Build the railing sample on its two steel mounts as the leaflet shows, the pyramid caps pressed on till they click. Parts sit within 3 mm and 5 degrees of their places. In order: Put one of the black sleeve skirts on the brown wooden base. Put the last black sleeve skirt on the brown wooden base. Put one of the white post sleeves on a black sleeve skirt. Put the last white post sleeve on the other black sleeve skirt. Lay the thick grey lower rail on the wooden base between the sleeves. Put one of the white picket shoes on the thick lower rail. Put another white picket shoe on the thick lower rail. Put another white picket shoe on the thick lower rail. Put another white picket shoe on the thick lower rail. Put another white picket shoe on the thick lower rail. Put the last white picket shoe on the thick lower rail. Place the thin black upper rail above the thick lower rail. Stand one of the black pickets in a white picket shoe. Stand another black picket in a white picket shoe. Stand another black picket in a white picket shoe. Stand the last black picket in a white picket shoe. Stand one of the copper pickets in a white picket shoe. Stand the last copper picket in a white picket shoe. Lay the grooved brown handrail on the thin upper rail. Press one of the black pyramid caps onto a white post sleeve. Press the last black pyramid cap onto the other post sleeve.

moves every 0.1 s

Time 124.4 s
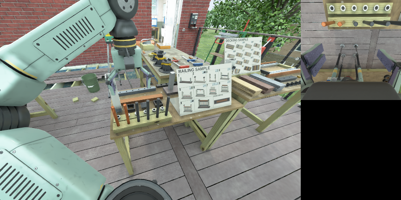C540 R482555332500600500597500526120e424537278 E485539

hold
R500497500
R500490500e500491500
R500482500e500482500
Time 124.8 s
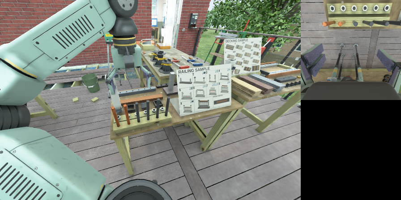C540 R482554332500600500597500526120e424538278 E485539

R500475500e500476500
R500473500e501475500
R500475500e501476500
R500479500e500479500
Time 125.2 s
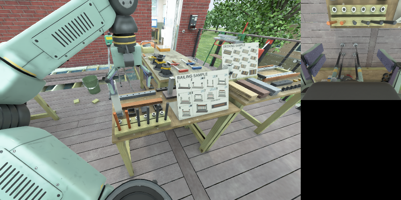C540 R482553332500600500597500526120e424537278 E485539

R500484500e498482500
Re498489499
hold
hold
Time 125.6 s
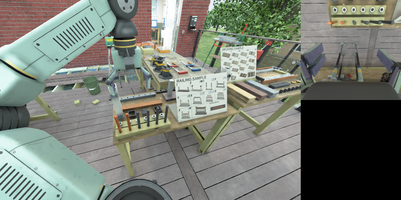C540 R482555332500600500597500526120e424537278 E485539

hold
hold
hold
B501498501
B502495502
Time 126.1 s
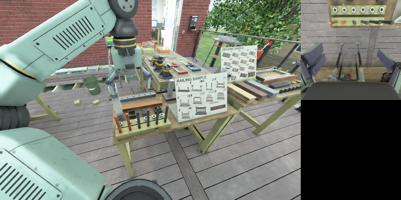C539 R482555332500600500597500526120e424537278 E485539

B503491504
B504487506
B506483508
B507479509
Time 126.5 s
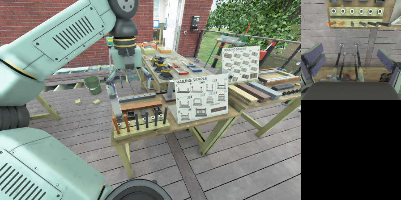C539 R482555332500600500597500526120e423537277 E485539

B508476510
B509473512
B511470514
B512467515
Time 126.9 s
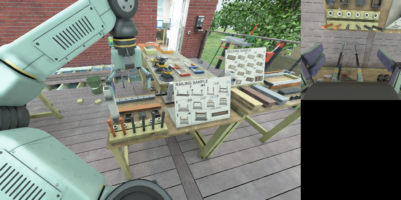C540 R482555332500600500597500526120e423537277 E485539

B512465515
B513462517
B514459518
B515458519
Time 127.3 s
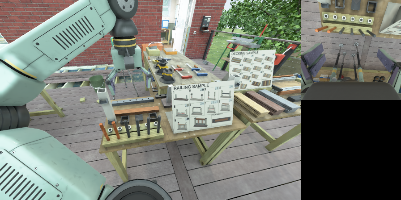C540 R482555332500600500597500526120e422537277 E485539

B516457519
B516455520
B516455520
B516454521
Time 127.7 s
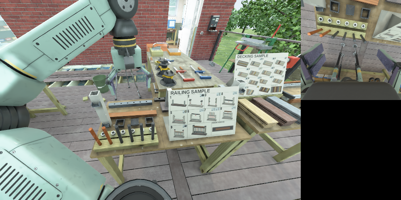C540 R482555332500600500597500526120e422537277 E485539

B516455520
B516455520
B516455520
B516456520
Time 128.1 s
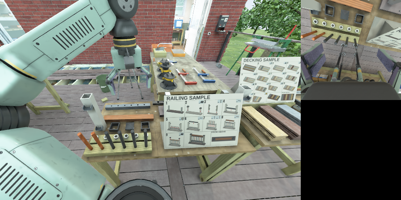C540 R482555332500600500597500526120e423537277 E485539

B516456520
B515458519
B514459518
B513462517
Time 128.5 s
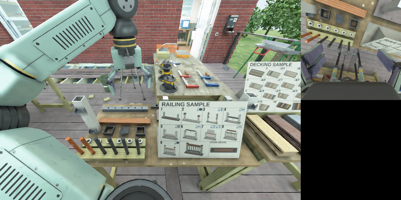C540 R482555332500600500597500526120e423537277 E485539

B513465516
B512468514
B511470513
B509472512
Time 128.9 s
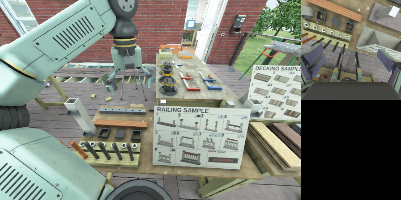C540 R482555332500600500597500526120e423537277 E485539

B508476511
B507480509
B506484507
B504487506
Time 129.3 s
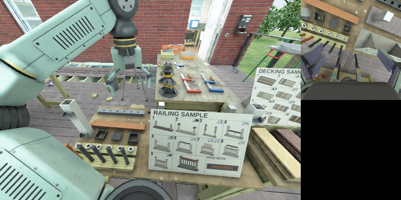C540 R482555332500600500597500526120e423537277 E485539

B503491504
B502495503
hold
hold
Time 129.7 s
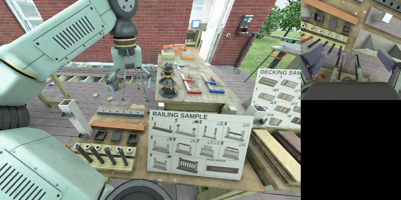C540 R482555332500600500597500526120e424537278 E485539

hold
hold
hold
E496500
E481502
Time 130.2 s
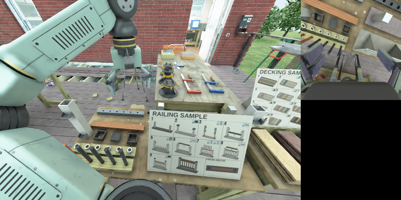C540 R481555332500600500596500526120e424537277 E484539

E466503
E462503
hold
hold
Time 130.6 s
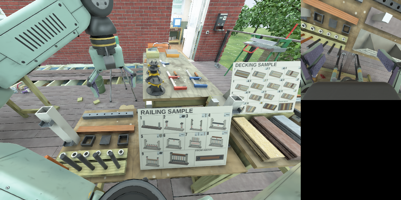C540 R468554328500600500592500539120e418536266 E477540

hold
hold
hold
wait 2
R494505499500498501460
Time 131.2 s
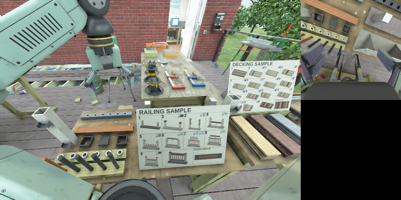C540 R467555328500600500592500540120e417536266 E476540

R487512499500496503460
R478523498500491506460
R472532497501487509460
R468540496502483512463
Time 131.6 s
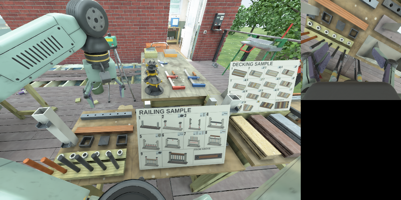C540 R457566327489599500584509554097e415539260 E476540

R466543497503479514500
R465545496505476517500e499497478
R465544496506475518500e501494480
R465544496508475518500
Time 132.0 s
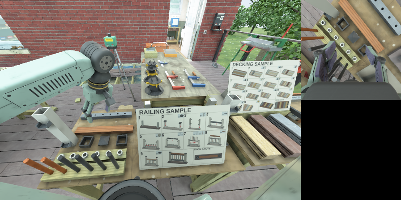C540 R442585325466594499557521580073e413539252 E476540

R466543497510476518500
R465544496512477519500
R465544496513478519500e498503500
R465544496514480517500e490521506
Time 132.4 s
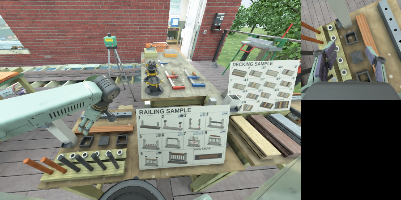C540 R427603324442582499521516596073e413539249 E476540

R466545497514482515500e487528508
R469543497512486513500e490524507
R474538497510489511500e493519507
R483530499507493507500
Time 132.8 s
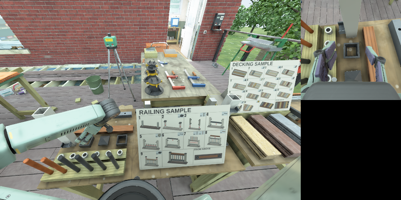C540 R414621322429571499500502600073e409549252 E476540

R491521500504497503500
R496511500501499501500
hold
hold
hold
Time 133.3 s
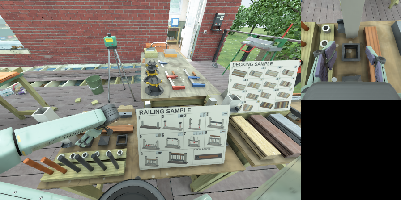C540 R413625322428569499499500600073e408552253 E476540

R501506501
R501512501501500500500
R501518501
R501520500
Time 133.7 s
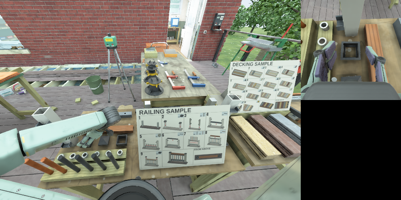C540 R413629323428569499499500600073e407554255 E476540

R500519500
R500515500
R500508500
hold
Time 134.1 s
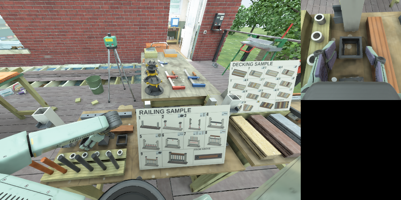C540 R413636323428569499499500600073e407558257 E476540

hold
R500500500500500500480
hold
hold
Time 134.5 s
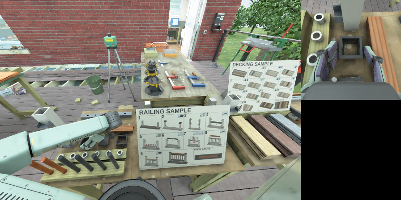C540 R413636323428569499499500600062e407558257 E476540

hold
hold
hold
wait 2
R500491500
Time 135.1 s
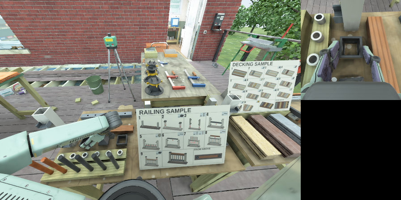C540 R413636323428569499499500600057e407558257 E476540

R501480500
R503468501500497500500e504486496
R507460502500493499500e505486501
R518456505501487498500
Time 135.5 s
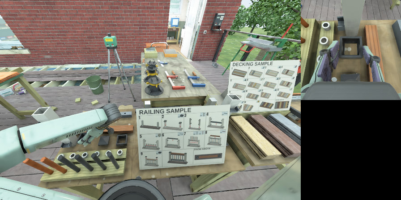C540 R415623323429570496494499600057e408552256 E476540

R531456509501483497500e512482530
R544462512502479496500e520474543
R552472513502477494500e522478546
R558481514502474492500e522489548
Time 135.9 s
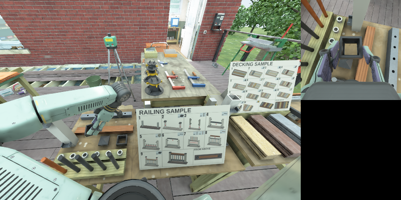C540 R432608327437575479466498594057e415543271 E476540

R560488515502472490500e522495545
R562493516502470489500e521499542
R561496515501468488500e518504537
R562498516499467487500
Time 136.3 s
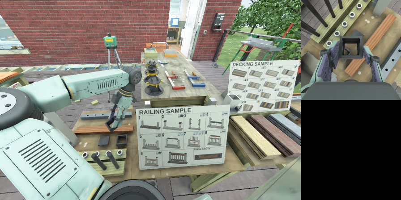C540 R457603333463583459430504572057e424543288 E476540

R561499516497466486500
R559500515496466487500
R558498515495466488500
R557496515493467489500e507517519
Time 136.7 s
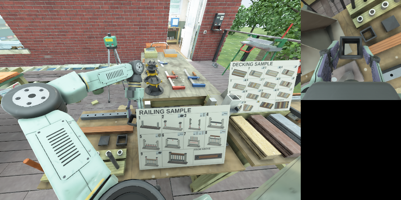C540 R482602340501584446407521531057e429547299 E476540

R557495515491467490500
R558495515490466492500
R558493515489466494500
R559491515488466496500
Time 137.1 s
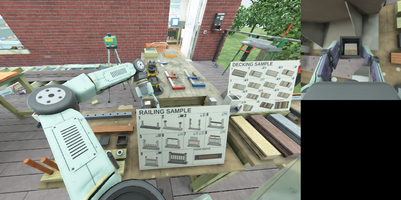C540 R506599346537574444407533482057e432552305 E476540

R559490516487466497500
R559488516487466499500e507499506
R559486516488466501500e507500506
R560484516488467503500e509499507
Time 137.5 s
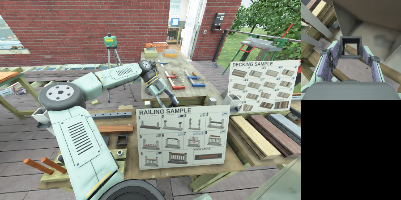C540 R530594352562565456427526437057e436552308 E476540

R561482515488468504500e512498509
R560482515490469505500e516495511
R559483515491471505500e521493513
R560484516492472505500e526495516
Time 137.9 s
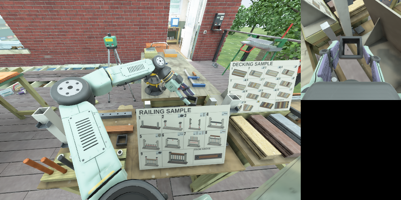C540 R555586358572564475460510409057e443549313 E476540

R562486516493474505500e532497519
R560490515496476505500e536496519
R558495515497479504500e540486514
R552504513498482502500e539481509
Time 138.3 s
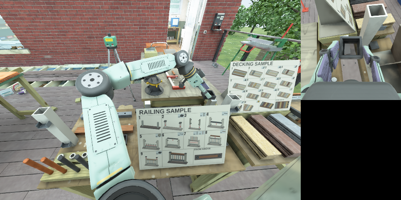C540 R580581364573568494492501400057e459546321 E476540

R540514510499486501500e531484505
R522520506500490501500e517493503
R509520503e507499502
R503513502500498500500
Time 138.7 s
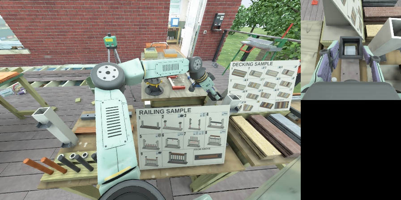C540 R592588367572570504506500400057e467543322 E476540

R501506501500499500500
hold
hold
R499504500
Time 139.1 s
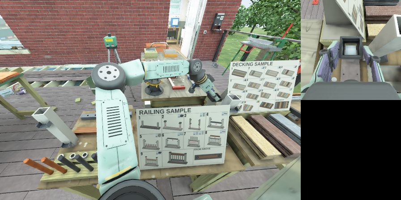C540 R592589367572570505507500400057e468543322 E476540

R498508500
R498511501
R499513501
R500520500
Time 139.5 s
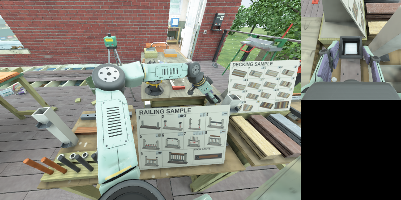C540 R591593367572569505507500400057e467544323 E476540

R500527500
R500532500
R500533499
R500533500
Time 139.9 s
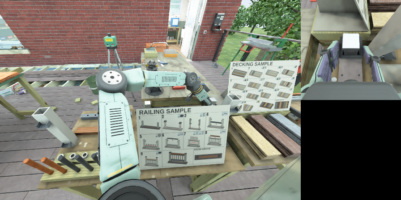C540 R591606367572570505507500400057e467549325 E476540

R500533500
R500535500
R499533500
R499531500
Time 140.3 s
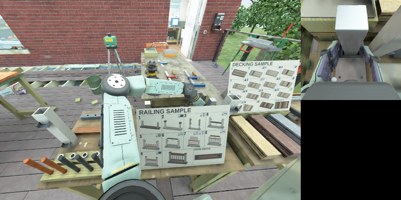C540 R591620367572570504507500400057e468555328 E476540

R500526500
R500519500e500511503
R499511500
R499505500
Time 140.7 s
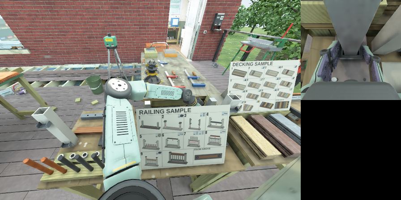C540 R591629367572570505507500400057e468559329 E476540

hold
R500500500
hold
R500500500500500500515
hold
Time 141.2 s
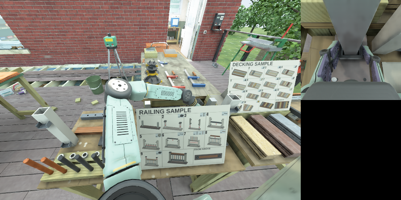C540 R591629367572570505507500400058e469559329 E476540

hold
hold
hold
hold
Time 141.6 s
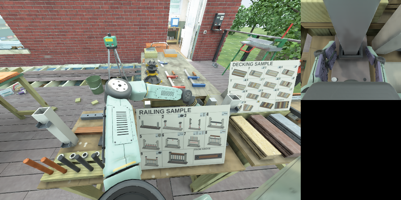C540 R591629367572570505507500400073e469559329 E476540

R500498500
R496491500
R492482499501500500508
R486471499501502501500
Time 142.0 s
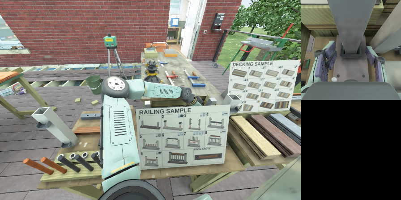C540 R589624367572570505507501400073e467557328 E476540

R480464497502505503500
R469460495503508505500
R459458491504511506500
R450464487504513507500e467492481
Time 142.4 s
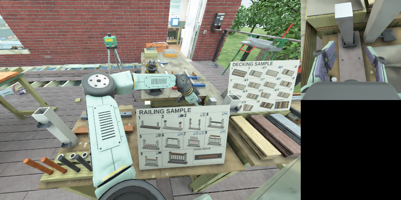C540 R575607364567574500494506400076e457550322 E476540

R445472484504515508500e465499481
R441482483504518508500e464512483
R438489482504520508500e465514482
R437496481503521508500e469511481
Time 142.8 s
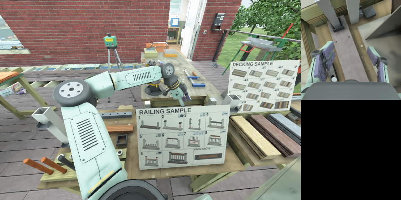C540 R550600357557582490469510406081e442552313 E476540

R438498480503521508500e473506480
R438500480502522508500
R436500480502523507500
R437500480501524506500
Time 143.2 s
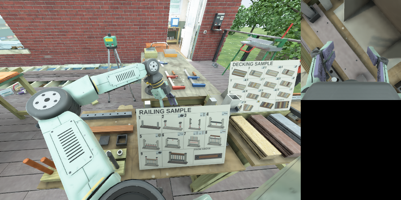C540 R524599349543587478440510420081e431554304 E476540

R437500479500525506500
R438500480499524505500
R437500480498524504500e483502479
R437500480497523504500e485500479
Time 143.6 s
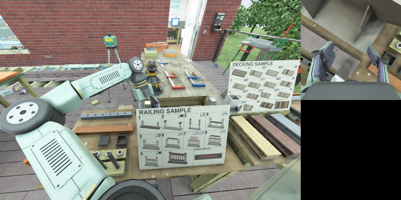C540 R498599340528589465417505445081e422556295 E476540

R438501480497522503500e486500479
R438505481496521502500e487494475
R439511481496520501500e490488474
R444523482495518501500e491494478
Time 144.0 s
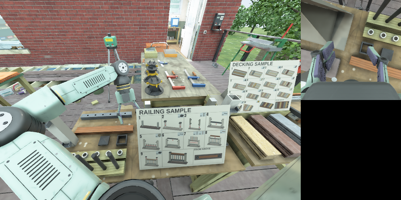C540 R472602332515588455404502471081e416554284 E476540

R453533485495516501500e493499484
R465543489496514501500e494508493
R477546493497512500500e499504501
R489538497498508500500e501502504
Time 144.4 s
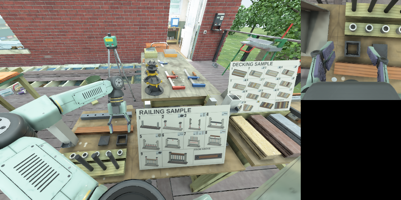C540 R459620328506585448401501489081e414556280 E476540

R496526499499504501500
R500514500
R500505500
hold
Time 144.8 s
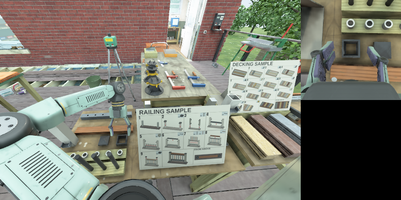C540 R459625328504585447400500491081e414557282 E476540

hold
R500506500
R500513500
R500518500500501499500
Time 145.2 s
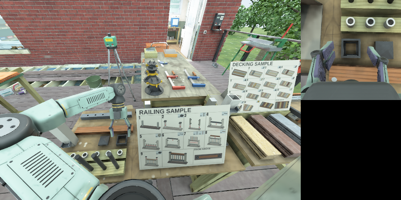C540 R459629328504585447400500491081e414559282 E476540

R500520500
R499519500
R500515500
R500508501
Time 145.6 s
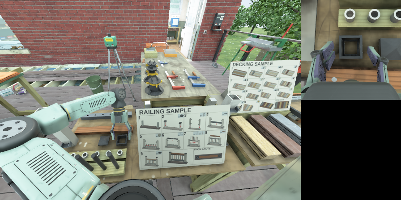C540 R459636328505585447400500492081e413563283 E476540

hold
hold
R500500499500500500473
hold
R500500500
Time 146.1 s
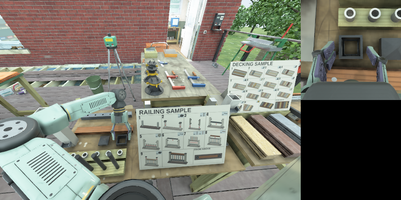C540 R459636328505585447400500492074e413563283 E476540

hold
hold
hold
hold
hold
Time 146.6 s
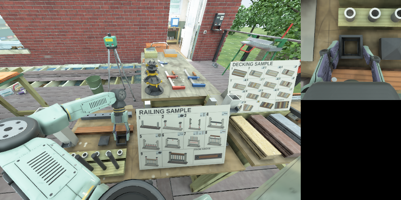C540 R459636328505585447400500492058e413563283 E476540

R500491500
R500481500
R501470500
R502462501
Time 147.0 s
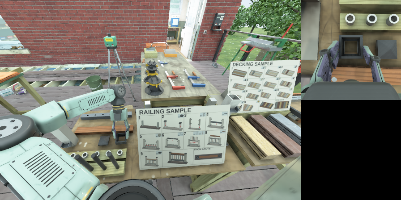C540 R459629328505585447400500492057e414559282 E476540

R506453502
R513448503
R523450504
R531457507
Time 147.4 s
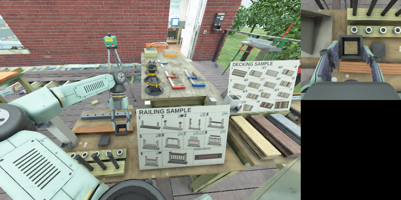C540 R464609329504585448400500492057e417549283 E476540

R539464510
R543471513
R543474519
R539474526500500500500
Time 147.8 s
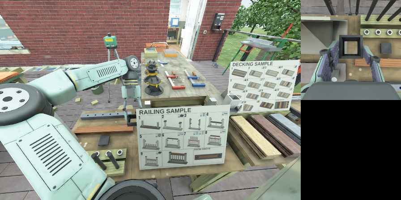C540 R481595335504585447400500492057e427542293 E476540

R532474534
R525475540
R519479546e543488531
R514485546500501500500e550479525
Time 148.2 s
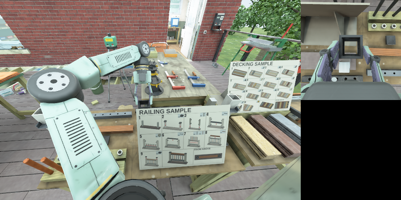C540 R493585351505584447400500492057e443539307 E476540

R510496538e542485519
R506509526e525499515
R502517515
R500519507
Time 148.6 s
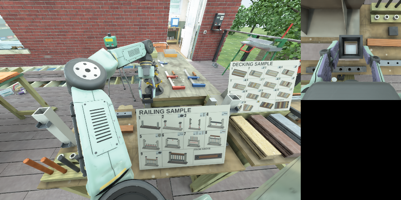C540 R496586363504584447400500493057e455537314 E476540

R500512502
hold
hold
hold
R499504500501500500500
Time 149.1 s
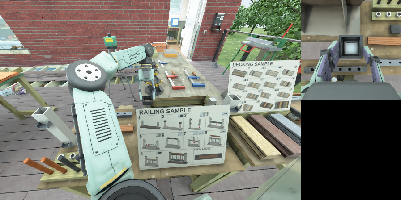C540 R496589364504585447400500493057e455539315 E476540

R498508500
R499511500
R500513501
R500520501
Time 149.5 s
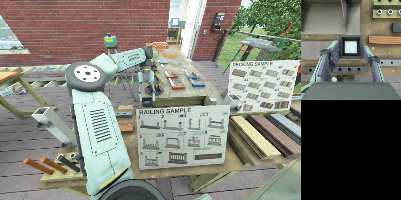C540 R496594364504585448400500493058e453540315 E476540

R500528500
R499533500
R499533500
R500533500
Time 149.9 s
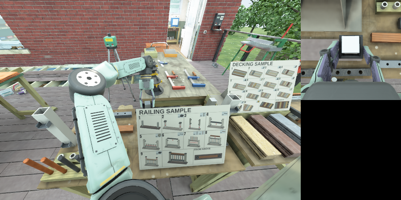C540 R496606364504585447400500493058e451545316 E476540

R500533500
R500534500
R500533500
R500531500e500511505
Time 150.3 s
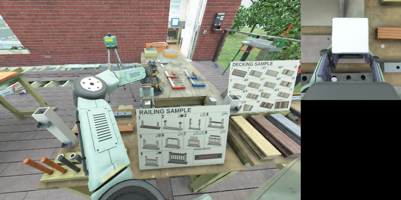C540 R496621364504585447400500493058e450552319 E476540

R500526500
R500519500
R500511500
R500505500
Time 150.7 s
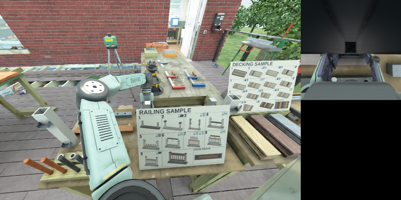C540 R496629364504585448400500493057e450555320 E476540

hold
hold
R500500500500500501515
hold
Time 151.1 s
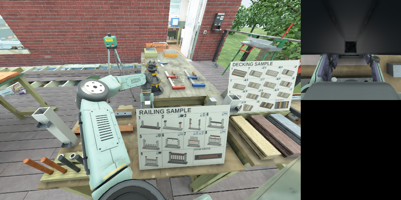C540 R496630364503585448400500493059e450555320 E476540

R500500500500500500500
hold
hold
hold
R500498500500500500496
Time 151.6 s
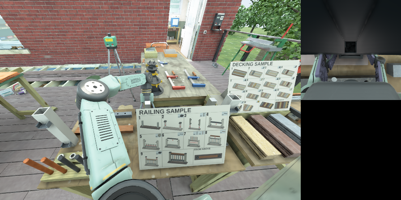C540 R496630364504585448400500493073e450555320 E476540

R499491503
R499481505
R500470508
R499460511500499499500
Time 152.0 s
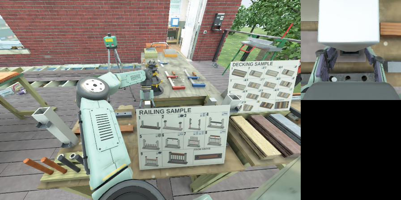C540 R495622366504585448400500493069e451553320 E476540

R498450513500498498500
R496443514500497496500
R495440513501496494500
R494440510502497491500
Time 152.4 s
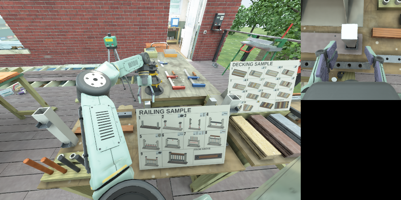C540 R494599371511585449401506489069e454546319 E476540

R491439507504499487500e501480490
R488440503506501483500e500472485
R483443498508503482500e495470478
R480451491509504482500
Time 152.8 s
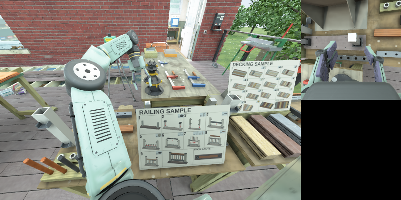C540 R489574373529585456404528491069e454536312 E476540

R475462483509505483500e467491471
R469472474510506484500e452504466
R464486465513508484500e440516456
R461496458516511484500e439520447
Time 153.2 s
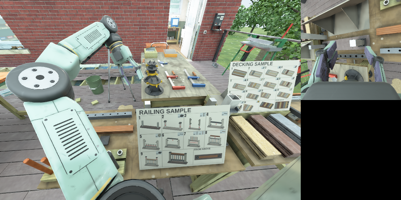C540 R477562363545582466414550506069e435536298 E476540

R458503455518513486500e445520441
R456507455519515488500e454522440
R455509459520517491500e464524446
R450509461522519493500e471522447
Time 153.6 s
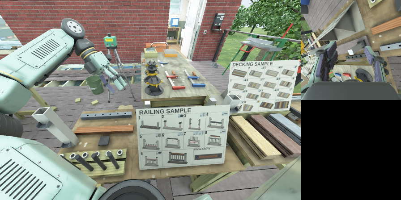C540 R459564344554581479428558539069e415544273 E476540

R447506465522521497500e479519454
R445504469522521500500e484520462
R444504475521521502500e491510466
R440503479521522503500e496500470
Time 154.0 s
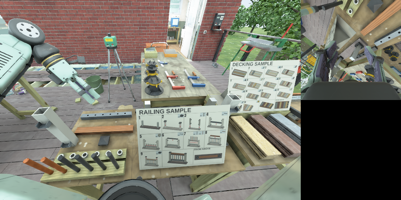C540 R436566331551585491446540574069e408551255 E476540

R438499483519522505500e502489475
R437498486518521506500e506483480
R438498489516519506500e508480488
R438499491514517505500e508482496
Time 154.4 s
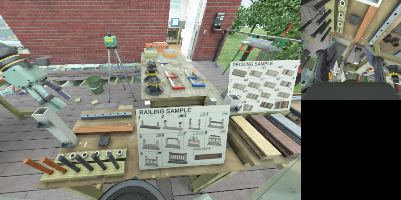C540 R410565325544590500471515594069e410546247 E476540

R443500492511513504500e508483503
R449501493509510503500e508484507
R465505495506506502500e503492507
R480508498503503501500e499500505
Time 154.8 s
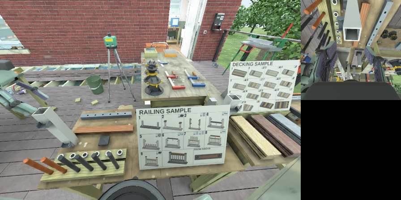C540 R390565322542591506485501599069e412541248 E476540

R491507500e499502502
R497503501
hold
R500500500
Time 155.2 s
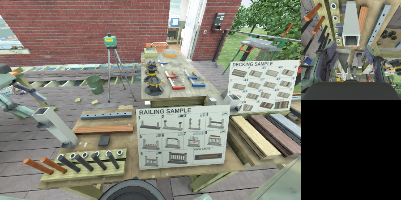C540 R388567322542591506486500599069e412541249 E476540

R500501500500500500500
R500506500
R500512501500501500500
R500518501
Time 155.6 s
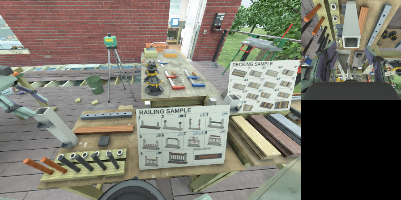C540 R388569322542591506487500599069e412542248 E476540

R500522501
R500520500
R500515500
R500509500
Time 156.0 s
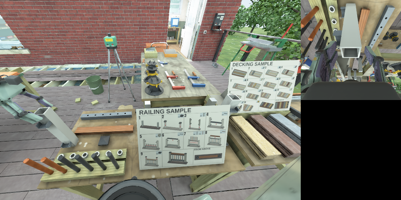C540 R388577322542591506487500599069e410546246 E476540

hold
hold
R500499500500500500467
hold
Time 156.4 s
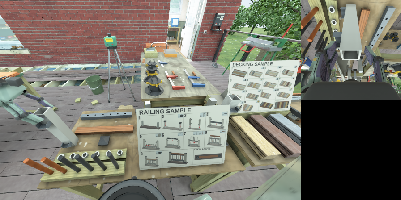C540 R388578322542591506487500599066e410546246 E476540

hold
hold
hold
hold
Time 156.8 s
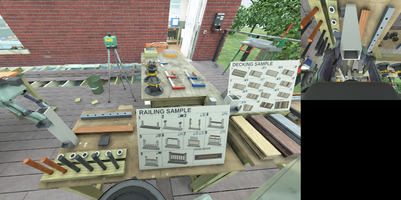C540 R388578322542591506487500599044e410546246 E476540

hold
hold
hold
hold
R500491500
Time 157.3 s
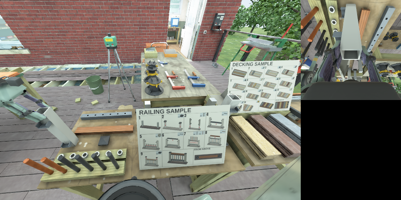C540 R388578322542591506487500599044e410546246 E476540

R501483500
R506477502500498500500
R513476504500496500500
R526475509500493500500e510481493
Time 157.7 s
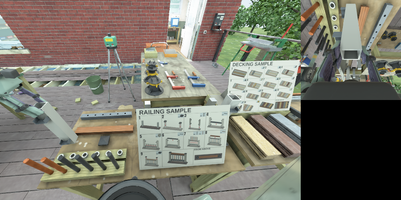C540 R390570323542591507484500599044e411543247 E476540

R539475514500489500500e508484488
R548473517500485500500e504493487
R552472518501482500500e501498488
R553473518501480499500e501500491
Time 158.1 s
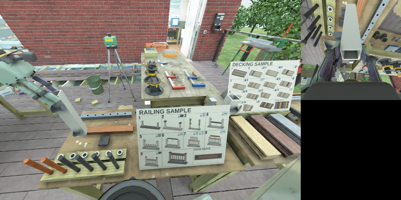C540 R409559329538591515465500593044e414538242 E476540

R554473518500478499500e499502497
R554473519500476499500e498503503
R554473519500475499500e499502509
R553474518501475499500e501499514
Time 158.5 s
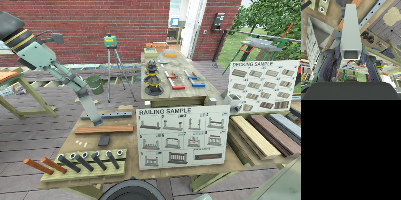C540 R431548337532591527435500576044e414538243 E476540

R553474519501474499500e502496521
R553474519500474499500e504495530
R553474519500475499500e508490535
R552475518500476500500e513487539
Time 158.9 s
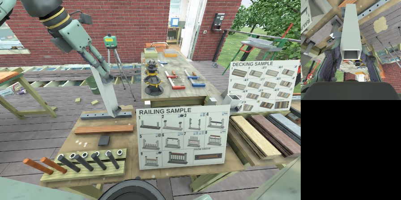C540 R454538345520591537412500548044e416535254 E476540

R553474518501476500500e519483542
R554475518500477500500e526480543
R553476519500478499500e530481547
R553481519501480499500e533489555
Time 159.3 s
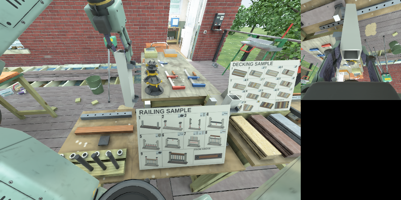C540 R476527353506591541401500516044e426527273 E476540

R551487518501483500500e534498557
R543499515501487500500e528501544
R532510511500491499500e518502527
R517517506500494499500e505505512
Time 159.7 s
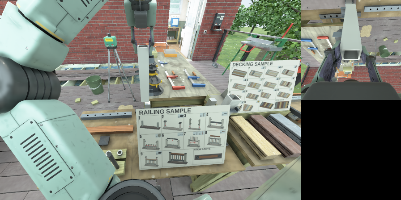C540 R494527359498591542400500496044e438527291 E476540

R506517502500497500500
R501512500
hold
hold
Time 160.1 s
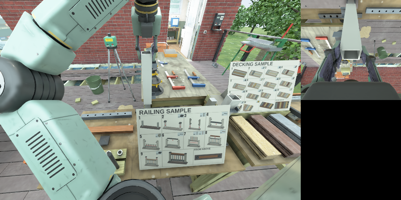C540 R496532360497591542400500493044e437529292 E476540

hold
R500503500
R500507500
R499512501
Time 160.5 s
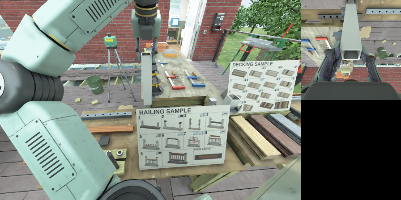C540 R496534360497591542400500493044e437529292 E476540

R500515500
R500522500
R500530500
R499534500500500499500
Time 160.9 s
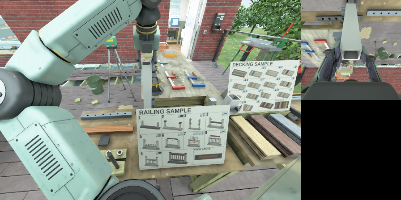C540 R496545360497590542400500493044e433534292 E476540

R500535499
R500534499e489519502
R500534499e490519503
R500530500
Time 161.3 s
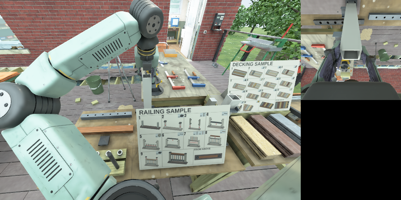C540 R496559360497590543400500493044e427542293 E476540

R500524500
R500519499
R500514499
R500512499
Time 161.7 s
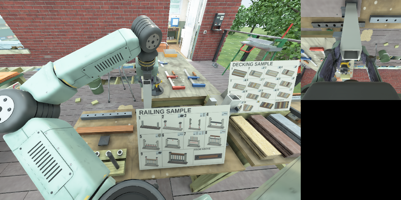C540 R496567360497590543400500493044e425546292 E476540

R500512500
R500508500
hold
hold
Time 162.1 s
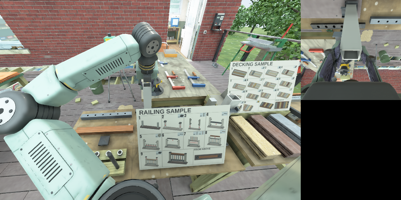C540 R496570360497590543400500493044e424547292 E476540

R500500500500500500516
hold
hold
hold
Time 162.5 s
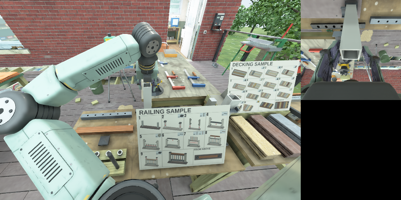C540 R496570360497590543400500493060e424547292 E476540

hold
hold
R500495499
R500488497
R501479495
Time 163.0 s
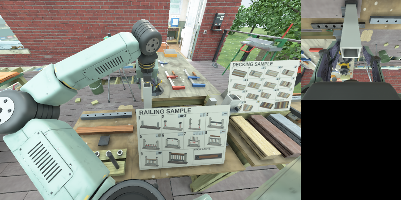C540 R496568360497590543400500493060e424546292 E476540

R501472494
R503473495
R507478496501500500500
R516485500503500501508e512489506
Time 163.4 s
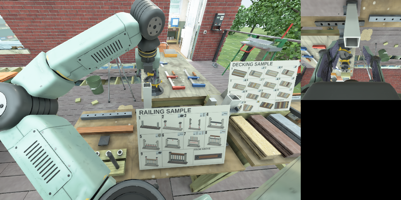C540 R498557358498590543400500493060e427541292 E476540

R530490503506500501500e517488512
R543492507510500501500e523484515
R552493509514500501500e529491525
R557493509517500501500e534497532
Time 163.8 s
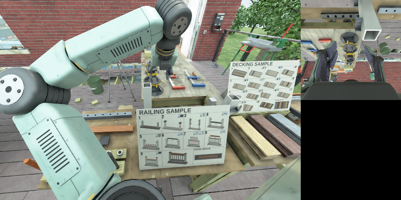C540 R514553360496584555400500493068e437535299 E476540

R558493510518500501500e539500534
R556493509516501501500e540496528
R551495508513501501500e540500527
R542498507510500500500e535501521
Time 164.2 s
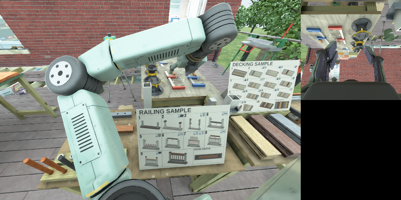C540 R537551364495569572400499493068e454534312 E476540

R530503505507500500500e524501513
R516504503
R506502501
hold
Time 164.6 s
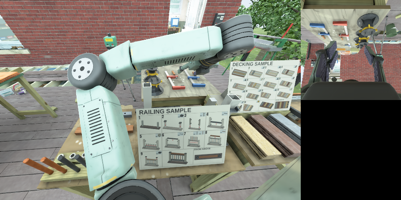C540 R546551365495565576400500493068e461534315 E476540

hold
B498498499
B492492497
B482484494
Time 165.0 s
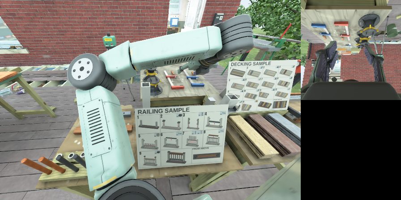C540 R546551365495565576400500493068e460534315 E476540

R502500499501500500500 B473475491
B466468489
B462464487
B460463487
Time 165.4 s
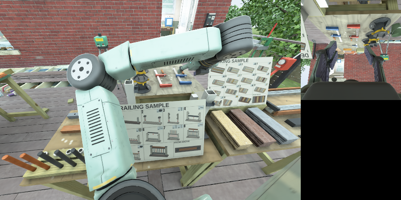C540 R546552365495564577400500494068e458534316 E476540

B462464487
B464466488
B469471489
B476477492
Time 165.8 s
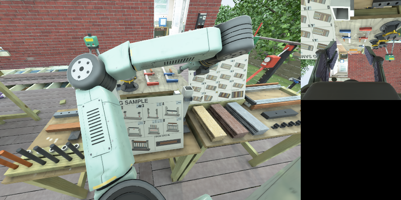C540 R546552365495564577400500493068e459534316 E476540

B486486495
R498500501
hold
hold
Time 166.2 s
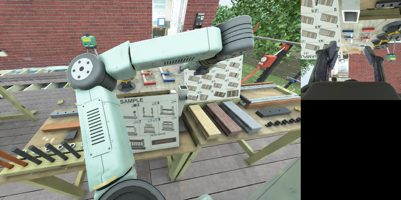C540 R546551365495564577400500493068e461534315 E476540

hold
hold
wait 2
E502500
E520500
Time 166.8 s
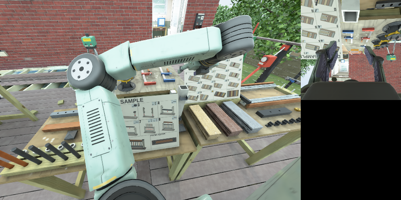C540 R546551365495564577400500494068e461534315 E476540

E547500
E571500
E576500
E557500
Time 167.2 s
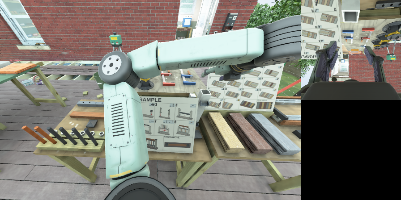C540 R576551351513564576401500517068e482534322 E490540

hold
hold
hold
hold
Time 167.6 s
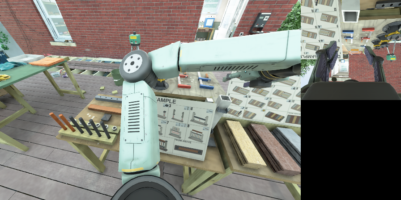C540 R589551341521564574404500528068e492534323 E496540

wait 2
R500500500499500500500
R501502501496500501500
R502510502492500503500
R502519502488500504500
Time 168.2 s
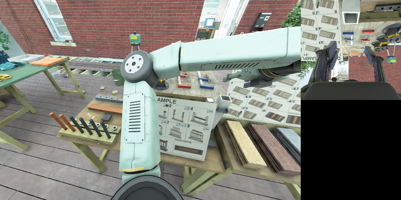C540 R590553342520568570404500528068e494535324 E496540

R501526501484500505500
R500528501482500505500
R500525500487501504500
R501519499492501502500
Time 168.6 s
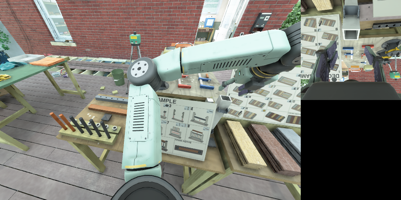C540 R590564342515583553404500528068e496541327 E496540

R500510499
hold
hold
hold
R500505500
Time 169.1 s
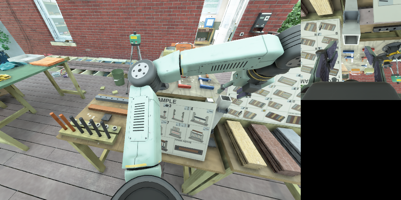C540 R590566342515585551404500529068e496542328 E496540

R499512500
R499518500
R500521500
R500519500
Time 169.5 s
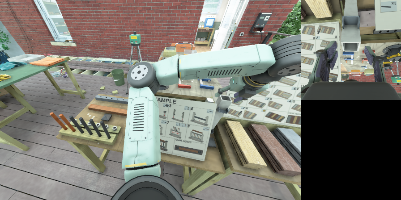C540 R590573342515585551404500529068e495545329 E496540

R500515500e499510504
R500508500
hold
hold
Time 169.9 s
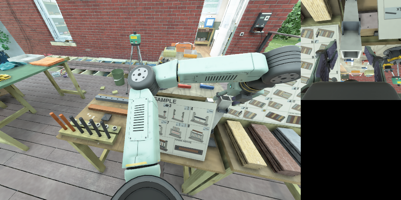C540 R590577342515585551404500529068e495547330 E496540

R500500500500500500467
hold
hold
hold
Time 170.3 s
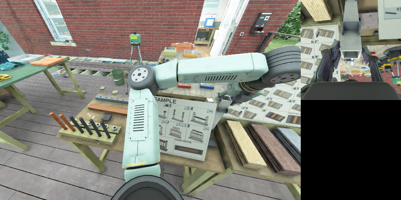C540 R590577342515585551404500529049e495547330 E496540

hold
hold
hold
hold
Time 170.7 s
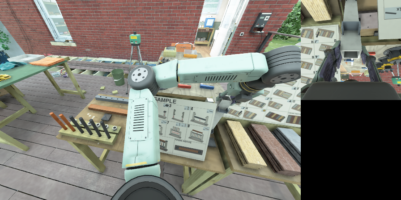C540 R590577342515585551404500529044e495547330 E496540

hold
hold
R500491500
R500481500
R500468500
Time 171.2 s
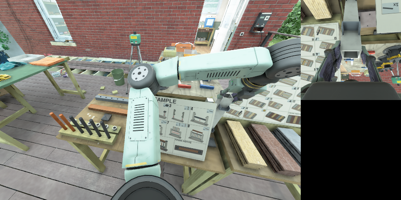C540 R590572342515585550404500528044e495546329 E496540

R500459499501501499500
R500450500501510500500
R500445501500521500500
R499447503500529499500e491499499
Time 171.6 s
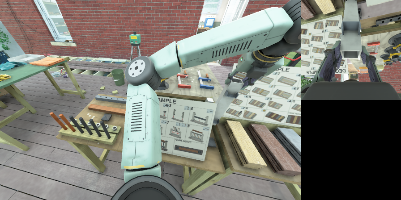C540 R590551342524585546412500547044e495539326 E496540

R499453504501532499500e493506503
R499458505501534499500
R500460504500534500500
R500462506500533500500
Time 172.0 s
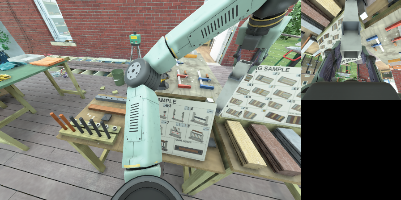C540 R589534344543586528445500583044e494541327 E496540

R501466508501532499500
R501474512501527499500
R501484516501523499500
R501495525501524499500
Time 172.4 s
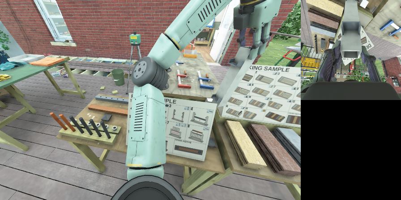C540 R590524350552585510481500598044e500539326 E496540

R502504534501527499500
R502510539500526500500
R502511537500522500500
R502512523501514500500
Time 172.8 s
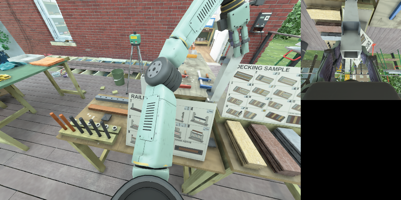C540 R590528365552585491516501599044e511539325 E496540

R501512511501507500500
R500508504
hold
hold
hold
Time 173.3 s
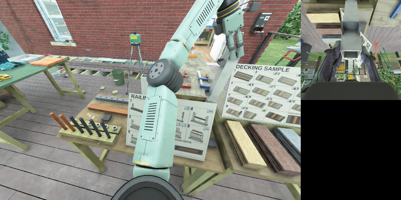C540 R591531367552585490519500598044e512541326 E496540

hold
Re495494498
Re490489495
Re489486494
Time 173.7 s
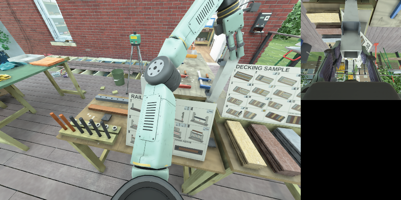C540 R591531366552585490519501598044e510539325 E496540

R499498500e491486493
Re492486492
Re493487492
hold
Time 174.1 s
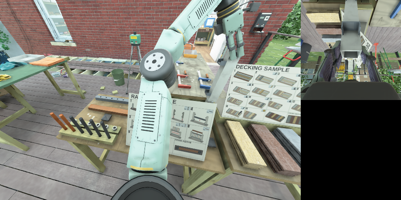C540 R591531367552585490519500598044e507533322 E496540

hold
hold
R499503499
R498508499501501500500
R498512500
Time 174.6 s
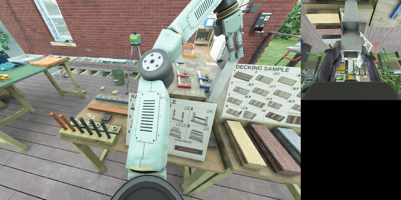C540 R590533366552585490519500598044e505534323 E496540

R499514500
R500522500
R500529500e480513507
R499533500
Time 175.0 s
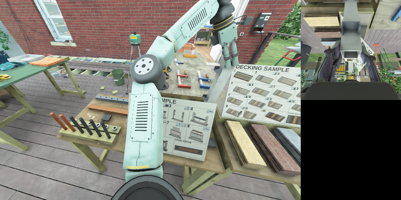C540 R590542366552585490520499598044e498538326 E496540

R499535500
R499534500
R500535500
R500530500
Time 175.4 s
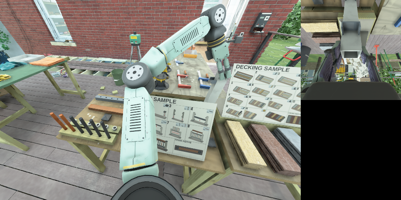C540 R590557366552585490520499598044e490545329 E496540

R500525500
R499519500
R499515500
R499513499
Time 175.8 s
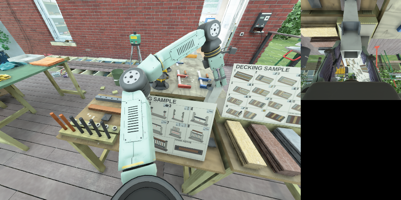C540 R590566366552585490520499598044e487550330 E496540

R500512499
R500507500
hold
hold
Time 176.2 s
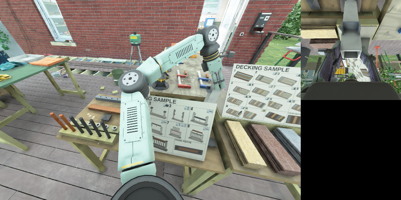C540 R590570366552585490520499598044e486552331 E496540

hold
R500501500500500500516
hold
hold
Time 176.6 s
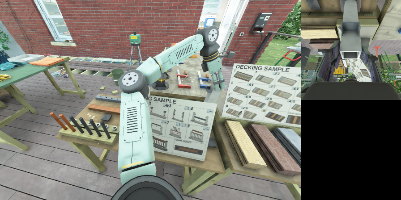C540 R590570366552585490520499598054e486552331 E496540

hold
hold
hold
R498496500
R496487501
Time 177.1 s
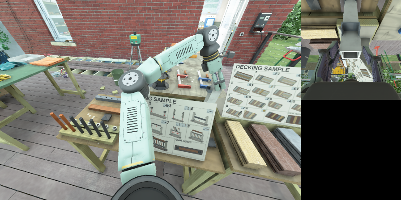C540 R590569366552585490520499598060e486552331 E496540

R494478501500500500496
R493471501
R487469502500500501500
R479471503500500502500
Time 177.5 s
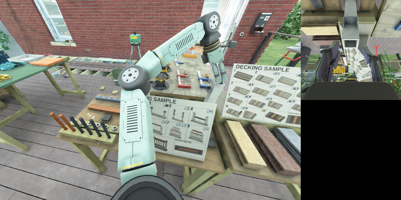C540 R586558367551585490520499598056e487547329 E496540

R467476504500500503500
R453482506501500504500
R442487507501500505500
R440492505501500505500
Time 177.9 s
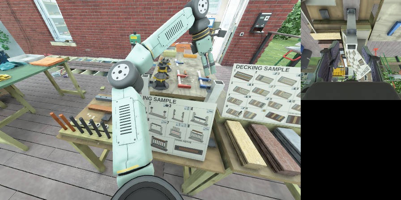C540 R568550369547588491520499598056e479542325 E496540

R438495506501500506500
R439497506501500507500
R437499507501500508500
R437501507501500508500
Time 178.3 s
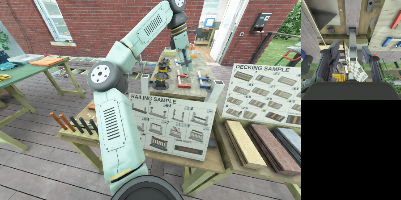C540 R542548372539592493519499598056e466541320 E496540

R437503508501500508500
R439505510501500508500
R439508512501500509500
R441511514502500509500
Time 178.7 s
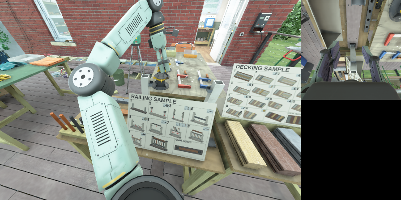C540 R516550376529596495519500598056e457541315 E496540

R441514516502500510500
R440516518502500510500e489499492
R444517519501500509500e492499493
R445519520501500509500
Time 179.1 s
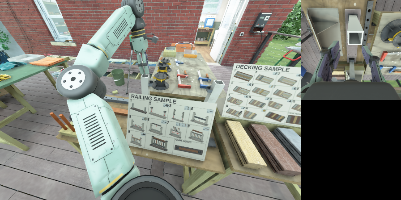C540 R491556383516599497519500598056e452541312 E496540

R446522522502500510500
R446525523502500510500
R447527525502500509500
R450528526502500509500
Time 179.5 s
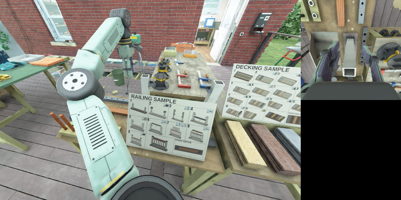C540 R469566392504600499519501598056e451544313 E496540

R452530526503500509500
R453532526503500509500
R454535526502500509500
R458538525502500508500
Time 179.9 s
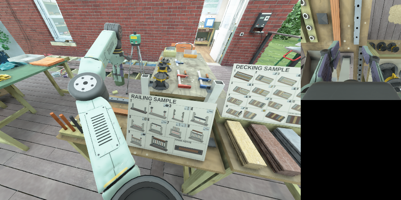C540 R448579403492600501519501598056e453549317 E496540

R460542523502500508500
R462546521502500508500
R467550519502500508500
R473554517502500507500
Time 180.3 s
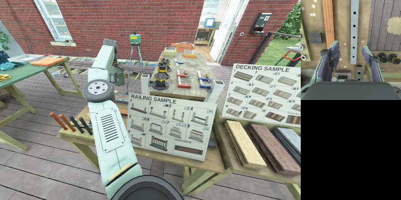C540 R432598411482598502519501598056e456558322 E496540

R480555514502500506500
R487554510502500505500
R493546506
R498533503501501502500
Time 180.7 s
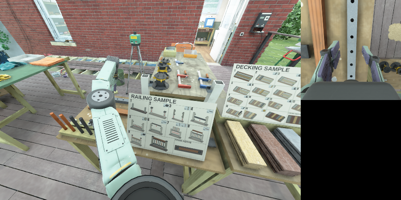C540 R426619415476597504519501598056e453569323 E496540

R499520502
hold
hold
R501500500
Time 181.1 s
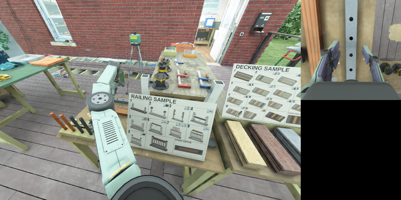C540 R425624415474597505520500598056e452571323 E496540

hold
hold
Re501493499
Re502490499
Re503488499
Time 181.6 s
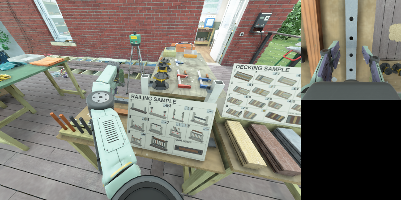C540 R425624415474597505520500598056e452569323 E496540

Re504488499
hold
Re504492500
hold
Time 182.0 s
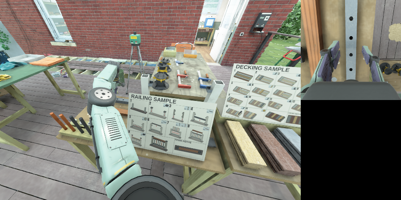C540 R426624415475597505520500598056e454565323 E496540

hold
hold
R501506500
R501513500501500500500
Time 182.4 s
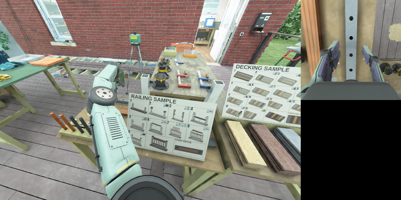C540 R426626415475597505520500598056e454565323 E496540

R501519501
R499521500
R500520500
R500515500
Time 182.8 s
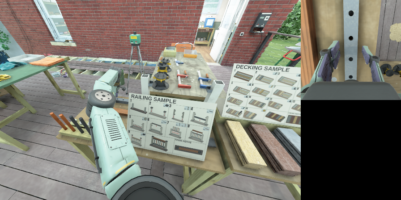C540 R426634415475597505520500598056e452568322 E496540

R500507500
R500503500
hold
R500500500500500500467
hold
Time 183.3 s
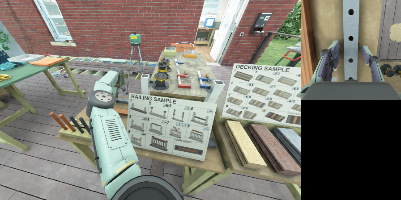C540 R426635415475597506520500598056e452569322 E496540

hold
hold
hold
hold
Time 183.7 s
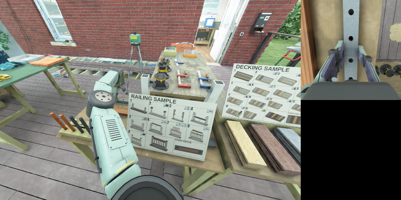C540 R426635415474597506520500598032e452569322 E496540

hold
hold
hold
hold
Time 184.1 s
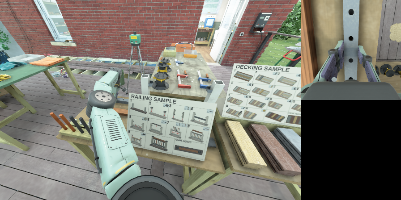C540 R426635415474597506520500598032e452569322 E496540

R500491500
R501482500
R506474500
R514471500500500499500
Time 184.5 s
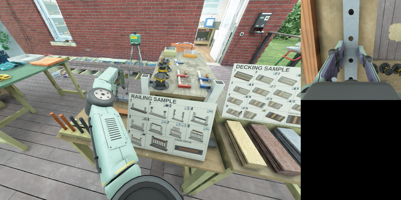C540 R427628415475597506519499598032e452566322 E496540

R529473500
R544476500499500498500
R554480500499500497500
R559482500499500497500
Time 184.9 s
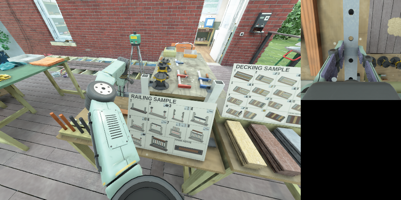C540 R446618415478597505519500598032e455558322 E496540

R560485499499500497500
R561486498499500496500
R560486497499500495500e517487503
R559486495499500495500
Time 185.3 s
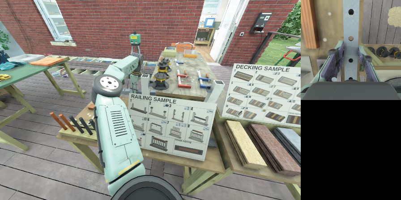C540 R472613414483599504519500598032e462553324 E496540

R559487492499500495500
R559487490499500496500
R559487487499500496500
R558486485499500495500
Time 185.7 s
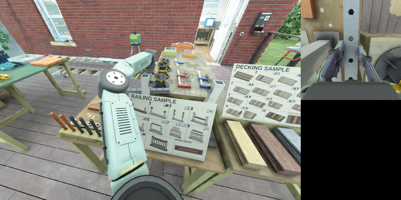C540 R497607410489599502519500598032e468549325 E496540

R557486482499500495500e508498502
R558486480499500495500
R555488479499501496500
R555487478499501496500e512500504
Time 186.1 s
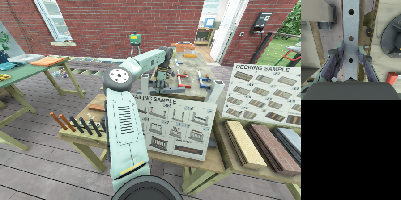C540 R521602401495600501519500598032e472547325 E496540

R555487476499500497500e513502505
R552488476499500497500e515498504
R543490478499500497500e514494501
R533492480e510495500
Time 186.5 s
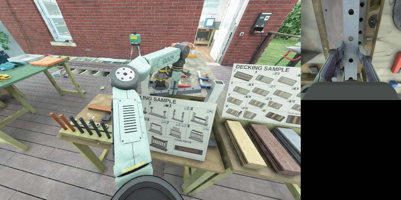C540 R541598391499600500519500598032e478546327 E496540

R517496479e496501499
R504499477e485505498
R496502476
R495503476
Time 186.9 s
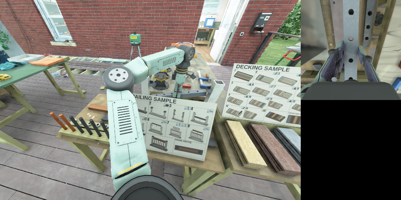C540 R543598381499600500519500598032e474546326 E496540

R496505479500500501500
R497507486500500503500e493505500
R499512493501500507500e503511506
R501517497501500510500e512509508
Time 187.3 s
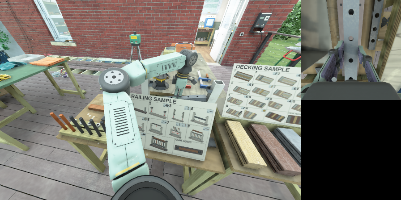C540 R542602376493600502519500598032e471548325 E496540

R502519499502500511500
R502519500502500511500
R502517500502500510500
R502515500502501509500
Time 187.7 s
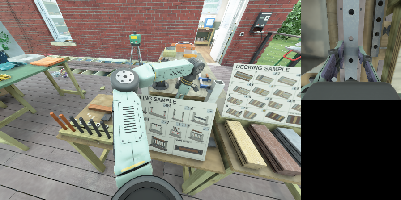C540 R543610376477597504519500598032e478549328 E496540

R501509500
hold
hold
hold
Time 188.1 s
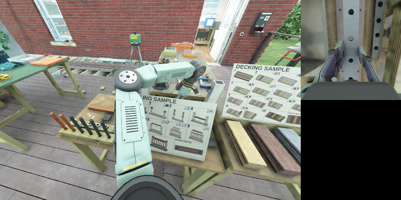C540 R543612376475597505520500598032e480550329 E496540

R501503498
R501506497500500501500
R500508498
R500508500
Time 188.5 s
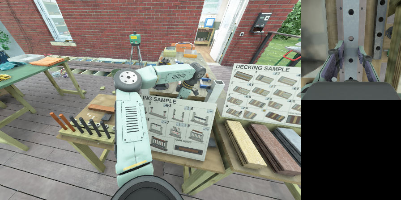C540 R543615375474596505520500598032e480550329 E496540

R500509500
R500508500
R500505500
hold
hold
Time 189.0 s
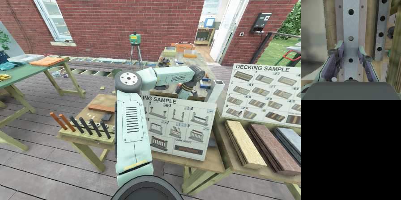C540 R543617376474596505520500598032e480552330 E496540

R500501500500499500516
hold
hold
hold
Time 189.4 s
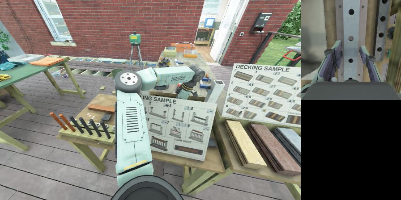C540 R543618376474596505519500598048e480552330 E496540

hold
hold
R501495499
R502486499
R500478499
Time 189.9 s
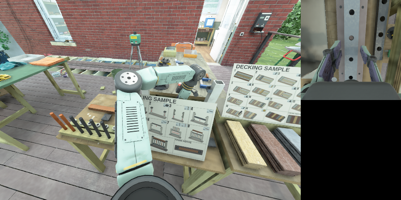C540 R544615375474596505519500598048e480551329 E496540

R494473499
R484468498
R473461496501501499500
R464456495503501498500
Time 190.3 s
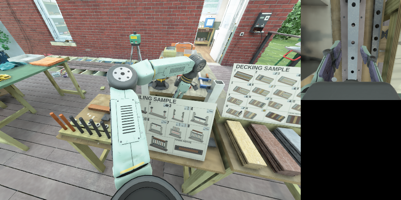C540 R538602374475597506519499598048e475544325 E496540

R459453494505501497500e460482476
R461453491507501496500e457492476
R464452487509501495500e457491471
R467450481511501494500
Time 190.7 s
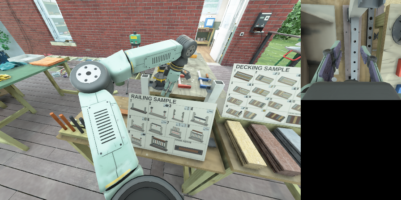C540 R521582370481597517521487597048e457538314 E496540

R472450475511501493500
R478450469511502493500
R483452465510502494500
R488455463509501495500
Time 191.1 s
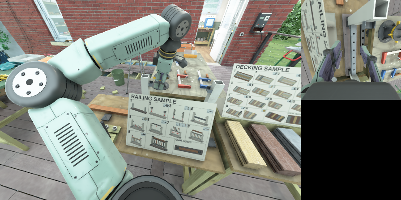C540 R511561358491594533521469593048e442533297 E496540

R490459464508501496500
R492467469505501497500
R494478476503500497500
R497489485
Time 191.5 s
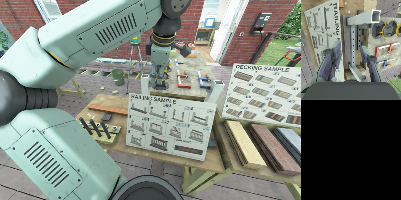C540 R508546345497591542520459589048e435531286 E496540

R499496494
hold
hold
hold
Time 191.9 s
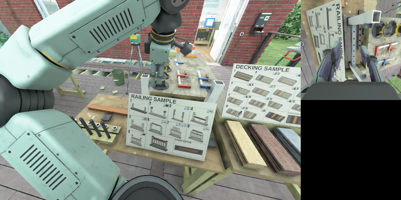C540 R507545343497591542520459589048e435531286 E496540

hold
B500501500
B493506500
B481514499
B468524499
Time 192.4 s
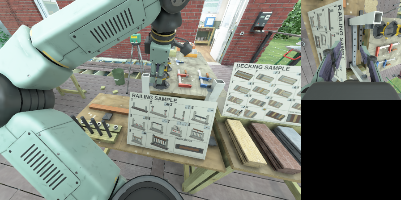C540 R507546343497591541520460590048e435531285 E496540

B460531499
B456533499
B457532498
B463528498
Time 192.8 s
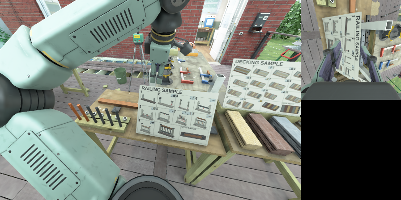C540 R507545343497591542520460589048e435531286 E496540

B474520499
B488509500
hold
hold
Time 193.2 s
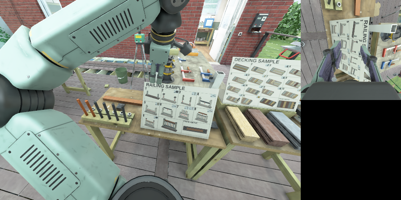C540 R507545343497591542520459589048e435531286 E496540

R494505504499497498497 B499501500
R486510508498493496497
R478521513496486494500
R475531518493480491500
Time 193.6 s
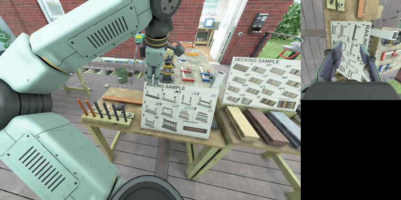C540 R502550347497592539508462592045e432534285 E496540

R473536520491475489500
R472535518491471489500
R474534516491470490500
R475533516490469490500
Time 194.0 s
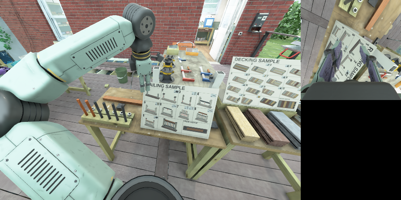C540 R491565354500597525465476591045e428540284 E496540

R476531516490469492500
R477529516490469493500
R477530515490468494500
R478529514490469496500
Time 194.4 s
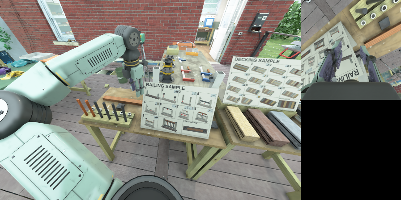C540 R481578361503599510426495567045e427543285 E496540

R478530514489469497500
R478530515489468498500
R478533515489468499500
R479535513489469500500
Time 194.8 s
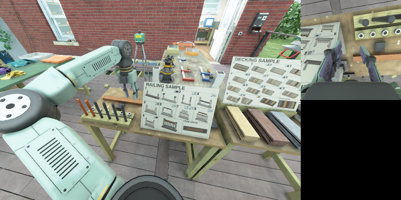C540 R471591367505600495404506526045e429546291 E496540

R481540512489469502500
R483544511489470503500
R488547508490473503500
R492547505492477503500
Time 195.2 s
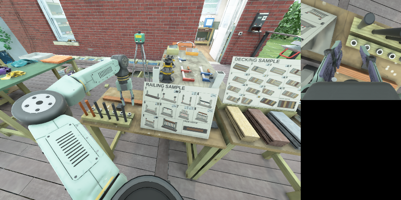C540 R464610372507598481402504482045e430553298 E496540

R496537502495484503500
R499524501497492502500
R499512500499497501500
hold
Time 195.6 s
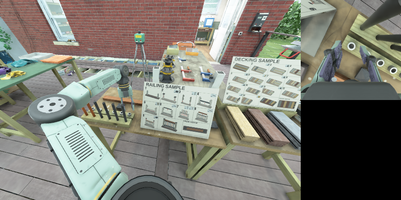C540 R463621372508597476406500467045e431558301 E496540

hold
hold
hold
R500505500
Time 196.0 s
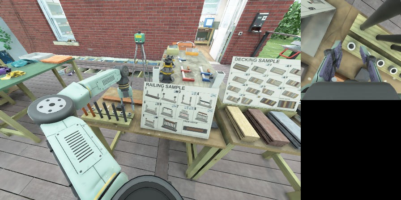C540 R463621372508597477406500467045e431558301 E496540

R499512500
R499518500
R499520500
R500518500
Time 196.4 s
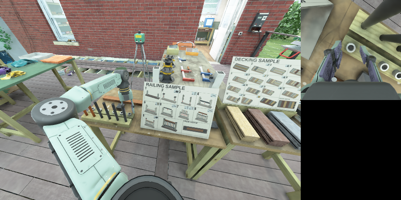C540 R463629372508597477406500467045e430561301 E496540

R500514500
R500508500
hold
hold
R500500500501500500476
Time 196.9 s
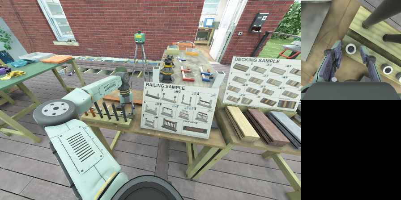C540 R463632372508597477406500467045e429563301 E496540

hold
hold
hold
hold
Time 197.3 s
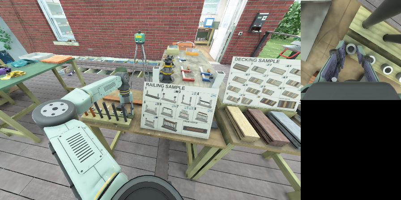C540 R463632372508597478406500467024e429563301 E496540

hold
hold
hold
R500490500
R500480500
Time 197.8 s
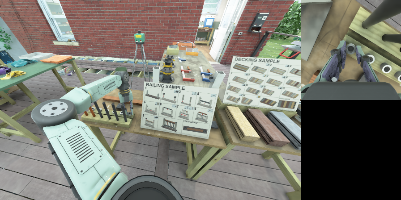C540 R463629372508597478406500467024e429562301 E496540

R500469500500499500500
R501462500499498500500
R503452500499496500500
R507445500500493500500
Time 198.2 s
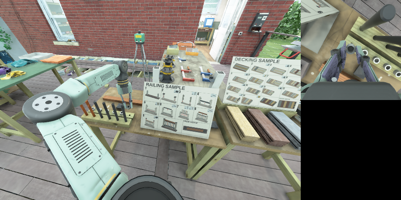C540 R464611372509597478407500463024e431554300 E496540

R511440500500491500500
R516440500499490500500
R524442500499489500500
R532444499500488500500
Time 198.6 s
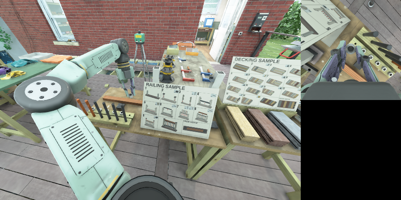C540 R472586372512597479414500449024e437543299 E496540

R540449499500487500500e520480506
R546456499500487500500e519489511
R551466499499487500500e519494514
R556472499499486500500e520496516
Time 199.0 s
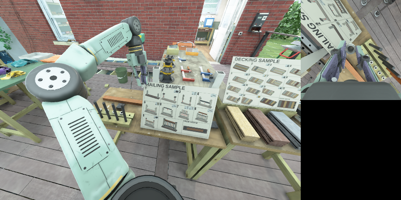C540 R492569372515597482425499433024e445536303 E496540

R561477500500485499500e522498518
R562483501500485499500e524500519
R561488504500485500500e529498519
R563491507500485500500e533503523
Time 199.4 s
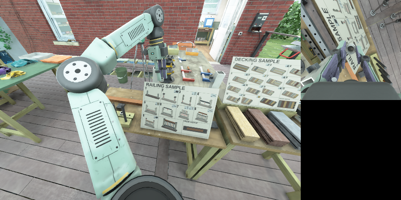C540 R518562373519597486442499419024e456535311 E496540

R563496510500486500500e536504523
R564501513500486499500
R561505517501486499500
R559508520501487500500
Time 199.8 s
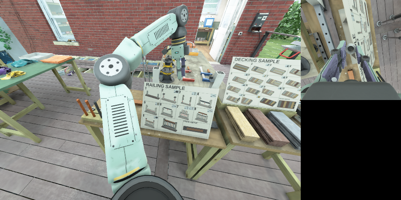C540 R544562378522597489459499409024e474536320 E496540

R557513523501488500500
R556517525501488500500
R555522526501489500500
R552526527501490500500
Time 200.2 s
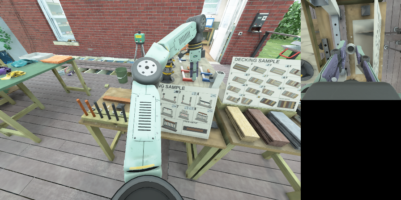C540 R568570388522597492474498403024e497540327 E496540

R549533526501492500500
R545539525501494500500
R538546521
R532552518502499500500
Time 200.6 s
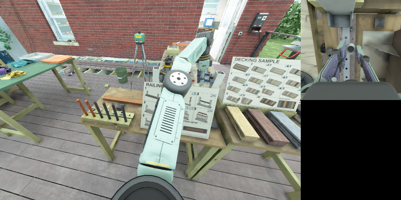C540 R586587397523597494481498402024e523551328 E496540

R522554514
R513553509
R504541505
R500529503
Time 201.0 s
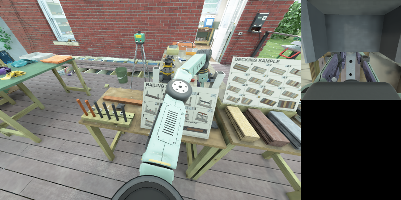C540 R592606400523597495482500402024e526561330 E496540

R499513502
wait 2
R500500500
hold
R499501499
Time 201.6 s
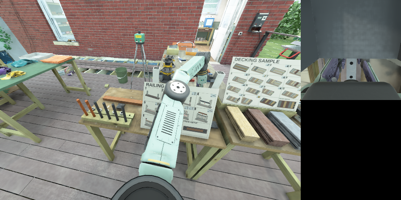C540 R592608400523597496482500402024e525562331 E496540

R498502498
R498504498
R499505499
R501505500
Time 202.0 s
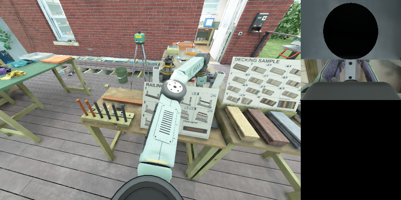C540 R591610400523597496482500402024e522562332 E496540

R500505500
R500505500
R500505500
R500503500
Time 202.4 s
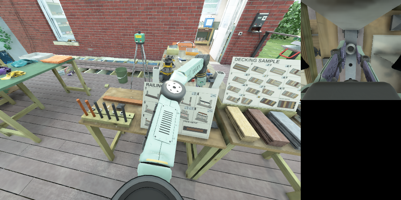C540 R591611400523597495481500402024e521563332 E496540

hold
hold
R500501500500500500516
hold
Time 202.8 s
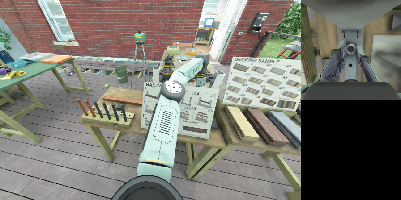C540 R591612400523597496481500402025e521563332 E496540

hold
hold
hold
hold
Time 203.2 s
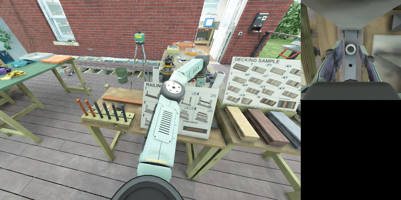C540 R591612400523597496481500402040e521563332 E496540

R499494500
R497486501
R493474501500500500506
R490464501
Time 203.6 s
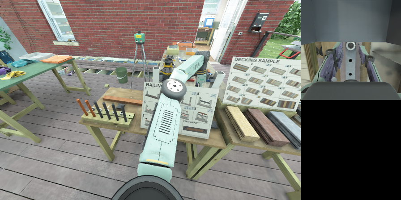C540 R589604400523597496482500402041e521561331 E496540

R483455499500499501500
R476450495500498502500
R467448492500498503500
R460451488499498503500
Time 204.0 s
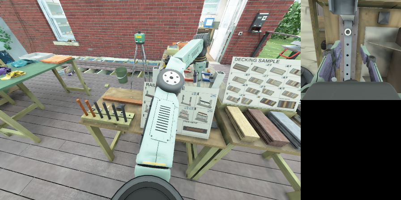C540 R578584398520598497484500401046e517551329 E496540

R455458484499498504500
R451463481499498504500
R449470479499498504500
R446474476499498504500
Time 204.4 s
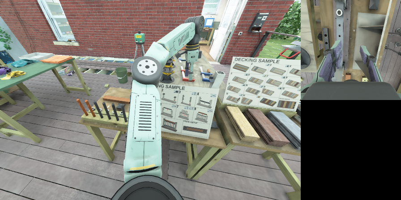C540 R557569390515599497487499401046e497539326 E496540

R444479475499498504500e446487486
R443483476499498504500e449492485
R440487478499497504500e450495483
R439490480499497504500e453500484
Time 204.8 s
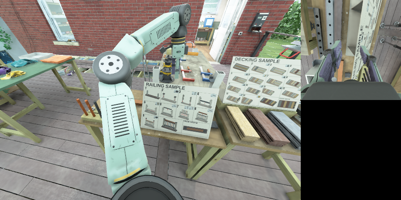C540 R533561380510600498491499400046e474534319 E496540

R438494483499497504500e455502482
R437498486499497505500e458500479
R435502488499497505500
R436506491499497505500
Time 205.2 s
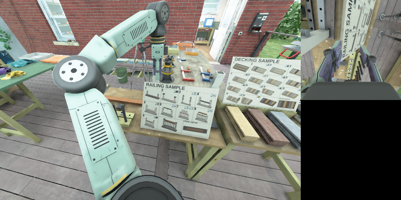C540 R507561374503600498496498400046e456534310 E496540

R437511495499498504500
R437515497500498504500
R439519499500497505500
R439524501500497505500
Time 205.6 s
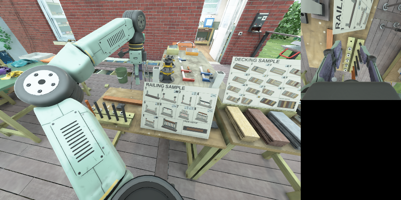C540 R481568373497600498500498400046e442537301 E496540

R444530502500497504500
R448537502500497504500e475521485
R455544501501498504500
R462551501501498504500
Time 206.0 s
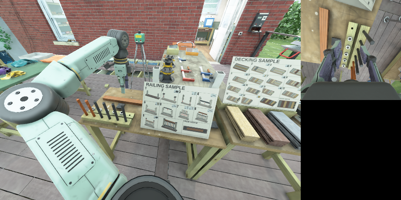C540 R460584374492600498504499400046e432544295 E496540

R469556501500498504500e484517489
R477558501500498504500
R485557500501498503500
R491555500501498502500
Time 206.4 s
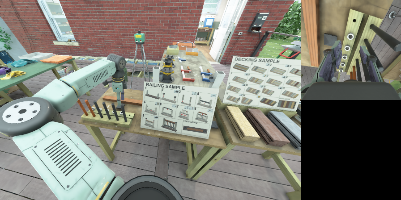C540 R451609374488599498507499400046e426553291 E496540

R495547500
R498535500501500501500
R499520500501500501500
hold
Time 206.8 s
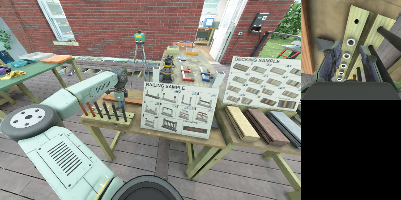C540 R450622374486599499507500400046e424559291 E496540

hold
hold
hold
R500506500
R499512499
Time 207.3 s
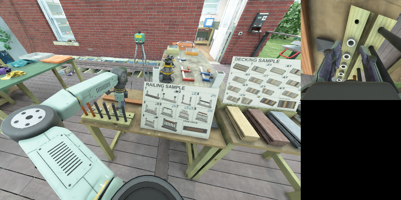C540 R450623374486599499507500400046e423560291 E496540

R499518499
R499520500
R501519500
R501515500
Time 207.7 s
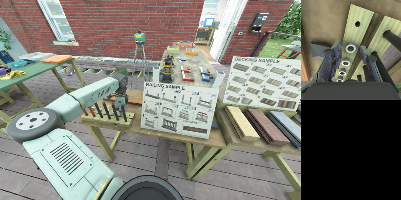C540 R450631374486599499507500400046e423563292 E496540

R500508500
hold
R500500500
R500500500500500500475
hold
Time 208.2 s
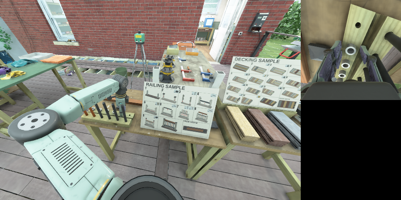C540 R450632374486599499507500400045e423564292 E496540

hold
hold
hold
hold
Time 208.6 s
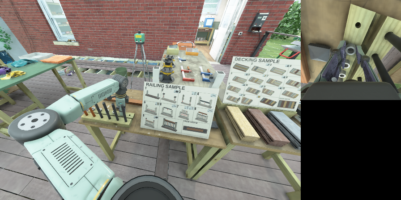C540 R450632374486599499507500400024e423564292 E496540

hold
hold
R500491500
R500480500
R500470500
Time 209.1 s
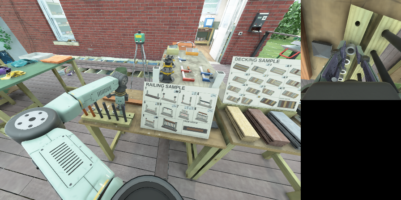C540 R450627374486599499507500400024e423562291 E496540

R500463500
R501453501
R503444501499501500500
R505439501500505500500
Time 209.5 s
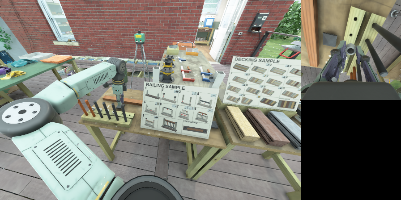C540 R450606374486599499506500400024e425553291 E496540

R507438502500510500500e511477502
R510439503500513500500
R515439505499515500500
R521442507499517500500
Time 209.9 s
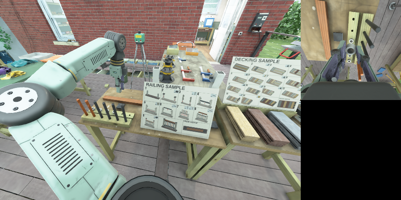C540 R455580376487599502486500401024e431543292 E496540

R527447510500518500500
R535456513500519500500
R543465515500520500500
R551480517500521501500
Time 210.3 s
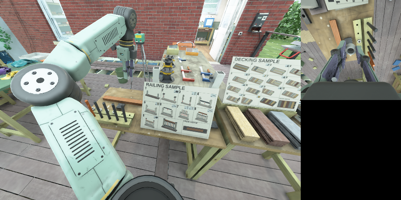C540 R471562381488599505459500409024e443535300 E496540

R557491520501523501500
R559502520500523500500
R559506519500524500500
R561508518501524500500
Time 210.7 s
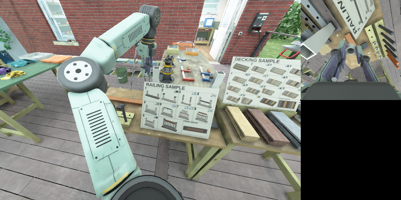C540 R496563389490599509430499428024e456535311 E496540

R561508516501524499500
R561508514500524499500
R560508513500524500500
R562508512501524500500
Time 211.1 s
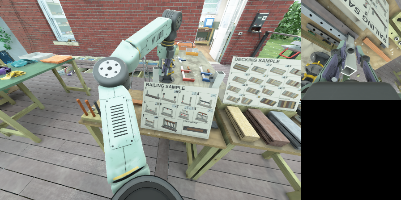C540 R522566395494599511410499457024e472538321 E496540

R562507511501523500500
R562507509501522499500
R562509507501521499500
R562513507501520500500
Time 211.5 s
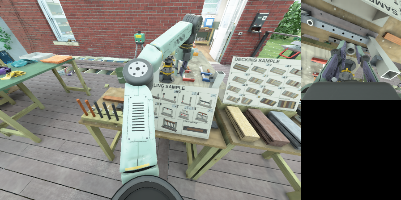C540 R549570399498599513401500488024e491541327 E496540

R561517507501519500500
R556526506501517500500
R551535505500515499500
R542546504500513499500
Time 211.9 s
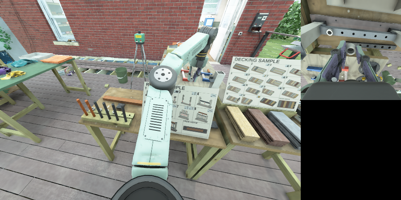C540 R572582401501599513401500512024e511548329 E496540

R531552504501510500500
R518553503501505500500
R511552501
R505540501500500499500
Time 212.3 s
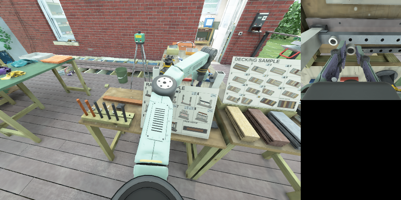C540 R579604401502599513402499519024e513558332 E496540

R501526500
R499512500
hold
R500500500
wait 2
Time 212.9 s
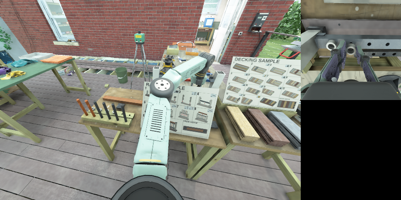C540 R579608402503599514402500519024e511561334 E496540

R499501499
R499503498
R499504498
R499505500
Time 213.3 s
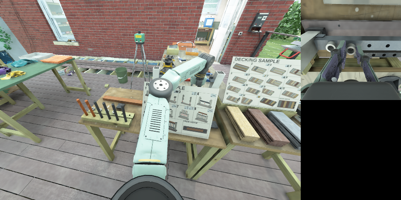C540 R579610401503599514402500519024e510562334 E496540

R500505500
R500505500
R500505500
R500505500
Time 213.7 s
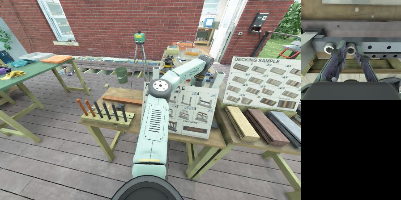C540 R579612401503599514402500519024e510563334 E496540

hold
hold
hold
R500500500500500500516
hold
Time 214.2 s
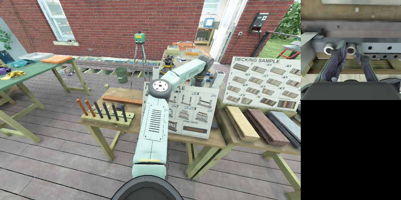C540 R579612401503599514402500519025e510563334 E496540

hold
hold
hold
hold
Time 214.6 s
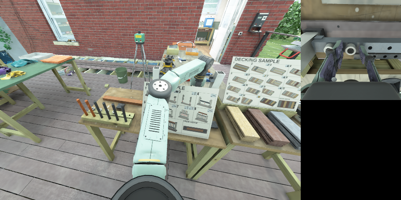C540 R579612401503599514402500519040e509563334 E496540

R500495500
R500486498
R499475496
R496465495
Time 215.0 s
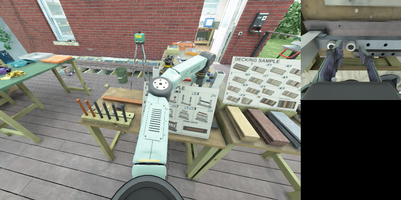C540 R579605400503599514402500519040e510560334 E496540

R489456495500499500506
R479450493
R467450493499497499500
R457458494499494499500
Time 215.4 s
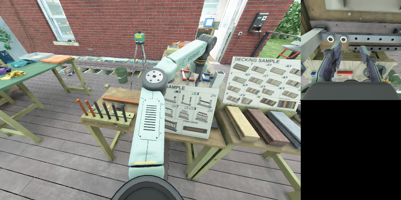C540 R568585397503599514401501515046e504551331 E496540

R448466496499492499500e460486495
R443474496498491499500
R440481497498489499500
R439486498498488500500
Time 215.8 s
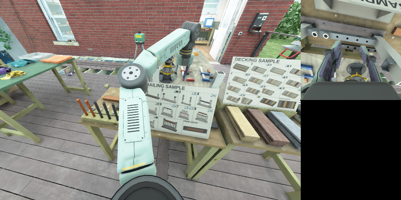C540 R545574396503599513400503501046e486545328 E496540

R437489497497488500500
R437490497497487499500
R437490495498486499500
R439490494498486499500
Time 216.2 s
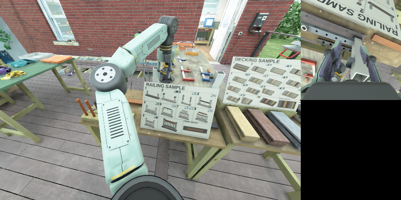C540 R518570394502599510402504482046e468543322 E496540

R439490493498486499500
R438490492498485499500
R438490490497485500500
R439490489497485500500
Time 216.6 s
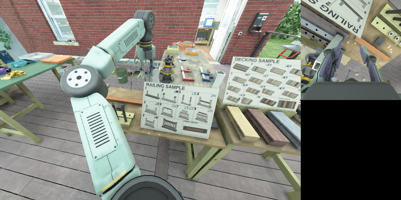C540 R492566391502600507408504461046e454541314 E496540

R439490489498485499500
R439490487498485499500
R439492486498485500500
R442497485498485500500
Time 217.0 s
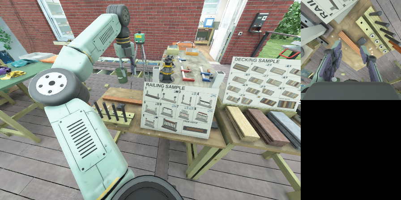C540 R466562385502600505419504442046e444540304 E496540

R444508485498485500500
R447521486498486500500
R454535489498487500500e474520483
R462546491498487500500
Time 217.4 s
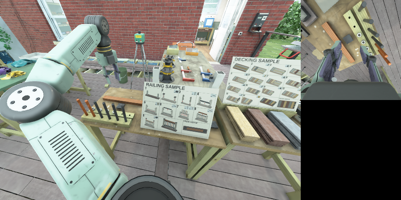C540 R445573380501600503432503426046e433544296 E496540

R471554493498487501500
R479558494499488501500
R485559496499489500500
R489562497499489500500
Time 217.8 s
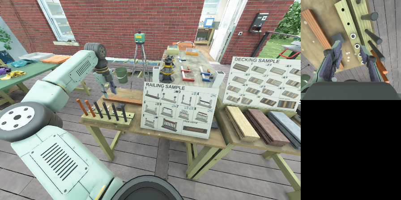C540 R437597377501600501446501416046e424555290 E496540

R493561498499490500500
R496557499499492500500
R498545499499495500500
R499532500500497500500
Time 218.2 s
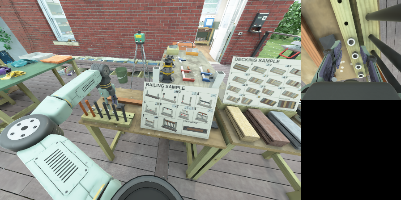C540 R435619377500600500455500411046e420566288 E496540

R500519500
R500508500500499500500
hold
hold
hold
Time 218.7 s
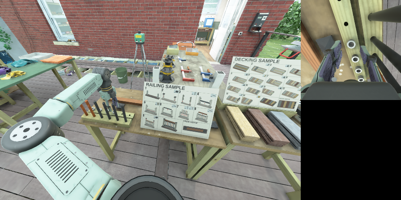C540 R435623377500600500456500410046e420568288 E496540

hold
R499506500
R499512499
R499518499500500501500
R499520500
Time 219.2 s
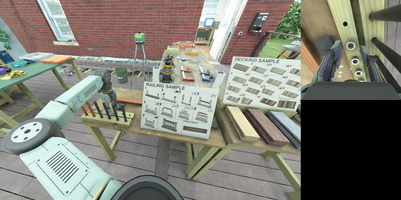C540 R435627377500600500456500410046e419570288 E496540

R500519500
R500515500
R500507500
hold
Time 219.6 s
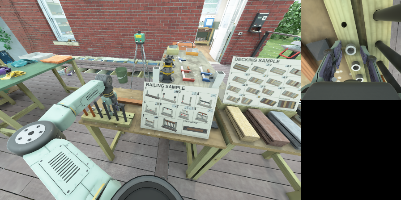C540 R435633377500600500456500410046e419573288 E496540

hold
R500500500500500500475
hold
hold
hold
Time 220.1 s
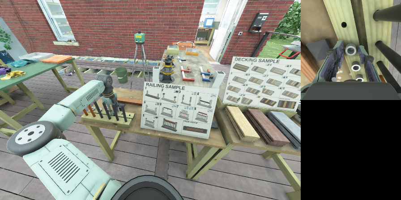C540 R435633377500600500456500410033e419573288 E496540

hold
hold
hold
hold
R500491500
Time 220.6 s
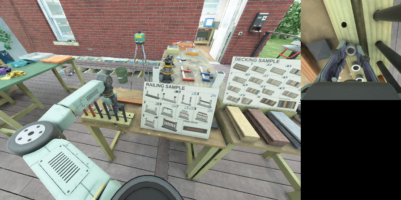C540 R435633377500600500456500410024e419573288 E496540

R500482500
R502473502
R505468504
R512461508e509484511
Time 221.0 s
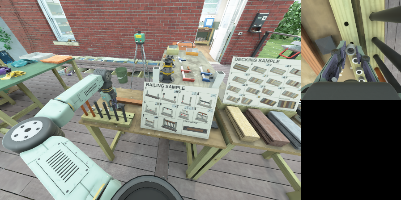C540 R435623378500600500456500410024e420568289 E496540

R518454511500499500500
R524449514500498500500
R528448515500497500500
R532449515
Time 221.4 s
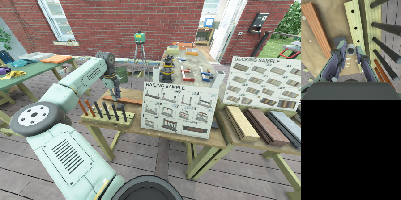C540 R445602383500600500459500409024e427558296 E496540

R534453513500498500500
R537455512500497500500
R540456512500497500500
R544459511500497500500
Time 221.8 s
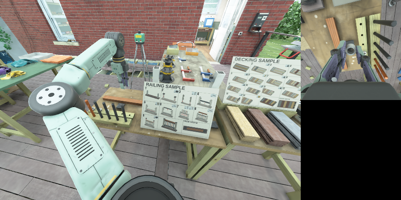C540 R460582388500600500462500407024e439548305 E496540

R547462510500497500500
R549467509500497500500
R552470509500497500500
R554476508500497500500
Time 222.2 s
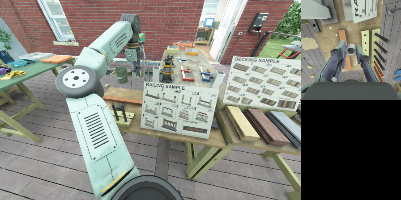C540 R481568392500600500466499406024e454540313 E496540

R557481509500497500500
R559489509500497500500
R561495509501497500500
R560504509501497500500
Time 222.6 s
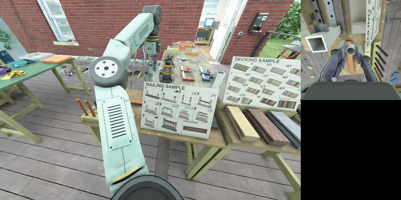C540 R506562396500600499470499405024e472537320 E496540

R559512509500497500500
R556519509500497500500
R555525508501497500500
R553530508501497500500
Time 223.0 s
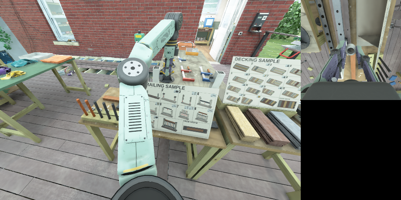C540 R530569399499600500475499403024e488541326 E496540

R551534508
R548536508500498499500
R547538507500498499500
R544540507501497500500
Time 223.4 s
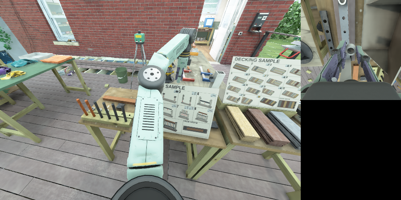C540 R550584402500600499478499402024e503549330 E496540

R542543506501498500500
R535544505501498500500
R525541504
R514533502
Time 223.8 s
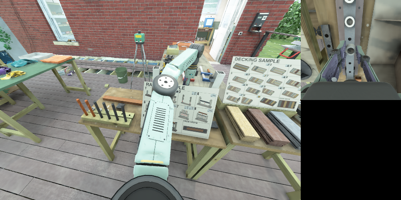C540 R565602404499600500481500402024e514558332 E496540

R505523501
R501512501
R500504500
hold
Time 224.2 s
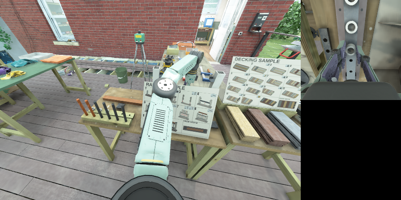C540 R567609404499600500481500402024e513561333 E496540

hold
hold
hold
R499501500
R499502500
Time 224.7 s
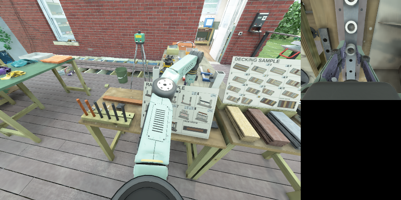C540 R567609404499600500481500402024e513561333 E496540

R499504500
R500504500
R500505500
R500505500
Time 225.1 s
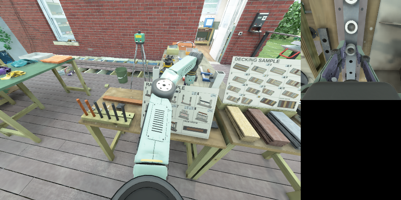C540 R567611404499600500481500402024e512562334 E496540

R500505500
R500504500
R500503500
R500502500
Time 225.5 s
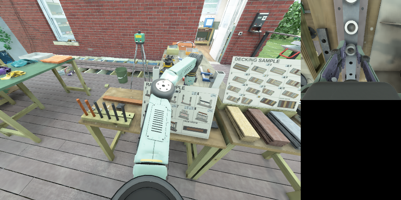C540 R567612404499600500481500402024e512563334 E496540

hold
hold
hold
R500500500500500499516
hold
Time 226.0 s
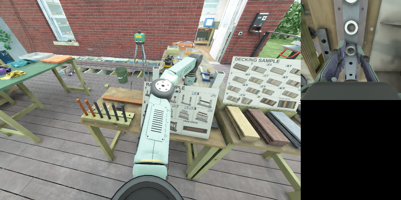C540 R567612404500600500481500402026e511563334 E496540

hold
hold
hold
hold
R500495500
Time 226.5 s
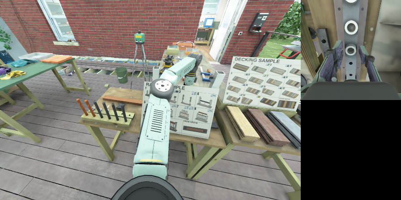C540 R567612404500600500481500402040e511563334 E496540

R500487500
R500475500
R499465499500499501500
R497455498500499501506
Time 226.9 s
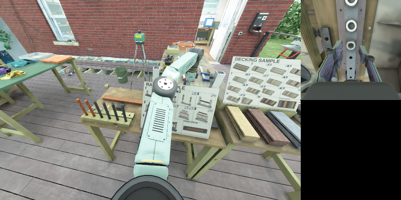C540 R566603404500600500481500402040e514559332 E496540

R493448497500499500500
R486444494500499500500
R478444491500498500500
R469450488
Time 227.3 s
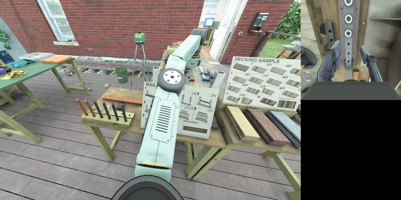C540 R561580402500600500483500401046e517548328 E496540

R460459484500498500500
R452469481499498500500
R448480479499498500500
R444488478499498500500
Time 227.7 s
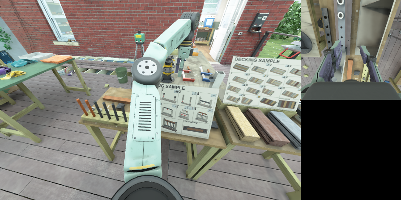C540 R542566395500600501486501401046e494539326 E496540

R443494477499497500500e434494486
R441498478499497500500
R441501480499497500500
R440502482499497500500
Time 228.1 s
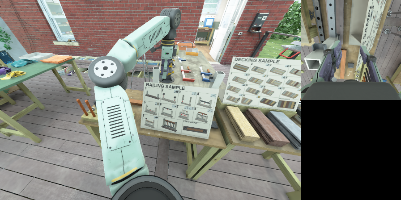C540 R518565386500600501490501401046e467537318 E496540

R441501484
R440501487499498500500
R438501489499497500500
R438501491499497500500
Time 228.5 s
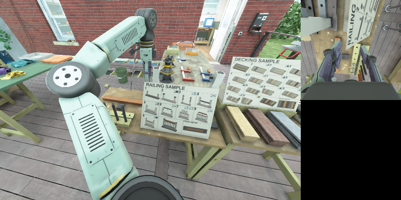C540 R493565380500600501493501400046e449537308 E496540

R439501493499497500500
R440500496499497500500e478507483
R439500498500497500500e481508485
R439502500
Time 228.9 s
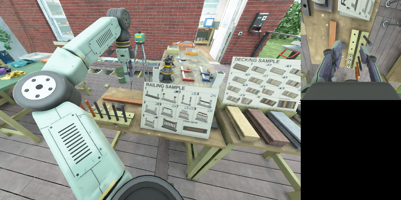C540 R467565378501600500498500400046e439540300 E496540

R439505501500498501500
R440511502500497501500
R444520503500497501500
R449531502
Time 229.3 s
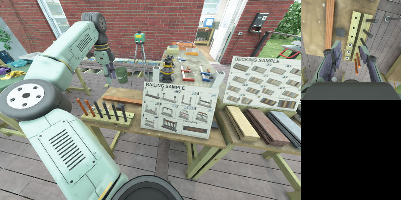C540 R441570379501600500501500400046e433543296 E496540

R457540502500498500500
R464548502500497500500
R472553502
R480557501500498501500
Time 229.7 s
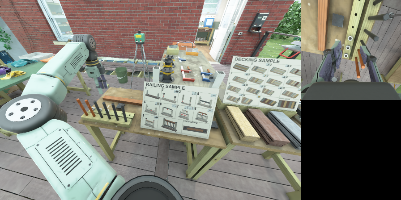C540 R426589379501600500504500400046e427553293 E496540

R486558500
R491557500
R494554500501499500500
R498543501501498500500
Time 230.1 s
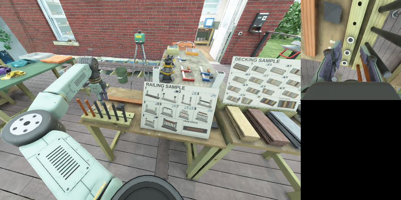C540 R421613379500600500506500400046e422564290 E496540

R499532500
R500519500
hold
R500501500
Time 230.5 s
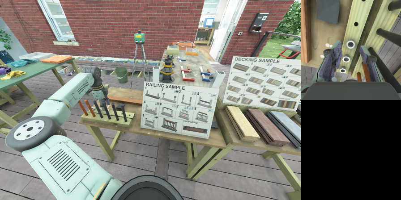C540 R421622379500600500507500400046e420569289 E496540

hold
hold
R499506501
R499512501
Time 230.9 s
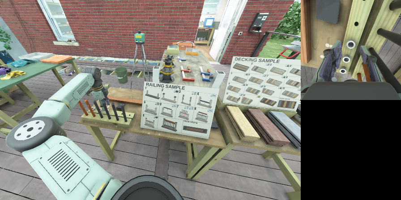C540 R420624380500600500507500400046e420569289 E496540

R499518500
R500520499
R500519499e498513500
R500514500
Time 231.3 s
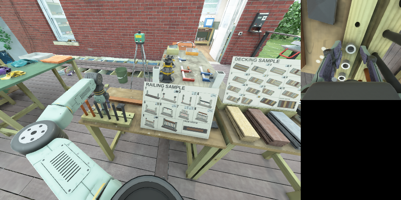C540 R420632379500600500507500400046e419574289 E496540

R500508500
hold
hold
R500500500500501500475
hold
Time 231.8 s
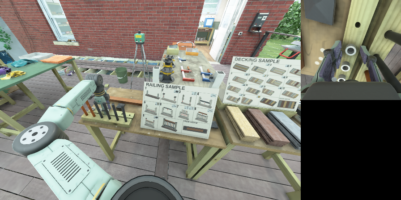C540 R420633379500600500507500400044e419575289 E496540

hold
hold
hold
hold
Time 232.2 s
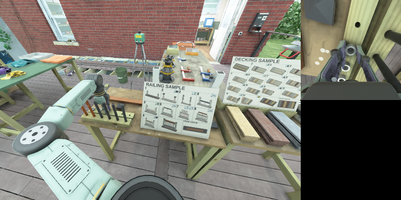C540 R420633379500600500506500400024e419575289 E496540

hold
hold
R500491500
R500481501
R502471503
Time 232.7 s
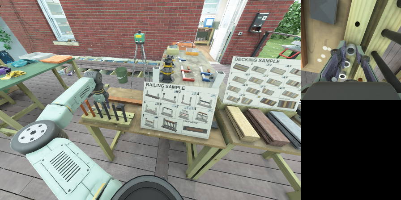C540 R420628380500600500507500400024e420573289 E496540

R506467505
R512459510
R518453515499501500500
R524449517499502500500
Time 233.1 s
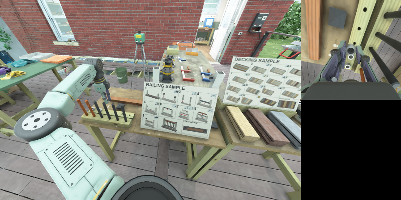C540 R426610385500600500506500400024e424565294 E496540

R528449517500502500500
R531449515500502500500
R536450514500503500500
R540454511500503500500
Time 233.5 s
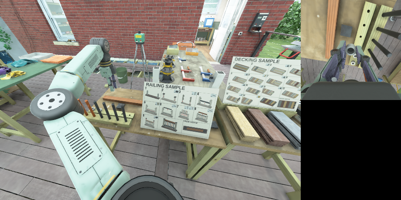C540 R440589391500600500502500400024e434554303 E496540

R544458508500503500500
R548461505500503500500
R553466502500503500500
R555472500500502500500
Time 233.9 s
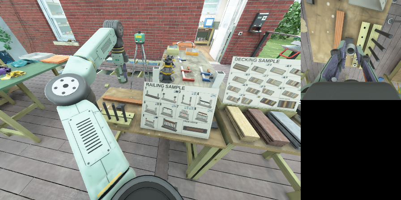C540 R461573392500600500498500400024e445545309 E496540

R557476498500503500500
R560480498500503500500
R561485499500503500500
R562490502500503499500
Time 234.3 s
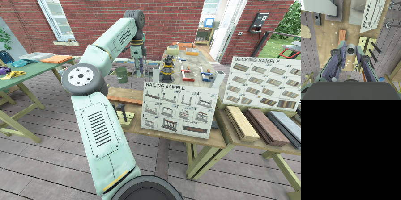C540 R486565392500600500493500400024e455540314 E496540

R561495505500503499500
R561500508500503500500
R562504510500503500500
R562509513500503500500
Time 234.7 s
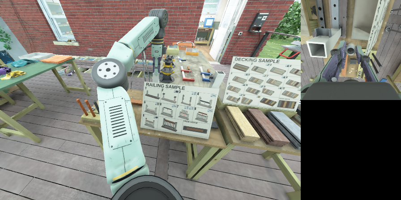C540 R512565395500600500489500401024e470539321 E496540

R558515515500503500500
R557520516500503499500
R556525517501503499500
R552532516501503500500
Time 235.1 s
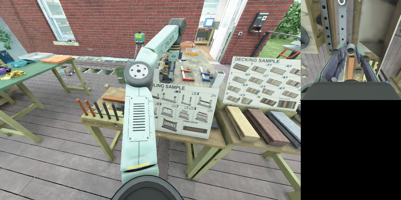C540 R536574402501600499485499401024e491544328 E496540

R547538515
R538545513501502500500
R531551510501502500500
R521554507501502499500
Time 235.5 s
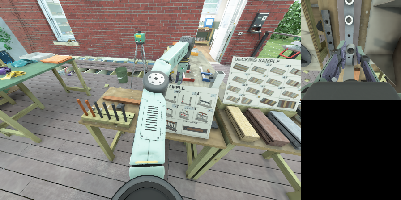C540 R552594406500600499482499402024e505553332 E496540

R512550505
R504537503
R501526501500501500500
R500513500
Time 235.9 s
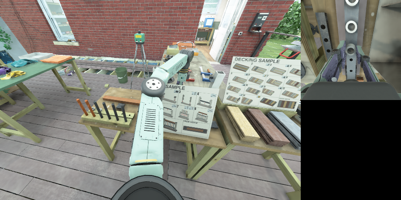C540 R554609407500600500480500402024e503561334 E496540

hold
hold
hold
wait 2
R499501499
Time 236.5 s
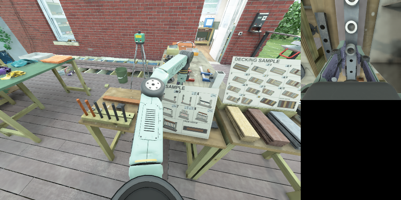C540 R554609407500600500480500402024e502562334 E496540

R499502499501500500500
R499504499
R500505499
R500505500
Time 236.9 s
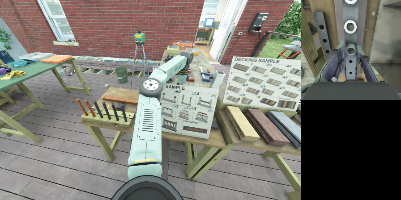C540 R554611407500600501480501402024e500562335 E496540

R500505500
R500505500
R500504500
R500502500
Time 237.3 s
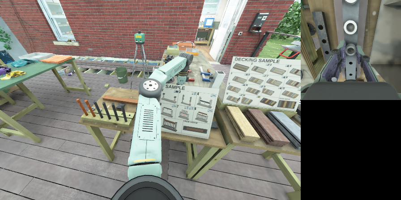C540 R554613407500600501480501402024e500563335 E496540

R500501500
hold
hold
R500500500500500500516
hold
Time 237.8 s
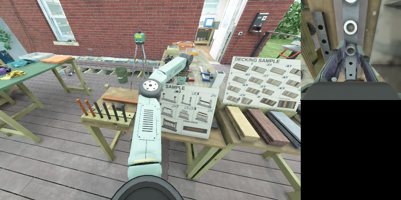C540 R554613407500600501480501402026e500563335 E496540

hold
hold
hold
hold
R500495500
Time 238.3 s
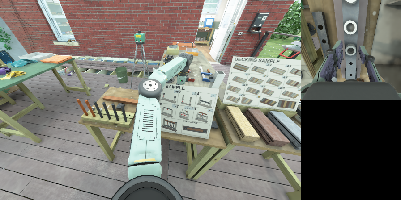C540 R554613407500600501480501402040e500563335 E496540

R500486500
R500475500
R499464499
R497454499501500500506
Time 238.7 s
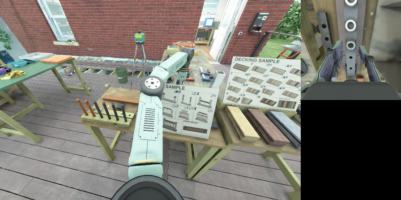C540 R554603407500600501480501402040e502558334 E496540

R494447499
R490441498502500500500
R485441497502500500500
R476444496503500499500
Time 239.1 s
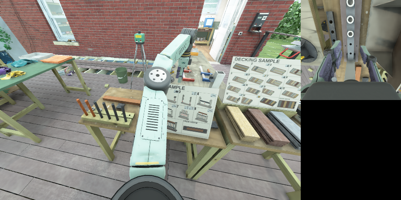C540 R549579406501600503480503402046e507548330 E496540

R468450495504500499500
R457459494504500499500
R450470492504500499500
R444482491504499499500e439491489
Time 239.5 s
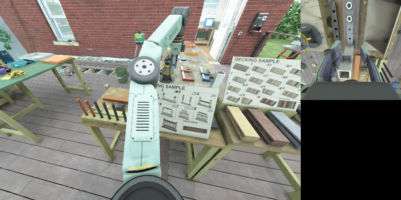C540 R533562404502600509480510402046e492538326 E496540

R439491490504499499500
R438499490504498499500
R438503491503496500500
R440505490502494500500
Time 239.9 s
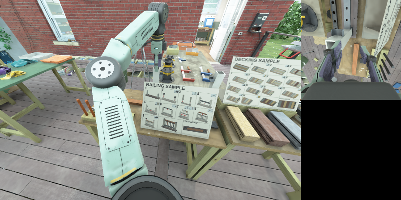C540 R507560399503599516484516403046e466537318 E496540

R439506490501492499500
R438505490500491499500
R438505490499491499500
R439505490498490500500
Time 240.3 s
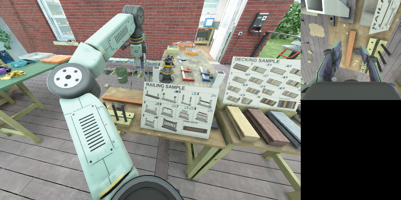C540 R481562395502598517496517402046e449539308 E496540

R439505490498489500500
R438505490497489501500
R438506489496489501500
R440506490496488501500
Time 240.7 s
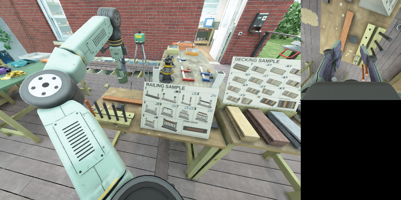C540 R456564391499599514511514402046e441540301 E496540

R438507490495487502500
R439512490495488502500
R443519490495488502500
R448528491495488503500
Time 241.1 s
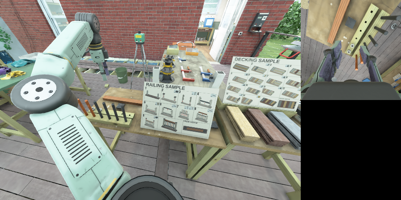C540 R430569387496600506529507404046e437542299 E496540

R452538492494488503500
R460546493495489503500
R467553494496490503500e485526499
R477556496496491503500e486529498
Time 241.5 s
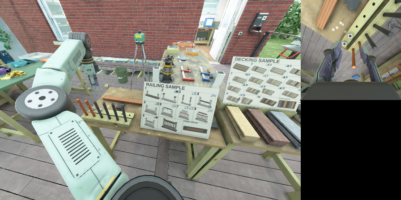C540 R413588384492600498544502410046e432551299 E496540

R484559497497491503500
R489558498498492503500
R493555499498494502500
R497544500499496501500
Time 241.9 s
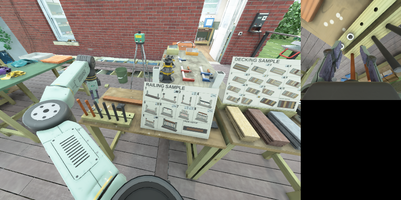C540 R407612383489599492554500416046e428562299 E496540

R499533500500497501500
R499519499
hold
hold
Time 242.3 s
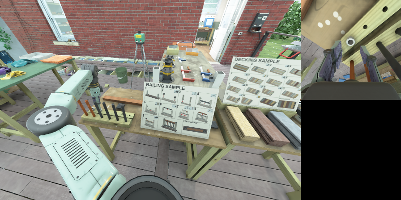C540 R407622382488599492556500417046e426567298 E496540

hold
hold
hold
R501500501
hold
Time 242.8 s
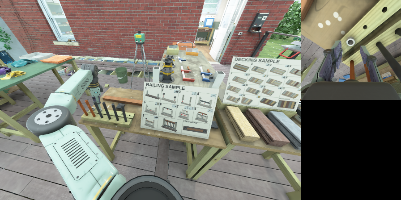C540 R407622383488599492556500417046e426567298 E496540

hold
hold
R499505500
R498512499500500499500
R499519499
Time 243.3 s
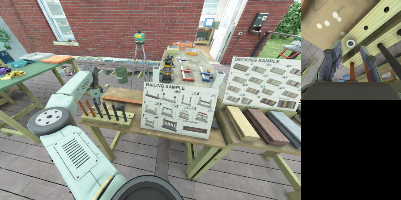C540 R407625382489599492556500417046e426568298 E496540

R500521500
R500519500
R500515500
R500509500
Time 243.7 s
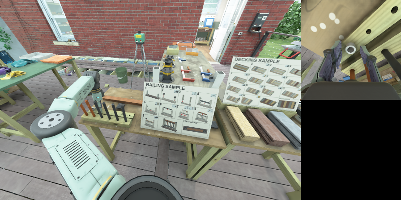C540 R407632383489599492556499417046e425572298 E496540

hold
hold
R500499500500500500475
hold
hold
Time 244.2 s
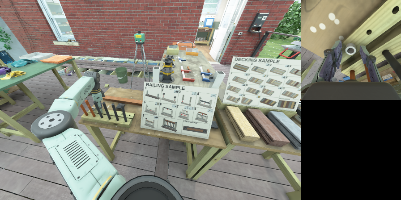C540 R407632383489599492556500417042e425572298 E496540

hold
hold
hold
hold
hold
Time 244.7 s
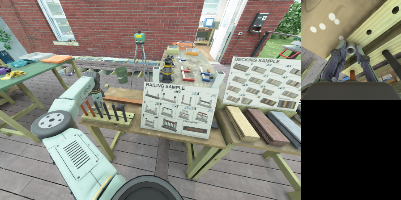C540 R407632383489599492556500417024e425572298 E496540

R500491500
R500481500
R500470500
R502465499500501500500
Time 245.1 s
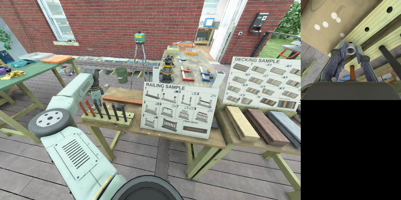C540 R407625383489599492556500417024e426569298 E496540

R510456499500503500500
R519449497501505500500
R528449496501506499500
R535451494502507499500
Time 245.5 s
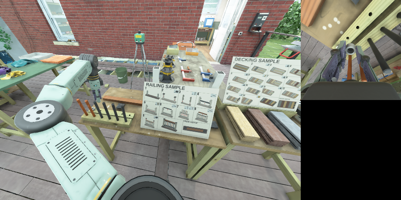C540 R414605382489599495551501414024e427558296 E496540

R541456493502507499500
R546459493503508499500
R549462492503509499500
R550466492503509499500
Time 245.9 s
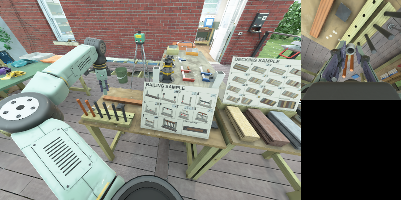C540 R432587378489599500540505409024e428548291 E496540

R552468493504509499500
R554470494504510500500e507488501
R555472496503510500500e511488506
R556474499502510500500
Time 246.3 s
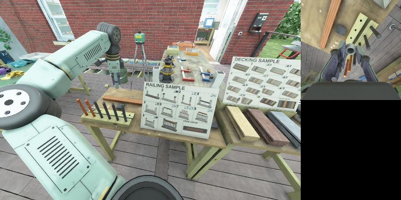C540 R455574376489599508527510404024e431542291 E496540

R556476503502510500500
R558478506502511500500
R558481510501510501500
R558484513500510501500
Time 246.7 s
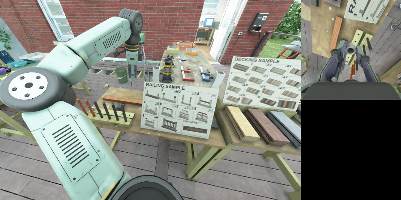C540 R479565378489599511512513402024e441535299 E496540

R558488517499510501500
R558492521499510501500
R556496526499509501500
R554499529499509501500
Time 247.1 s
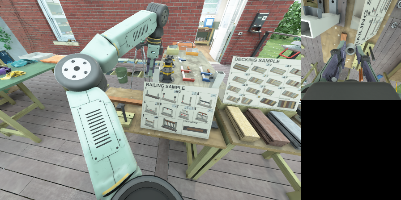C540 R503561386489599510498510401024e460533312 E496540

R553504530498508502500
R551511531498508502500
R549520531498507501500
R543529528498506501500
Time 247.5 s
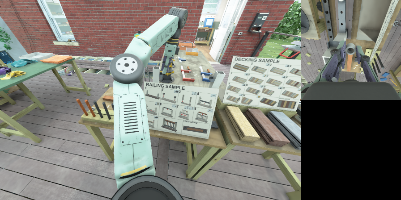C540 R525565399488599507486506401024e486537324 E496540

R537540525498505501500
R532549521497503501500
R523555516
R516558512499501500500
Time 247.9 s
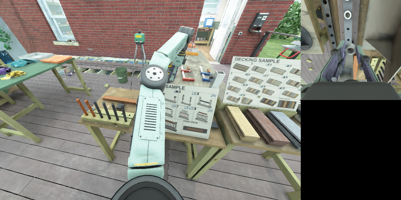C540 R539583407487599503481501402024e503548330 E496540

R509557508499500500500
R505551505499500500500
R502538502
R500526501
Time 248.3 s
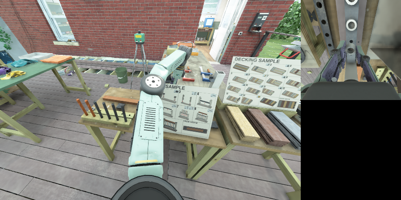C540 R542605409486599502481500402024e501558334 E496540

R499513500
hold
R500500500
hold
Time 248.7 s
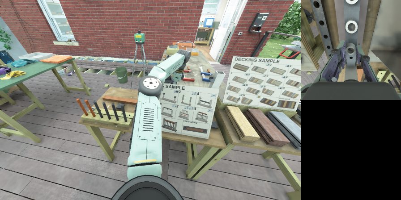C540 R542608410487599503481500402024e500560334 E496540

R500500500
R499502499
R499503498
R500504499499500501500
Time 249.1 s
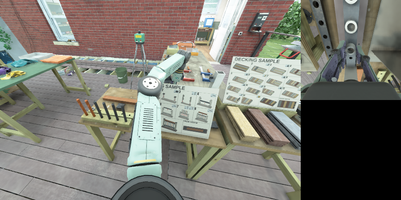C540 R542609409487599503481500402024e499560334 E496540

R500505500
R500505500500500500500
R500505500
R500504500
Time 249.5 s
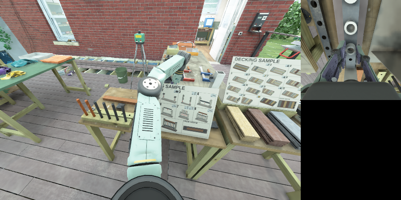C540 R542611409486599502481499402024e499561334 E496540

R500505500
hold
hold
hold
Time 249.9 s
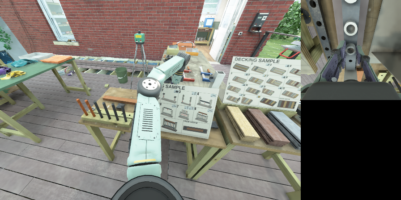C540 R542612409486599502481499402024e498561334 E496540

R500500500500500500516
hold
hold
hold
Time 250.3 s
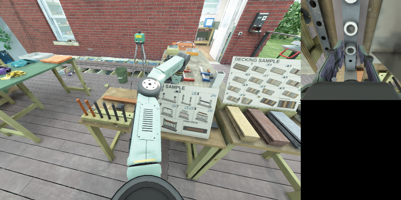C540 R542612409486599502481499402040e498561334 E496540

hold
hold
R501495500
R502486500
R504474499
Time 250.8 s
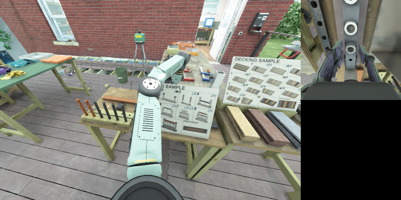C540 R542609409486599502481499402040e499560334 E496540

R504464499
R503454498500500499506
R500445496501500498500
R494440494502500496500
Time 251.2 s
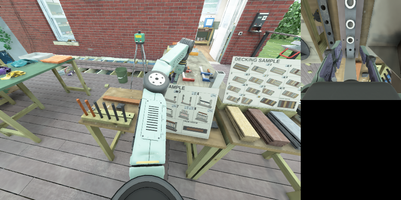C540 R543591408488599503481500402046e505552331 E496540

R487440492502500495500
R477445489502500494500
R468451486503500493500
R458458483503503492500
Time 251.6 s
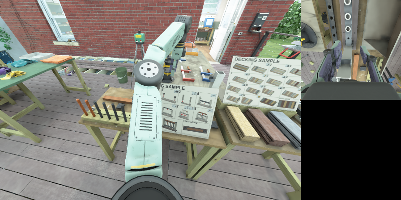C540 R535567404496600507481506402046e495541327 E496540

R451466481502508492500
R446477480502514494500e437494482
R444486480502518495500
R440492480502522496500
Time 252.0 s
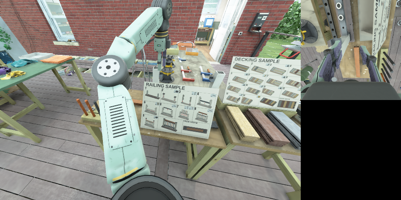C540 R513556396507599510465512407046e469537319 E496540

R440498481502525497500
R441504483502527499500
R438508485501529501500
R439513488501530503500
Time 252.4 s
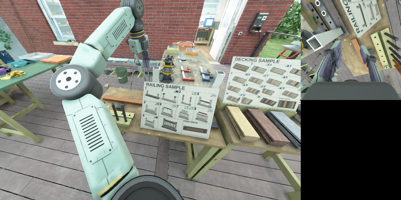C540 R488557388513599510433516427046e449540310 E496540

R439518489500531504500
R442522491499531506500
R442525493499533507500
R445528496498534508500e486507490
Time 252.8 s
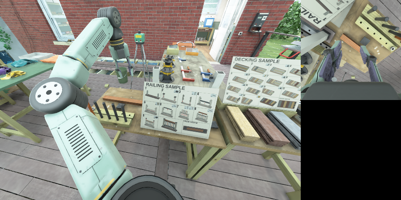C540 R462565384509599504407510465046e438547304 E496540

R446532497496534509500e490506492
R447534499495534509500
R448537500494533509500
R449538501493532509500e496508502
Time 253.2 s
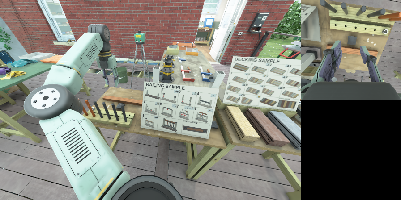C540 R440580384497600496401498513046e435551302 E496540

R451539502491531509500e500505502
R451539503491530508500
R451540503490529507500
R452540503490527506500
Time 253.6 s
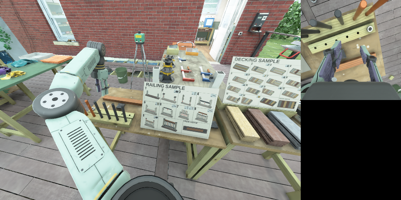C540 R419596384483598487416493554046e435555304 E496540

R451542503491525505500
R454541503492522503500
R459537503493517502500
R468532503495513501500
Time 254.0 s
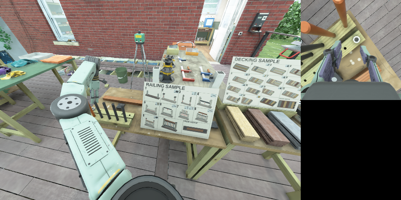C540 R399613385474595481438498578046e437564309 E496540

R479525503498508501500
R490515502499504501500
R497506501
hold
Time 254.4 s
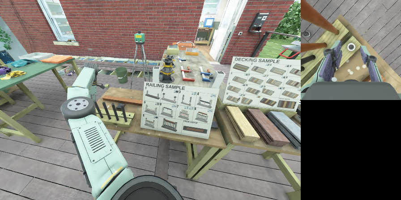C540 R394620386471594480444500583046e438568312 E496540

hold
R500506501501500499500
R500513501
R500520500
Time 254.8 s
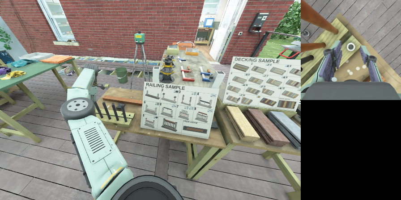C540 R393623386472594481444500583046e437570311 E496540

R500521500
R500519500
R500515501
R500509500
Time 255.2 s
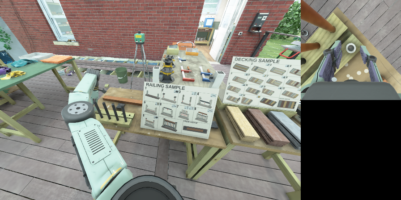C540 R393631386472594481444500583046e436573311 E496540

hold
hold
R500499500500500500475
hold
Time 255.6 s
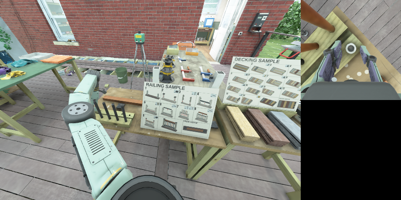C540 R393631386472594481444500583045e436574311 E496540

R500500500
hold
hold
hold
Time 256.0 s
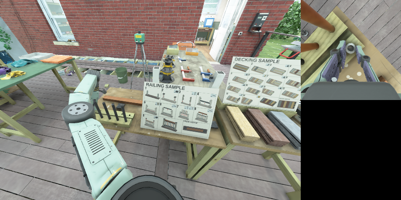C540 R393631386472594481444500583025e436574311 E496540

hold
hold
R500491500
R500481500
R502471500
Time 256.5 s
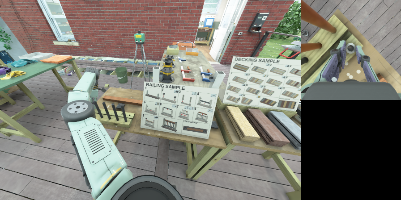C540 R393626386472594481444500583025e436572311 E496540

R505465500
R513457500501502500500
R522451498501504500500
R530450495502506500500
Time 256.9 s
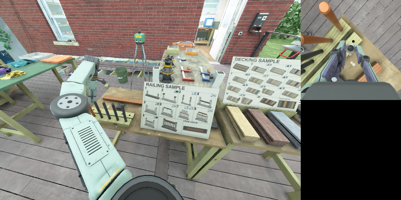C540 R400608386471594484447498585025e436562308 E496540

R537452494502509499500
R542456493503511499500
R545460492503511499500
R548462491504513499500
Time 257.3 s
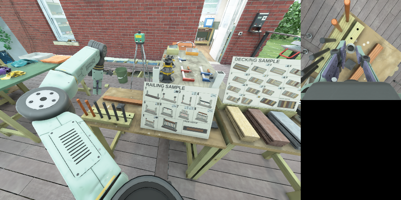C540 R418589382469595493461494592025e432550299 E496540

R549464491504514499500
R551466490504515499500
R552468491504515499500e500485488
R554469492504516500500e502487491
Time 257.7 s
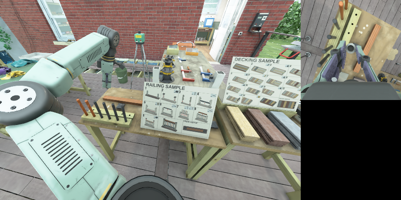C540 R440575378469595507483487598025e432542292 E496540

R554472493504516501500
R556474496504517501500
R557477499503517501500
R559480502502517502500
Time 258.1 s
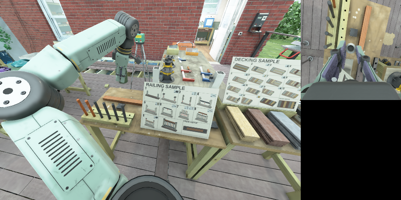C540 R463564377470593519507482598025e435536291 E496540

R560484505501517503500
R560488509500517503500
R559493513500517502500
R559498517499516502500
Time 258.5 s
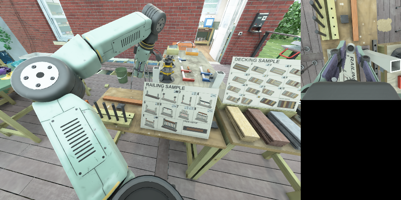C540 R488560381471592526532483593025e446532300 E496540

R558502520498515503500
R557507524497515503500
R555511527497515502500
R553515529497514502500
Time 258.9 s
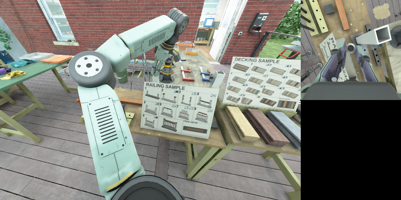C540 R512563391473592527551490585025e463532313 E496540

R551519530497512502500
R548524531497511502500
R544529531497509501500
R537536530497507501500
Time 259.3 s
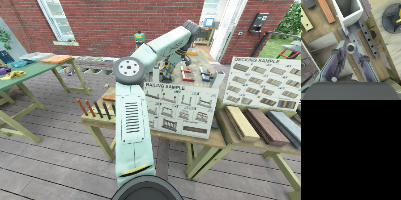C540 R532574404475593526563496577025e484539325 E496540

R528543527497504501500
R514550522497502500500
R500553515498501500500
R485551508499500500500
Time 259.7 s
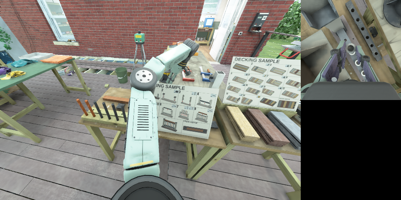C540 R537594411474594523566500575025e494550331 E496540

R479546502
R481534499
R488523498
R495511499
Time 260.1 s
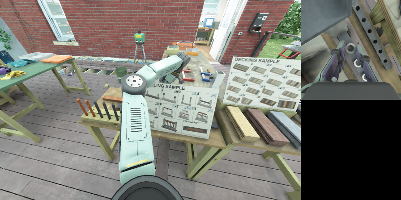C540 R530607411474594522565500576025e484556332 E496540

hold
R500500500
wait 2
R499502499499500500500
R499503498
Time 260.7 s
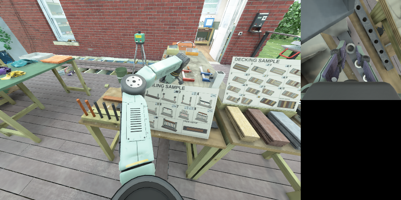C540 R530608411474594522565500576025e484557332 E496540

R499505499
R499505500
R500506500
R500505500
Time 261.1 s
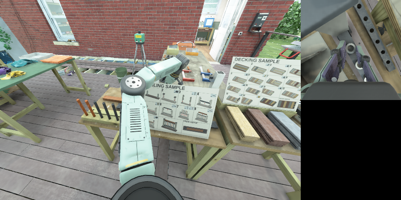C540 R530610411474594521565501576025e483557332 E496540

R500505500
R500505500
hold
hold
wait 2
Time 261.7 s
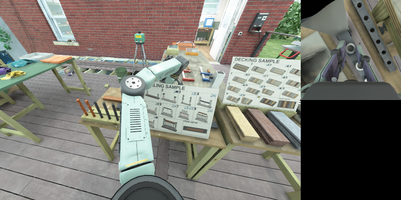C540 R530611411474594522565500576025e483558332 E496540

R500501500500500500515
hold
hold
hold
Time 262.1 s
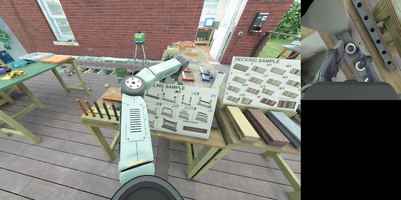C540 R530612411474594522565501576039e483558332 E496540

hold
hold
R501495499
R503486497
R508475494500499499508
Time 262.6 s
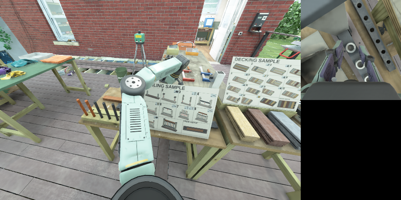C540 R530609410474594522565500576040e483557332 E496540

R514467490499498497500
R523462485499495494500
R533461479498493492500
R542461476497490489500
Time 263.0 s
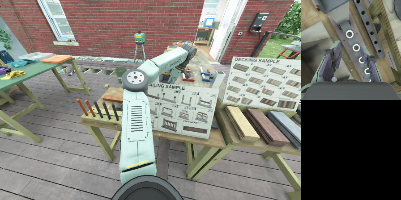C540 R539594404481596519560497580048e488550330 E496540

R548464473496488487500
R549468473496487486500
R549471472495487486500
R550470472494486486500
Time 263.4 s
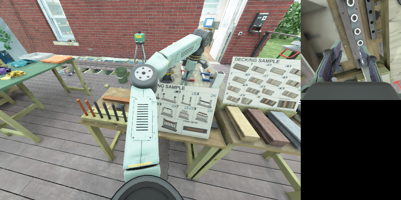C540 R560580393497599511544491590048e496546329 E496540

R551470472493486486500
R550471472493487487500
R550471472493488487500
R549472473493489489500
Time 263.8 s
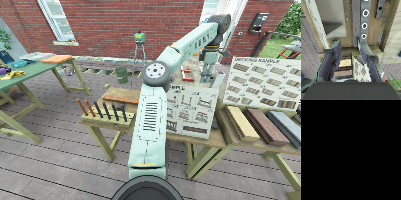C540 R581567381515599502524494597048e507543328 E496540

R546474474494491491500
R539480478495493493500
R528488484497496495500
R516495491499498498500
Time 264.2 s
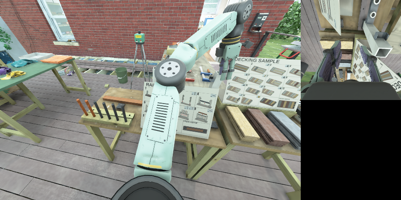C540 R597559371525597497513500599048e517540325 E496540

R507499497
hold
R500500500
hold
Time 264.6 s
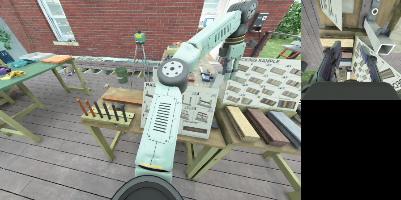C540 R599558371525597497512500599048e519540324 E496540

B502501500
B506505499
B512510499
B518516498
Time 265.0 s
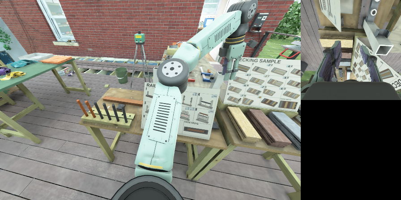C540 R599558370525597497513500599048e518540324 E496540

B524522498
B530528497
B536532497
B539535497
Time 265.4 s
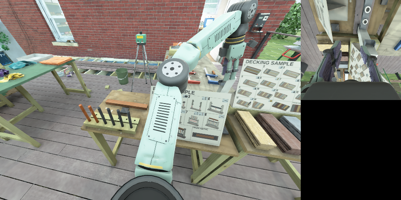C540 R599558370525597497512500599048e519540324 E496540

B542537496
B545540496
B547542495
B548543496
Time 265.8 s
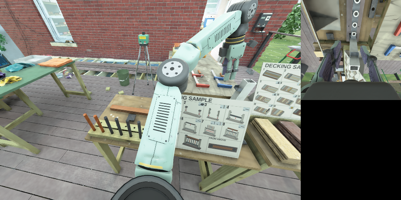C540 R599558370525597497512500599048e519540324 E496540

B549544495
B547543496
B546541496
B543538496
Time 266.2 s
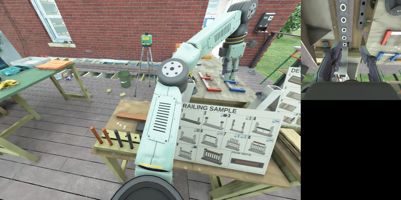C540 R599558370525597497512500599048e519540324 E496540

B540535496
B536533496
B531528497
B526523498
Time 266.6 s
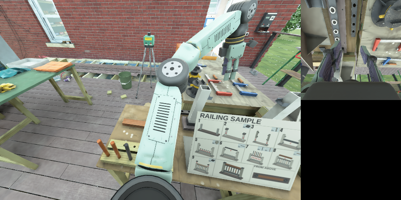C540 R599558371525597497512500599048e519540324 E496540

R501500499500500500500 B521519498
B514513499
B508507499
hold
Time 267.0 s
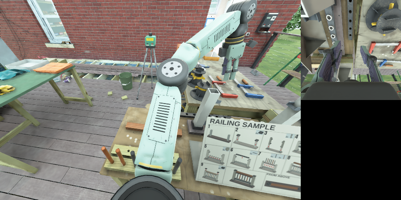C540 R599558371526597497512500599048e519540324 E496540

hold
hold
hold
hold
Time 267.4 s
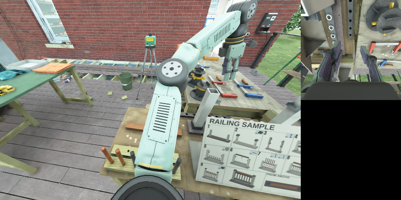C540 R599558370526597497512500599048e518540324 E496540

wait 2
E493501
E471504
E440509
E413513
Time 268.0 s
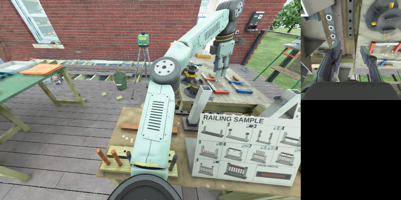C541 R585558380526597499503500600048e509540326 E490541

E404514
E417512
E446508
hold
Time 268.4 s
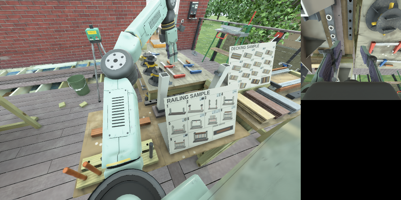C544 R527557400524597508468500595048e475539323 E470544

hold
hold
hold
hold
hold
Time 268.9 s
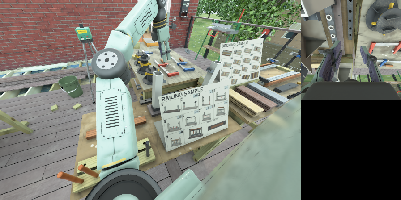C544 R521557401524597509464500593048e471539322 E468544

R495506501
R490515501
R485528502
R485539502
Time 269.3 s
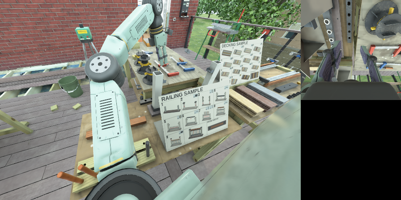C544 R516565402524597509464500593048e466542322 E468544

R490550501
R496558500
R502561498
R506561497
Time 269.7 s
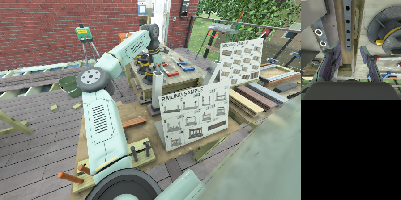C544 R515589401524597509464500593048e454553322 E468544

R508561497
R509560498
R509558497
R508551497
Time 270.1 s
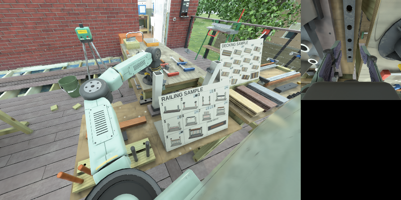C544 R519614400524597509465500594048e450565323 E468544

R505540498
R503526499
R500513500
R500504500
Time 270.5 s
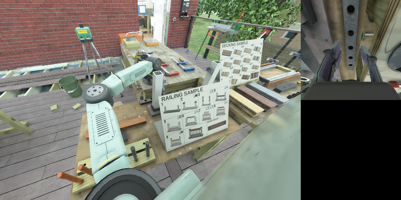C544 R520624400524597509464500593048e449571324 E468544

hold
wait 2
R501505500
R501512500
R501518500
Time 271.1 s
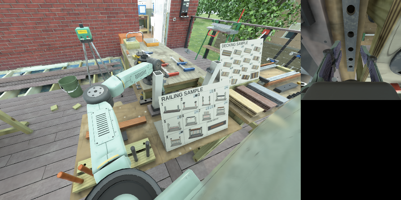C544 R521627400524597509465500593048e449572324 E468544

R500521500
R500519500
R500514500
R499508499
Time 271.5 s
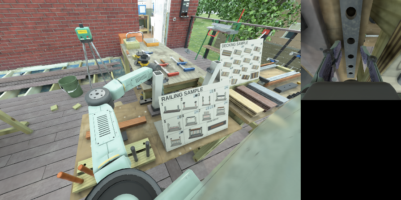C544 R521634400524597509465500594048e449575324 E468544

hold
hold
R500500501500500500474
hold
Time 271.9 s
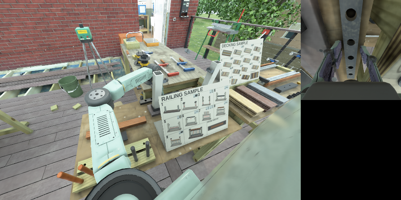C544 R520635400524597509465500593044e448576324 E468544

hold
hold
hold
hold
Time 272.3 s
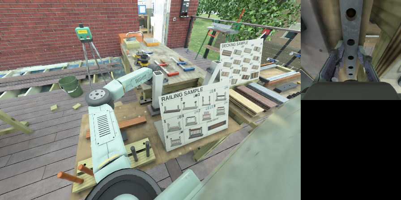C544 R520635400524597509465500593032e448576324 E468544

hold
hold
hold
hold
R500490500
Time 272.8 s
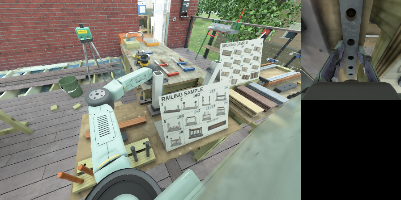C544 R520635400524597509465500593032e448576324 E468544

R500479500
R501466500499500499500
R501458500
R502447500496500498500
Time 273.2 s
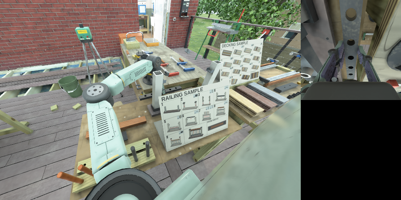C544 R521620400525597508464502593032e449570324 E468544

R504440500493501496500
R507438499491501495500
R510437499491501494500
R513437497491501494500
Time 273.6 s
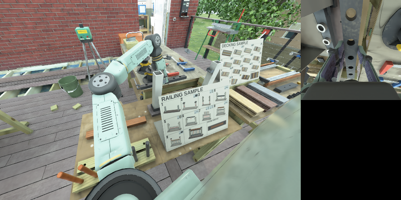C544 R524593399533594495466516593032e458560326 E468544

R515438496493500495500
R518439494
R521440492500500499500
R523443489504500501500
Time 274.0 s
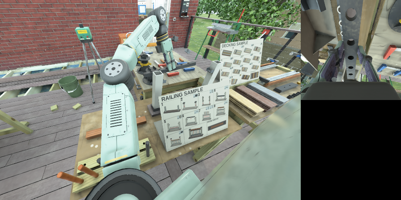C544 R532568396536593491467521592032e473548327 E468544

R525445488507500502500
R530448486509500503500
R536453484510500503500
R538470483509500503500
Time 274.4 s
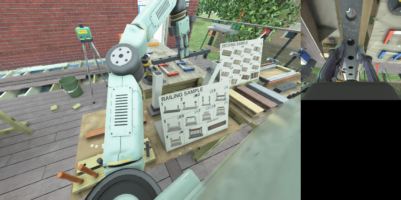C544 R545547390531595504466507594032e482536323 E468544

R537486484507500502500
R529506487505500501500
R519521491503500501500
R509526496e486514506
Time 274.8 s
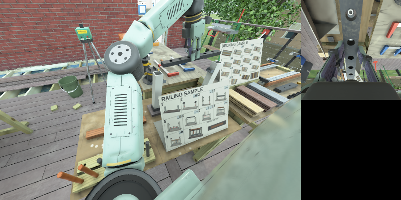C544 R556551385529595510466500594032e482534322 E468544

R503522499e489518508
R500512499e493513506
R500504500
hold
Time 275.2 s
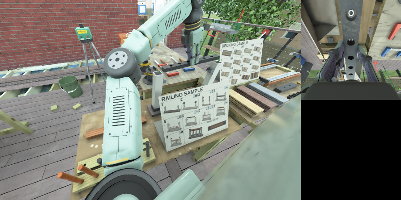C544 R556556385529595510466500594032e480539324 E468544

hold
hold
hold
R499499499
hold
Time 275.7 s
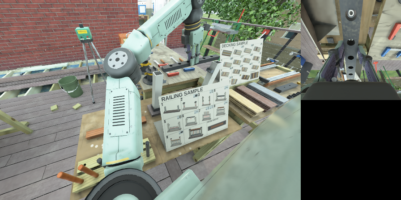C544 R556556385529595510466500594032e480539324 E468544

hold
hold
R500504500501500500500
R500509499
R499510499
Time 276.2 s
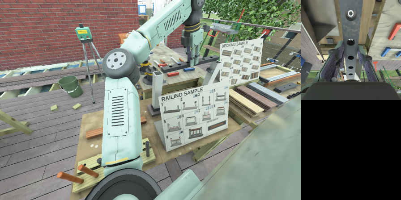C544 R556558385529595511466499594032e478540324 E468544

R498509499
R498508500499500501500
R500508500499500503500
R501509500499500503500
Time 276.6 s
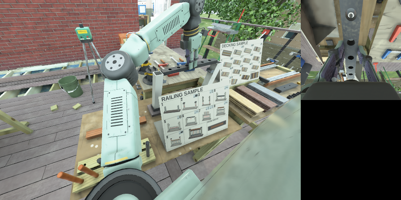C544 R556562385527596510466500594032e477541325 E468544

R501510500499500503500
R501511500
R501511500
R500512500
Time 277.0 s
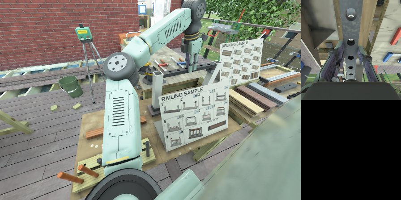C544 R556566385525596509466500594032e477543326 E468544

R499511500
R499510500
R500509500
R500509500
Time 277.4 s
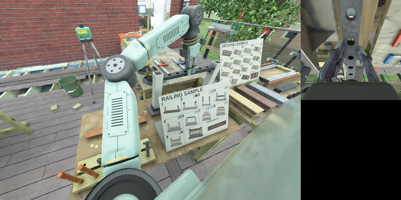C544 R556571385525596509466500594032e475545326 E468544

R500509500
R500505500
hold
hold
R500500500500500500516
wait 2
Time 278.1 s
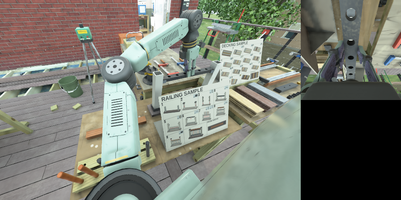C544 R556573385525597509466500594032e475546327 E468544

hold
hold
hold
hold
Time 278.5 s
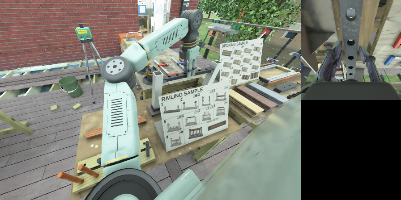C544 R556573385525597509466500594047e475546327 E468544

hold
R500495500500500500490
R499487499
R495478497500501501500
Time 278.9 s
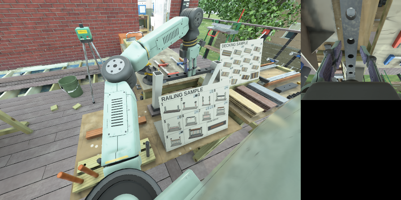C544 R556571385525596509466500594043e475545326 E468544

R490470496501502502500
R481469491502503503500
R468474484502505504500
R455482478502507506500
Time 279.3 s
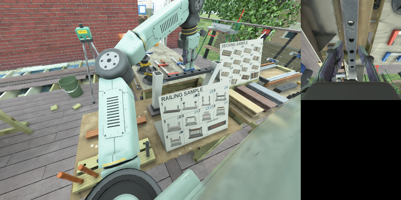C544 R548559381521597510471496596038e472538322 E468544

R448490474502508508500
R446497472502509509500
R444501471502511509500
R444504471501512510500
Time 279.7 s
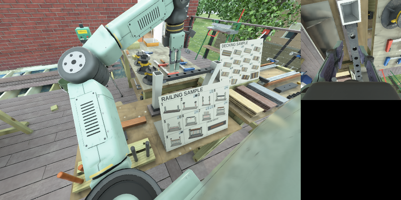C544 R526557369511599512484489598038e453536314 E468544

R445505471501512511500
R445505471501512511500
R443505471500513512500
R444505472500513512500e466508473
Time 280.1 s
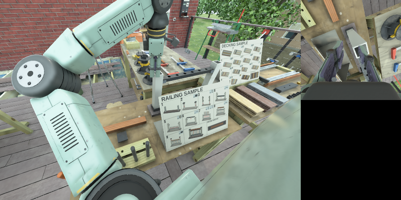C544 R503558358498599514504486599038e437537302 E468544

R444505471500513512500e467508470
R443504471499513512500e468499459
R444504471498512512500e471495454
R445505471498511511500e473493448
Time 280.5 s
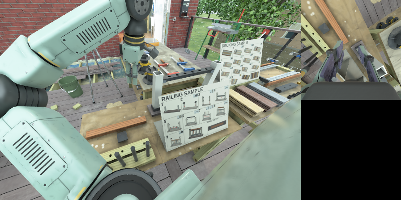C544 R479560346484597516524488596038e423537286 E468544

R445507471498511511500e475499448
R446510472498510510500e478500445
R447517473498510509500e480506446
R453524476498508508500e484505446
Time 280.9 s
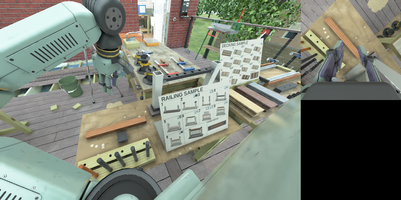C544 R457565334473595517540494592038e413538263 E468544

R464531481498506507500e488510458
R478531488498505505500e491513475
R489527494499503503500e493513489
R496517498500501502500
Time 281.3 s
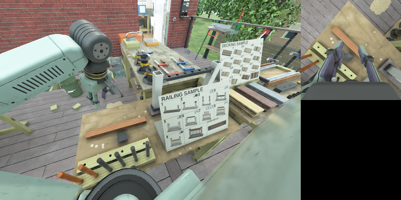C544 R446577328468593518547499588038e409543251 E468544

R499508499
hold
hold
hold
B499499501
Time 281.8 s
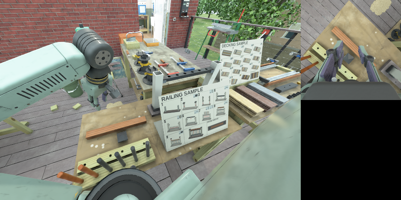C544 R445579328467593518547500588038e408544250 E468544

B497496503
B494492507
B491487511
B488482515
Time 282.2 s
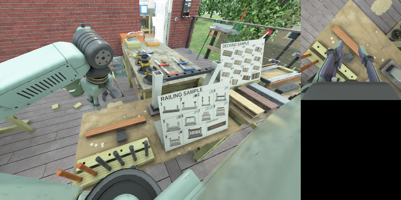C544 R445579328467593518547500588038e408544250 E468544

B485478519
B482474522
B480470525
B478467528
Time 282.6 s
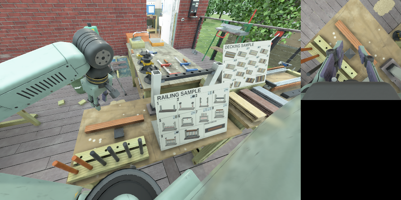C544 R445579328467593518547500588038e408544250 E468544

B476464530
B474462533
B473459535
B472457536
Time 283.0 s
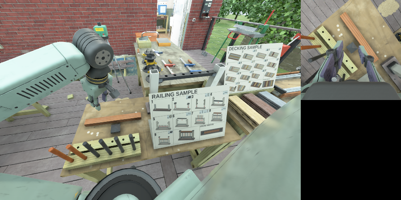C544 R445579328467593518547500588038e408544250 E468544

B471456537
B470455538
B470454539
B469453539
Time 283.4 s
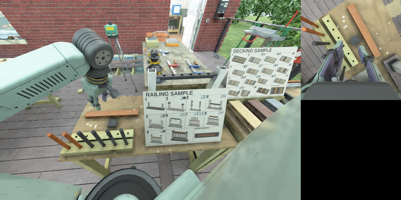C544 R445579328467593518547500588038e408544250 E468544

B470454539
B470455538
B472457536
B473459535
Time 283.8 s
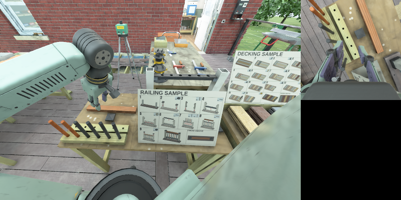C544 R445579328467593518547500588038e408544250 E468544

B474461533
B475463531
B477465529
B479469526
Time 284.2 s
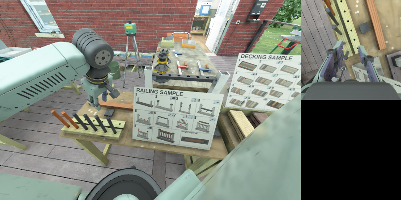C544 R445579328467593518547500588038e408544250 E468544

B482473523
B484477520
B487481517
B490485513
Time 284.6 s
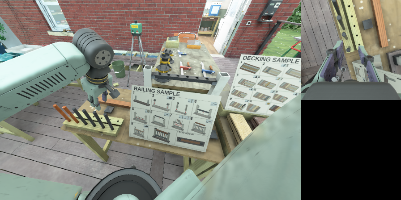C544 R445579328467593518547500588038e408544250 E468544

B493490509
B496495505
hold
hold
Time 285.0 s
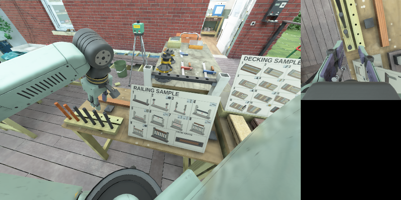C544 R445579328467593518547500588038e408544250 E468544

hold
hold
R500498500
hold
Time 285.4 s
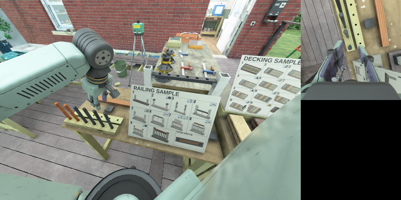C544 R445579328467593518547500588038e408544250 E468544

R499505499
R499513498
R499516499
R500514500
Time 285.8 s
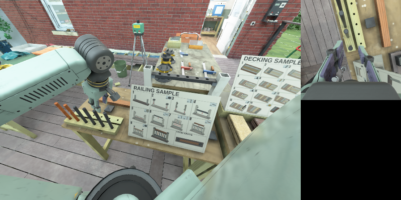C544 R445583327467593518547500588038e407545250 E468544

R500508500
R500503500
hold
hold
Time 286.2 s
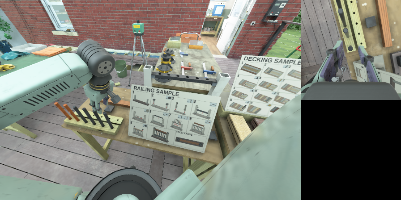C544 R445585327467593518547500588038e407546250 E468544

R500506500499501500500
R499513499
R499519499
R500521500
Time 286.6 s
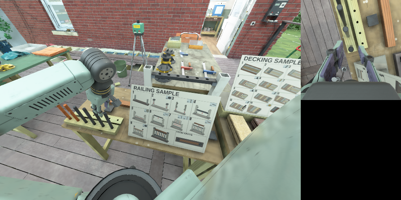C544 R445591327467593517548501588038e406548250 E468544

R500519500500500499500
R500515500
R500508500
hold
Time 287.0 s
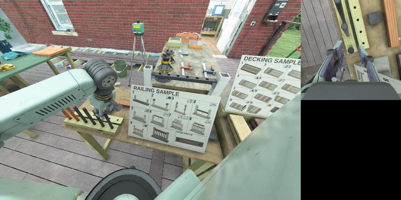C544 R445596327468593517548500588038e405551249 E468544

hold
R500500500500500500469
hold
hold
hold
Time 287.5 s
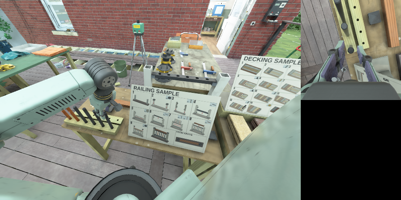C544 R445596327468593517548500588028e405551250 E468544

hold
hold
hold
hold
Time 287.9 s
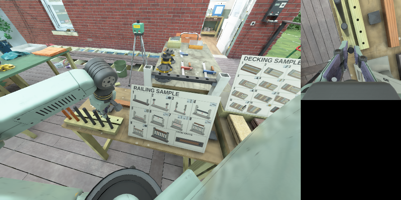C544 R445596327468593517548500588015e405551250 E468544

hold
hold
R500491500
R500481500
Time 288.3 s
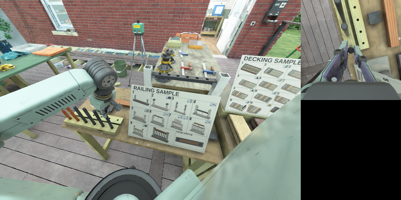C544 R445595327468593517548500588015e405551249 E468544

R500472500
R500468500
R503468500
R507469500500502500500
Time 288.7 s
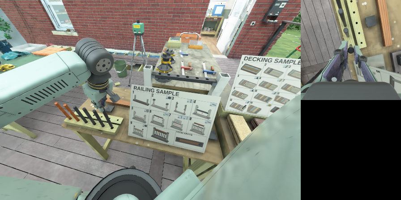C544 R445582327468593517548500588015e408545250 E468544

R517470502500506499500
R527467503500511498500
R536463505500517495500
R541458507499523491500
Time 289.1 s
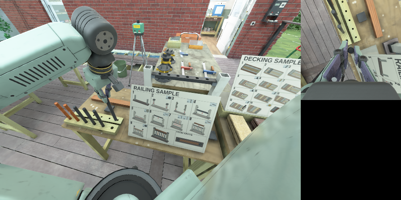C544 R456568328474594522561498579015e410540255 E468544

R540458508499527487500
R538458509501530485500
R537461509503531485500e503506523
R537465510504531486500e505500518
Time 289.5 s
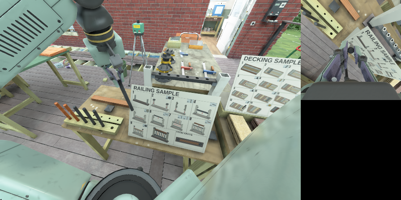C544 R472550332503596527586483549015e412541266 E468544

R541466512506531487500e506503525
R545468513508531488500e509506535
R550470514509531491500
R553472514510529495500
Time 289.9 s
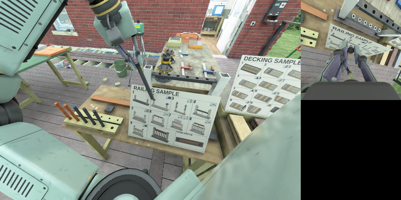C544 R491537337532591528594466504015e417542280 E468544

R554475515510526499500
R555477515510524501500
R556479516510522503500e540486540
R555482516509519505500
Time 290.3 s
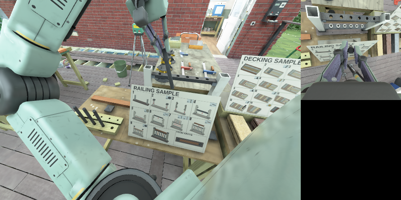C544 R514527343540587527589469466015e431536296 E468544

R557485517508519506500
R558487518507517507500
R557489520506515508500e558482525
R556491520506513509500e564489526
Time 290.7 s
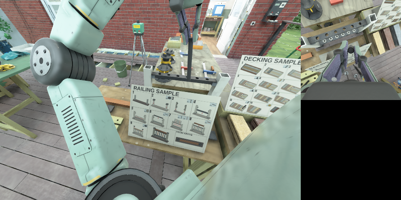C544 R538521350538589525579483442015e454528308 E468544

R557494522505511509500e570493524
R557498522504508508500e572497519
R556501522503504507500e572500513
R555506523503501506500e571502507
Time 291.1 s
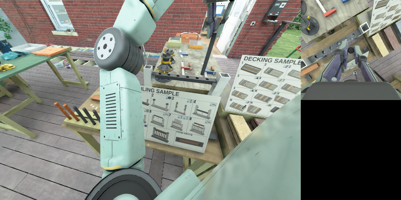C544 R562519359530592525572495431015e485526316 E468544

R546514521502499505500e554505503
R535522518502499503500
R519523512
R507520506
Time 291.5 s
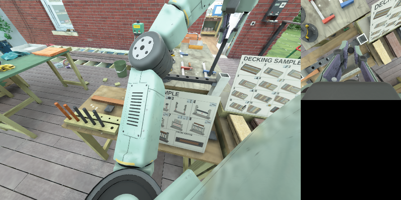C544 R577526366525593527572500431015e501529318 E468544

R501513502
hold
R499501500
hold
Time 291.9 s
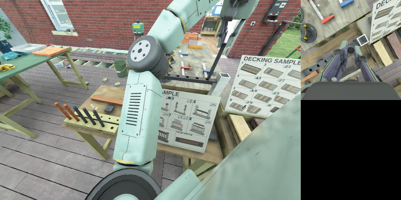C544 R578530366526593527572500431015e499531320 E468544

R499501501
R498503501499500501500
R496506501
R497509501
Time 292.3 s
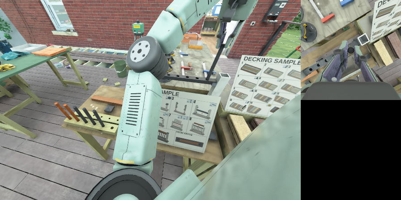C544 R577531367525593526572500431015e499531320 E468544

R499511500
R500517500
R500523500
R500530500
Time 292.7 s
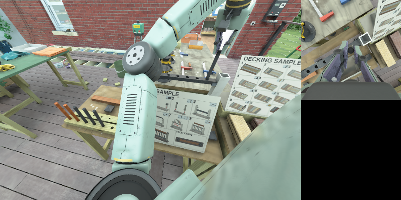C544 R577538367525593527573500431014e494535323 E468544

R500533500
R500535500
R499534500
R500535500e490522509
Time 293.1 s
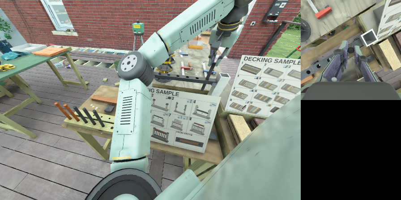C544 R577553367525593527573500431014e488543327 E468544

R500533500e491521508
R500528500e492517506
R499521500
R500516500
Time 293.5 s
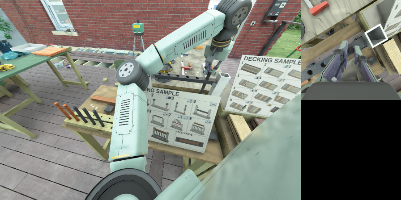C544 R577564367525593527573500431014e485550330 E468544

R500511500
R500508500
R500507500
hold
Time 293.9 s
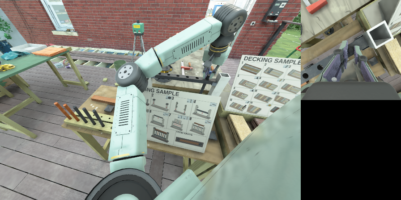C544 R577568367525593526572500431014e484553330 E468544

hold
R500500500
hold
R500500500500500500515
hold
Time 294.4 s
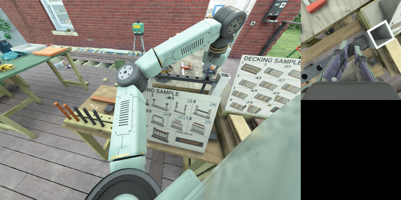C544 R577569367525593526573500431014e483553330 E468544

hold
hold
hold
hold
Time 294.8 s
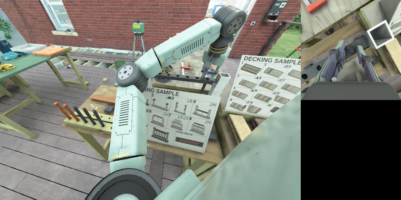C544 R577569367525593526573500431030e483553330 E468544

R499499500
R499492499
R497484497
R492482496500499500500
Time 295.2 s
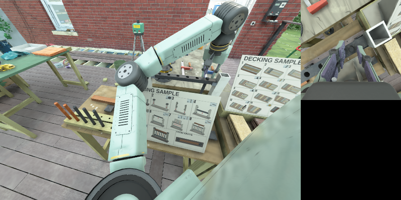C544 R576566366525593526572500431030e484551330 E468544

R484485495499497501509
R471492492498494501500
R458497489497491501500
R448500487496487500500
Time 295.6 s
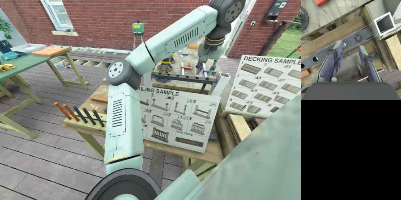C544 R565561363522594526578499437039e475549328 E468544

R442502486496484501500e451493484
R441503485495482501500e451491480
R440503485495480502500e454495479
R441503486495478502500e459498479
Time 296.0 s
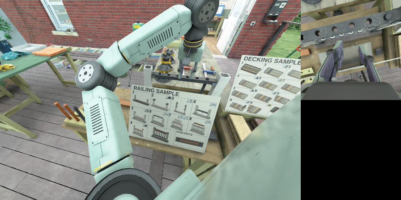C544 R541562357515596526591497459039e455547320 E468544

R440504486496477502500e456487468
R440503485496476502500e457484463
R439503484496475503500
R439504485497474503500
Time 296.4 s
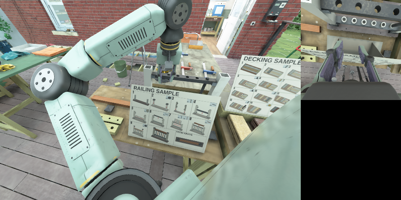C544 R515564351503597524600498493039e437543307 E468544

R440504486498474503500
R440503486499473503500
R441503485500474503500e471492456
R441503486501475503500e474487449
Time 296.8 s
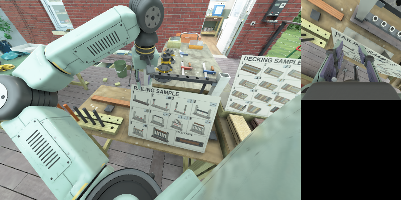C544 R490565345491597522595502530039e423542290 E468544

R439503485501474503500e477490449
R440503485502475503500
R441504486503477503500
R442506486503479503500
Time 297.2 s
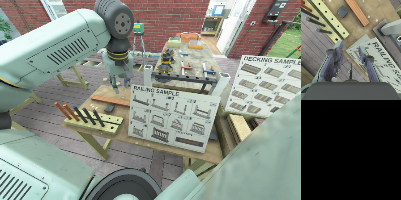C544 R465567339480596520578503562039e414540270 E468544

R441508486503479503500e488500453
R441512486504480503500e492497449
R445517486504482503500e492504455
R455526489503486503500
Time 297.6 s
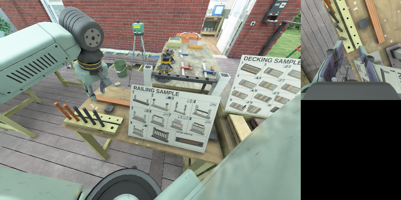C544 R440572333471594518557502582039e409542251 E468544

R466531493503489502500
R481529496502493501500
R493521498501496501500
R499512499
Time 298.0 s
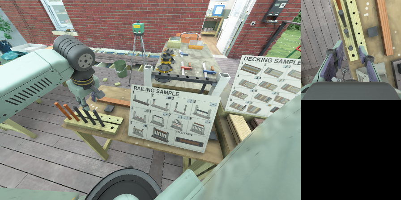C544 R431584331467593518547500588039e406548244 E468544

hold
hold
hold
R500506501
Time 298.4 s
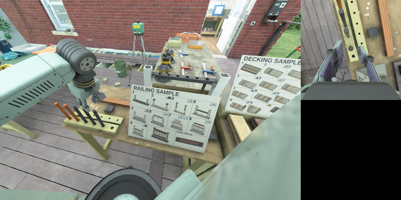C544 R431585331467593518547500588039e406548244 E468544

R500513500
R500519500
R500520500
R500519500
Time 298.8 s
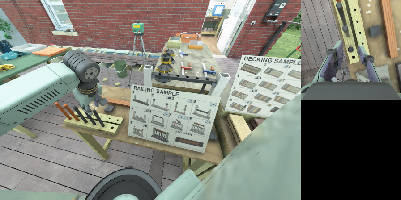C544 R431593331467593517547500588039e405551244 E468544

R500515500
R500509500
hold
hold
R500499500500501500468
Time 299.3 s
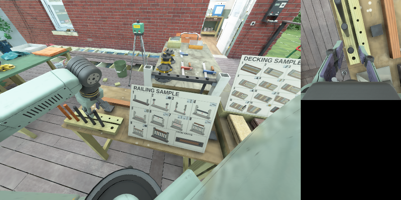C544 R431596331467593518547500588039e404553243 E468544

hold
hold
hold
hold
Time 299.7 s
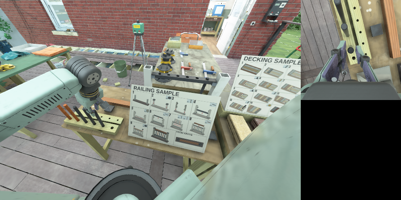C544 R431596331467593518548500588019e404553243 E468544

hold
hold
hold
hold
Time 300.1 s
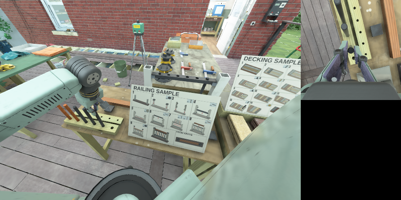C544 R431596331467593518548500588015e404553243 E468544

hold
R500491500
R500480500
R500471500
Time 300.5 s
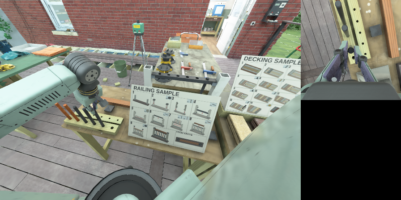C544 R431592331467593518548500588015e405551243 E468544

R500467500
R501464500500501500500
R502459501501503500500
R504452503502508500500
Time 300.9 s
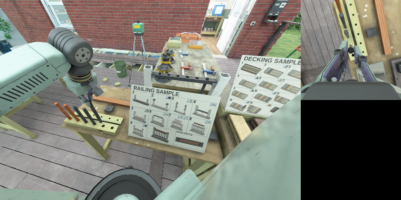C544 R431576331468593519549499587015e407545244 E468544

R508444505504513500500
R516442508507518500500
R524444512510521499500
R531447518514526500500
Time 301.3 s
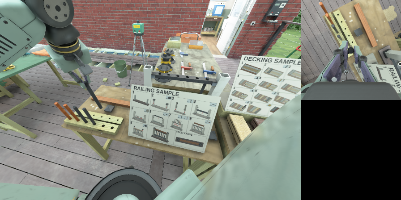C544 R437552334475590535569491572015e410540246 E468544

R537454522516529502500
R541462527516530503500
R546467531515531505500
R549472533513531506500
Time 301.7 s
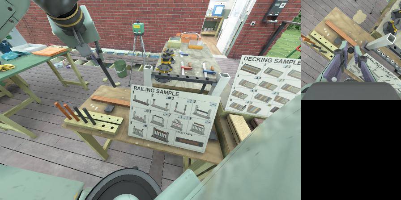C544 R454535345492579561593484533015e410541255 E468544

R550475532509529508500
R552477531506526508500
R554480529503523508500e522485544
R556482526499521508500e529482546
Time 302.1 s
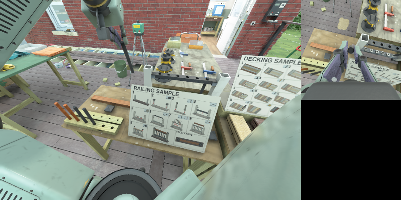C544 R476525358509574567600493494015e416537272 E468544

R557483524497520508500e536486554
R558485522495519507500e542485552
R559488520493517507500e548487550
R560490516492515506500e555486547
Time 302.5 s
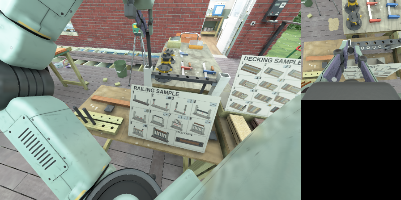C544 R500519367518580557594502467015e434530294 E468544

R563492513491514505500e560485540
R563495511491510504500e563488534
R564498508491506503500e568495534
R565504507491502503500e569500530
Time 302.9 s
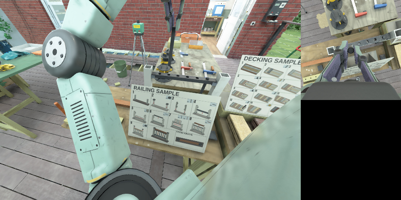C544 R527516372520589541588502452015e462525310 E468544

R561510505493500502500e561503522
R553517502495500501500e544507515
R543524500497500500500e527510512
R525525500e508512510
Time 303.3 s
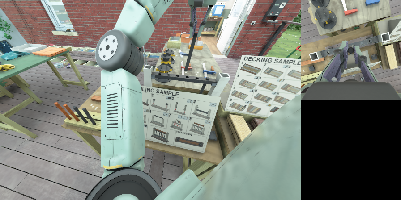C544 R549523373518593533588501452015e482528318 E468544

R511522500
R502512500
R500504499
hold
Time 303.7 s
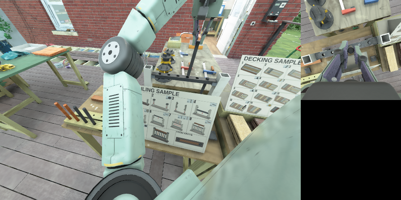C544 R552529373518592533588500452015e481531320 E468544

hold
R498503500499500501500
R497507500
R498510500
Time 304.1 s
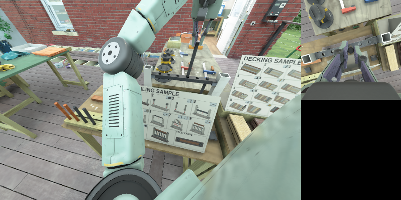C544 R552530373517593533588500452015e480532320 E468544

R499512500
R500519500
R500527500
R500532500
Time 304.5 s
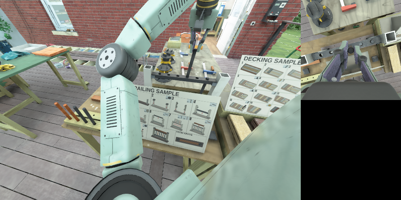C544 R552538373517593533588501452015e476536322 E468544

R500533500
R500534499
R500535499
R499534500
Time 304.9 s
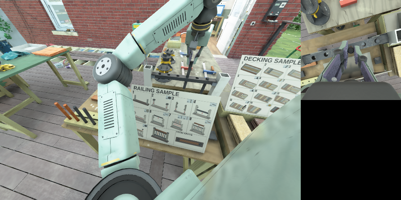C544 R552553372517593533588501452014e470544325 E468544

R500533500e490522506
R500527500
R500520500
R500512500
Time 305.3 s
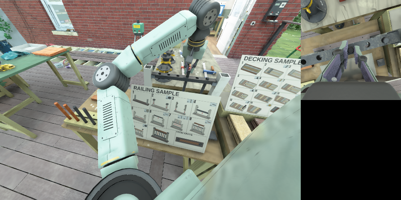C544 R552564372517593533588500452014e466551326 E468544

R500509500
R500508500
R500508500
hold
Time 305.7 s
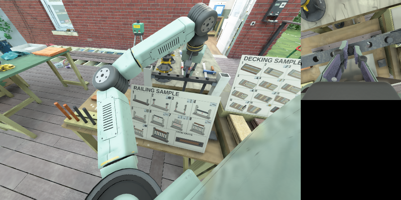C544 R552568372517593533588500452014e465553327 E468544

hold
R500500500
hold
R500500500500500500515
hold
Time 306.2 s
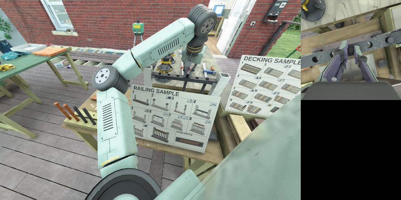C544 R552569373517593533588500452017e465553327 E468544

hold
hold
hold
hold
R500499500
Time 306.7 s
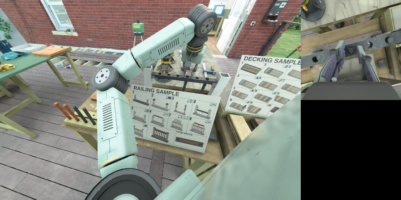C544 R552569372517593533588500452030e465553327 E468544

R499491498
R497483497
R492481495500499500500
R484486494499496500509
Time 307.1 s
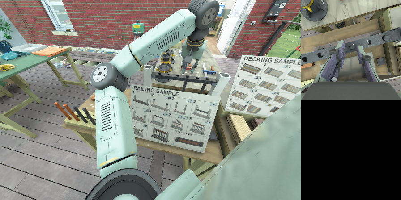C544 R549562371517593533588500453030e465550326 E468544

R469492490498493500500e476492488
R455496487496489500500e462489480
R444499484495485500500
R441500484495482500500
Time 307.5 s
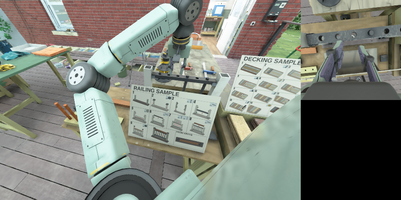C544 R530561365512594531595498470039e451547319 E468544

R439501483495479500500e457492468
R438502483494477500500e459487463
R439502483495476501500
R438502483495474501500
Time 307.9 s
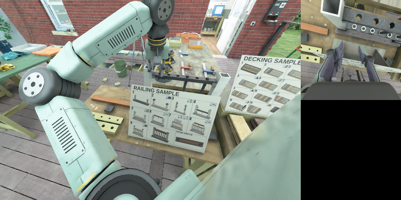C544 R504562358502596527600497503039e434544305 E468544

R437502483496473502500
R439502483496473502500e473490459
R439502483497472503500e476483453
R439502483498471503500e479487454
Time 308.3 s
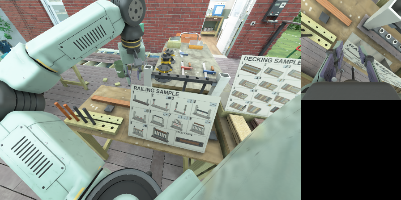C544 R478563351490597521591500542039e422540287 E468544

R440502483500472503500
R438502483500472503500
R439501483501473504500
R439503483501474504500
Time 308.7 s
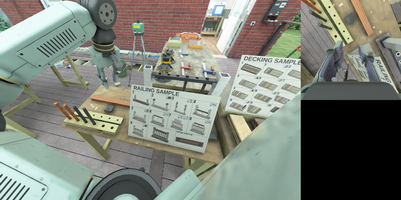C544 R452563344478596516566503575039e415539270 E468544

R439506483502475504500
R440509484503477504500
R443515484503479505500
R447523485503481505500
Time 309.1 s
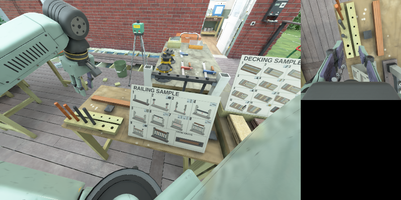C544 R427568337469594511539502592039e410541256 E468544

R459532489503485504500
R471538493503488503500e494511480
R485533496502492502500e500499486
R494525498501495501500e501497491
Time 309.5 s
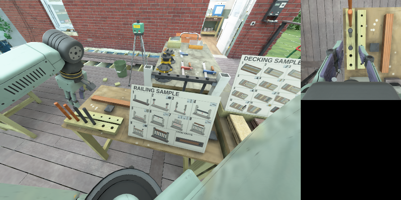C544 R417582334464593509523500597039e407545247 E468544

R499513500
hold
hold
hold
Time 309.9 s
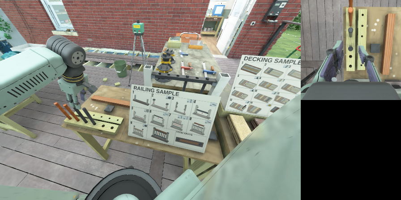C544 R416585334464593509523500597039e407545246 E468544

R501506499
R500513499
R500519499
R500521500
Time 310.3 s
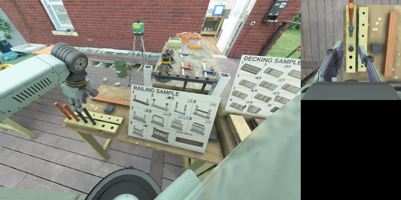C544 R417590334464593508523500597039e407547245 E468544

R500519500
R500514500
R501508500
hold
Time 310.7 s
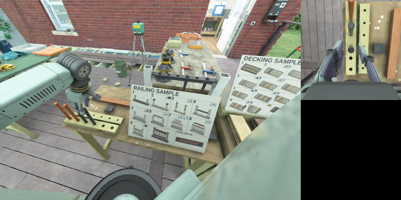C544 R417595334464593509523500597039e406550245 E468544

R500500500
R500500500500500500468
hold
hold
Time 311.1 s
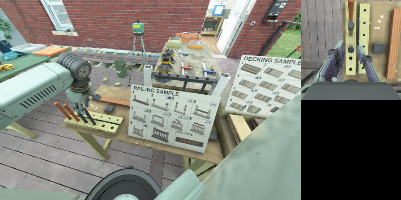C544 R417595334464593509523500597029e406550245 E468544

hold
hold
hold
hold
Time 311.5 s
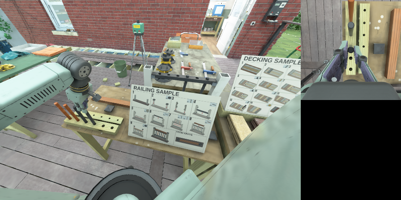C544 R417595334464593509523500597014e406550245 E468544

hold
hold
hold
R500491500
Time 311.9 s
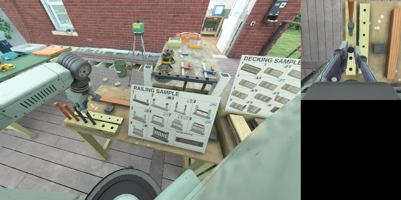C544 R417595334464593508523500597014e406550245 E468544

R500480500
R500471500
R500466500
R501463501500501500500
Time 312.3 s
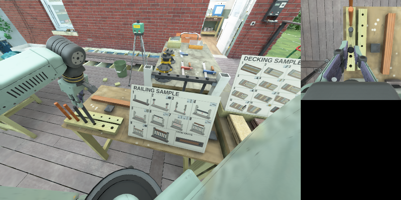C544 R417583334464593509523500597014e408545246 E468544

R503461502500504500500
R509455507502509500500
R517450512504514500500
R526447517508520500500
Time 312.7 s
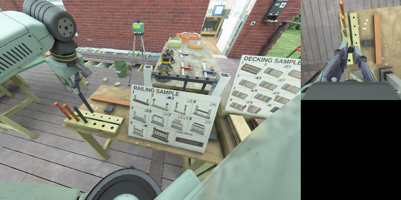C544 R422563338466592518538496592014e411538247 E468544

R531449519511525500500
R534454520514528501500
R537458521515531502500
R539463523515532503500
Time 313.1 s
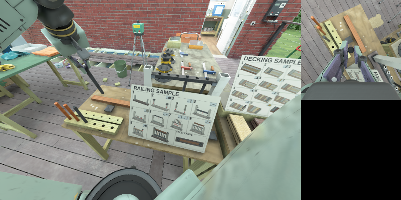C544 R437544346479585547572481566014e411538250 E468544

R541466525514532505500
R544469526512531507500
R548470527510531508500
R550472526506530509500
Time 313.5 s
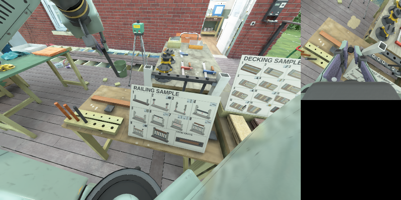C544 R456530357497575566595483524014e411540260 E468544

R552474525503528510500
R554477524500525509500e523488548
R556479522498523509500e529491556
R557483521495522508500e536487552
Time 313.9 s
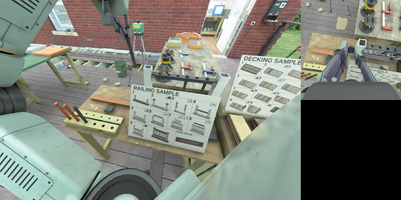C544 R480521367511577563599496488014e421535280 E468544

R558486518493520508500e542482545
R559489515492519507500e548486547
R562492513491518506500e553487544
R563496512491515505500e557488537
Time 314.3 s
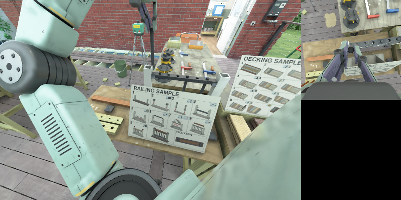C544 R505517373518586547592502461014e442528299 E468544

R563499509491512504500e560492534
R562504506492507503500e559498531
R560509505493503502500e555502526
R552518502495501501500e539506520
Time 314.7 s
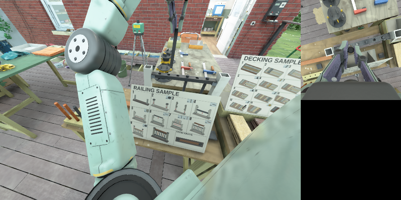C544 R530519376518592535588501453014e467526312 E468544

R542525500497500501500
R524525500
R510521499499500499500
R502513499499500499500
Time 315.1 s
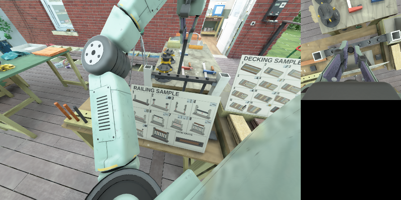C544 R540529375518593533588500453014e472530317 E468544

hold
hold
hold
R498503500
R497507499
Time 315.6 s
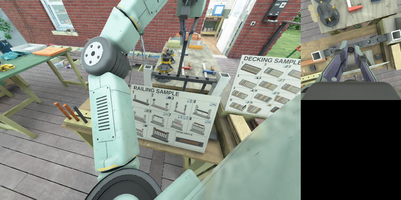C544 R539529375517593533588500453014e470531317 E468544

R498510499
R500511500
R500518500
R500527500
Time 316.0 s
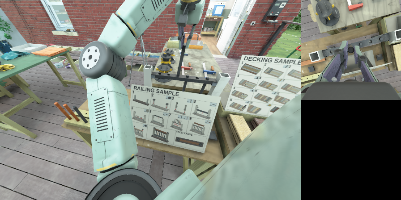C544 R539535375517593533588500453014e467534319 E468544

R499532500
R500534500499500500500
R500535500
R500534500
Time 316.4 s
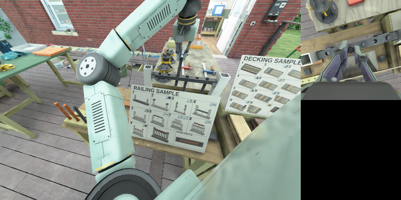C544 R539549375517593533588500453014e461542321 E468544

R499534500e489522506
R500532500
R500527500
R500519500
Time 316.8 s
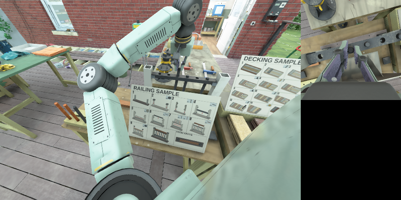C544 R539563375517593533588500453014e456550322 E468544

R500513499
R500509499
R500509500
R500507501
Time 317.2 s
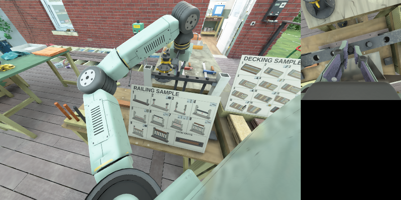C544 R539567375517593533588500453014e455552323 E468544

R500505500
hold
R500500500
hold
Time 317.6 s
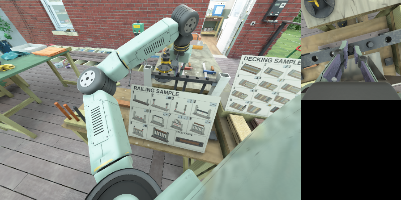C544 R539569375517593533588500453014e454553323 E468544

R500499500500500500516
hold
R500500500
hold
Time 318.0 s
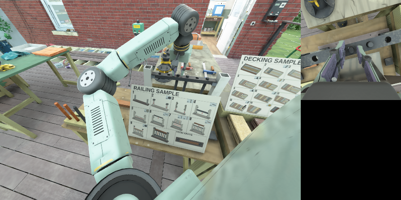C544 R539569375517593533588500453030e455553323 E468544

hold
hold
R500498500
R499491498
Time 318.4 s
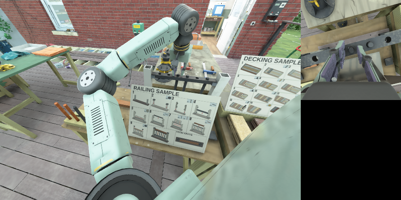C544 R539568375517593533588500453030e455553323 E468544

R497483497
R492482495500499500500
R483485493499497500508
R468492490498493501500
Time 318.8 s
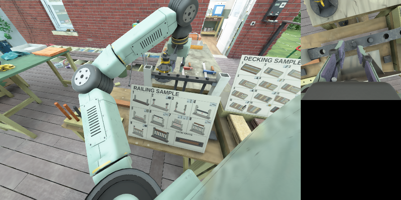C544 R534561373516593532590500456034e453549321 E468544

R455496487497489501500
R445499485496485500500e462491472
R441501484495482500500e461490467
R439502483495479501500e465493468
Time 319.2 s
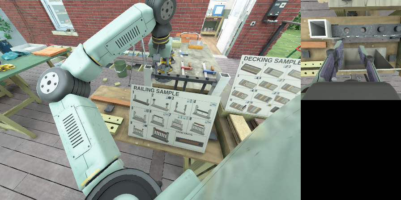C544 R510561366509595530598498478038e438547310 E468544

R439502484495477502500e469497470
R438502484496476502500e471487462
R439502483496475503500e473483457
R438501483497473503500
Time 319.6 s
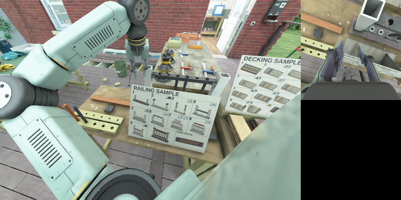C544 R484562359496596526599501513038e425543294 E468544

R439502484498472503500
R437503484499471504500
R438502483500472504500
R438501483502472505500
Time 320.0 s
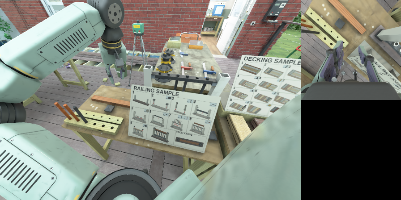C544 R458563352482596521585505552038e417541278 E468544

R439501483502473505500
R439502484503473505500
R439503484504474505500
R438506483505476505500
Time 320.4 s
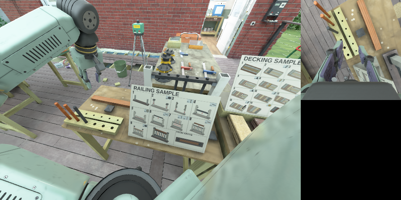C544 R432564345468593516558506581038e412540264 E468544

R439509483505477505500
R443515485505480505500
R447523486505482505500
R458532489505485504500
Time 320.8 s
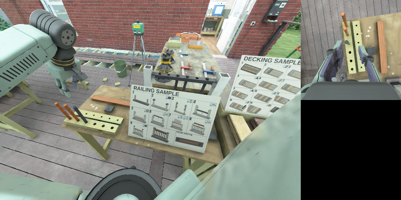C544 R409572339458590512533502594038e408544251 E468544

R471537493504488503500e491521486
R486533497503493503500
R495525499501496502500
R499513500
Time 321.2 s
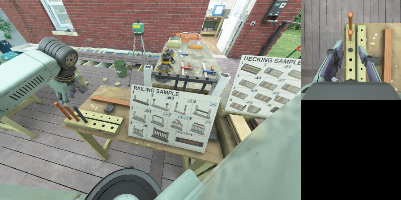C544 R403584338454588511523500597038e405551247 E468544

hold
R500500500500500500500
hold
R501501500
R500506499
R500512499e500499495
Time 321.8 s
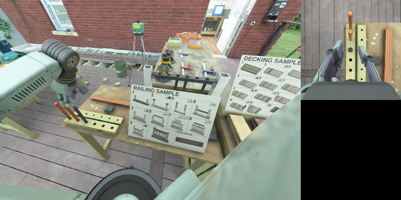C544 R403585337454588511523500597038e405552247 E468544

R500518499e502494493
R501521500e501497494
R500519500
R500516500
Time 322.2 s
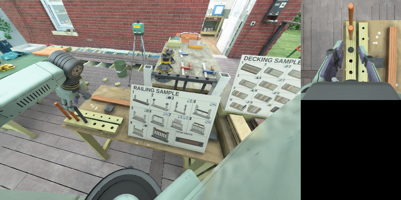C544 R403593337454588511523500597038e405551245 E468544

R500509500
hold
hold
R500500500500500500469
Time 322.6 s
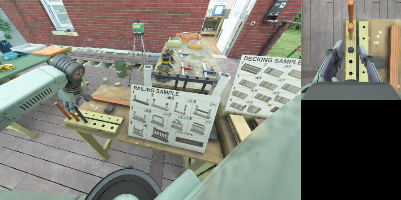C544 R403596337454588511523500597038e405552245 E468544

hold
hold
hold
hold
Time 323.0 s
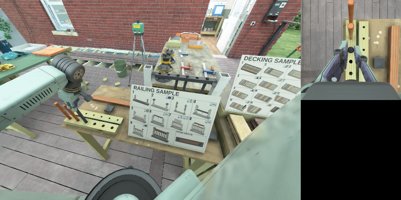C544 R403596337454588511523500597015e405552245 E468544

hold
hold
hold
hold
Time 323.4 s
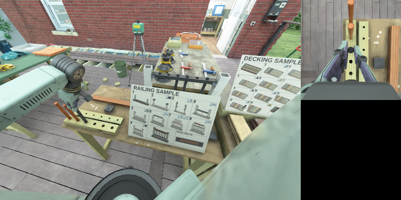C544 R403596337454588511523500597014e405552245 E468544

hold
R500490500
R500480500
R500471500
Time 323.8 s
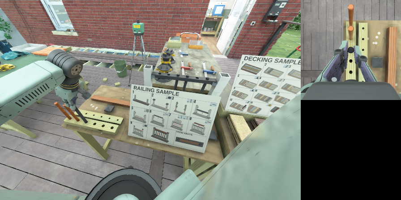C544 R403590337454588511523500597014e406550245 E468544

R501466500
R501463500500501500500
R501460500501503500500
R502452499501509499500
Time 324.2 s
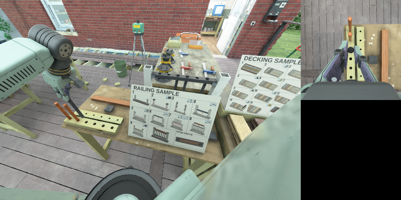C544 R403574337455588513526499596014e408543245 E468544

R505445497502514498500
R511441495504519496500
R517442493505522495500e501497491
R527448492506526494500
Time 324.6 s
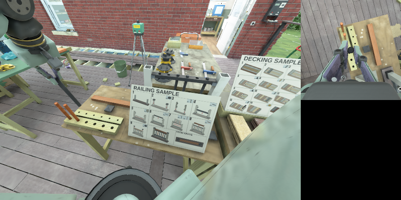C544 R409550335466590529552492585014e410540241 E468544

R537458492508528494500
R548467492509530494500
R556476492510532495500
R562483497509532497500
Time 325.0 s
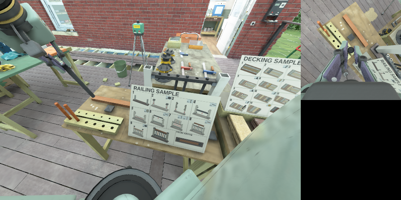C544 R430537331491586551582478552014e408544239 E468544

R564486503508530498500
R563487511506526501500
R563487517504524503500
R559487523502519504500
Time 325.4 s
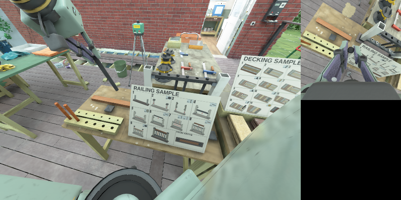C544 R456531336509582557596478517014e408544249 E468544

R557486527501516505500
R555486532500512506500
R552487534499507506500
R551487537497503506500e537470549
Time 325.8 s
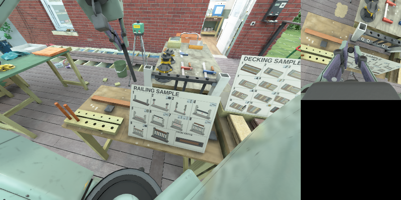C544 R479525350510584554599486503014e418532267 E468544

R549488539497501506500e542478557
R547490540497500506500e546487561
R547491542497500506500e552495565
R547495542498500506500e555501561
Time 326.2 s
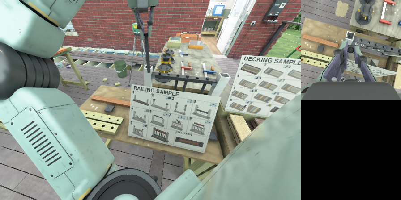C544 R499520366503587549600495502014e438525292 E468544

R546500542498499505500e556504551
R539510536499499503500e544505535
R530518529500500502500e529507523
R516522518
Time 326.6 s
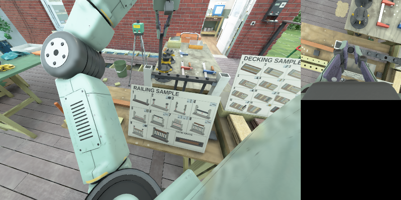C544 R514525380499588547600500503014e457526309 E468544

R506521509
R501513502
hold
hold
hold
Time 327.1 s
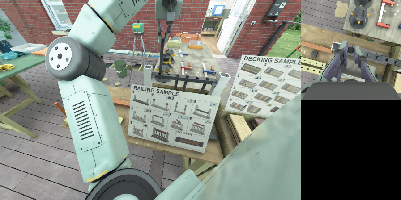C544 R515529381499588547600500503014e456529310 E468544

R498504500499499501500
R497507499
R498510499
R499512499
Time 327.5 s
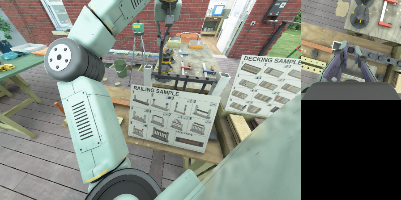C544 R514532381498588547600501504014e455530310 E468544

R500519500
R500526500
R500531500
R500534500
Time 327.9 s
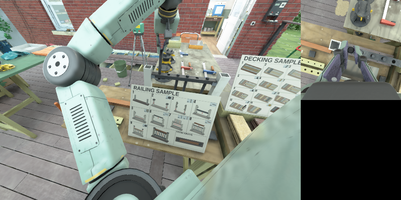C544 R514542381498588547600501504014e450535311 E468544

R500535500
R500535500e488520505
R500534500
R500533500
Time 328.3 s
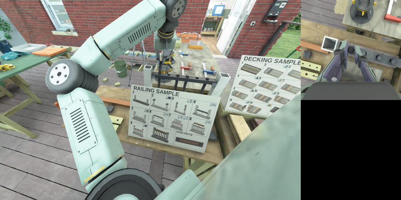C544 R514557381498588547600501504014e445543313 E468544

R500527500
R500519500
R500513499
R500510500
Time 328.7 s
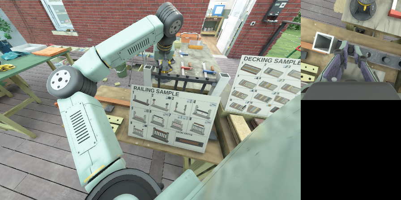C544 R514566381498588547600501504014e442548313 E468544

R500509500
R500508500
hold
R500501500
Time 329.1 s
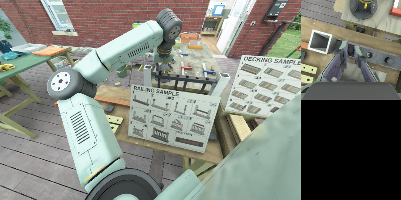C544 R514569381498588547600501504014e441549313 E468544

hold
hold
R500500500500501500516
hold
R500500500500500500500
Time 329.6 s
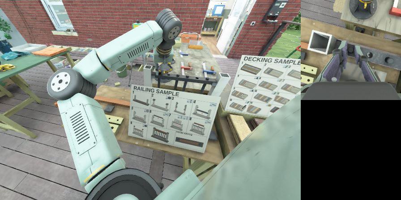C544 R514569381498588547600501503021e441549313 E468544

hold
hold
hold
R500495498
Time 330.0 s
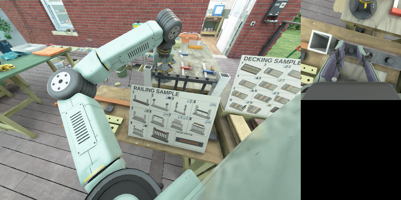C544 R514569381498588547600501503030e441549313 E468544

R500486496
R498477494500499500500
R494472491499497500500
R482474487498495499508e495490491
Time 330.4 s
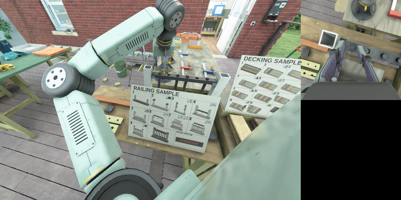C544 R512559377497589546600501506031e442544312 E468544

R467480484498492498500e484496485
R452490482497489498500e473502478
R443500482497486498500e468503472
R441507482496484498500e466497462
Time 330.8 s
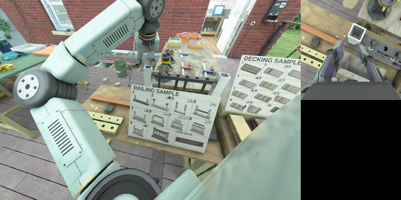C544 R492556370492591542597498523038e432544303 E468544

R439511482496482498500e467498460
R440513482496481498500
R439515483496480498500e474502463
R440515484496480498500e479495459
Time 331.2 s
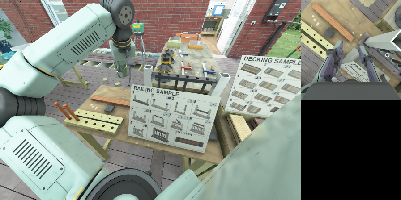C544 R467562363485593534587496549038e419545287 E468544

R439514482496478499500
R440514482497478500500
R440515483498478500500
R439515483498479501500
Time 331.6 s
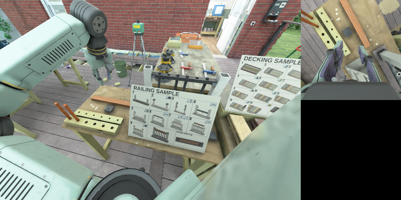C544 R441568356477594524568498574038e412545272 E468544

R440514483499479501500
R441514483499480502500e494497469
R440514483499480502500e497492468
R441513483500482502500
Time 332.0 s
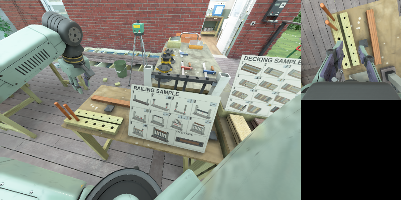C544 R416574348470594515543500590038e409545259 E468544

R441514484501484502500
R444516484500486503500
R449517485500489503500
R462516489501492502500
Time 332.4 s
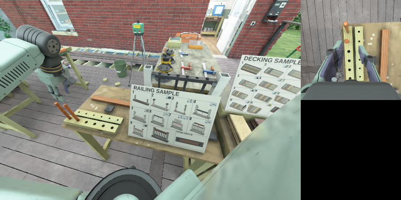C544 R393581342465593509526500597038e406548250 E468544

R475515493501495501500
R489511498500498501500
hold
R500501500
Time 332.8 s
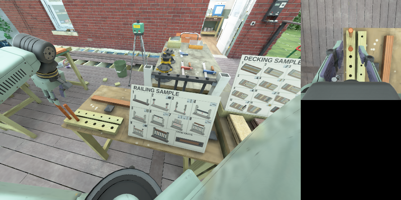C544 R388584341464593508523500597038e405550248 E468544

hold
hold
R500506500
R501513500
R501519500
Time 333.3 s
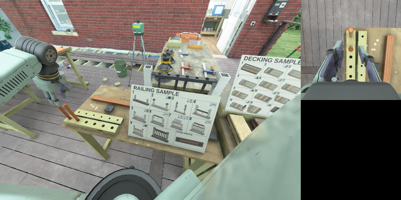C544 R388587341463593508523500597038e405552248 E468544

R500521500
R500520500
R500516500
R501508500
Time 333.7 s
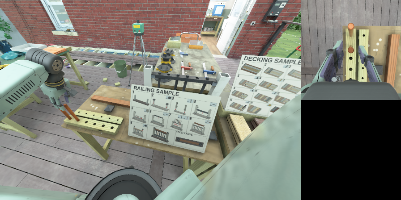C544 R388595341463593508523500597038e404555247 E468544

hold
R500500500
R500500500500500499469
hold
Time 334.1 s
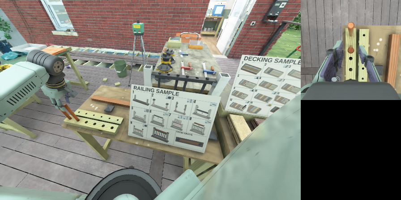C544 R388596341464593508523500597038e404555247 E468544

R500500500500500500500
hold
hold
hold
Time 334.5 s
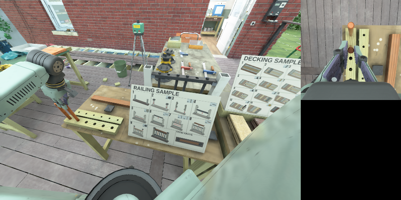C544 R388596341464593508523500597015e404555247 E468544

hold
hold
hold
hold
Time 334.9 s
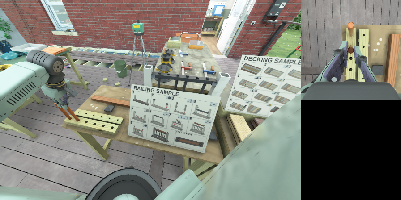C544 R388596341464593508523500597014e404555247 E468544

R500490500
R500480500
R500470500
R500466500
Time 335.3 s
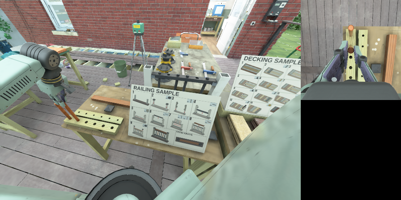C544 R388588341464593509523500597014e405552247 E468544

R501462500500502500500e505485505
R503460500500504500500e506484504
R509453498500509500500e507482501
R518446496500514499500
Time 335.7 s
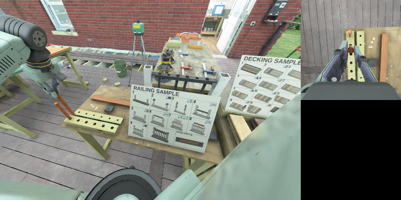C544 R390571340465593511529500596014e408545249 E468544

R530447494500519497500
R540452493499522496500
R549461492500526494500
R556468490500530493500
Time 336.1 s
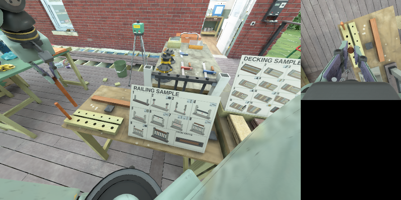C544 R406551337475595521558497582014e410539247 E468544

R558476489501532492500
R560481490502533491500e499503499
R562486491503534491500e499502499
R565487492504535492500e498505506
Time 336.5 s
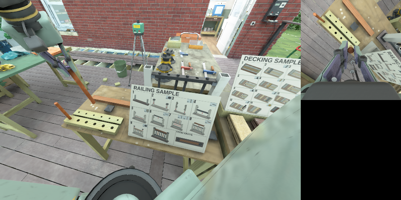C544 R431542333498595530588488546014e410539247 E468544

R566488495505535493500e496509518
R566489499505534494500e497510527
R564489503505532495500e501506533
R564489506506530496500e505502537
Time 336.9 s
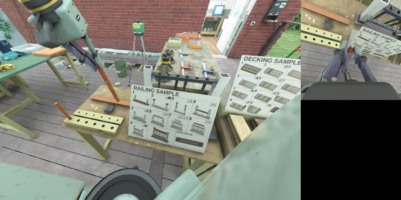C544 R458537332520592533598479498014e410542256 E468544

R564488510506528498500e510497540
R565488512506527500500e515496549
R562488514505523501500e521494550
R561488516505521501500e526489546
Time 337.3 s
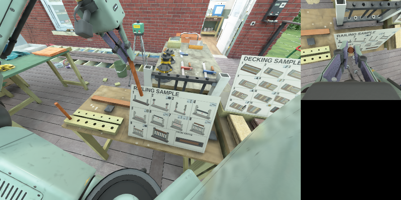C544 R485531336533590529590480460014e416539275 E468544

R562488518505520503500e532483542
R560487520505518504500e537482541
R559488522504515504500e544487547
R558489524503512504500e549492548
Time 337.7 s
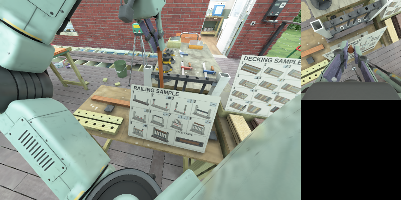C544 R510526344535590525577488437014e432532294 E468544

R559489526503508504500e556489544
R558490526503502505500e558488535
R558492526502500505500e560485525
R558494527502499504500e564489523
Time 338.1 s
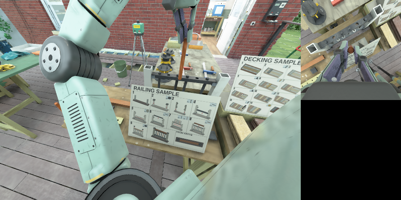C544 R535522355530592525572495431014e457527310 E468544

R557496528502499503500e566497521
R556500529502499503500e567501518
R549509526e554504513
R540516522502499501500
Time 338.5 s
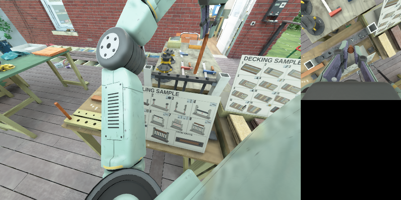C544 R558522366526593526572499431014e484526317 E468544

R523520515
R510520508
R502513503
R499505501
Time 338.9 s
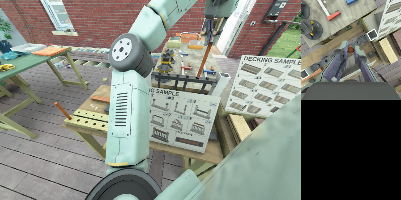C544 R565529370526593528573500432014e488529319 E468544

hold
hold
R498504500499500501500
R497507500
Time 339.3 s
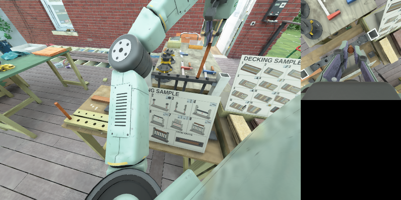C544 R564530370525593527573500432014e487530319 E468544

R498510500
R499511500
R500518500
R500525500
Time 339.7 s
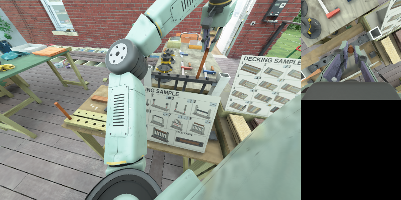C544 R564537370525593527573500432014e484533321 E468544

R500531500
R500534500
R499535500
R499535500
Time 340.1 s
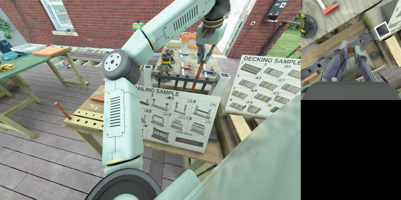C544 R564551370525593527573500432014e478540324 E468544

R500535500
R500532500
R500527499
R500520500
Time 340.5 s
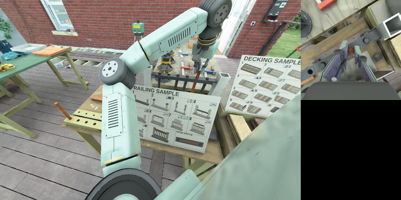C544 R564564369525593527573500432014e473547327 E468544

R500514500e498511504
R500510500
R500509500
R500507500
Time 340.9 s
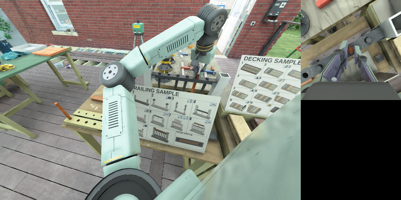C544 R564568370525593527573500432014e472551328 E468544

R500504500
hold
hold
hold
R500500500500500500516
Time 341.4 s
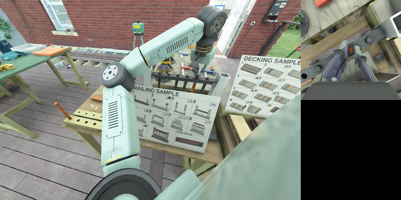C544 R564569370525593527573500432014e471551328 E468544

hold
hold
hold
hold
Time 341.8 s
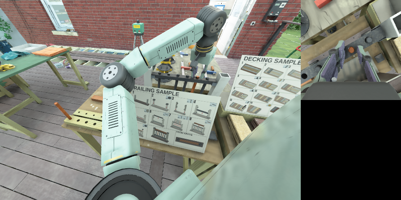C544 R564569370525593527573500432030e471551328 E468544

hold
R499495499
R498486498
R493480496500499500500
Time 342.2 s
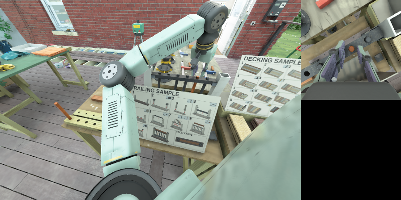C544 R563565369525593527573500432030e472550327 E468544

R485480495499498500500
R470485495498495500508
R454491494498492501500
R443496492497490501500
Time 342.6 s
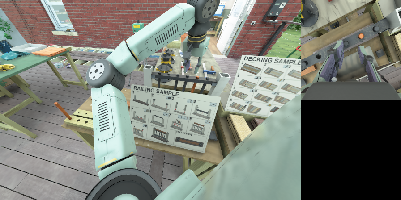C544 R549560367522594527579499438038e464547324 E468544

R438499491496488501500
R436502491496486501500
R436503491496484501500e456500474
R435503492496483502500e456493467
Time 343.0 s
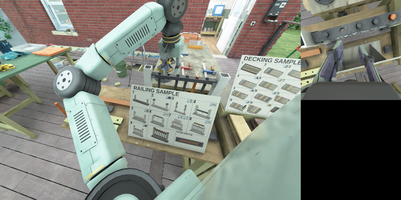C544 R522560363516595526590497456038e444548315 E468544

R434503492496482502500e460494466
R435504491496481502500
R435504491496480502500e466496463
R436504492497479502500e469489457
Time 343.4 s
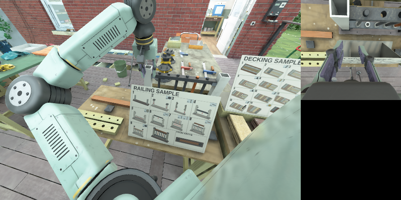C544 R495562359507597525599497483038e428547300 E468544

R435503492497479502500e473491458
R436504492498479502500
R436504492499479502500
R435504491499478503500
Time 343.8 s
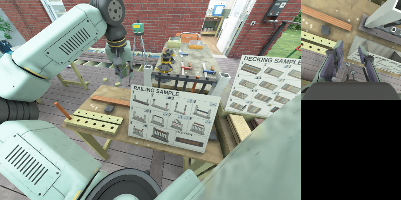C544 R467563356497597523599500514038e417545283 E468544

R435503491499478503500
R436503492500478503500e488493462
R436504492501478503500e492488460
R435503491502478503500e493492464
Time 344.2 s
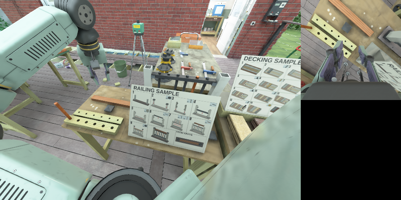C544 R440565352487597521589503545038e412543268 E468544

R436503491502480503500
R435504492502481503500
R436505492503481503500
R437505492504482503500
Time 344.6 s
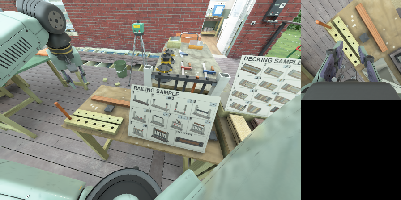C544 R413567349478596519573503568038e409544257 E468544

R436507492504483503500
R437510492503484503500
R437515492503485502500
R442522493503487502500
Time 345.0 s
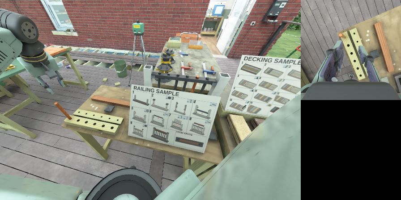C544 R387571345471594518556502583038e407547251 E468544

R451529494503489502500
R466531496503492502500
R483527499502496502500
R494519501501498502500
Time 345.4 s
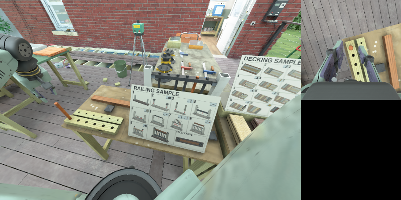C544 R374583344467593518547500588038e404554248 E468544

R499509501
hold
hold
hold
R501506501
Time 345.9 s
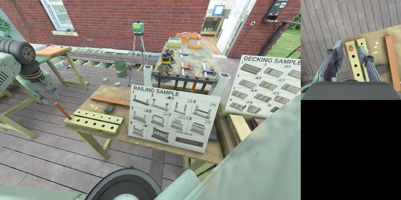C544 R374584344466593518547500588038e404555247 E468544

R501513501500501499500
R500520500
R500522500
R500519500
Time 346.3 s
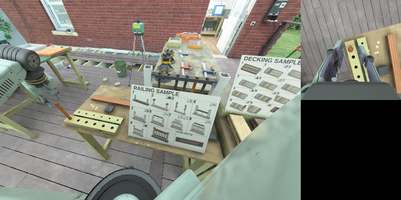C544 R374592344467593518548500588038e403558246 E468544

R500515500
R500509499
hold
hold
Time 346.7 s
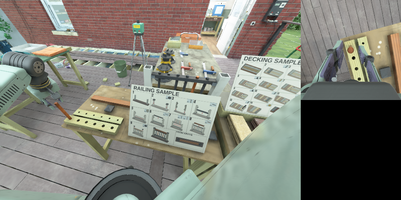C544 R374596344467593518548500588038e403560245 E468544

R500499500500500500469
hold
hold
hold
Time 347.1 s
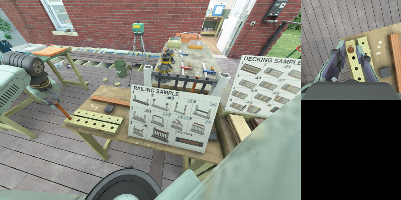C544 R374596344467593518548500588023e403560245 E468544

hold
hold
hold
hold
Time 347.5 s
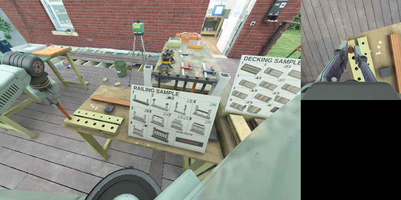C544 R374596344467593518548500588015e403560245 E468544

hold
hold
R500491500
R500481500e501495505
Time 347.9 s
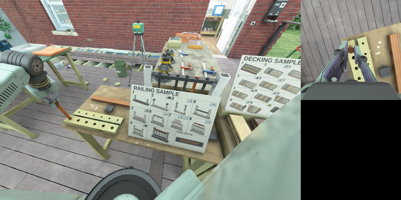C544 R374593344467593518548500588015e403560245 E468544

R500472500e503488506
R500468501e504485508
R503467501
R509470502500502500500
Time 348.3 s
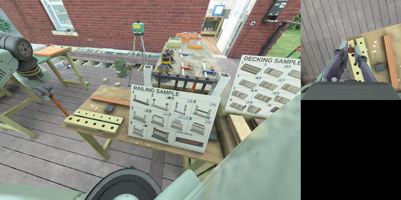C544 R375580344468593518548500588015e404554248 E468544

R522474505500505500500
R536477508500509500500
R548479511500513500500
R556479513500516500500
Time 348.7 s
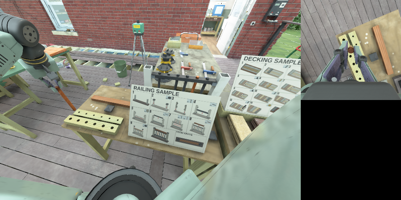C544 R391570348470593523560500580015e406549250 E468544

R558481513500518500500
R559482513500520500500
R559482514500522499500
R561482514500523499500
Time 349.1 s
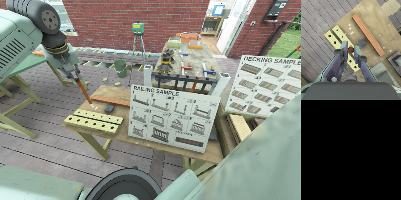C544 R417562353478593531581500558015e408545255 E468544

R559482514500523500500
R558481514500524500500
R558480514500525499500
R558479513500526499500
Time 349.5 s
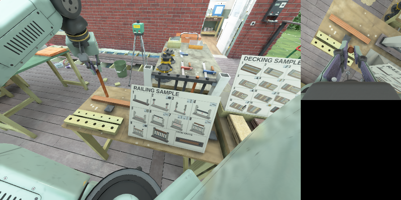C544 R441554359490593536597500526015e412541264 E468544

R558478513500526500500
R557477513500524500500
R557476514500523500500
R556476514500522499500
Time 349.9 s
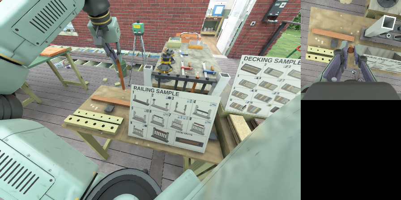C544 R466544365503593537600500491015e419537278 E468544

R557475514501522499500
R556475513501520500500
R556474513501518500500
R556473513500516500500e539494540
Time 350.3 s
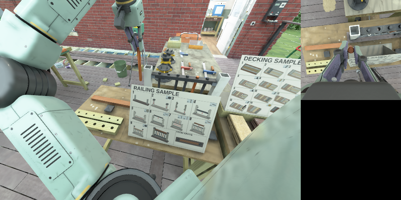C544 R490533370513593534593500463015e432531292 E468544

R555475513500513500500e543495539
R556478514500509500500
R557480514501505500500
R555484512e548492522
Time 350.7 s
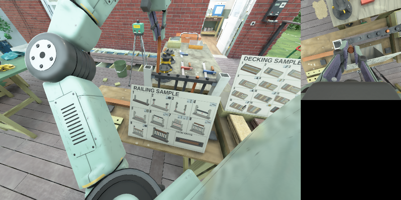C544 R514524376517593532588500452015e452526306 E468544

R548495511e539500520
R535507509
R520514505
R509516502
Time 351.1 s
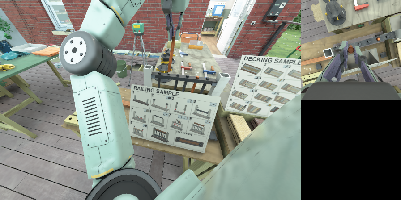C544 R527527378517593533588500452015e464527312 E468544

R502511501
R500504500
hold
R500500500
hold
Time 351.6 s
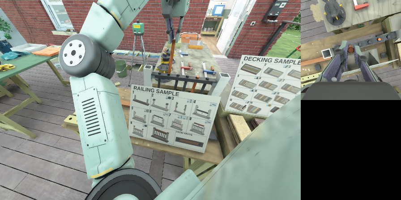C544 R527529378518593533588500452015e462528313 E468544

R498504500
R498507498499500499500
R498510499
R499511500
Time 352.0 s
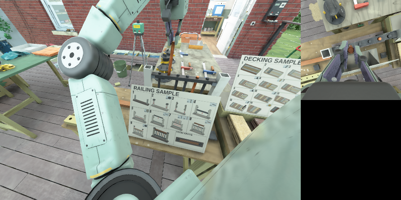C544 R526531378518593532588499452015e460530313 E468544

R500518500
R500525500
R500531500
R499534500
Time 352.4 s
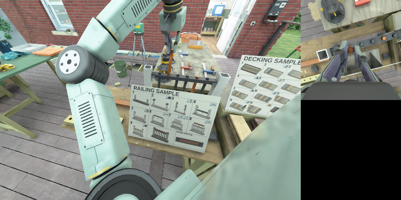C544 R526541378518593532588499453015e455535314 E468544

R500535499
R500536500
R500535500
R500533500
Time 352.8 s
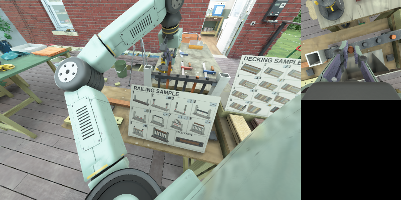C544 R526556378518593532588499453015e449543315 E468544

R500527499
R500519500
R500514500
R500510500
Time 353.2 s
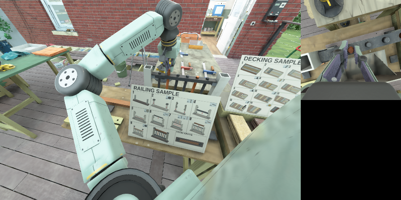C544 R526566378518593532588499452015e446548316 E468544

R500508500
R500507500
R500505500
hold
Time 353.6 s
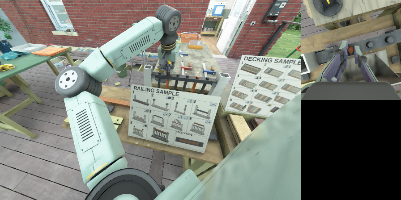C544 R526569378518593532588499452015e445549316 E468544

hold
hold
R500500500500500500515
hold
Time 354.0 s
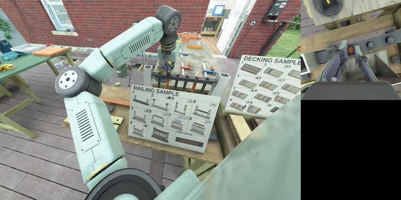C544 R526569378518593532588499452018e445549316 E468544

hold
hold
hold
hold
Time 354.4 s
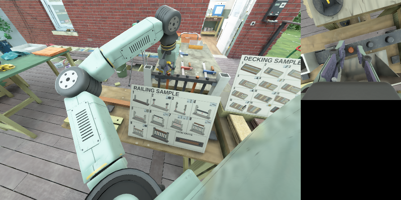C544 R526569378518593532588499452030e445549316 E468544

R500495499
R499486497
R496476496500499500500
R491469495499496499500
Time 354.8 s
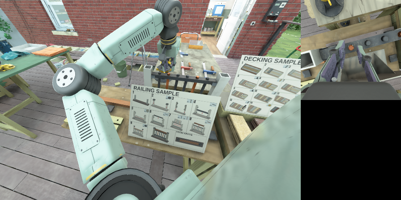C544 R525562377518593532588499453030e445546315 E468544

R479469497497493498527
R464474500495489497500e491493490
R450483504494485496500
R443494506492482495500
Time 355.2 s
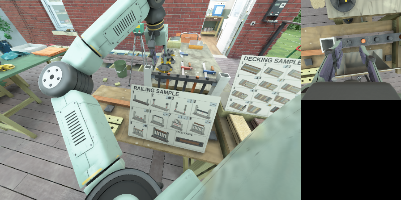C544 R509552377518594528595491470047e442543311 E468544

R438502508491479494500
R440509508491478495500
R440516508490475495500
R443521508490474495500
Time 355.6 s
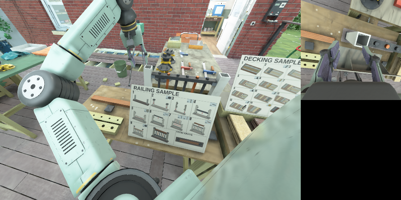C544 R483557381517596521598481506057e432546304 E468544

R445527508490473496500
R446532507490472497500
R448537506489472497500
R452539506490472497500e488506490
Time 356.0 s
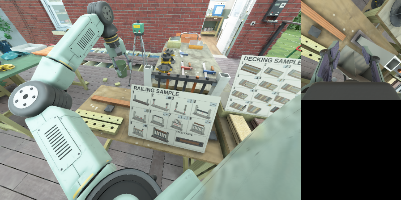C544 R461571384516598512586480547057e426551300 E468544

R453542506490472498500e490505491
R456542506490473499500
R458546506491474499500
R460548506491474500500
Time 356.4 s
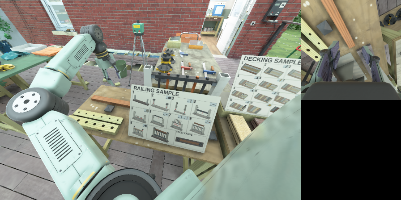C544 R442590386515599505560487579057e422556298 E468544

R463549505492476501500
R467551504493479501500
R473554503494481501500
R480552503495484501500
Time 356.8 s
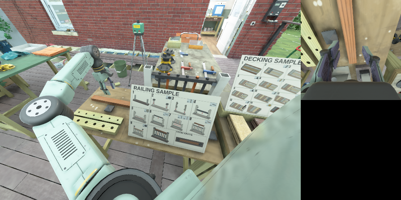C544 R430612388514599498534497594057e421565300 E468544

R488544502496489501500
R494533501498493501500
R498519500
hold
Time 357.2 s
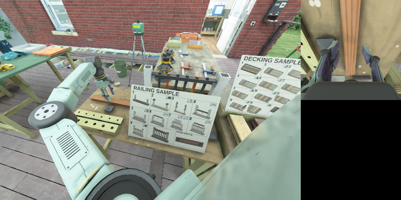C544 R427624388514599497525500597057e420572300 E468544

R500501500500500500500
hold
hold
R501505499
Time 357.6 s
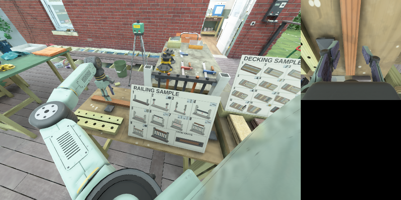C544 R427624388514599497525500597057e420572300 E468544

R501512499
R500519499
R500521500
R500519500
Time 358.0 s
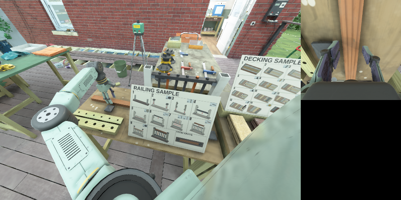C544 R427632388514599496525500597057e420576300 E468544

R500515500
R500508500
hold
hold
R500500500500500500476
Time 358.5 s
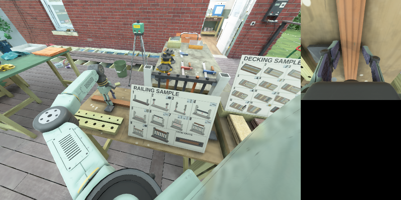C544 R427635388514599497525500597057e419578300 E468544

hold
hold
hold
hold
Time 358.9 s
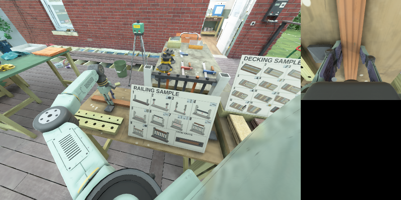C544 R427635388514599497525500597042e419578300 E468544

hold
hold
hold
hold
hold
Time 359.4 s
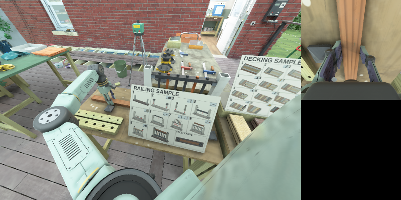C544 R427635388514599497525500597042e419578300 E468544

R500491500
R500480500
R500468500
R501459500
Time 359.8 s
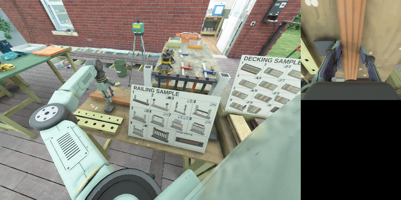C544 R427625388514599497525500597042e420574300 E468544

R502449499
R502442499501500499500
R503438499503500499500
R504437498503499499500
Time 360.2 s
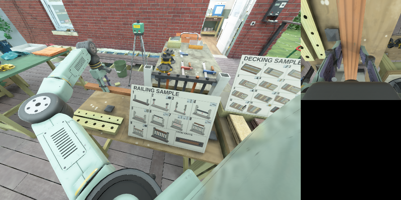C544 R428601388515599499525497597042e422563300 E468544

R506438497503499499500
R508438496503500498500
R511438495504500498500
R515439494504500498500
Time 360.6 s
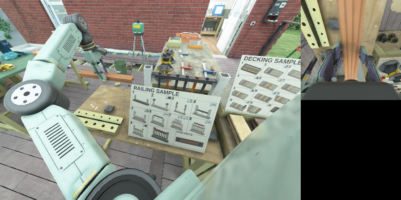C544 R432575386517598505524491597042e426550299 E468544

R519442493504500499500
R524446492503500499500
R530452490502500499500
R536462488501500498500
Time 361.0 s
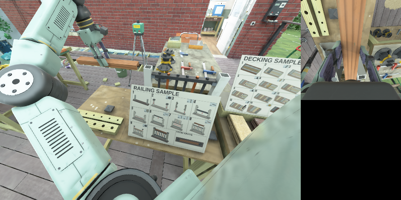C544 R443553382519598509524487596042e431539298 E468544

R543475486
R547487485
R554496484500500499500
R559502484499500499500
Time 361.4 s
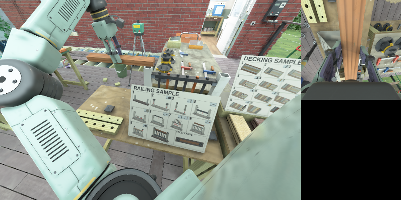C544 R464549375519598509523486596042e431536296 E468544

R559504487498500499500
R561503490497500499500
R562502493496500499500
R562501495496500499500
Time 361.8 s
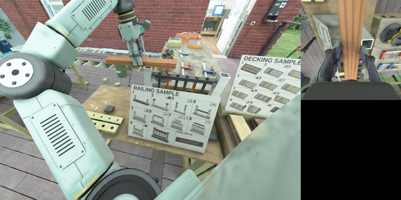C544 R490550371520598505523491597042e436534299 E468544

R562500499496500500500
R562499501496500500500
R562499504496500500500
R562498505497500500500e544502528
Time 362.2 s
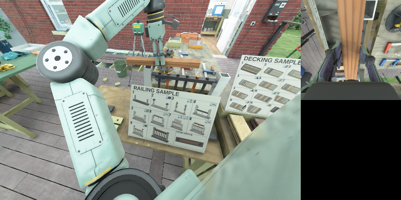C544 R516550372519598498523497597042e451531309 E468544

R560499506497500500500e547505527
R561501507
R555506506499499500500
R546509505
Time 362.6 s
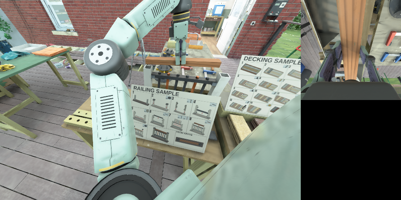C544 R540551374518598496522500597042e471532319 E468544

R529514503500500499500
R514515502
R503510501
hold
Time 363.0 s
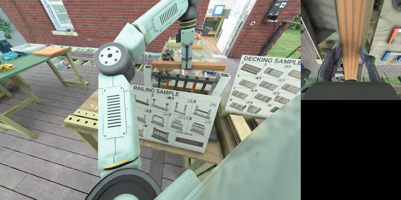C544 R546556375519598496523500597042e475535321 E468544

hold
hold
R500504499
R499509498
R498510499500500501500
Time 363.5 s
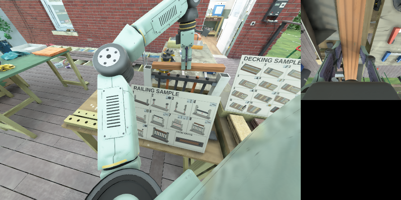C544 R546558375519598496523500597042e474536321 E468544

R497509500500500502500
R498508500500500502500
R499508500500500502500
R501509500501500503500
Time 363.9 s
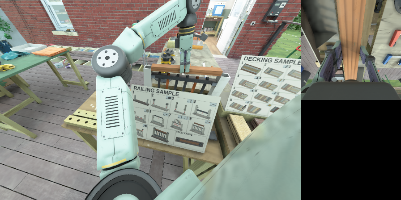C544 R545561374517598496523500597042e473537322 E468544

R501511500501500503500
R501511500
R500509500500500501500
R500509500
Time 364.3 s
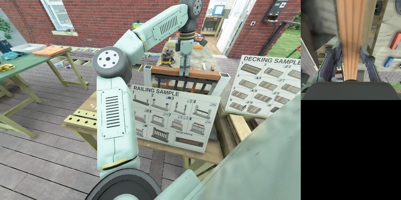C544 R546566375514599497523500597042e473538322 E468544

R500509499
hold
R500501500
hold
hold
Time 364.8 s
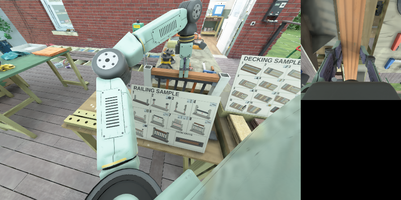C544 R545568374513599497523500597042e472539323 E468544

R500500500500500500516
hold
hold
hold
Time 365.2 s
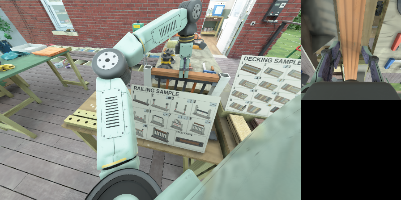C544 R546568374513599497523500597057e472539323 E468544

R500499500
R500491500
R498482500
R494475497
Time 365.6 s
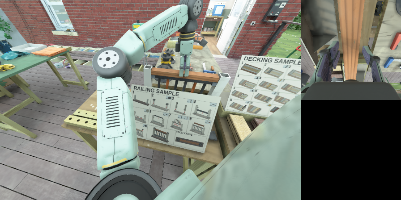C544 R545565374514599497523500597058e473537322 E468544

R486473493500500500518
R473477485500498500500
R460483476500496500500
R450490470500493501500
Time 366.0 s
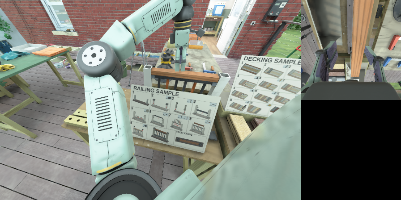C544 R535555368514599497520500598073e464533317 E468544

R448495468500489501500e447499474
R447499468499485501500e448507474
R446501469499483501500e449507469
R445505472500482502500e453505464
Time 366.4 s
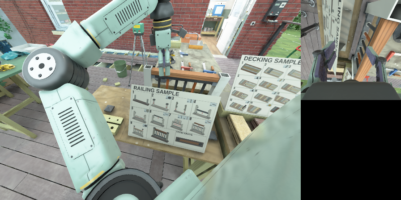C544 R513554355513599501501499600076e442534304 E468544

R443509476500480502500e454506460
R442515483499479501500e459509460
R441519489499478500500
R442523496500478500500
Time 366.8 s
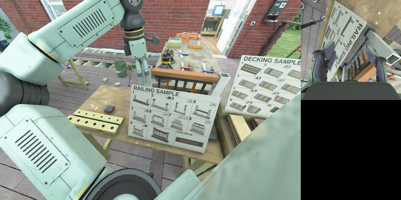C544 R489560348511599505471498596076e424537288 E468544

R444526502501477500500
R447529509501477500500
R447532513501476500500
R450533517501477500500
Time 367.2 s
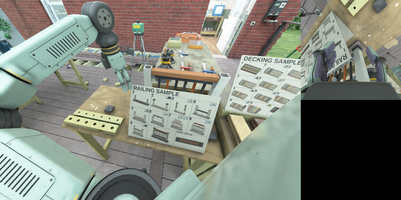C544 R466571351509599510441498581076e414544275 E468544

R452535519501477499500
R455536521502478499500
R455539521502478499500
R458542520502479499500
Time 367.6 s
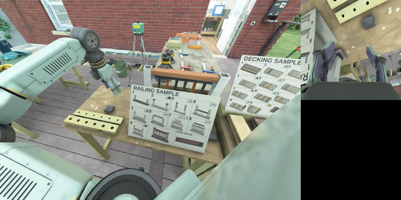C544 R446587359507599514418498557076e409552270 E468544

R461544519502480499500
R466547517502482499500
R470550515502484498500
R478552512502486499500
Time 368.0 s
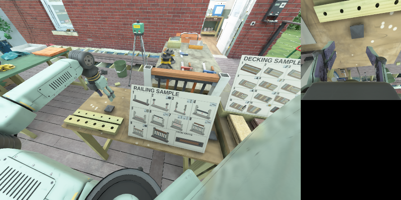C544 R431607366506598518406499533076e406561269 E468544

R485550508502489499500
R493539504502493500500
R497525502501496500500
R500512500
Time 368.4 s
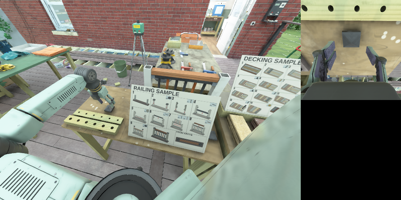C544 R427623368504598520402500522076e404569268 E468544

R500504500
R500500500
hold
R500501500
R500506500
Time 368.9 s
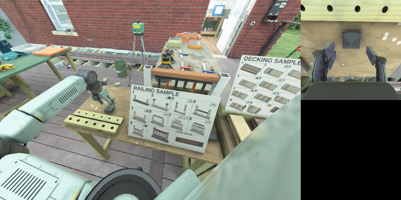C544 R427624368504598520402500522076e404569268 E468544

R499513500
R499519500501500499500
R499522500
R500519500
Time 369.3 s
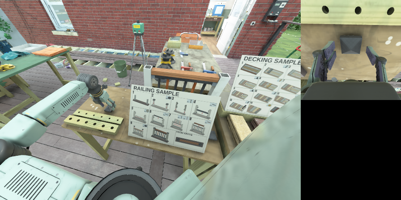C544 R427631368505598521402501522076e404573267 E468544

R501515500
R501509500
hold
hold
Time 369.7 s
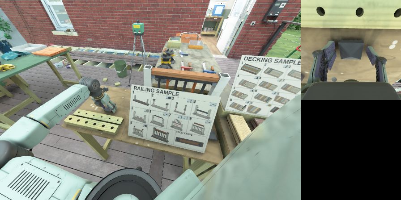C544 R427636368505598521402501522076e403575267 E468544

R500500500500501501466
hold
R500500500500500500500
hold
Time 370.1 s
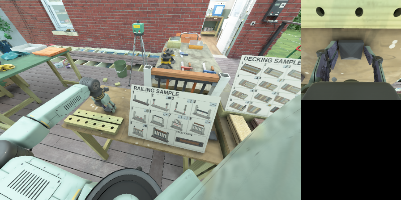C544 R427636368505598521403500522062e403575267 E468544

hold
hold
hold
hold
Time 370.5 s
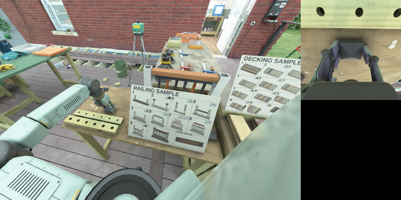C544 R427636368505598521402500522053e403575267 E468544

hold
hold
R500491500
R500480500
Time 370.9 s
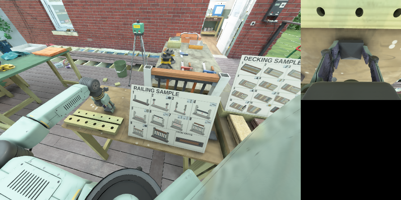C544 R427635368505598521402500522053e404574267 E468544

R501468500
R502460501
R505450502
R509444502
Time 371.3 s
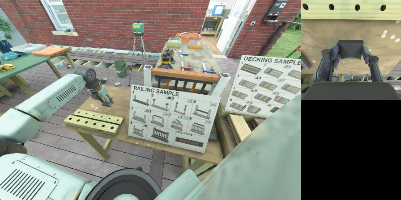C544 R428618369505598521402500522053e405566268 E468544

R515441504e509472511
R522442506e511473514
R530448508
R536452509
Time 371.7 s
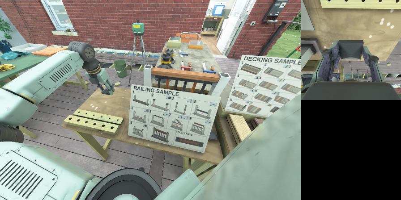C544 R436594371505598521402500522053e409554273 E468544

R542457510
R546461511
R547463512
R548463512e525481528
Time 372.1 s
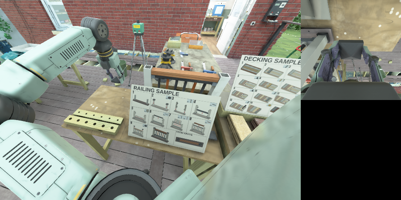C544 R455577375505598521402500522053e418543283 E468544

R548464512e525490533
R548465511e528490532
R548464512500501500500
R549464512
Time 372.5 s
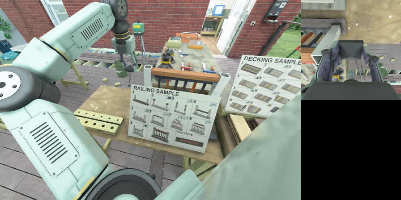C544 R476561380505598520403500522053e430537296 E468544

R548469511
R543479510e532492523
R535494509e522505523
R526508507e512510517
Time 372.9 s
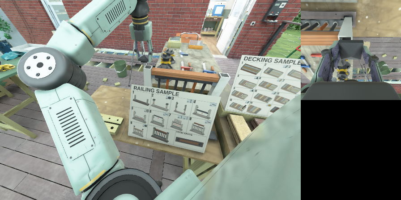C544 R494552384505598520403500523053e444534307 E468544

R513517504
R505518501
R501512500
hold
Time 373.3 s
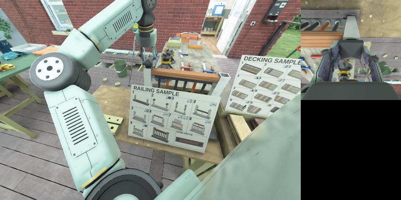C544 R498558385505598521403500523053e444537308 E468544

hold
hold
R498501499
R497503499
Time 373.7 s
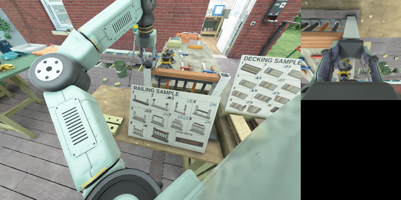C544 R497559385505598521403500523053e443537308 E468544

R498504499499499500500
R499505499
R500506500500500500500
R500506500
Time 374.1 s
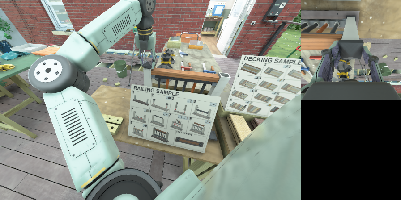C544 R497561385505598520403500522053e442538308 E468544

R500506500
R500506500
R500506500
R500507500
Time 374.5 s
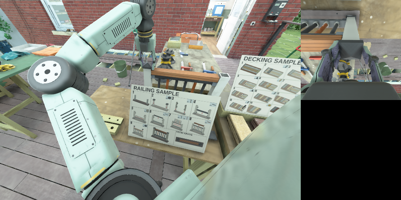C544 R497563385505598521403500522053e441539308 E468544

R500510500
R500512500
R499513500
R500500501499500500500
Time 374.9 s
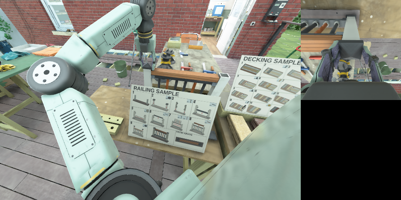C544 R497563385505597522403500522053e441539308 E468544

hold
R500500500
hold
hold
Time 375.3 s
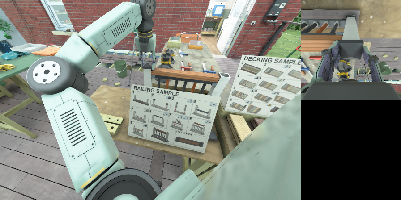C544 R497563385505598521403500522053e441539308 E468544

hold
hold
R499501500499500500517
hold
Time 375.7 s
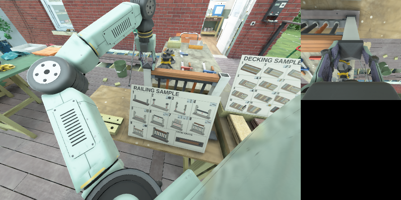C544 R497563385505598521403500522057e441539308 E468544

hold
hold
hold
hold
R500497499
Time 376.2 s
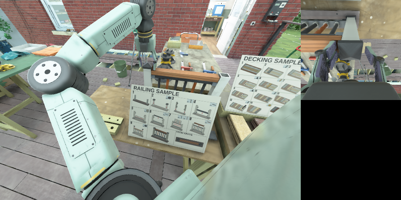C544 R497563385505598520403500522070e441539308 E468544

R500490499
R500482497
R499476495499501501500
R496476489499504502506
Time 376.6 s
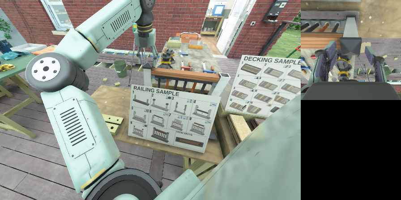C544 R496556384504598520403500523070e443536307 E468544

R491483479498508503500
R485491469497513504500
R480499465495518506500
R476504463493522507500
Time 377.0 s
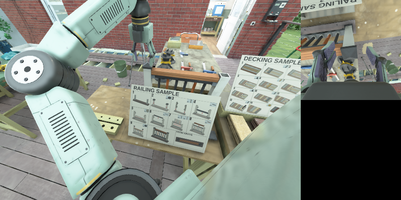C544 R491552372502599516408495540076e439534302 E468544

R470505465492525508500
R465506471491524507500
R461507478492522506500e482500480
R461508483493519504500e484495476
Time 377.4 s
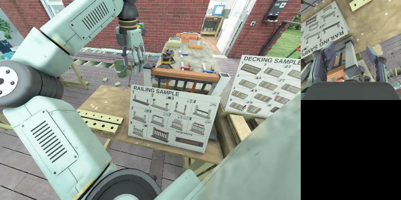C544 R477554360495600506428493569076e430536294 E468544

R471508487495513503500e488497481
R482508492496507502500e492501490
R492505497
hold
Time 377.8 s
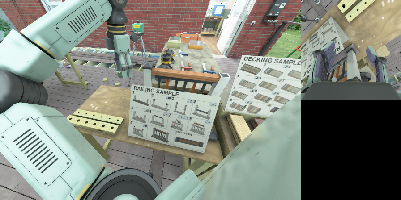C544 R468557356493600501437495578076e426535289 E468544

R500500500500500500500
hold
B499499499
B496496496
B490490489
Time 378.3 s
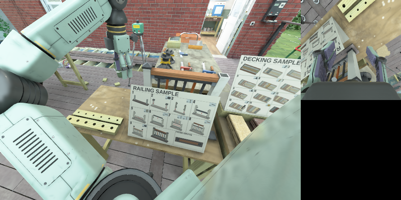C544 R468557356493600501437495578076e426535289 E468544

B482483482
B475477475
B470472469
B465468464
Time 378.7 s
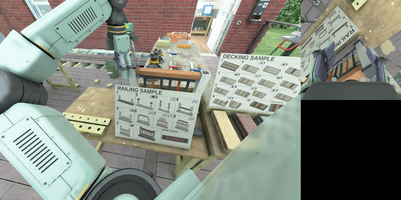C544 R468557356493600501437495578076e426535289 E468544

B461465460
B457462457
B454460454
B454460453
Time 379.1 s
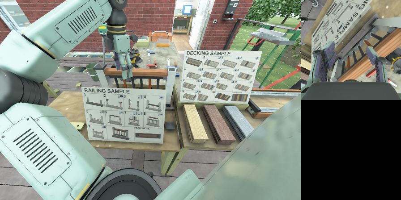C544 R468557356493600501437495578076e426535289 E468544

B454460453
B456460455
B458462458
B462466461
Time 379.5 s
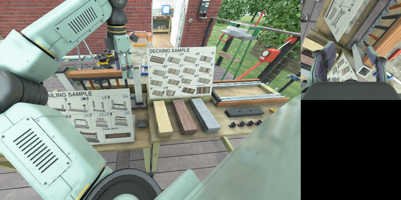C544 R468557356493600501437495578076e426535289 E468544

B467471466
B473476472
B479480478
B486486485
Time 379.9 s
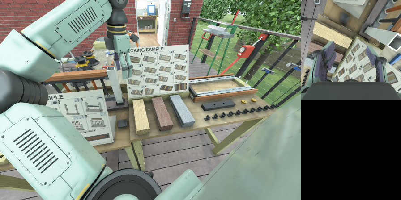C544 R468557356493600501437495578076e426535289 E468544

B493493492
hold
hold
hold
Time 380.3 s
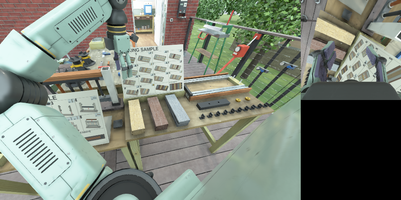C544 R468557356493600501437495578076e426535289 E468544

hold
hold
hold
E502499
E519495
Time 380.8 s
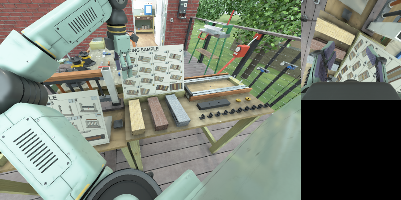C544 R469557356493600501438495578076e426535289 E468544

E548489
E582482
E606477
E612475
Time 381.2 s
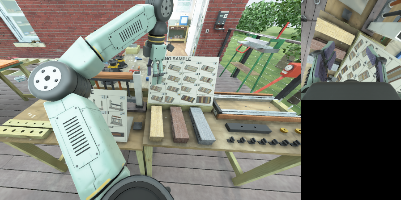C540 R511559359494600503466495594076e449537309 E487540

E599478
E568485
hold
hold
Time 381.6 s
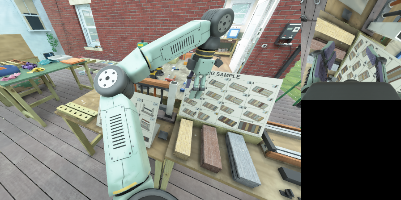C536 R548560350495600505494495600076e474538320 E504536

hold
hold
hold
hold
R495508499500501500500
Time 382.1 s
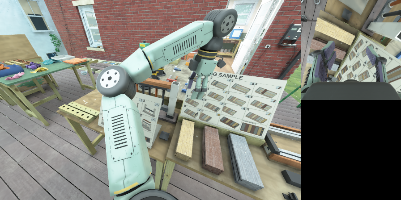C536 R549560350495600505495495600076e475538320 E504536

R489518498500503501500
R482531497500505502500
R477542496500507503500
R474552495499510504500e468514492
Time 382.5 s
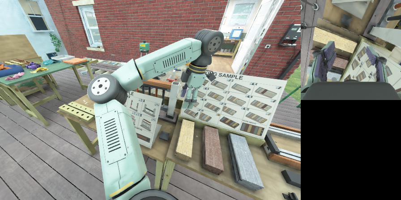C536 R541575348492600506504495600076e467545320 E504536

R472556495499512505500e469513490
R472555495499513506500
R473557495499514505500e474518492
R476557496498513505500e477511490
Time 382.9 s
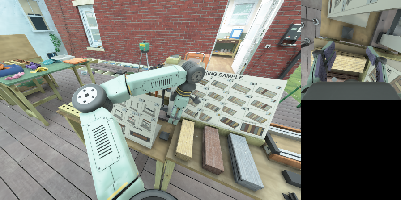C536 R529599346485599507523497597076e454552316 E504536

R478558495498512505500
R484556496499511504500
R490552498499509503500
R495541499499505502500
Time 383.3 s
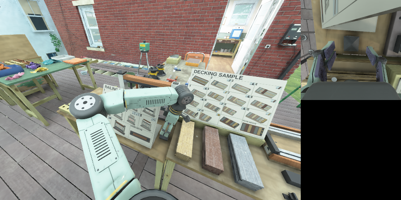C536 R523623345480598507537501593076e448560315 E504536

R498526499500502501500
R499512500500501500500
hold
R500500500500500500500
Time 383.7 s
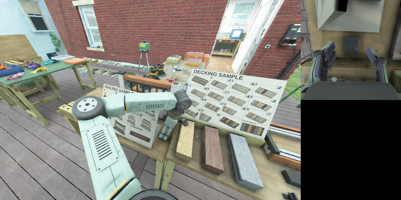C536 R523627345480598507539501592076e448563316 E504536

hold
R501501500
R501506501
R501513501
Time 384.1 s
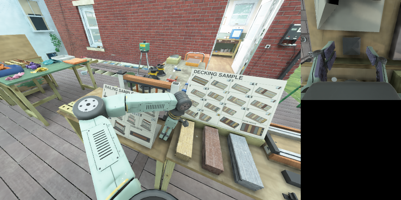C536 R523629345480598507539501592076e448563316 E504536

R501519501501500499500
R501521501
R500519500
R500516500
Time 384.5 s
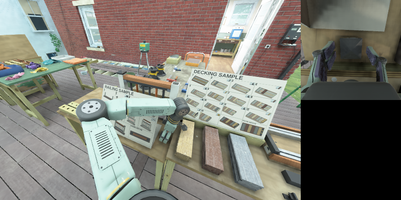C536 R523637345481598508539500592076e448567317 E504536

R500509500
hold
hold
R499500500500500500466
hold
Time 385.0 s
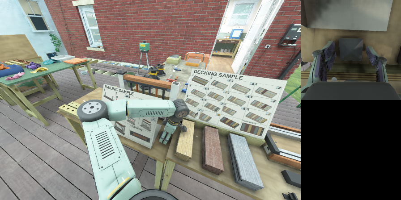C536 R523639345481598508539500592076e448568317 E504536

R500500500
hold
hold
hold
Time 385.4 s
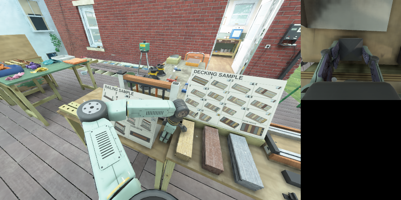C536 R523639345481598508539500592054e448568317 E504536

hold
hold
hold
hold
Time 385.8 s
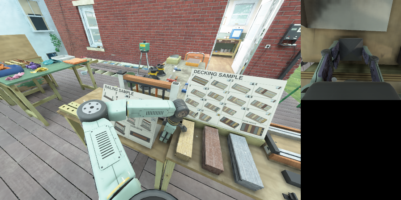C536 R523639345481598508539500592053e448568317 E504536

R500491500
R500480500500501500500
R500468500500504500500
R501459500500507500500
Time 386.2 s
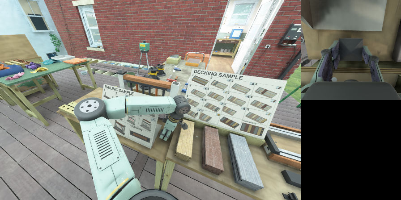C536 R523631345481598509541500591053e448564316 E504536

R504449501500512501500
R508441501499517501500e506478497
R514439503499522501500
R520440504499525500500
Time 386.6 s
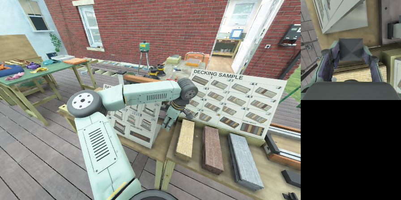C536 R527608346483598512561500579053e450555315 E504536

R528445506500527500500
R535451508500529500500
R542457512500530500500
R545462515500530500500
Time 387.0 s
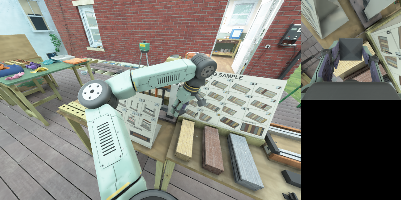C536 R540587349489598517587501549053e461548319 E504536

R540464519500529500500
R531463524501528500500
R516463530501526499500
R503463535501525499500
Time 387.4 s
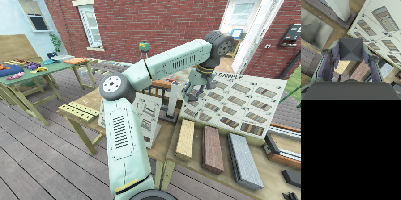C536 R553571359497598520599501510053e474545323 E504536

R490465541500525499500
R480466544500525500500
R474473543501522500500
R472480541502519500500
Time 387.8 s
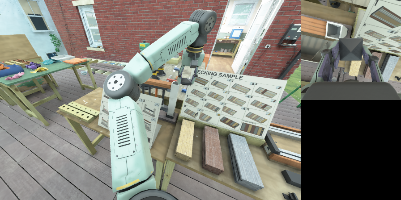C536 R547557376505598519597500475053e478543323 E504536

R476496533501514500500
R482509525501510500500
R490518514501506501500
R496519506501503501500
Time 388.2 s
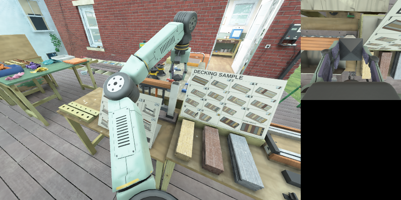C536 R539559387508598518592500460053e476546324 E504536

R499512501500502500500
R499505500
hold
hold
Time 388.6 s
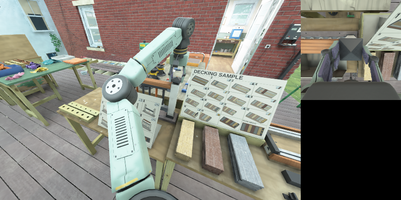C536 R539562387508598518591500458053e475548325 E504536

hold
R500502499
R499504499501499500500
R499505499
R499505500
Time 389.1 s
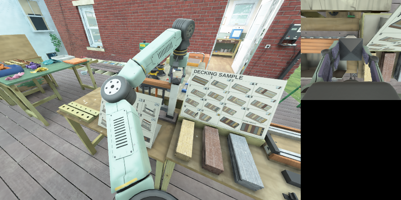C536 R538563387508598519591501459053e473548324 E504536

R500506500
R500506500
R500506500
R500506500
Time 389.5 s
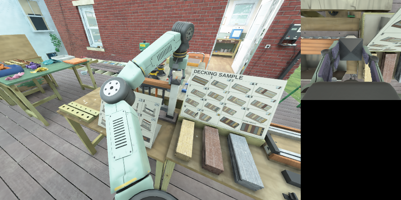C536 R538566387508598519591500459053e472550325 E504536

R500506500
R500508500
R500511500
R500513500
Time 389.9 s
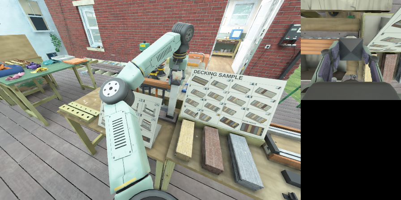C536 R539566387509597521591501459053e472550325 E504536

R500501501500500500500
R500500501499500500500
hold
hold
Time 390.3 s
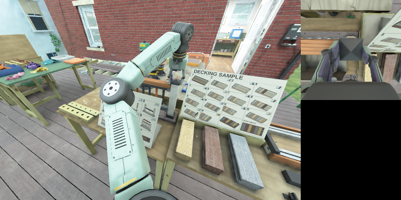C536 R538566387509598520591500459053e472550325 E504536

hold
R500500500
R500500500499500501517
hold
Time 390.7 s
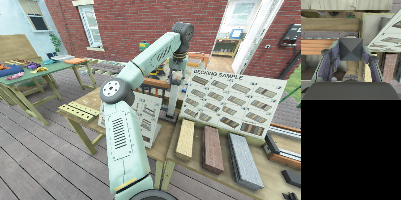C536 R538566387508598520591501459055e472550325 E504536

hold
hold
hold
hold
hold
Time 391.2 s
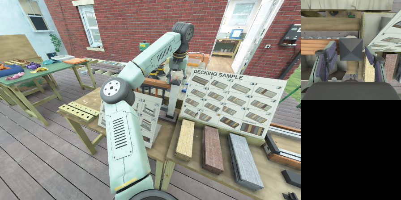C536 R538566387508598519591501459070e472550325 E504536

R500495499
R499488498
R499480496
R498477494500500500520
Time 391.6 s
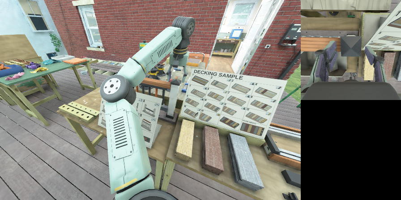C536 R538560386508598519591501459070e474547324 E504536

R496478485
R493483474
R490486462
R488487454
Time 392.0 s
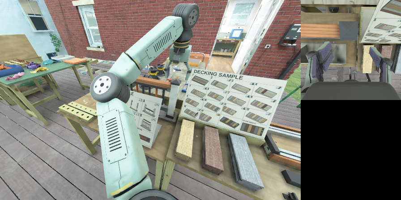C536 R535553373508598520591501459090e469543320 E504536

R487488452
R489490457
R492496468e481491483
R495502478e484491485
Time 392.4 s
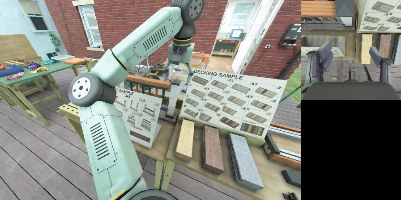C536 R531550358508598520591501459090e459541314 E504536

R497503488e491495491
R499502496
hold
hold
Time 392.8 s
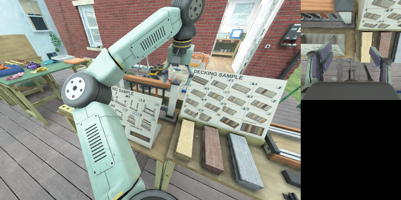C536 R530551356508598519591501459090e457540311 E504536

hold
hold
hold
hold
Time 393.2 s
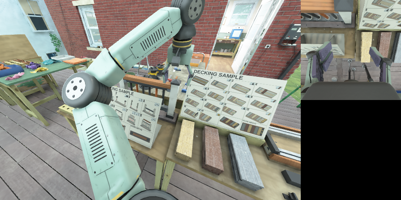C536 R530551356508598519591501459090e457540311 E504536

hold
hold
hold
hold
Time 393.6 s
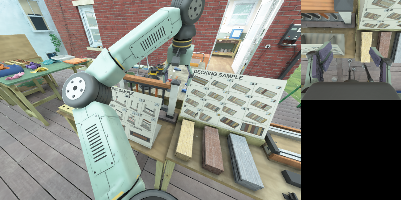C536 R530551356508598519591501459090e457540311 E504536

done
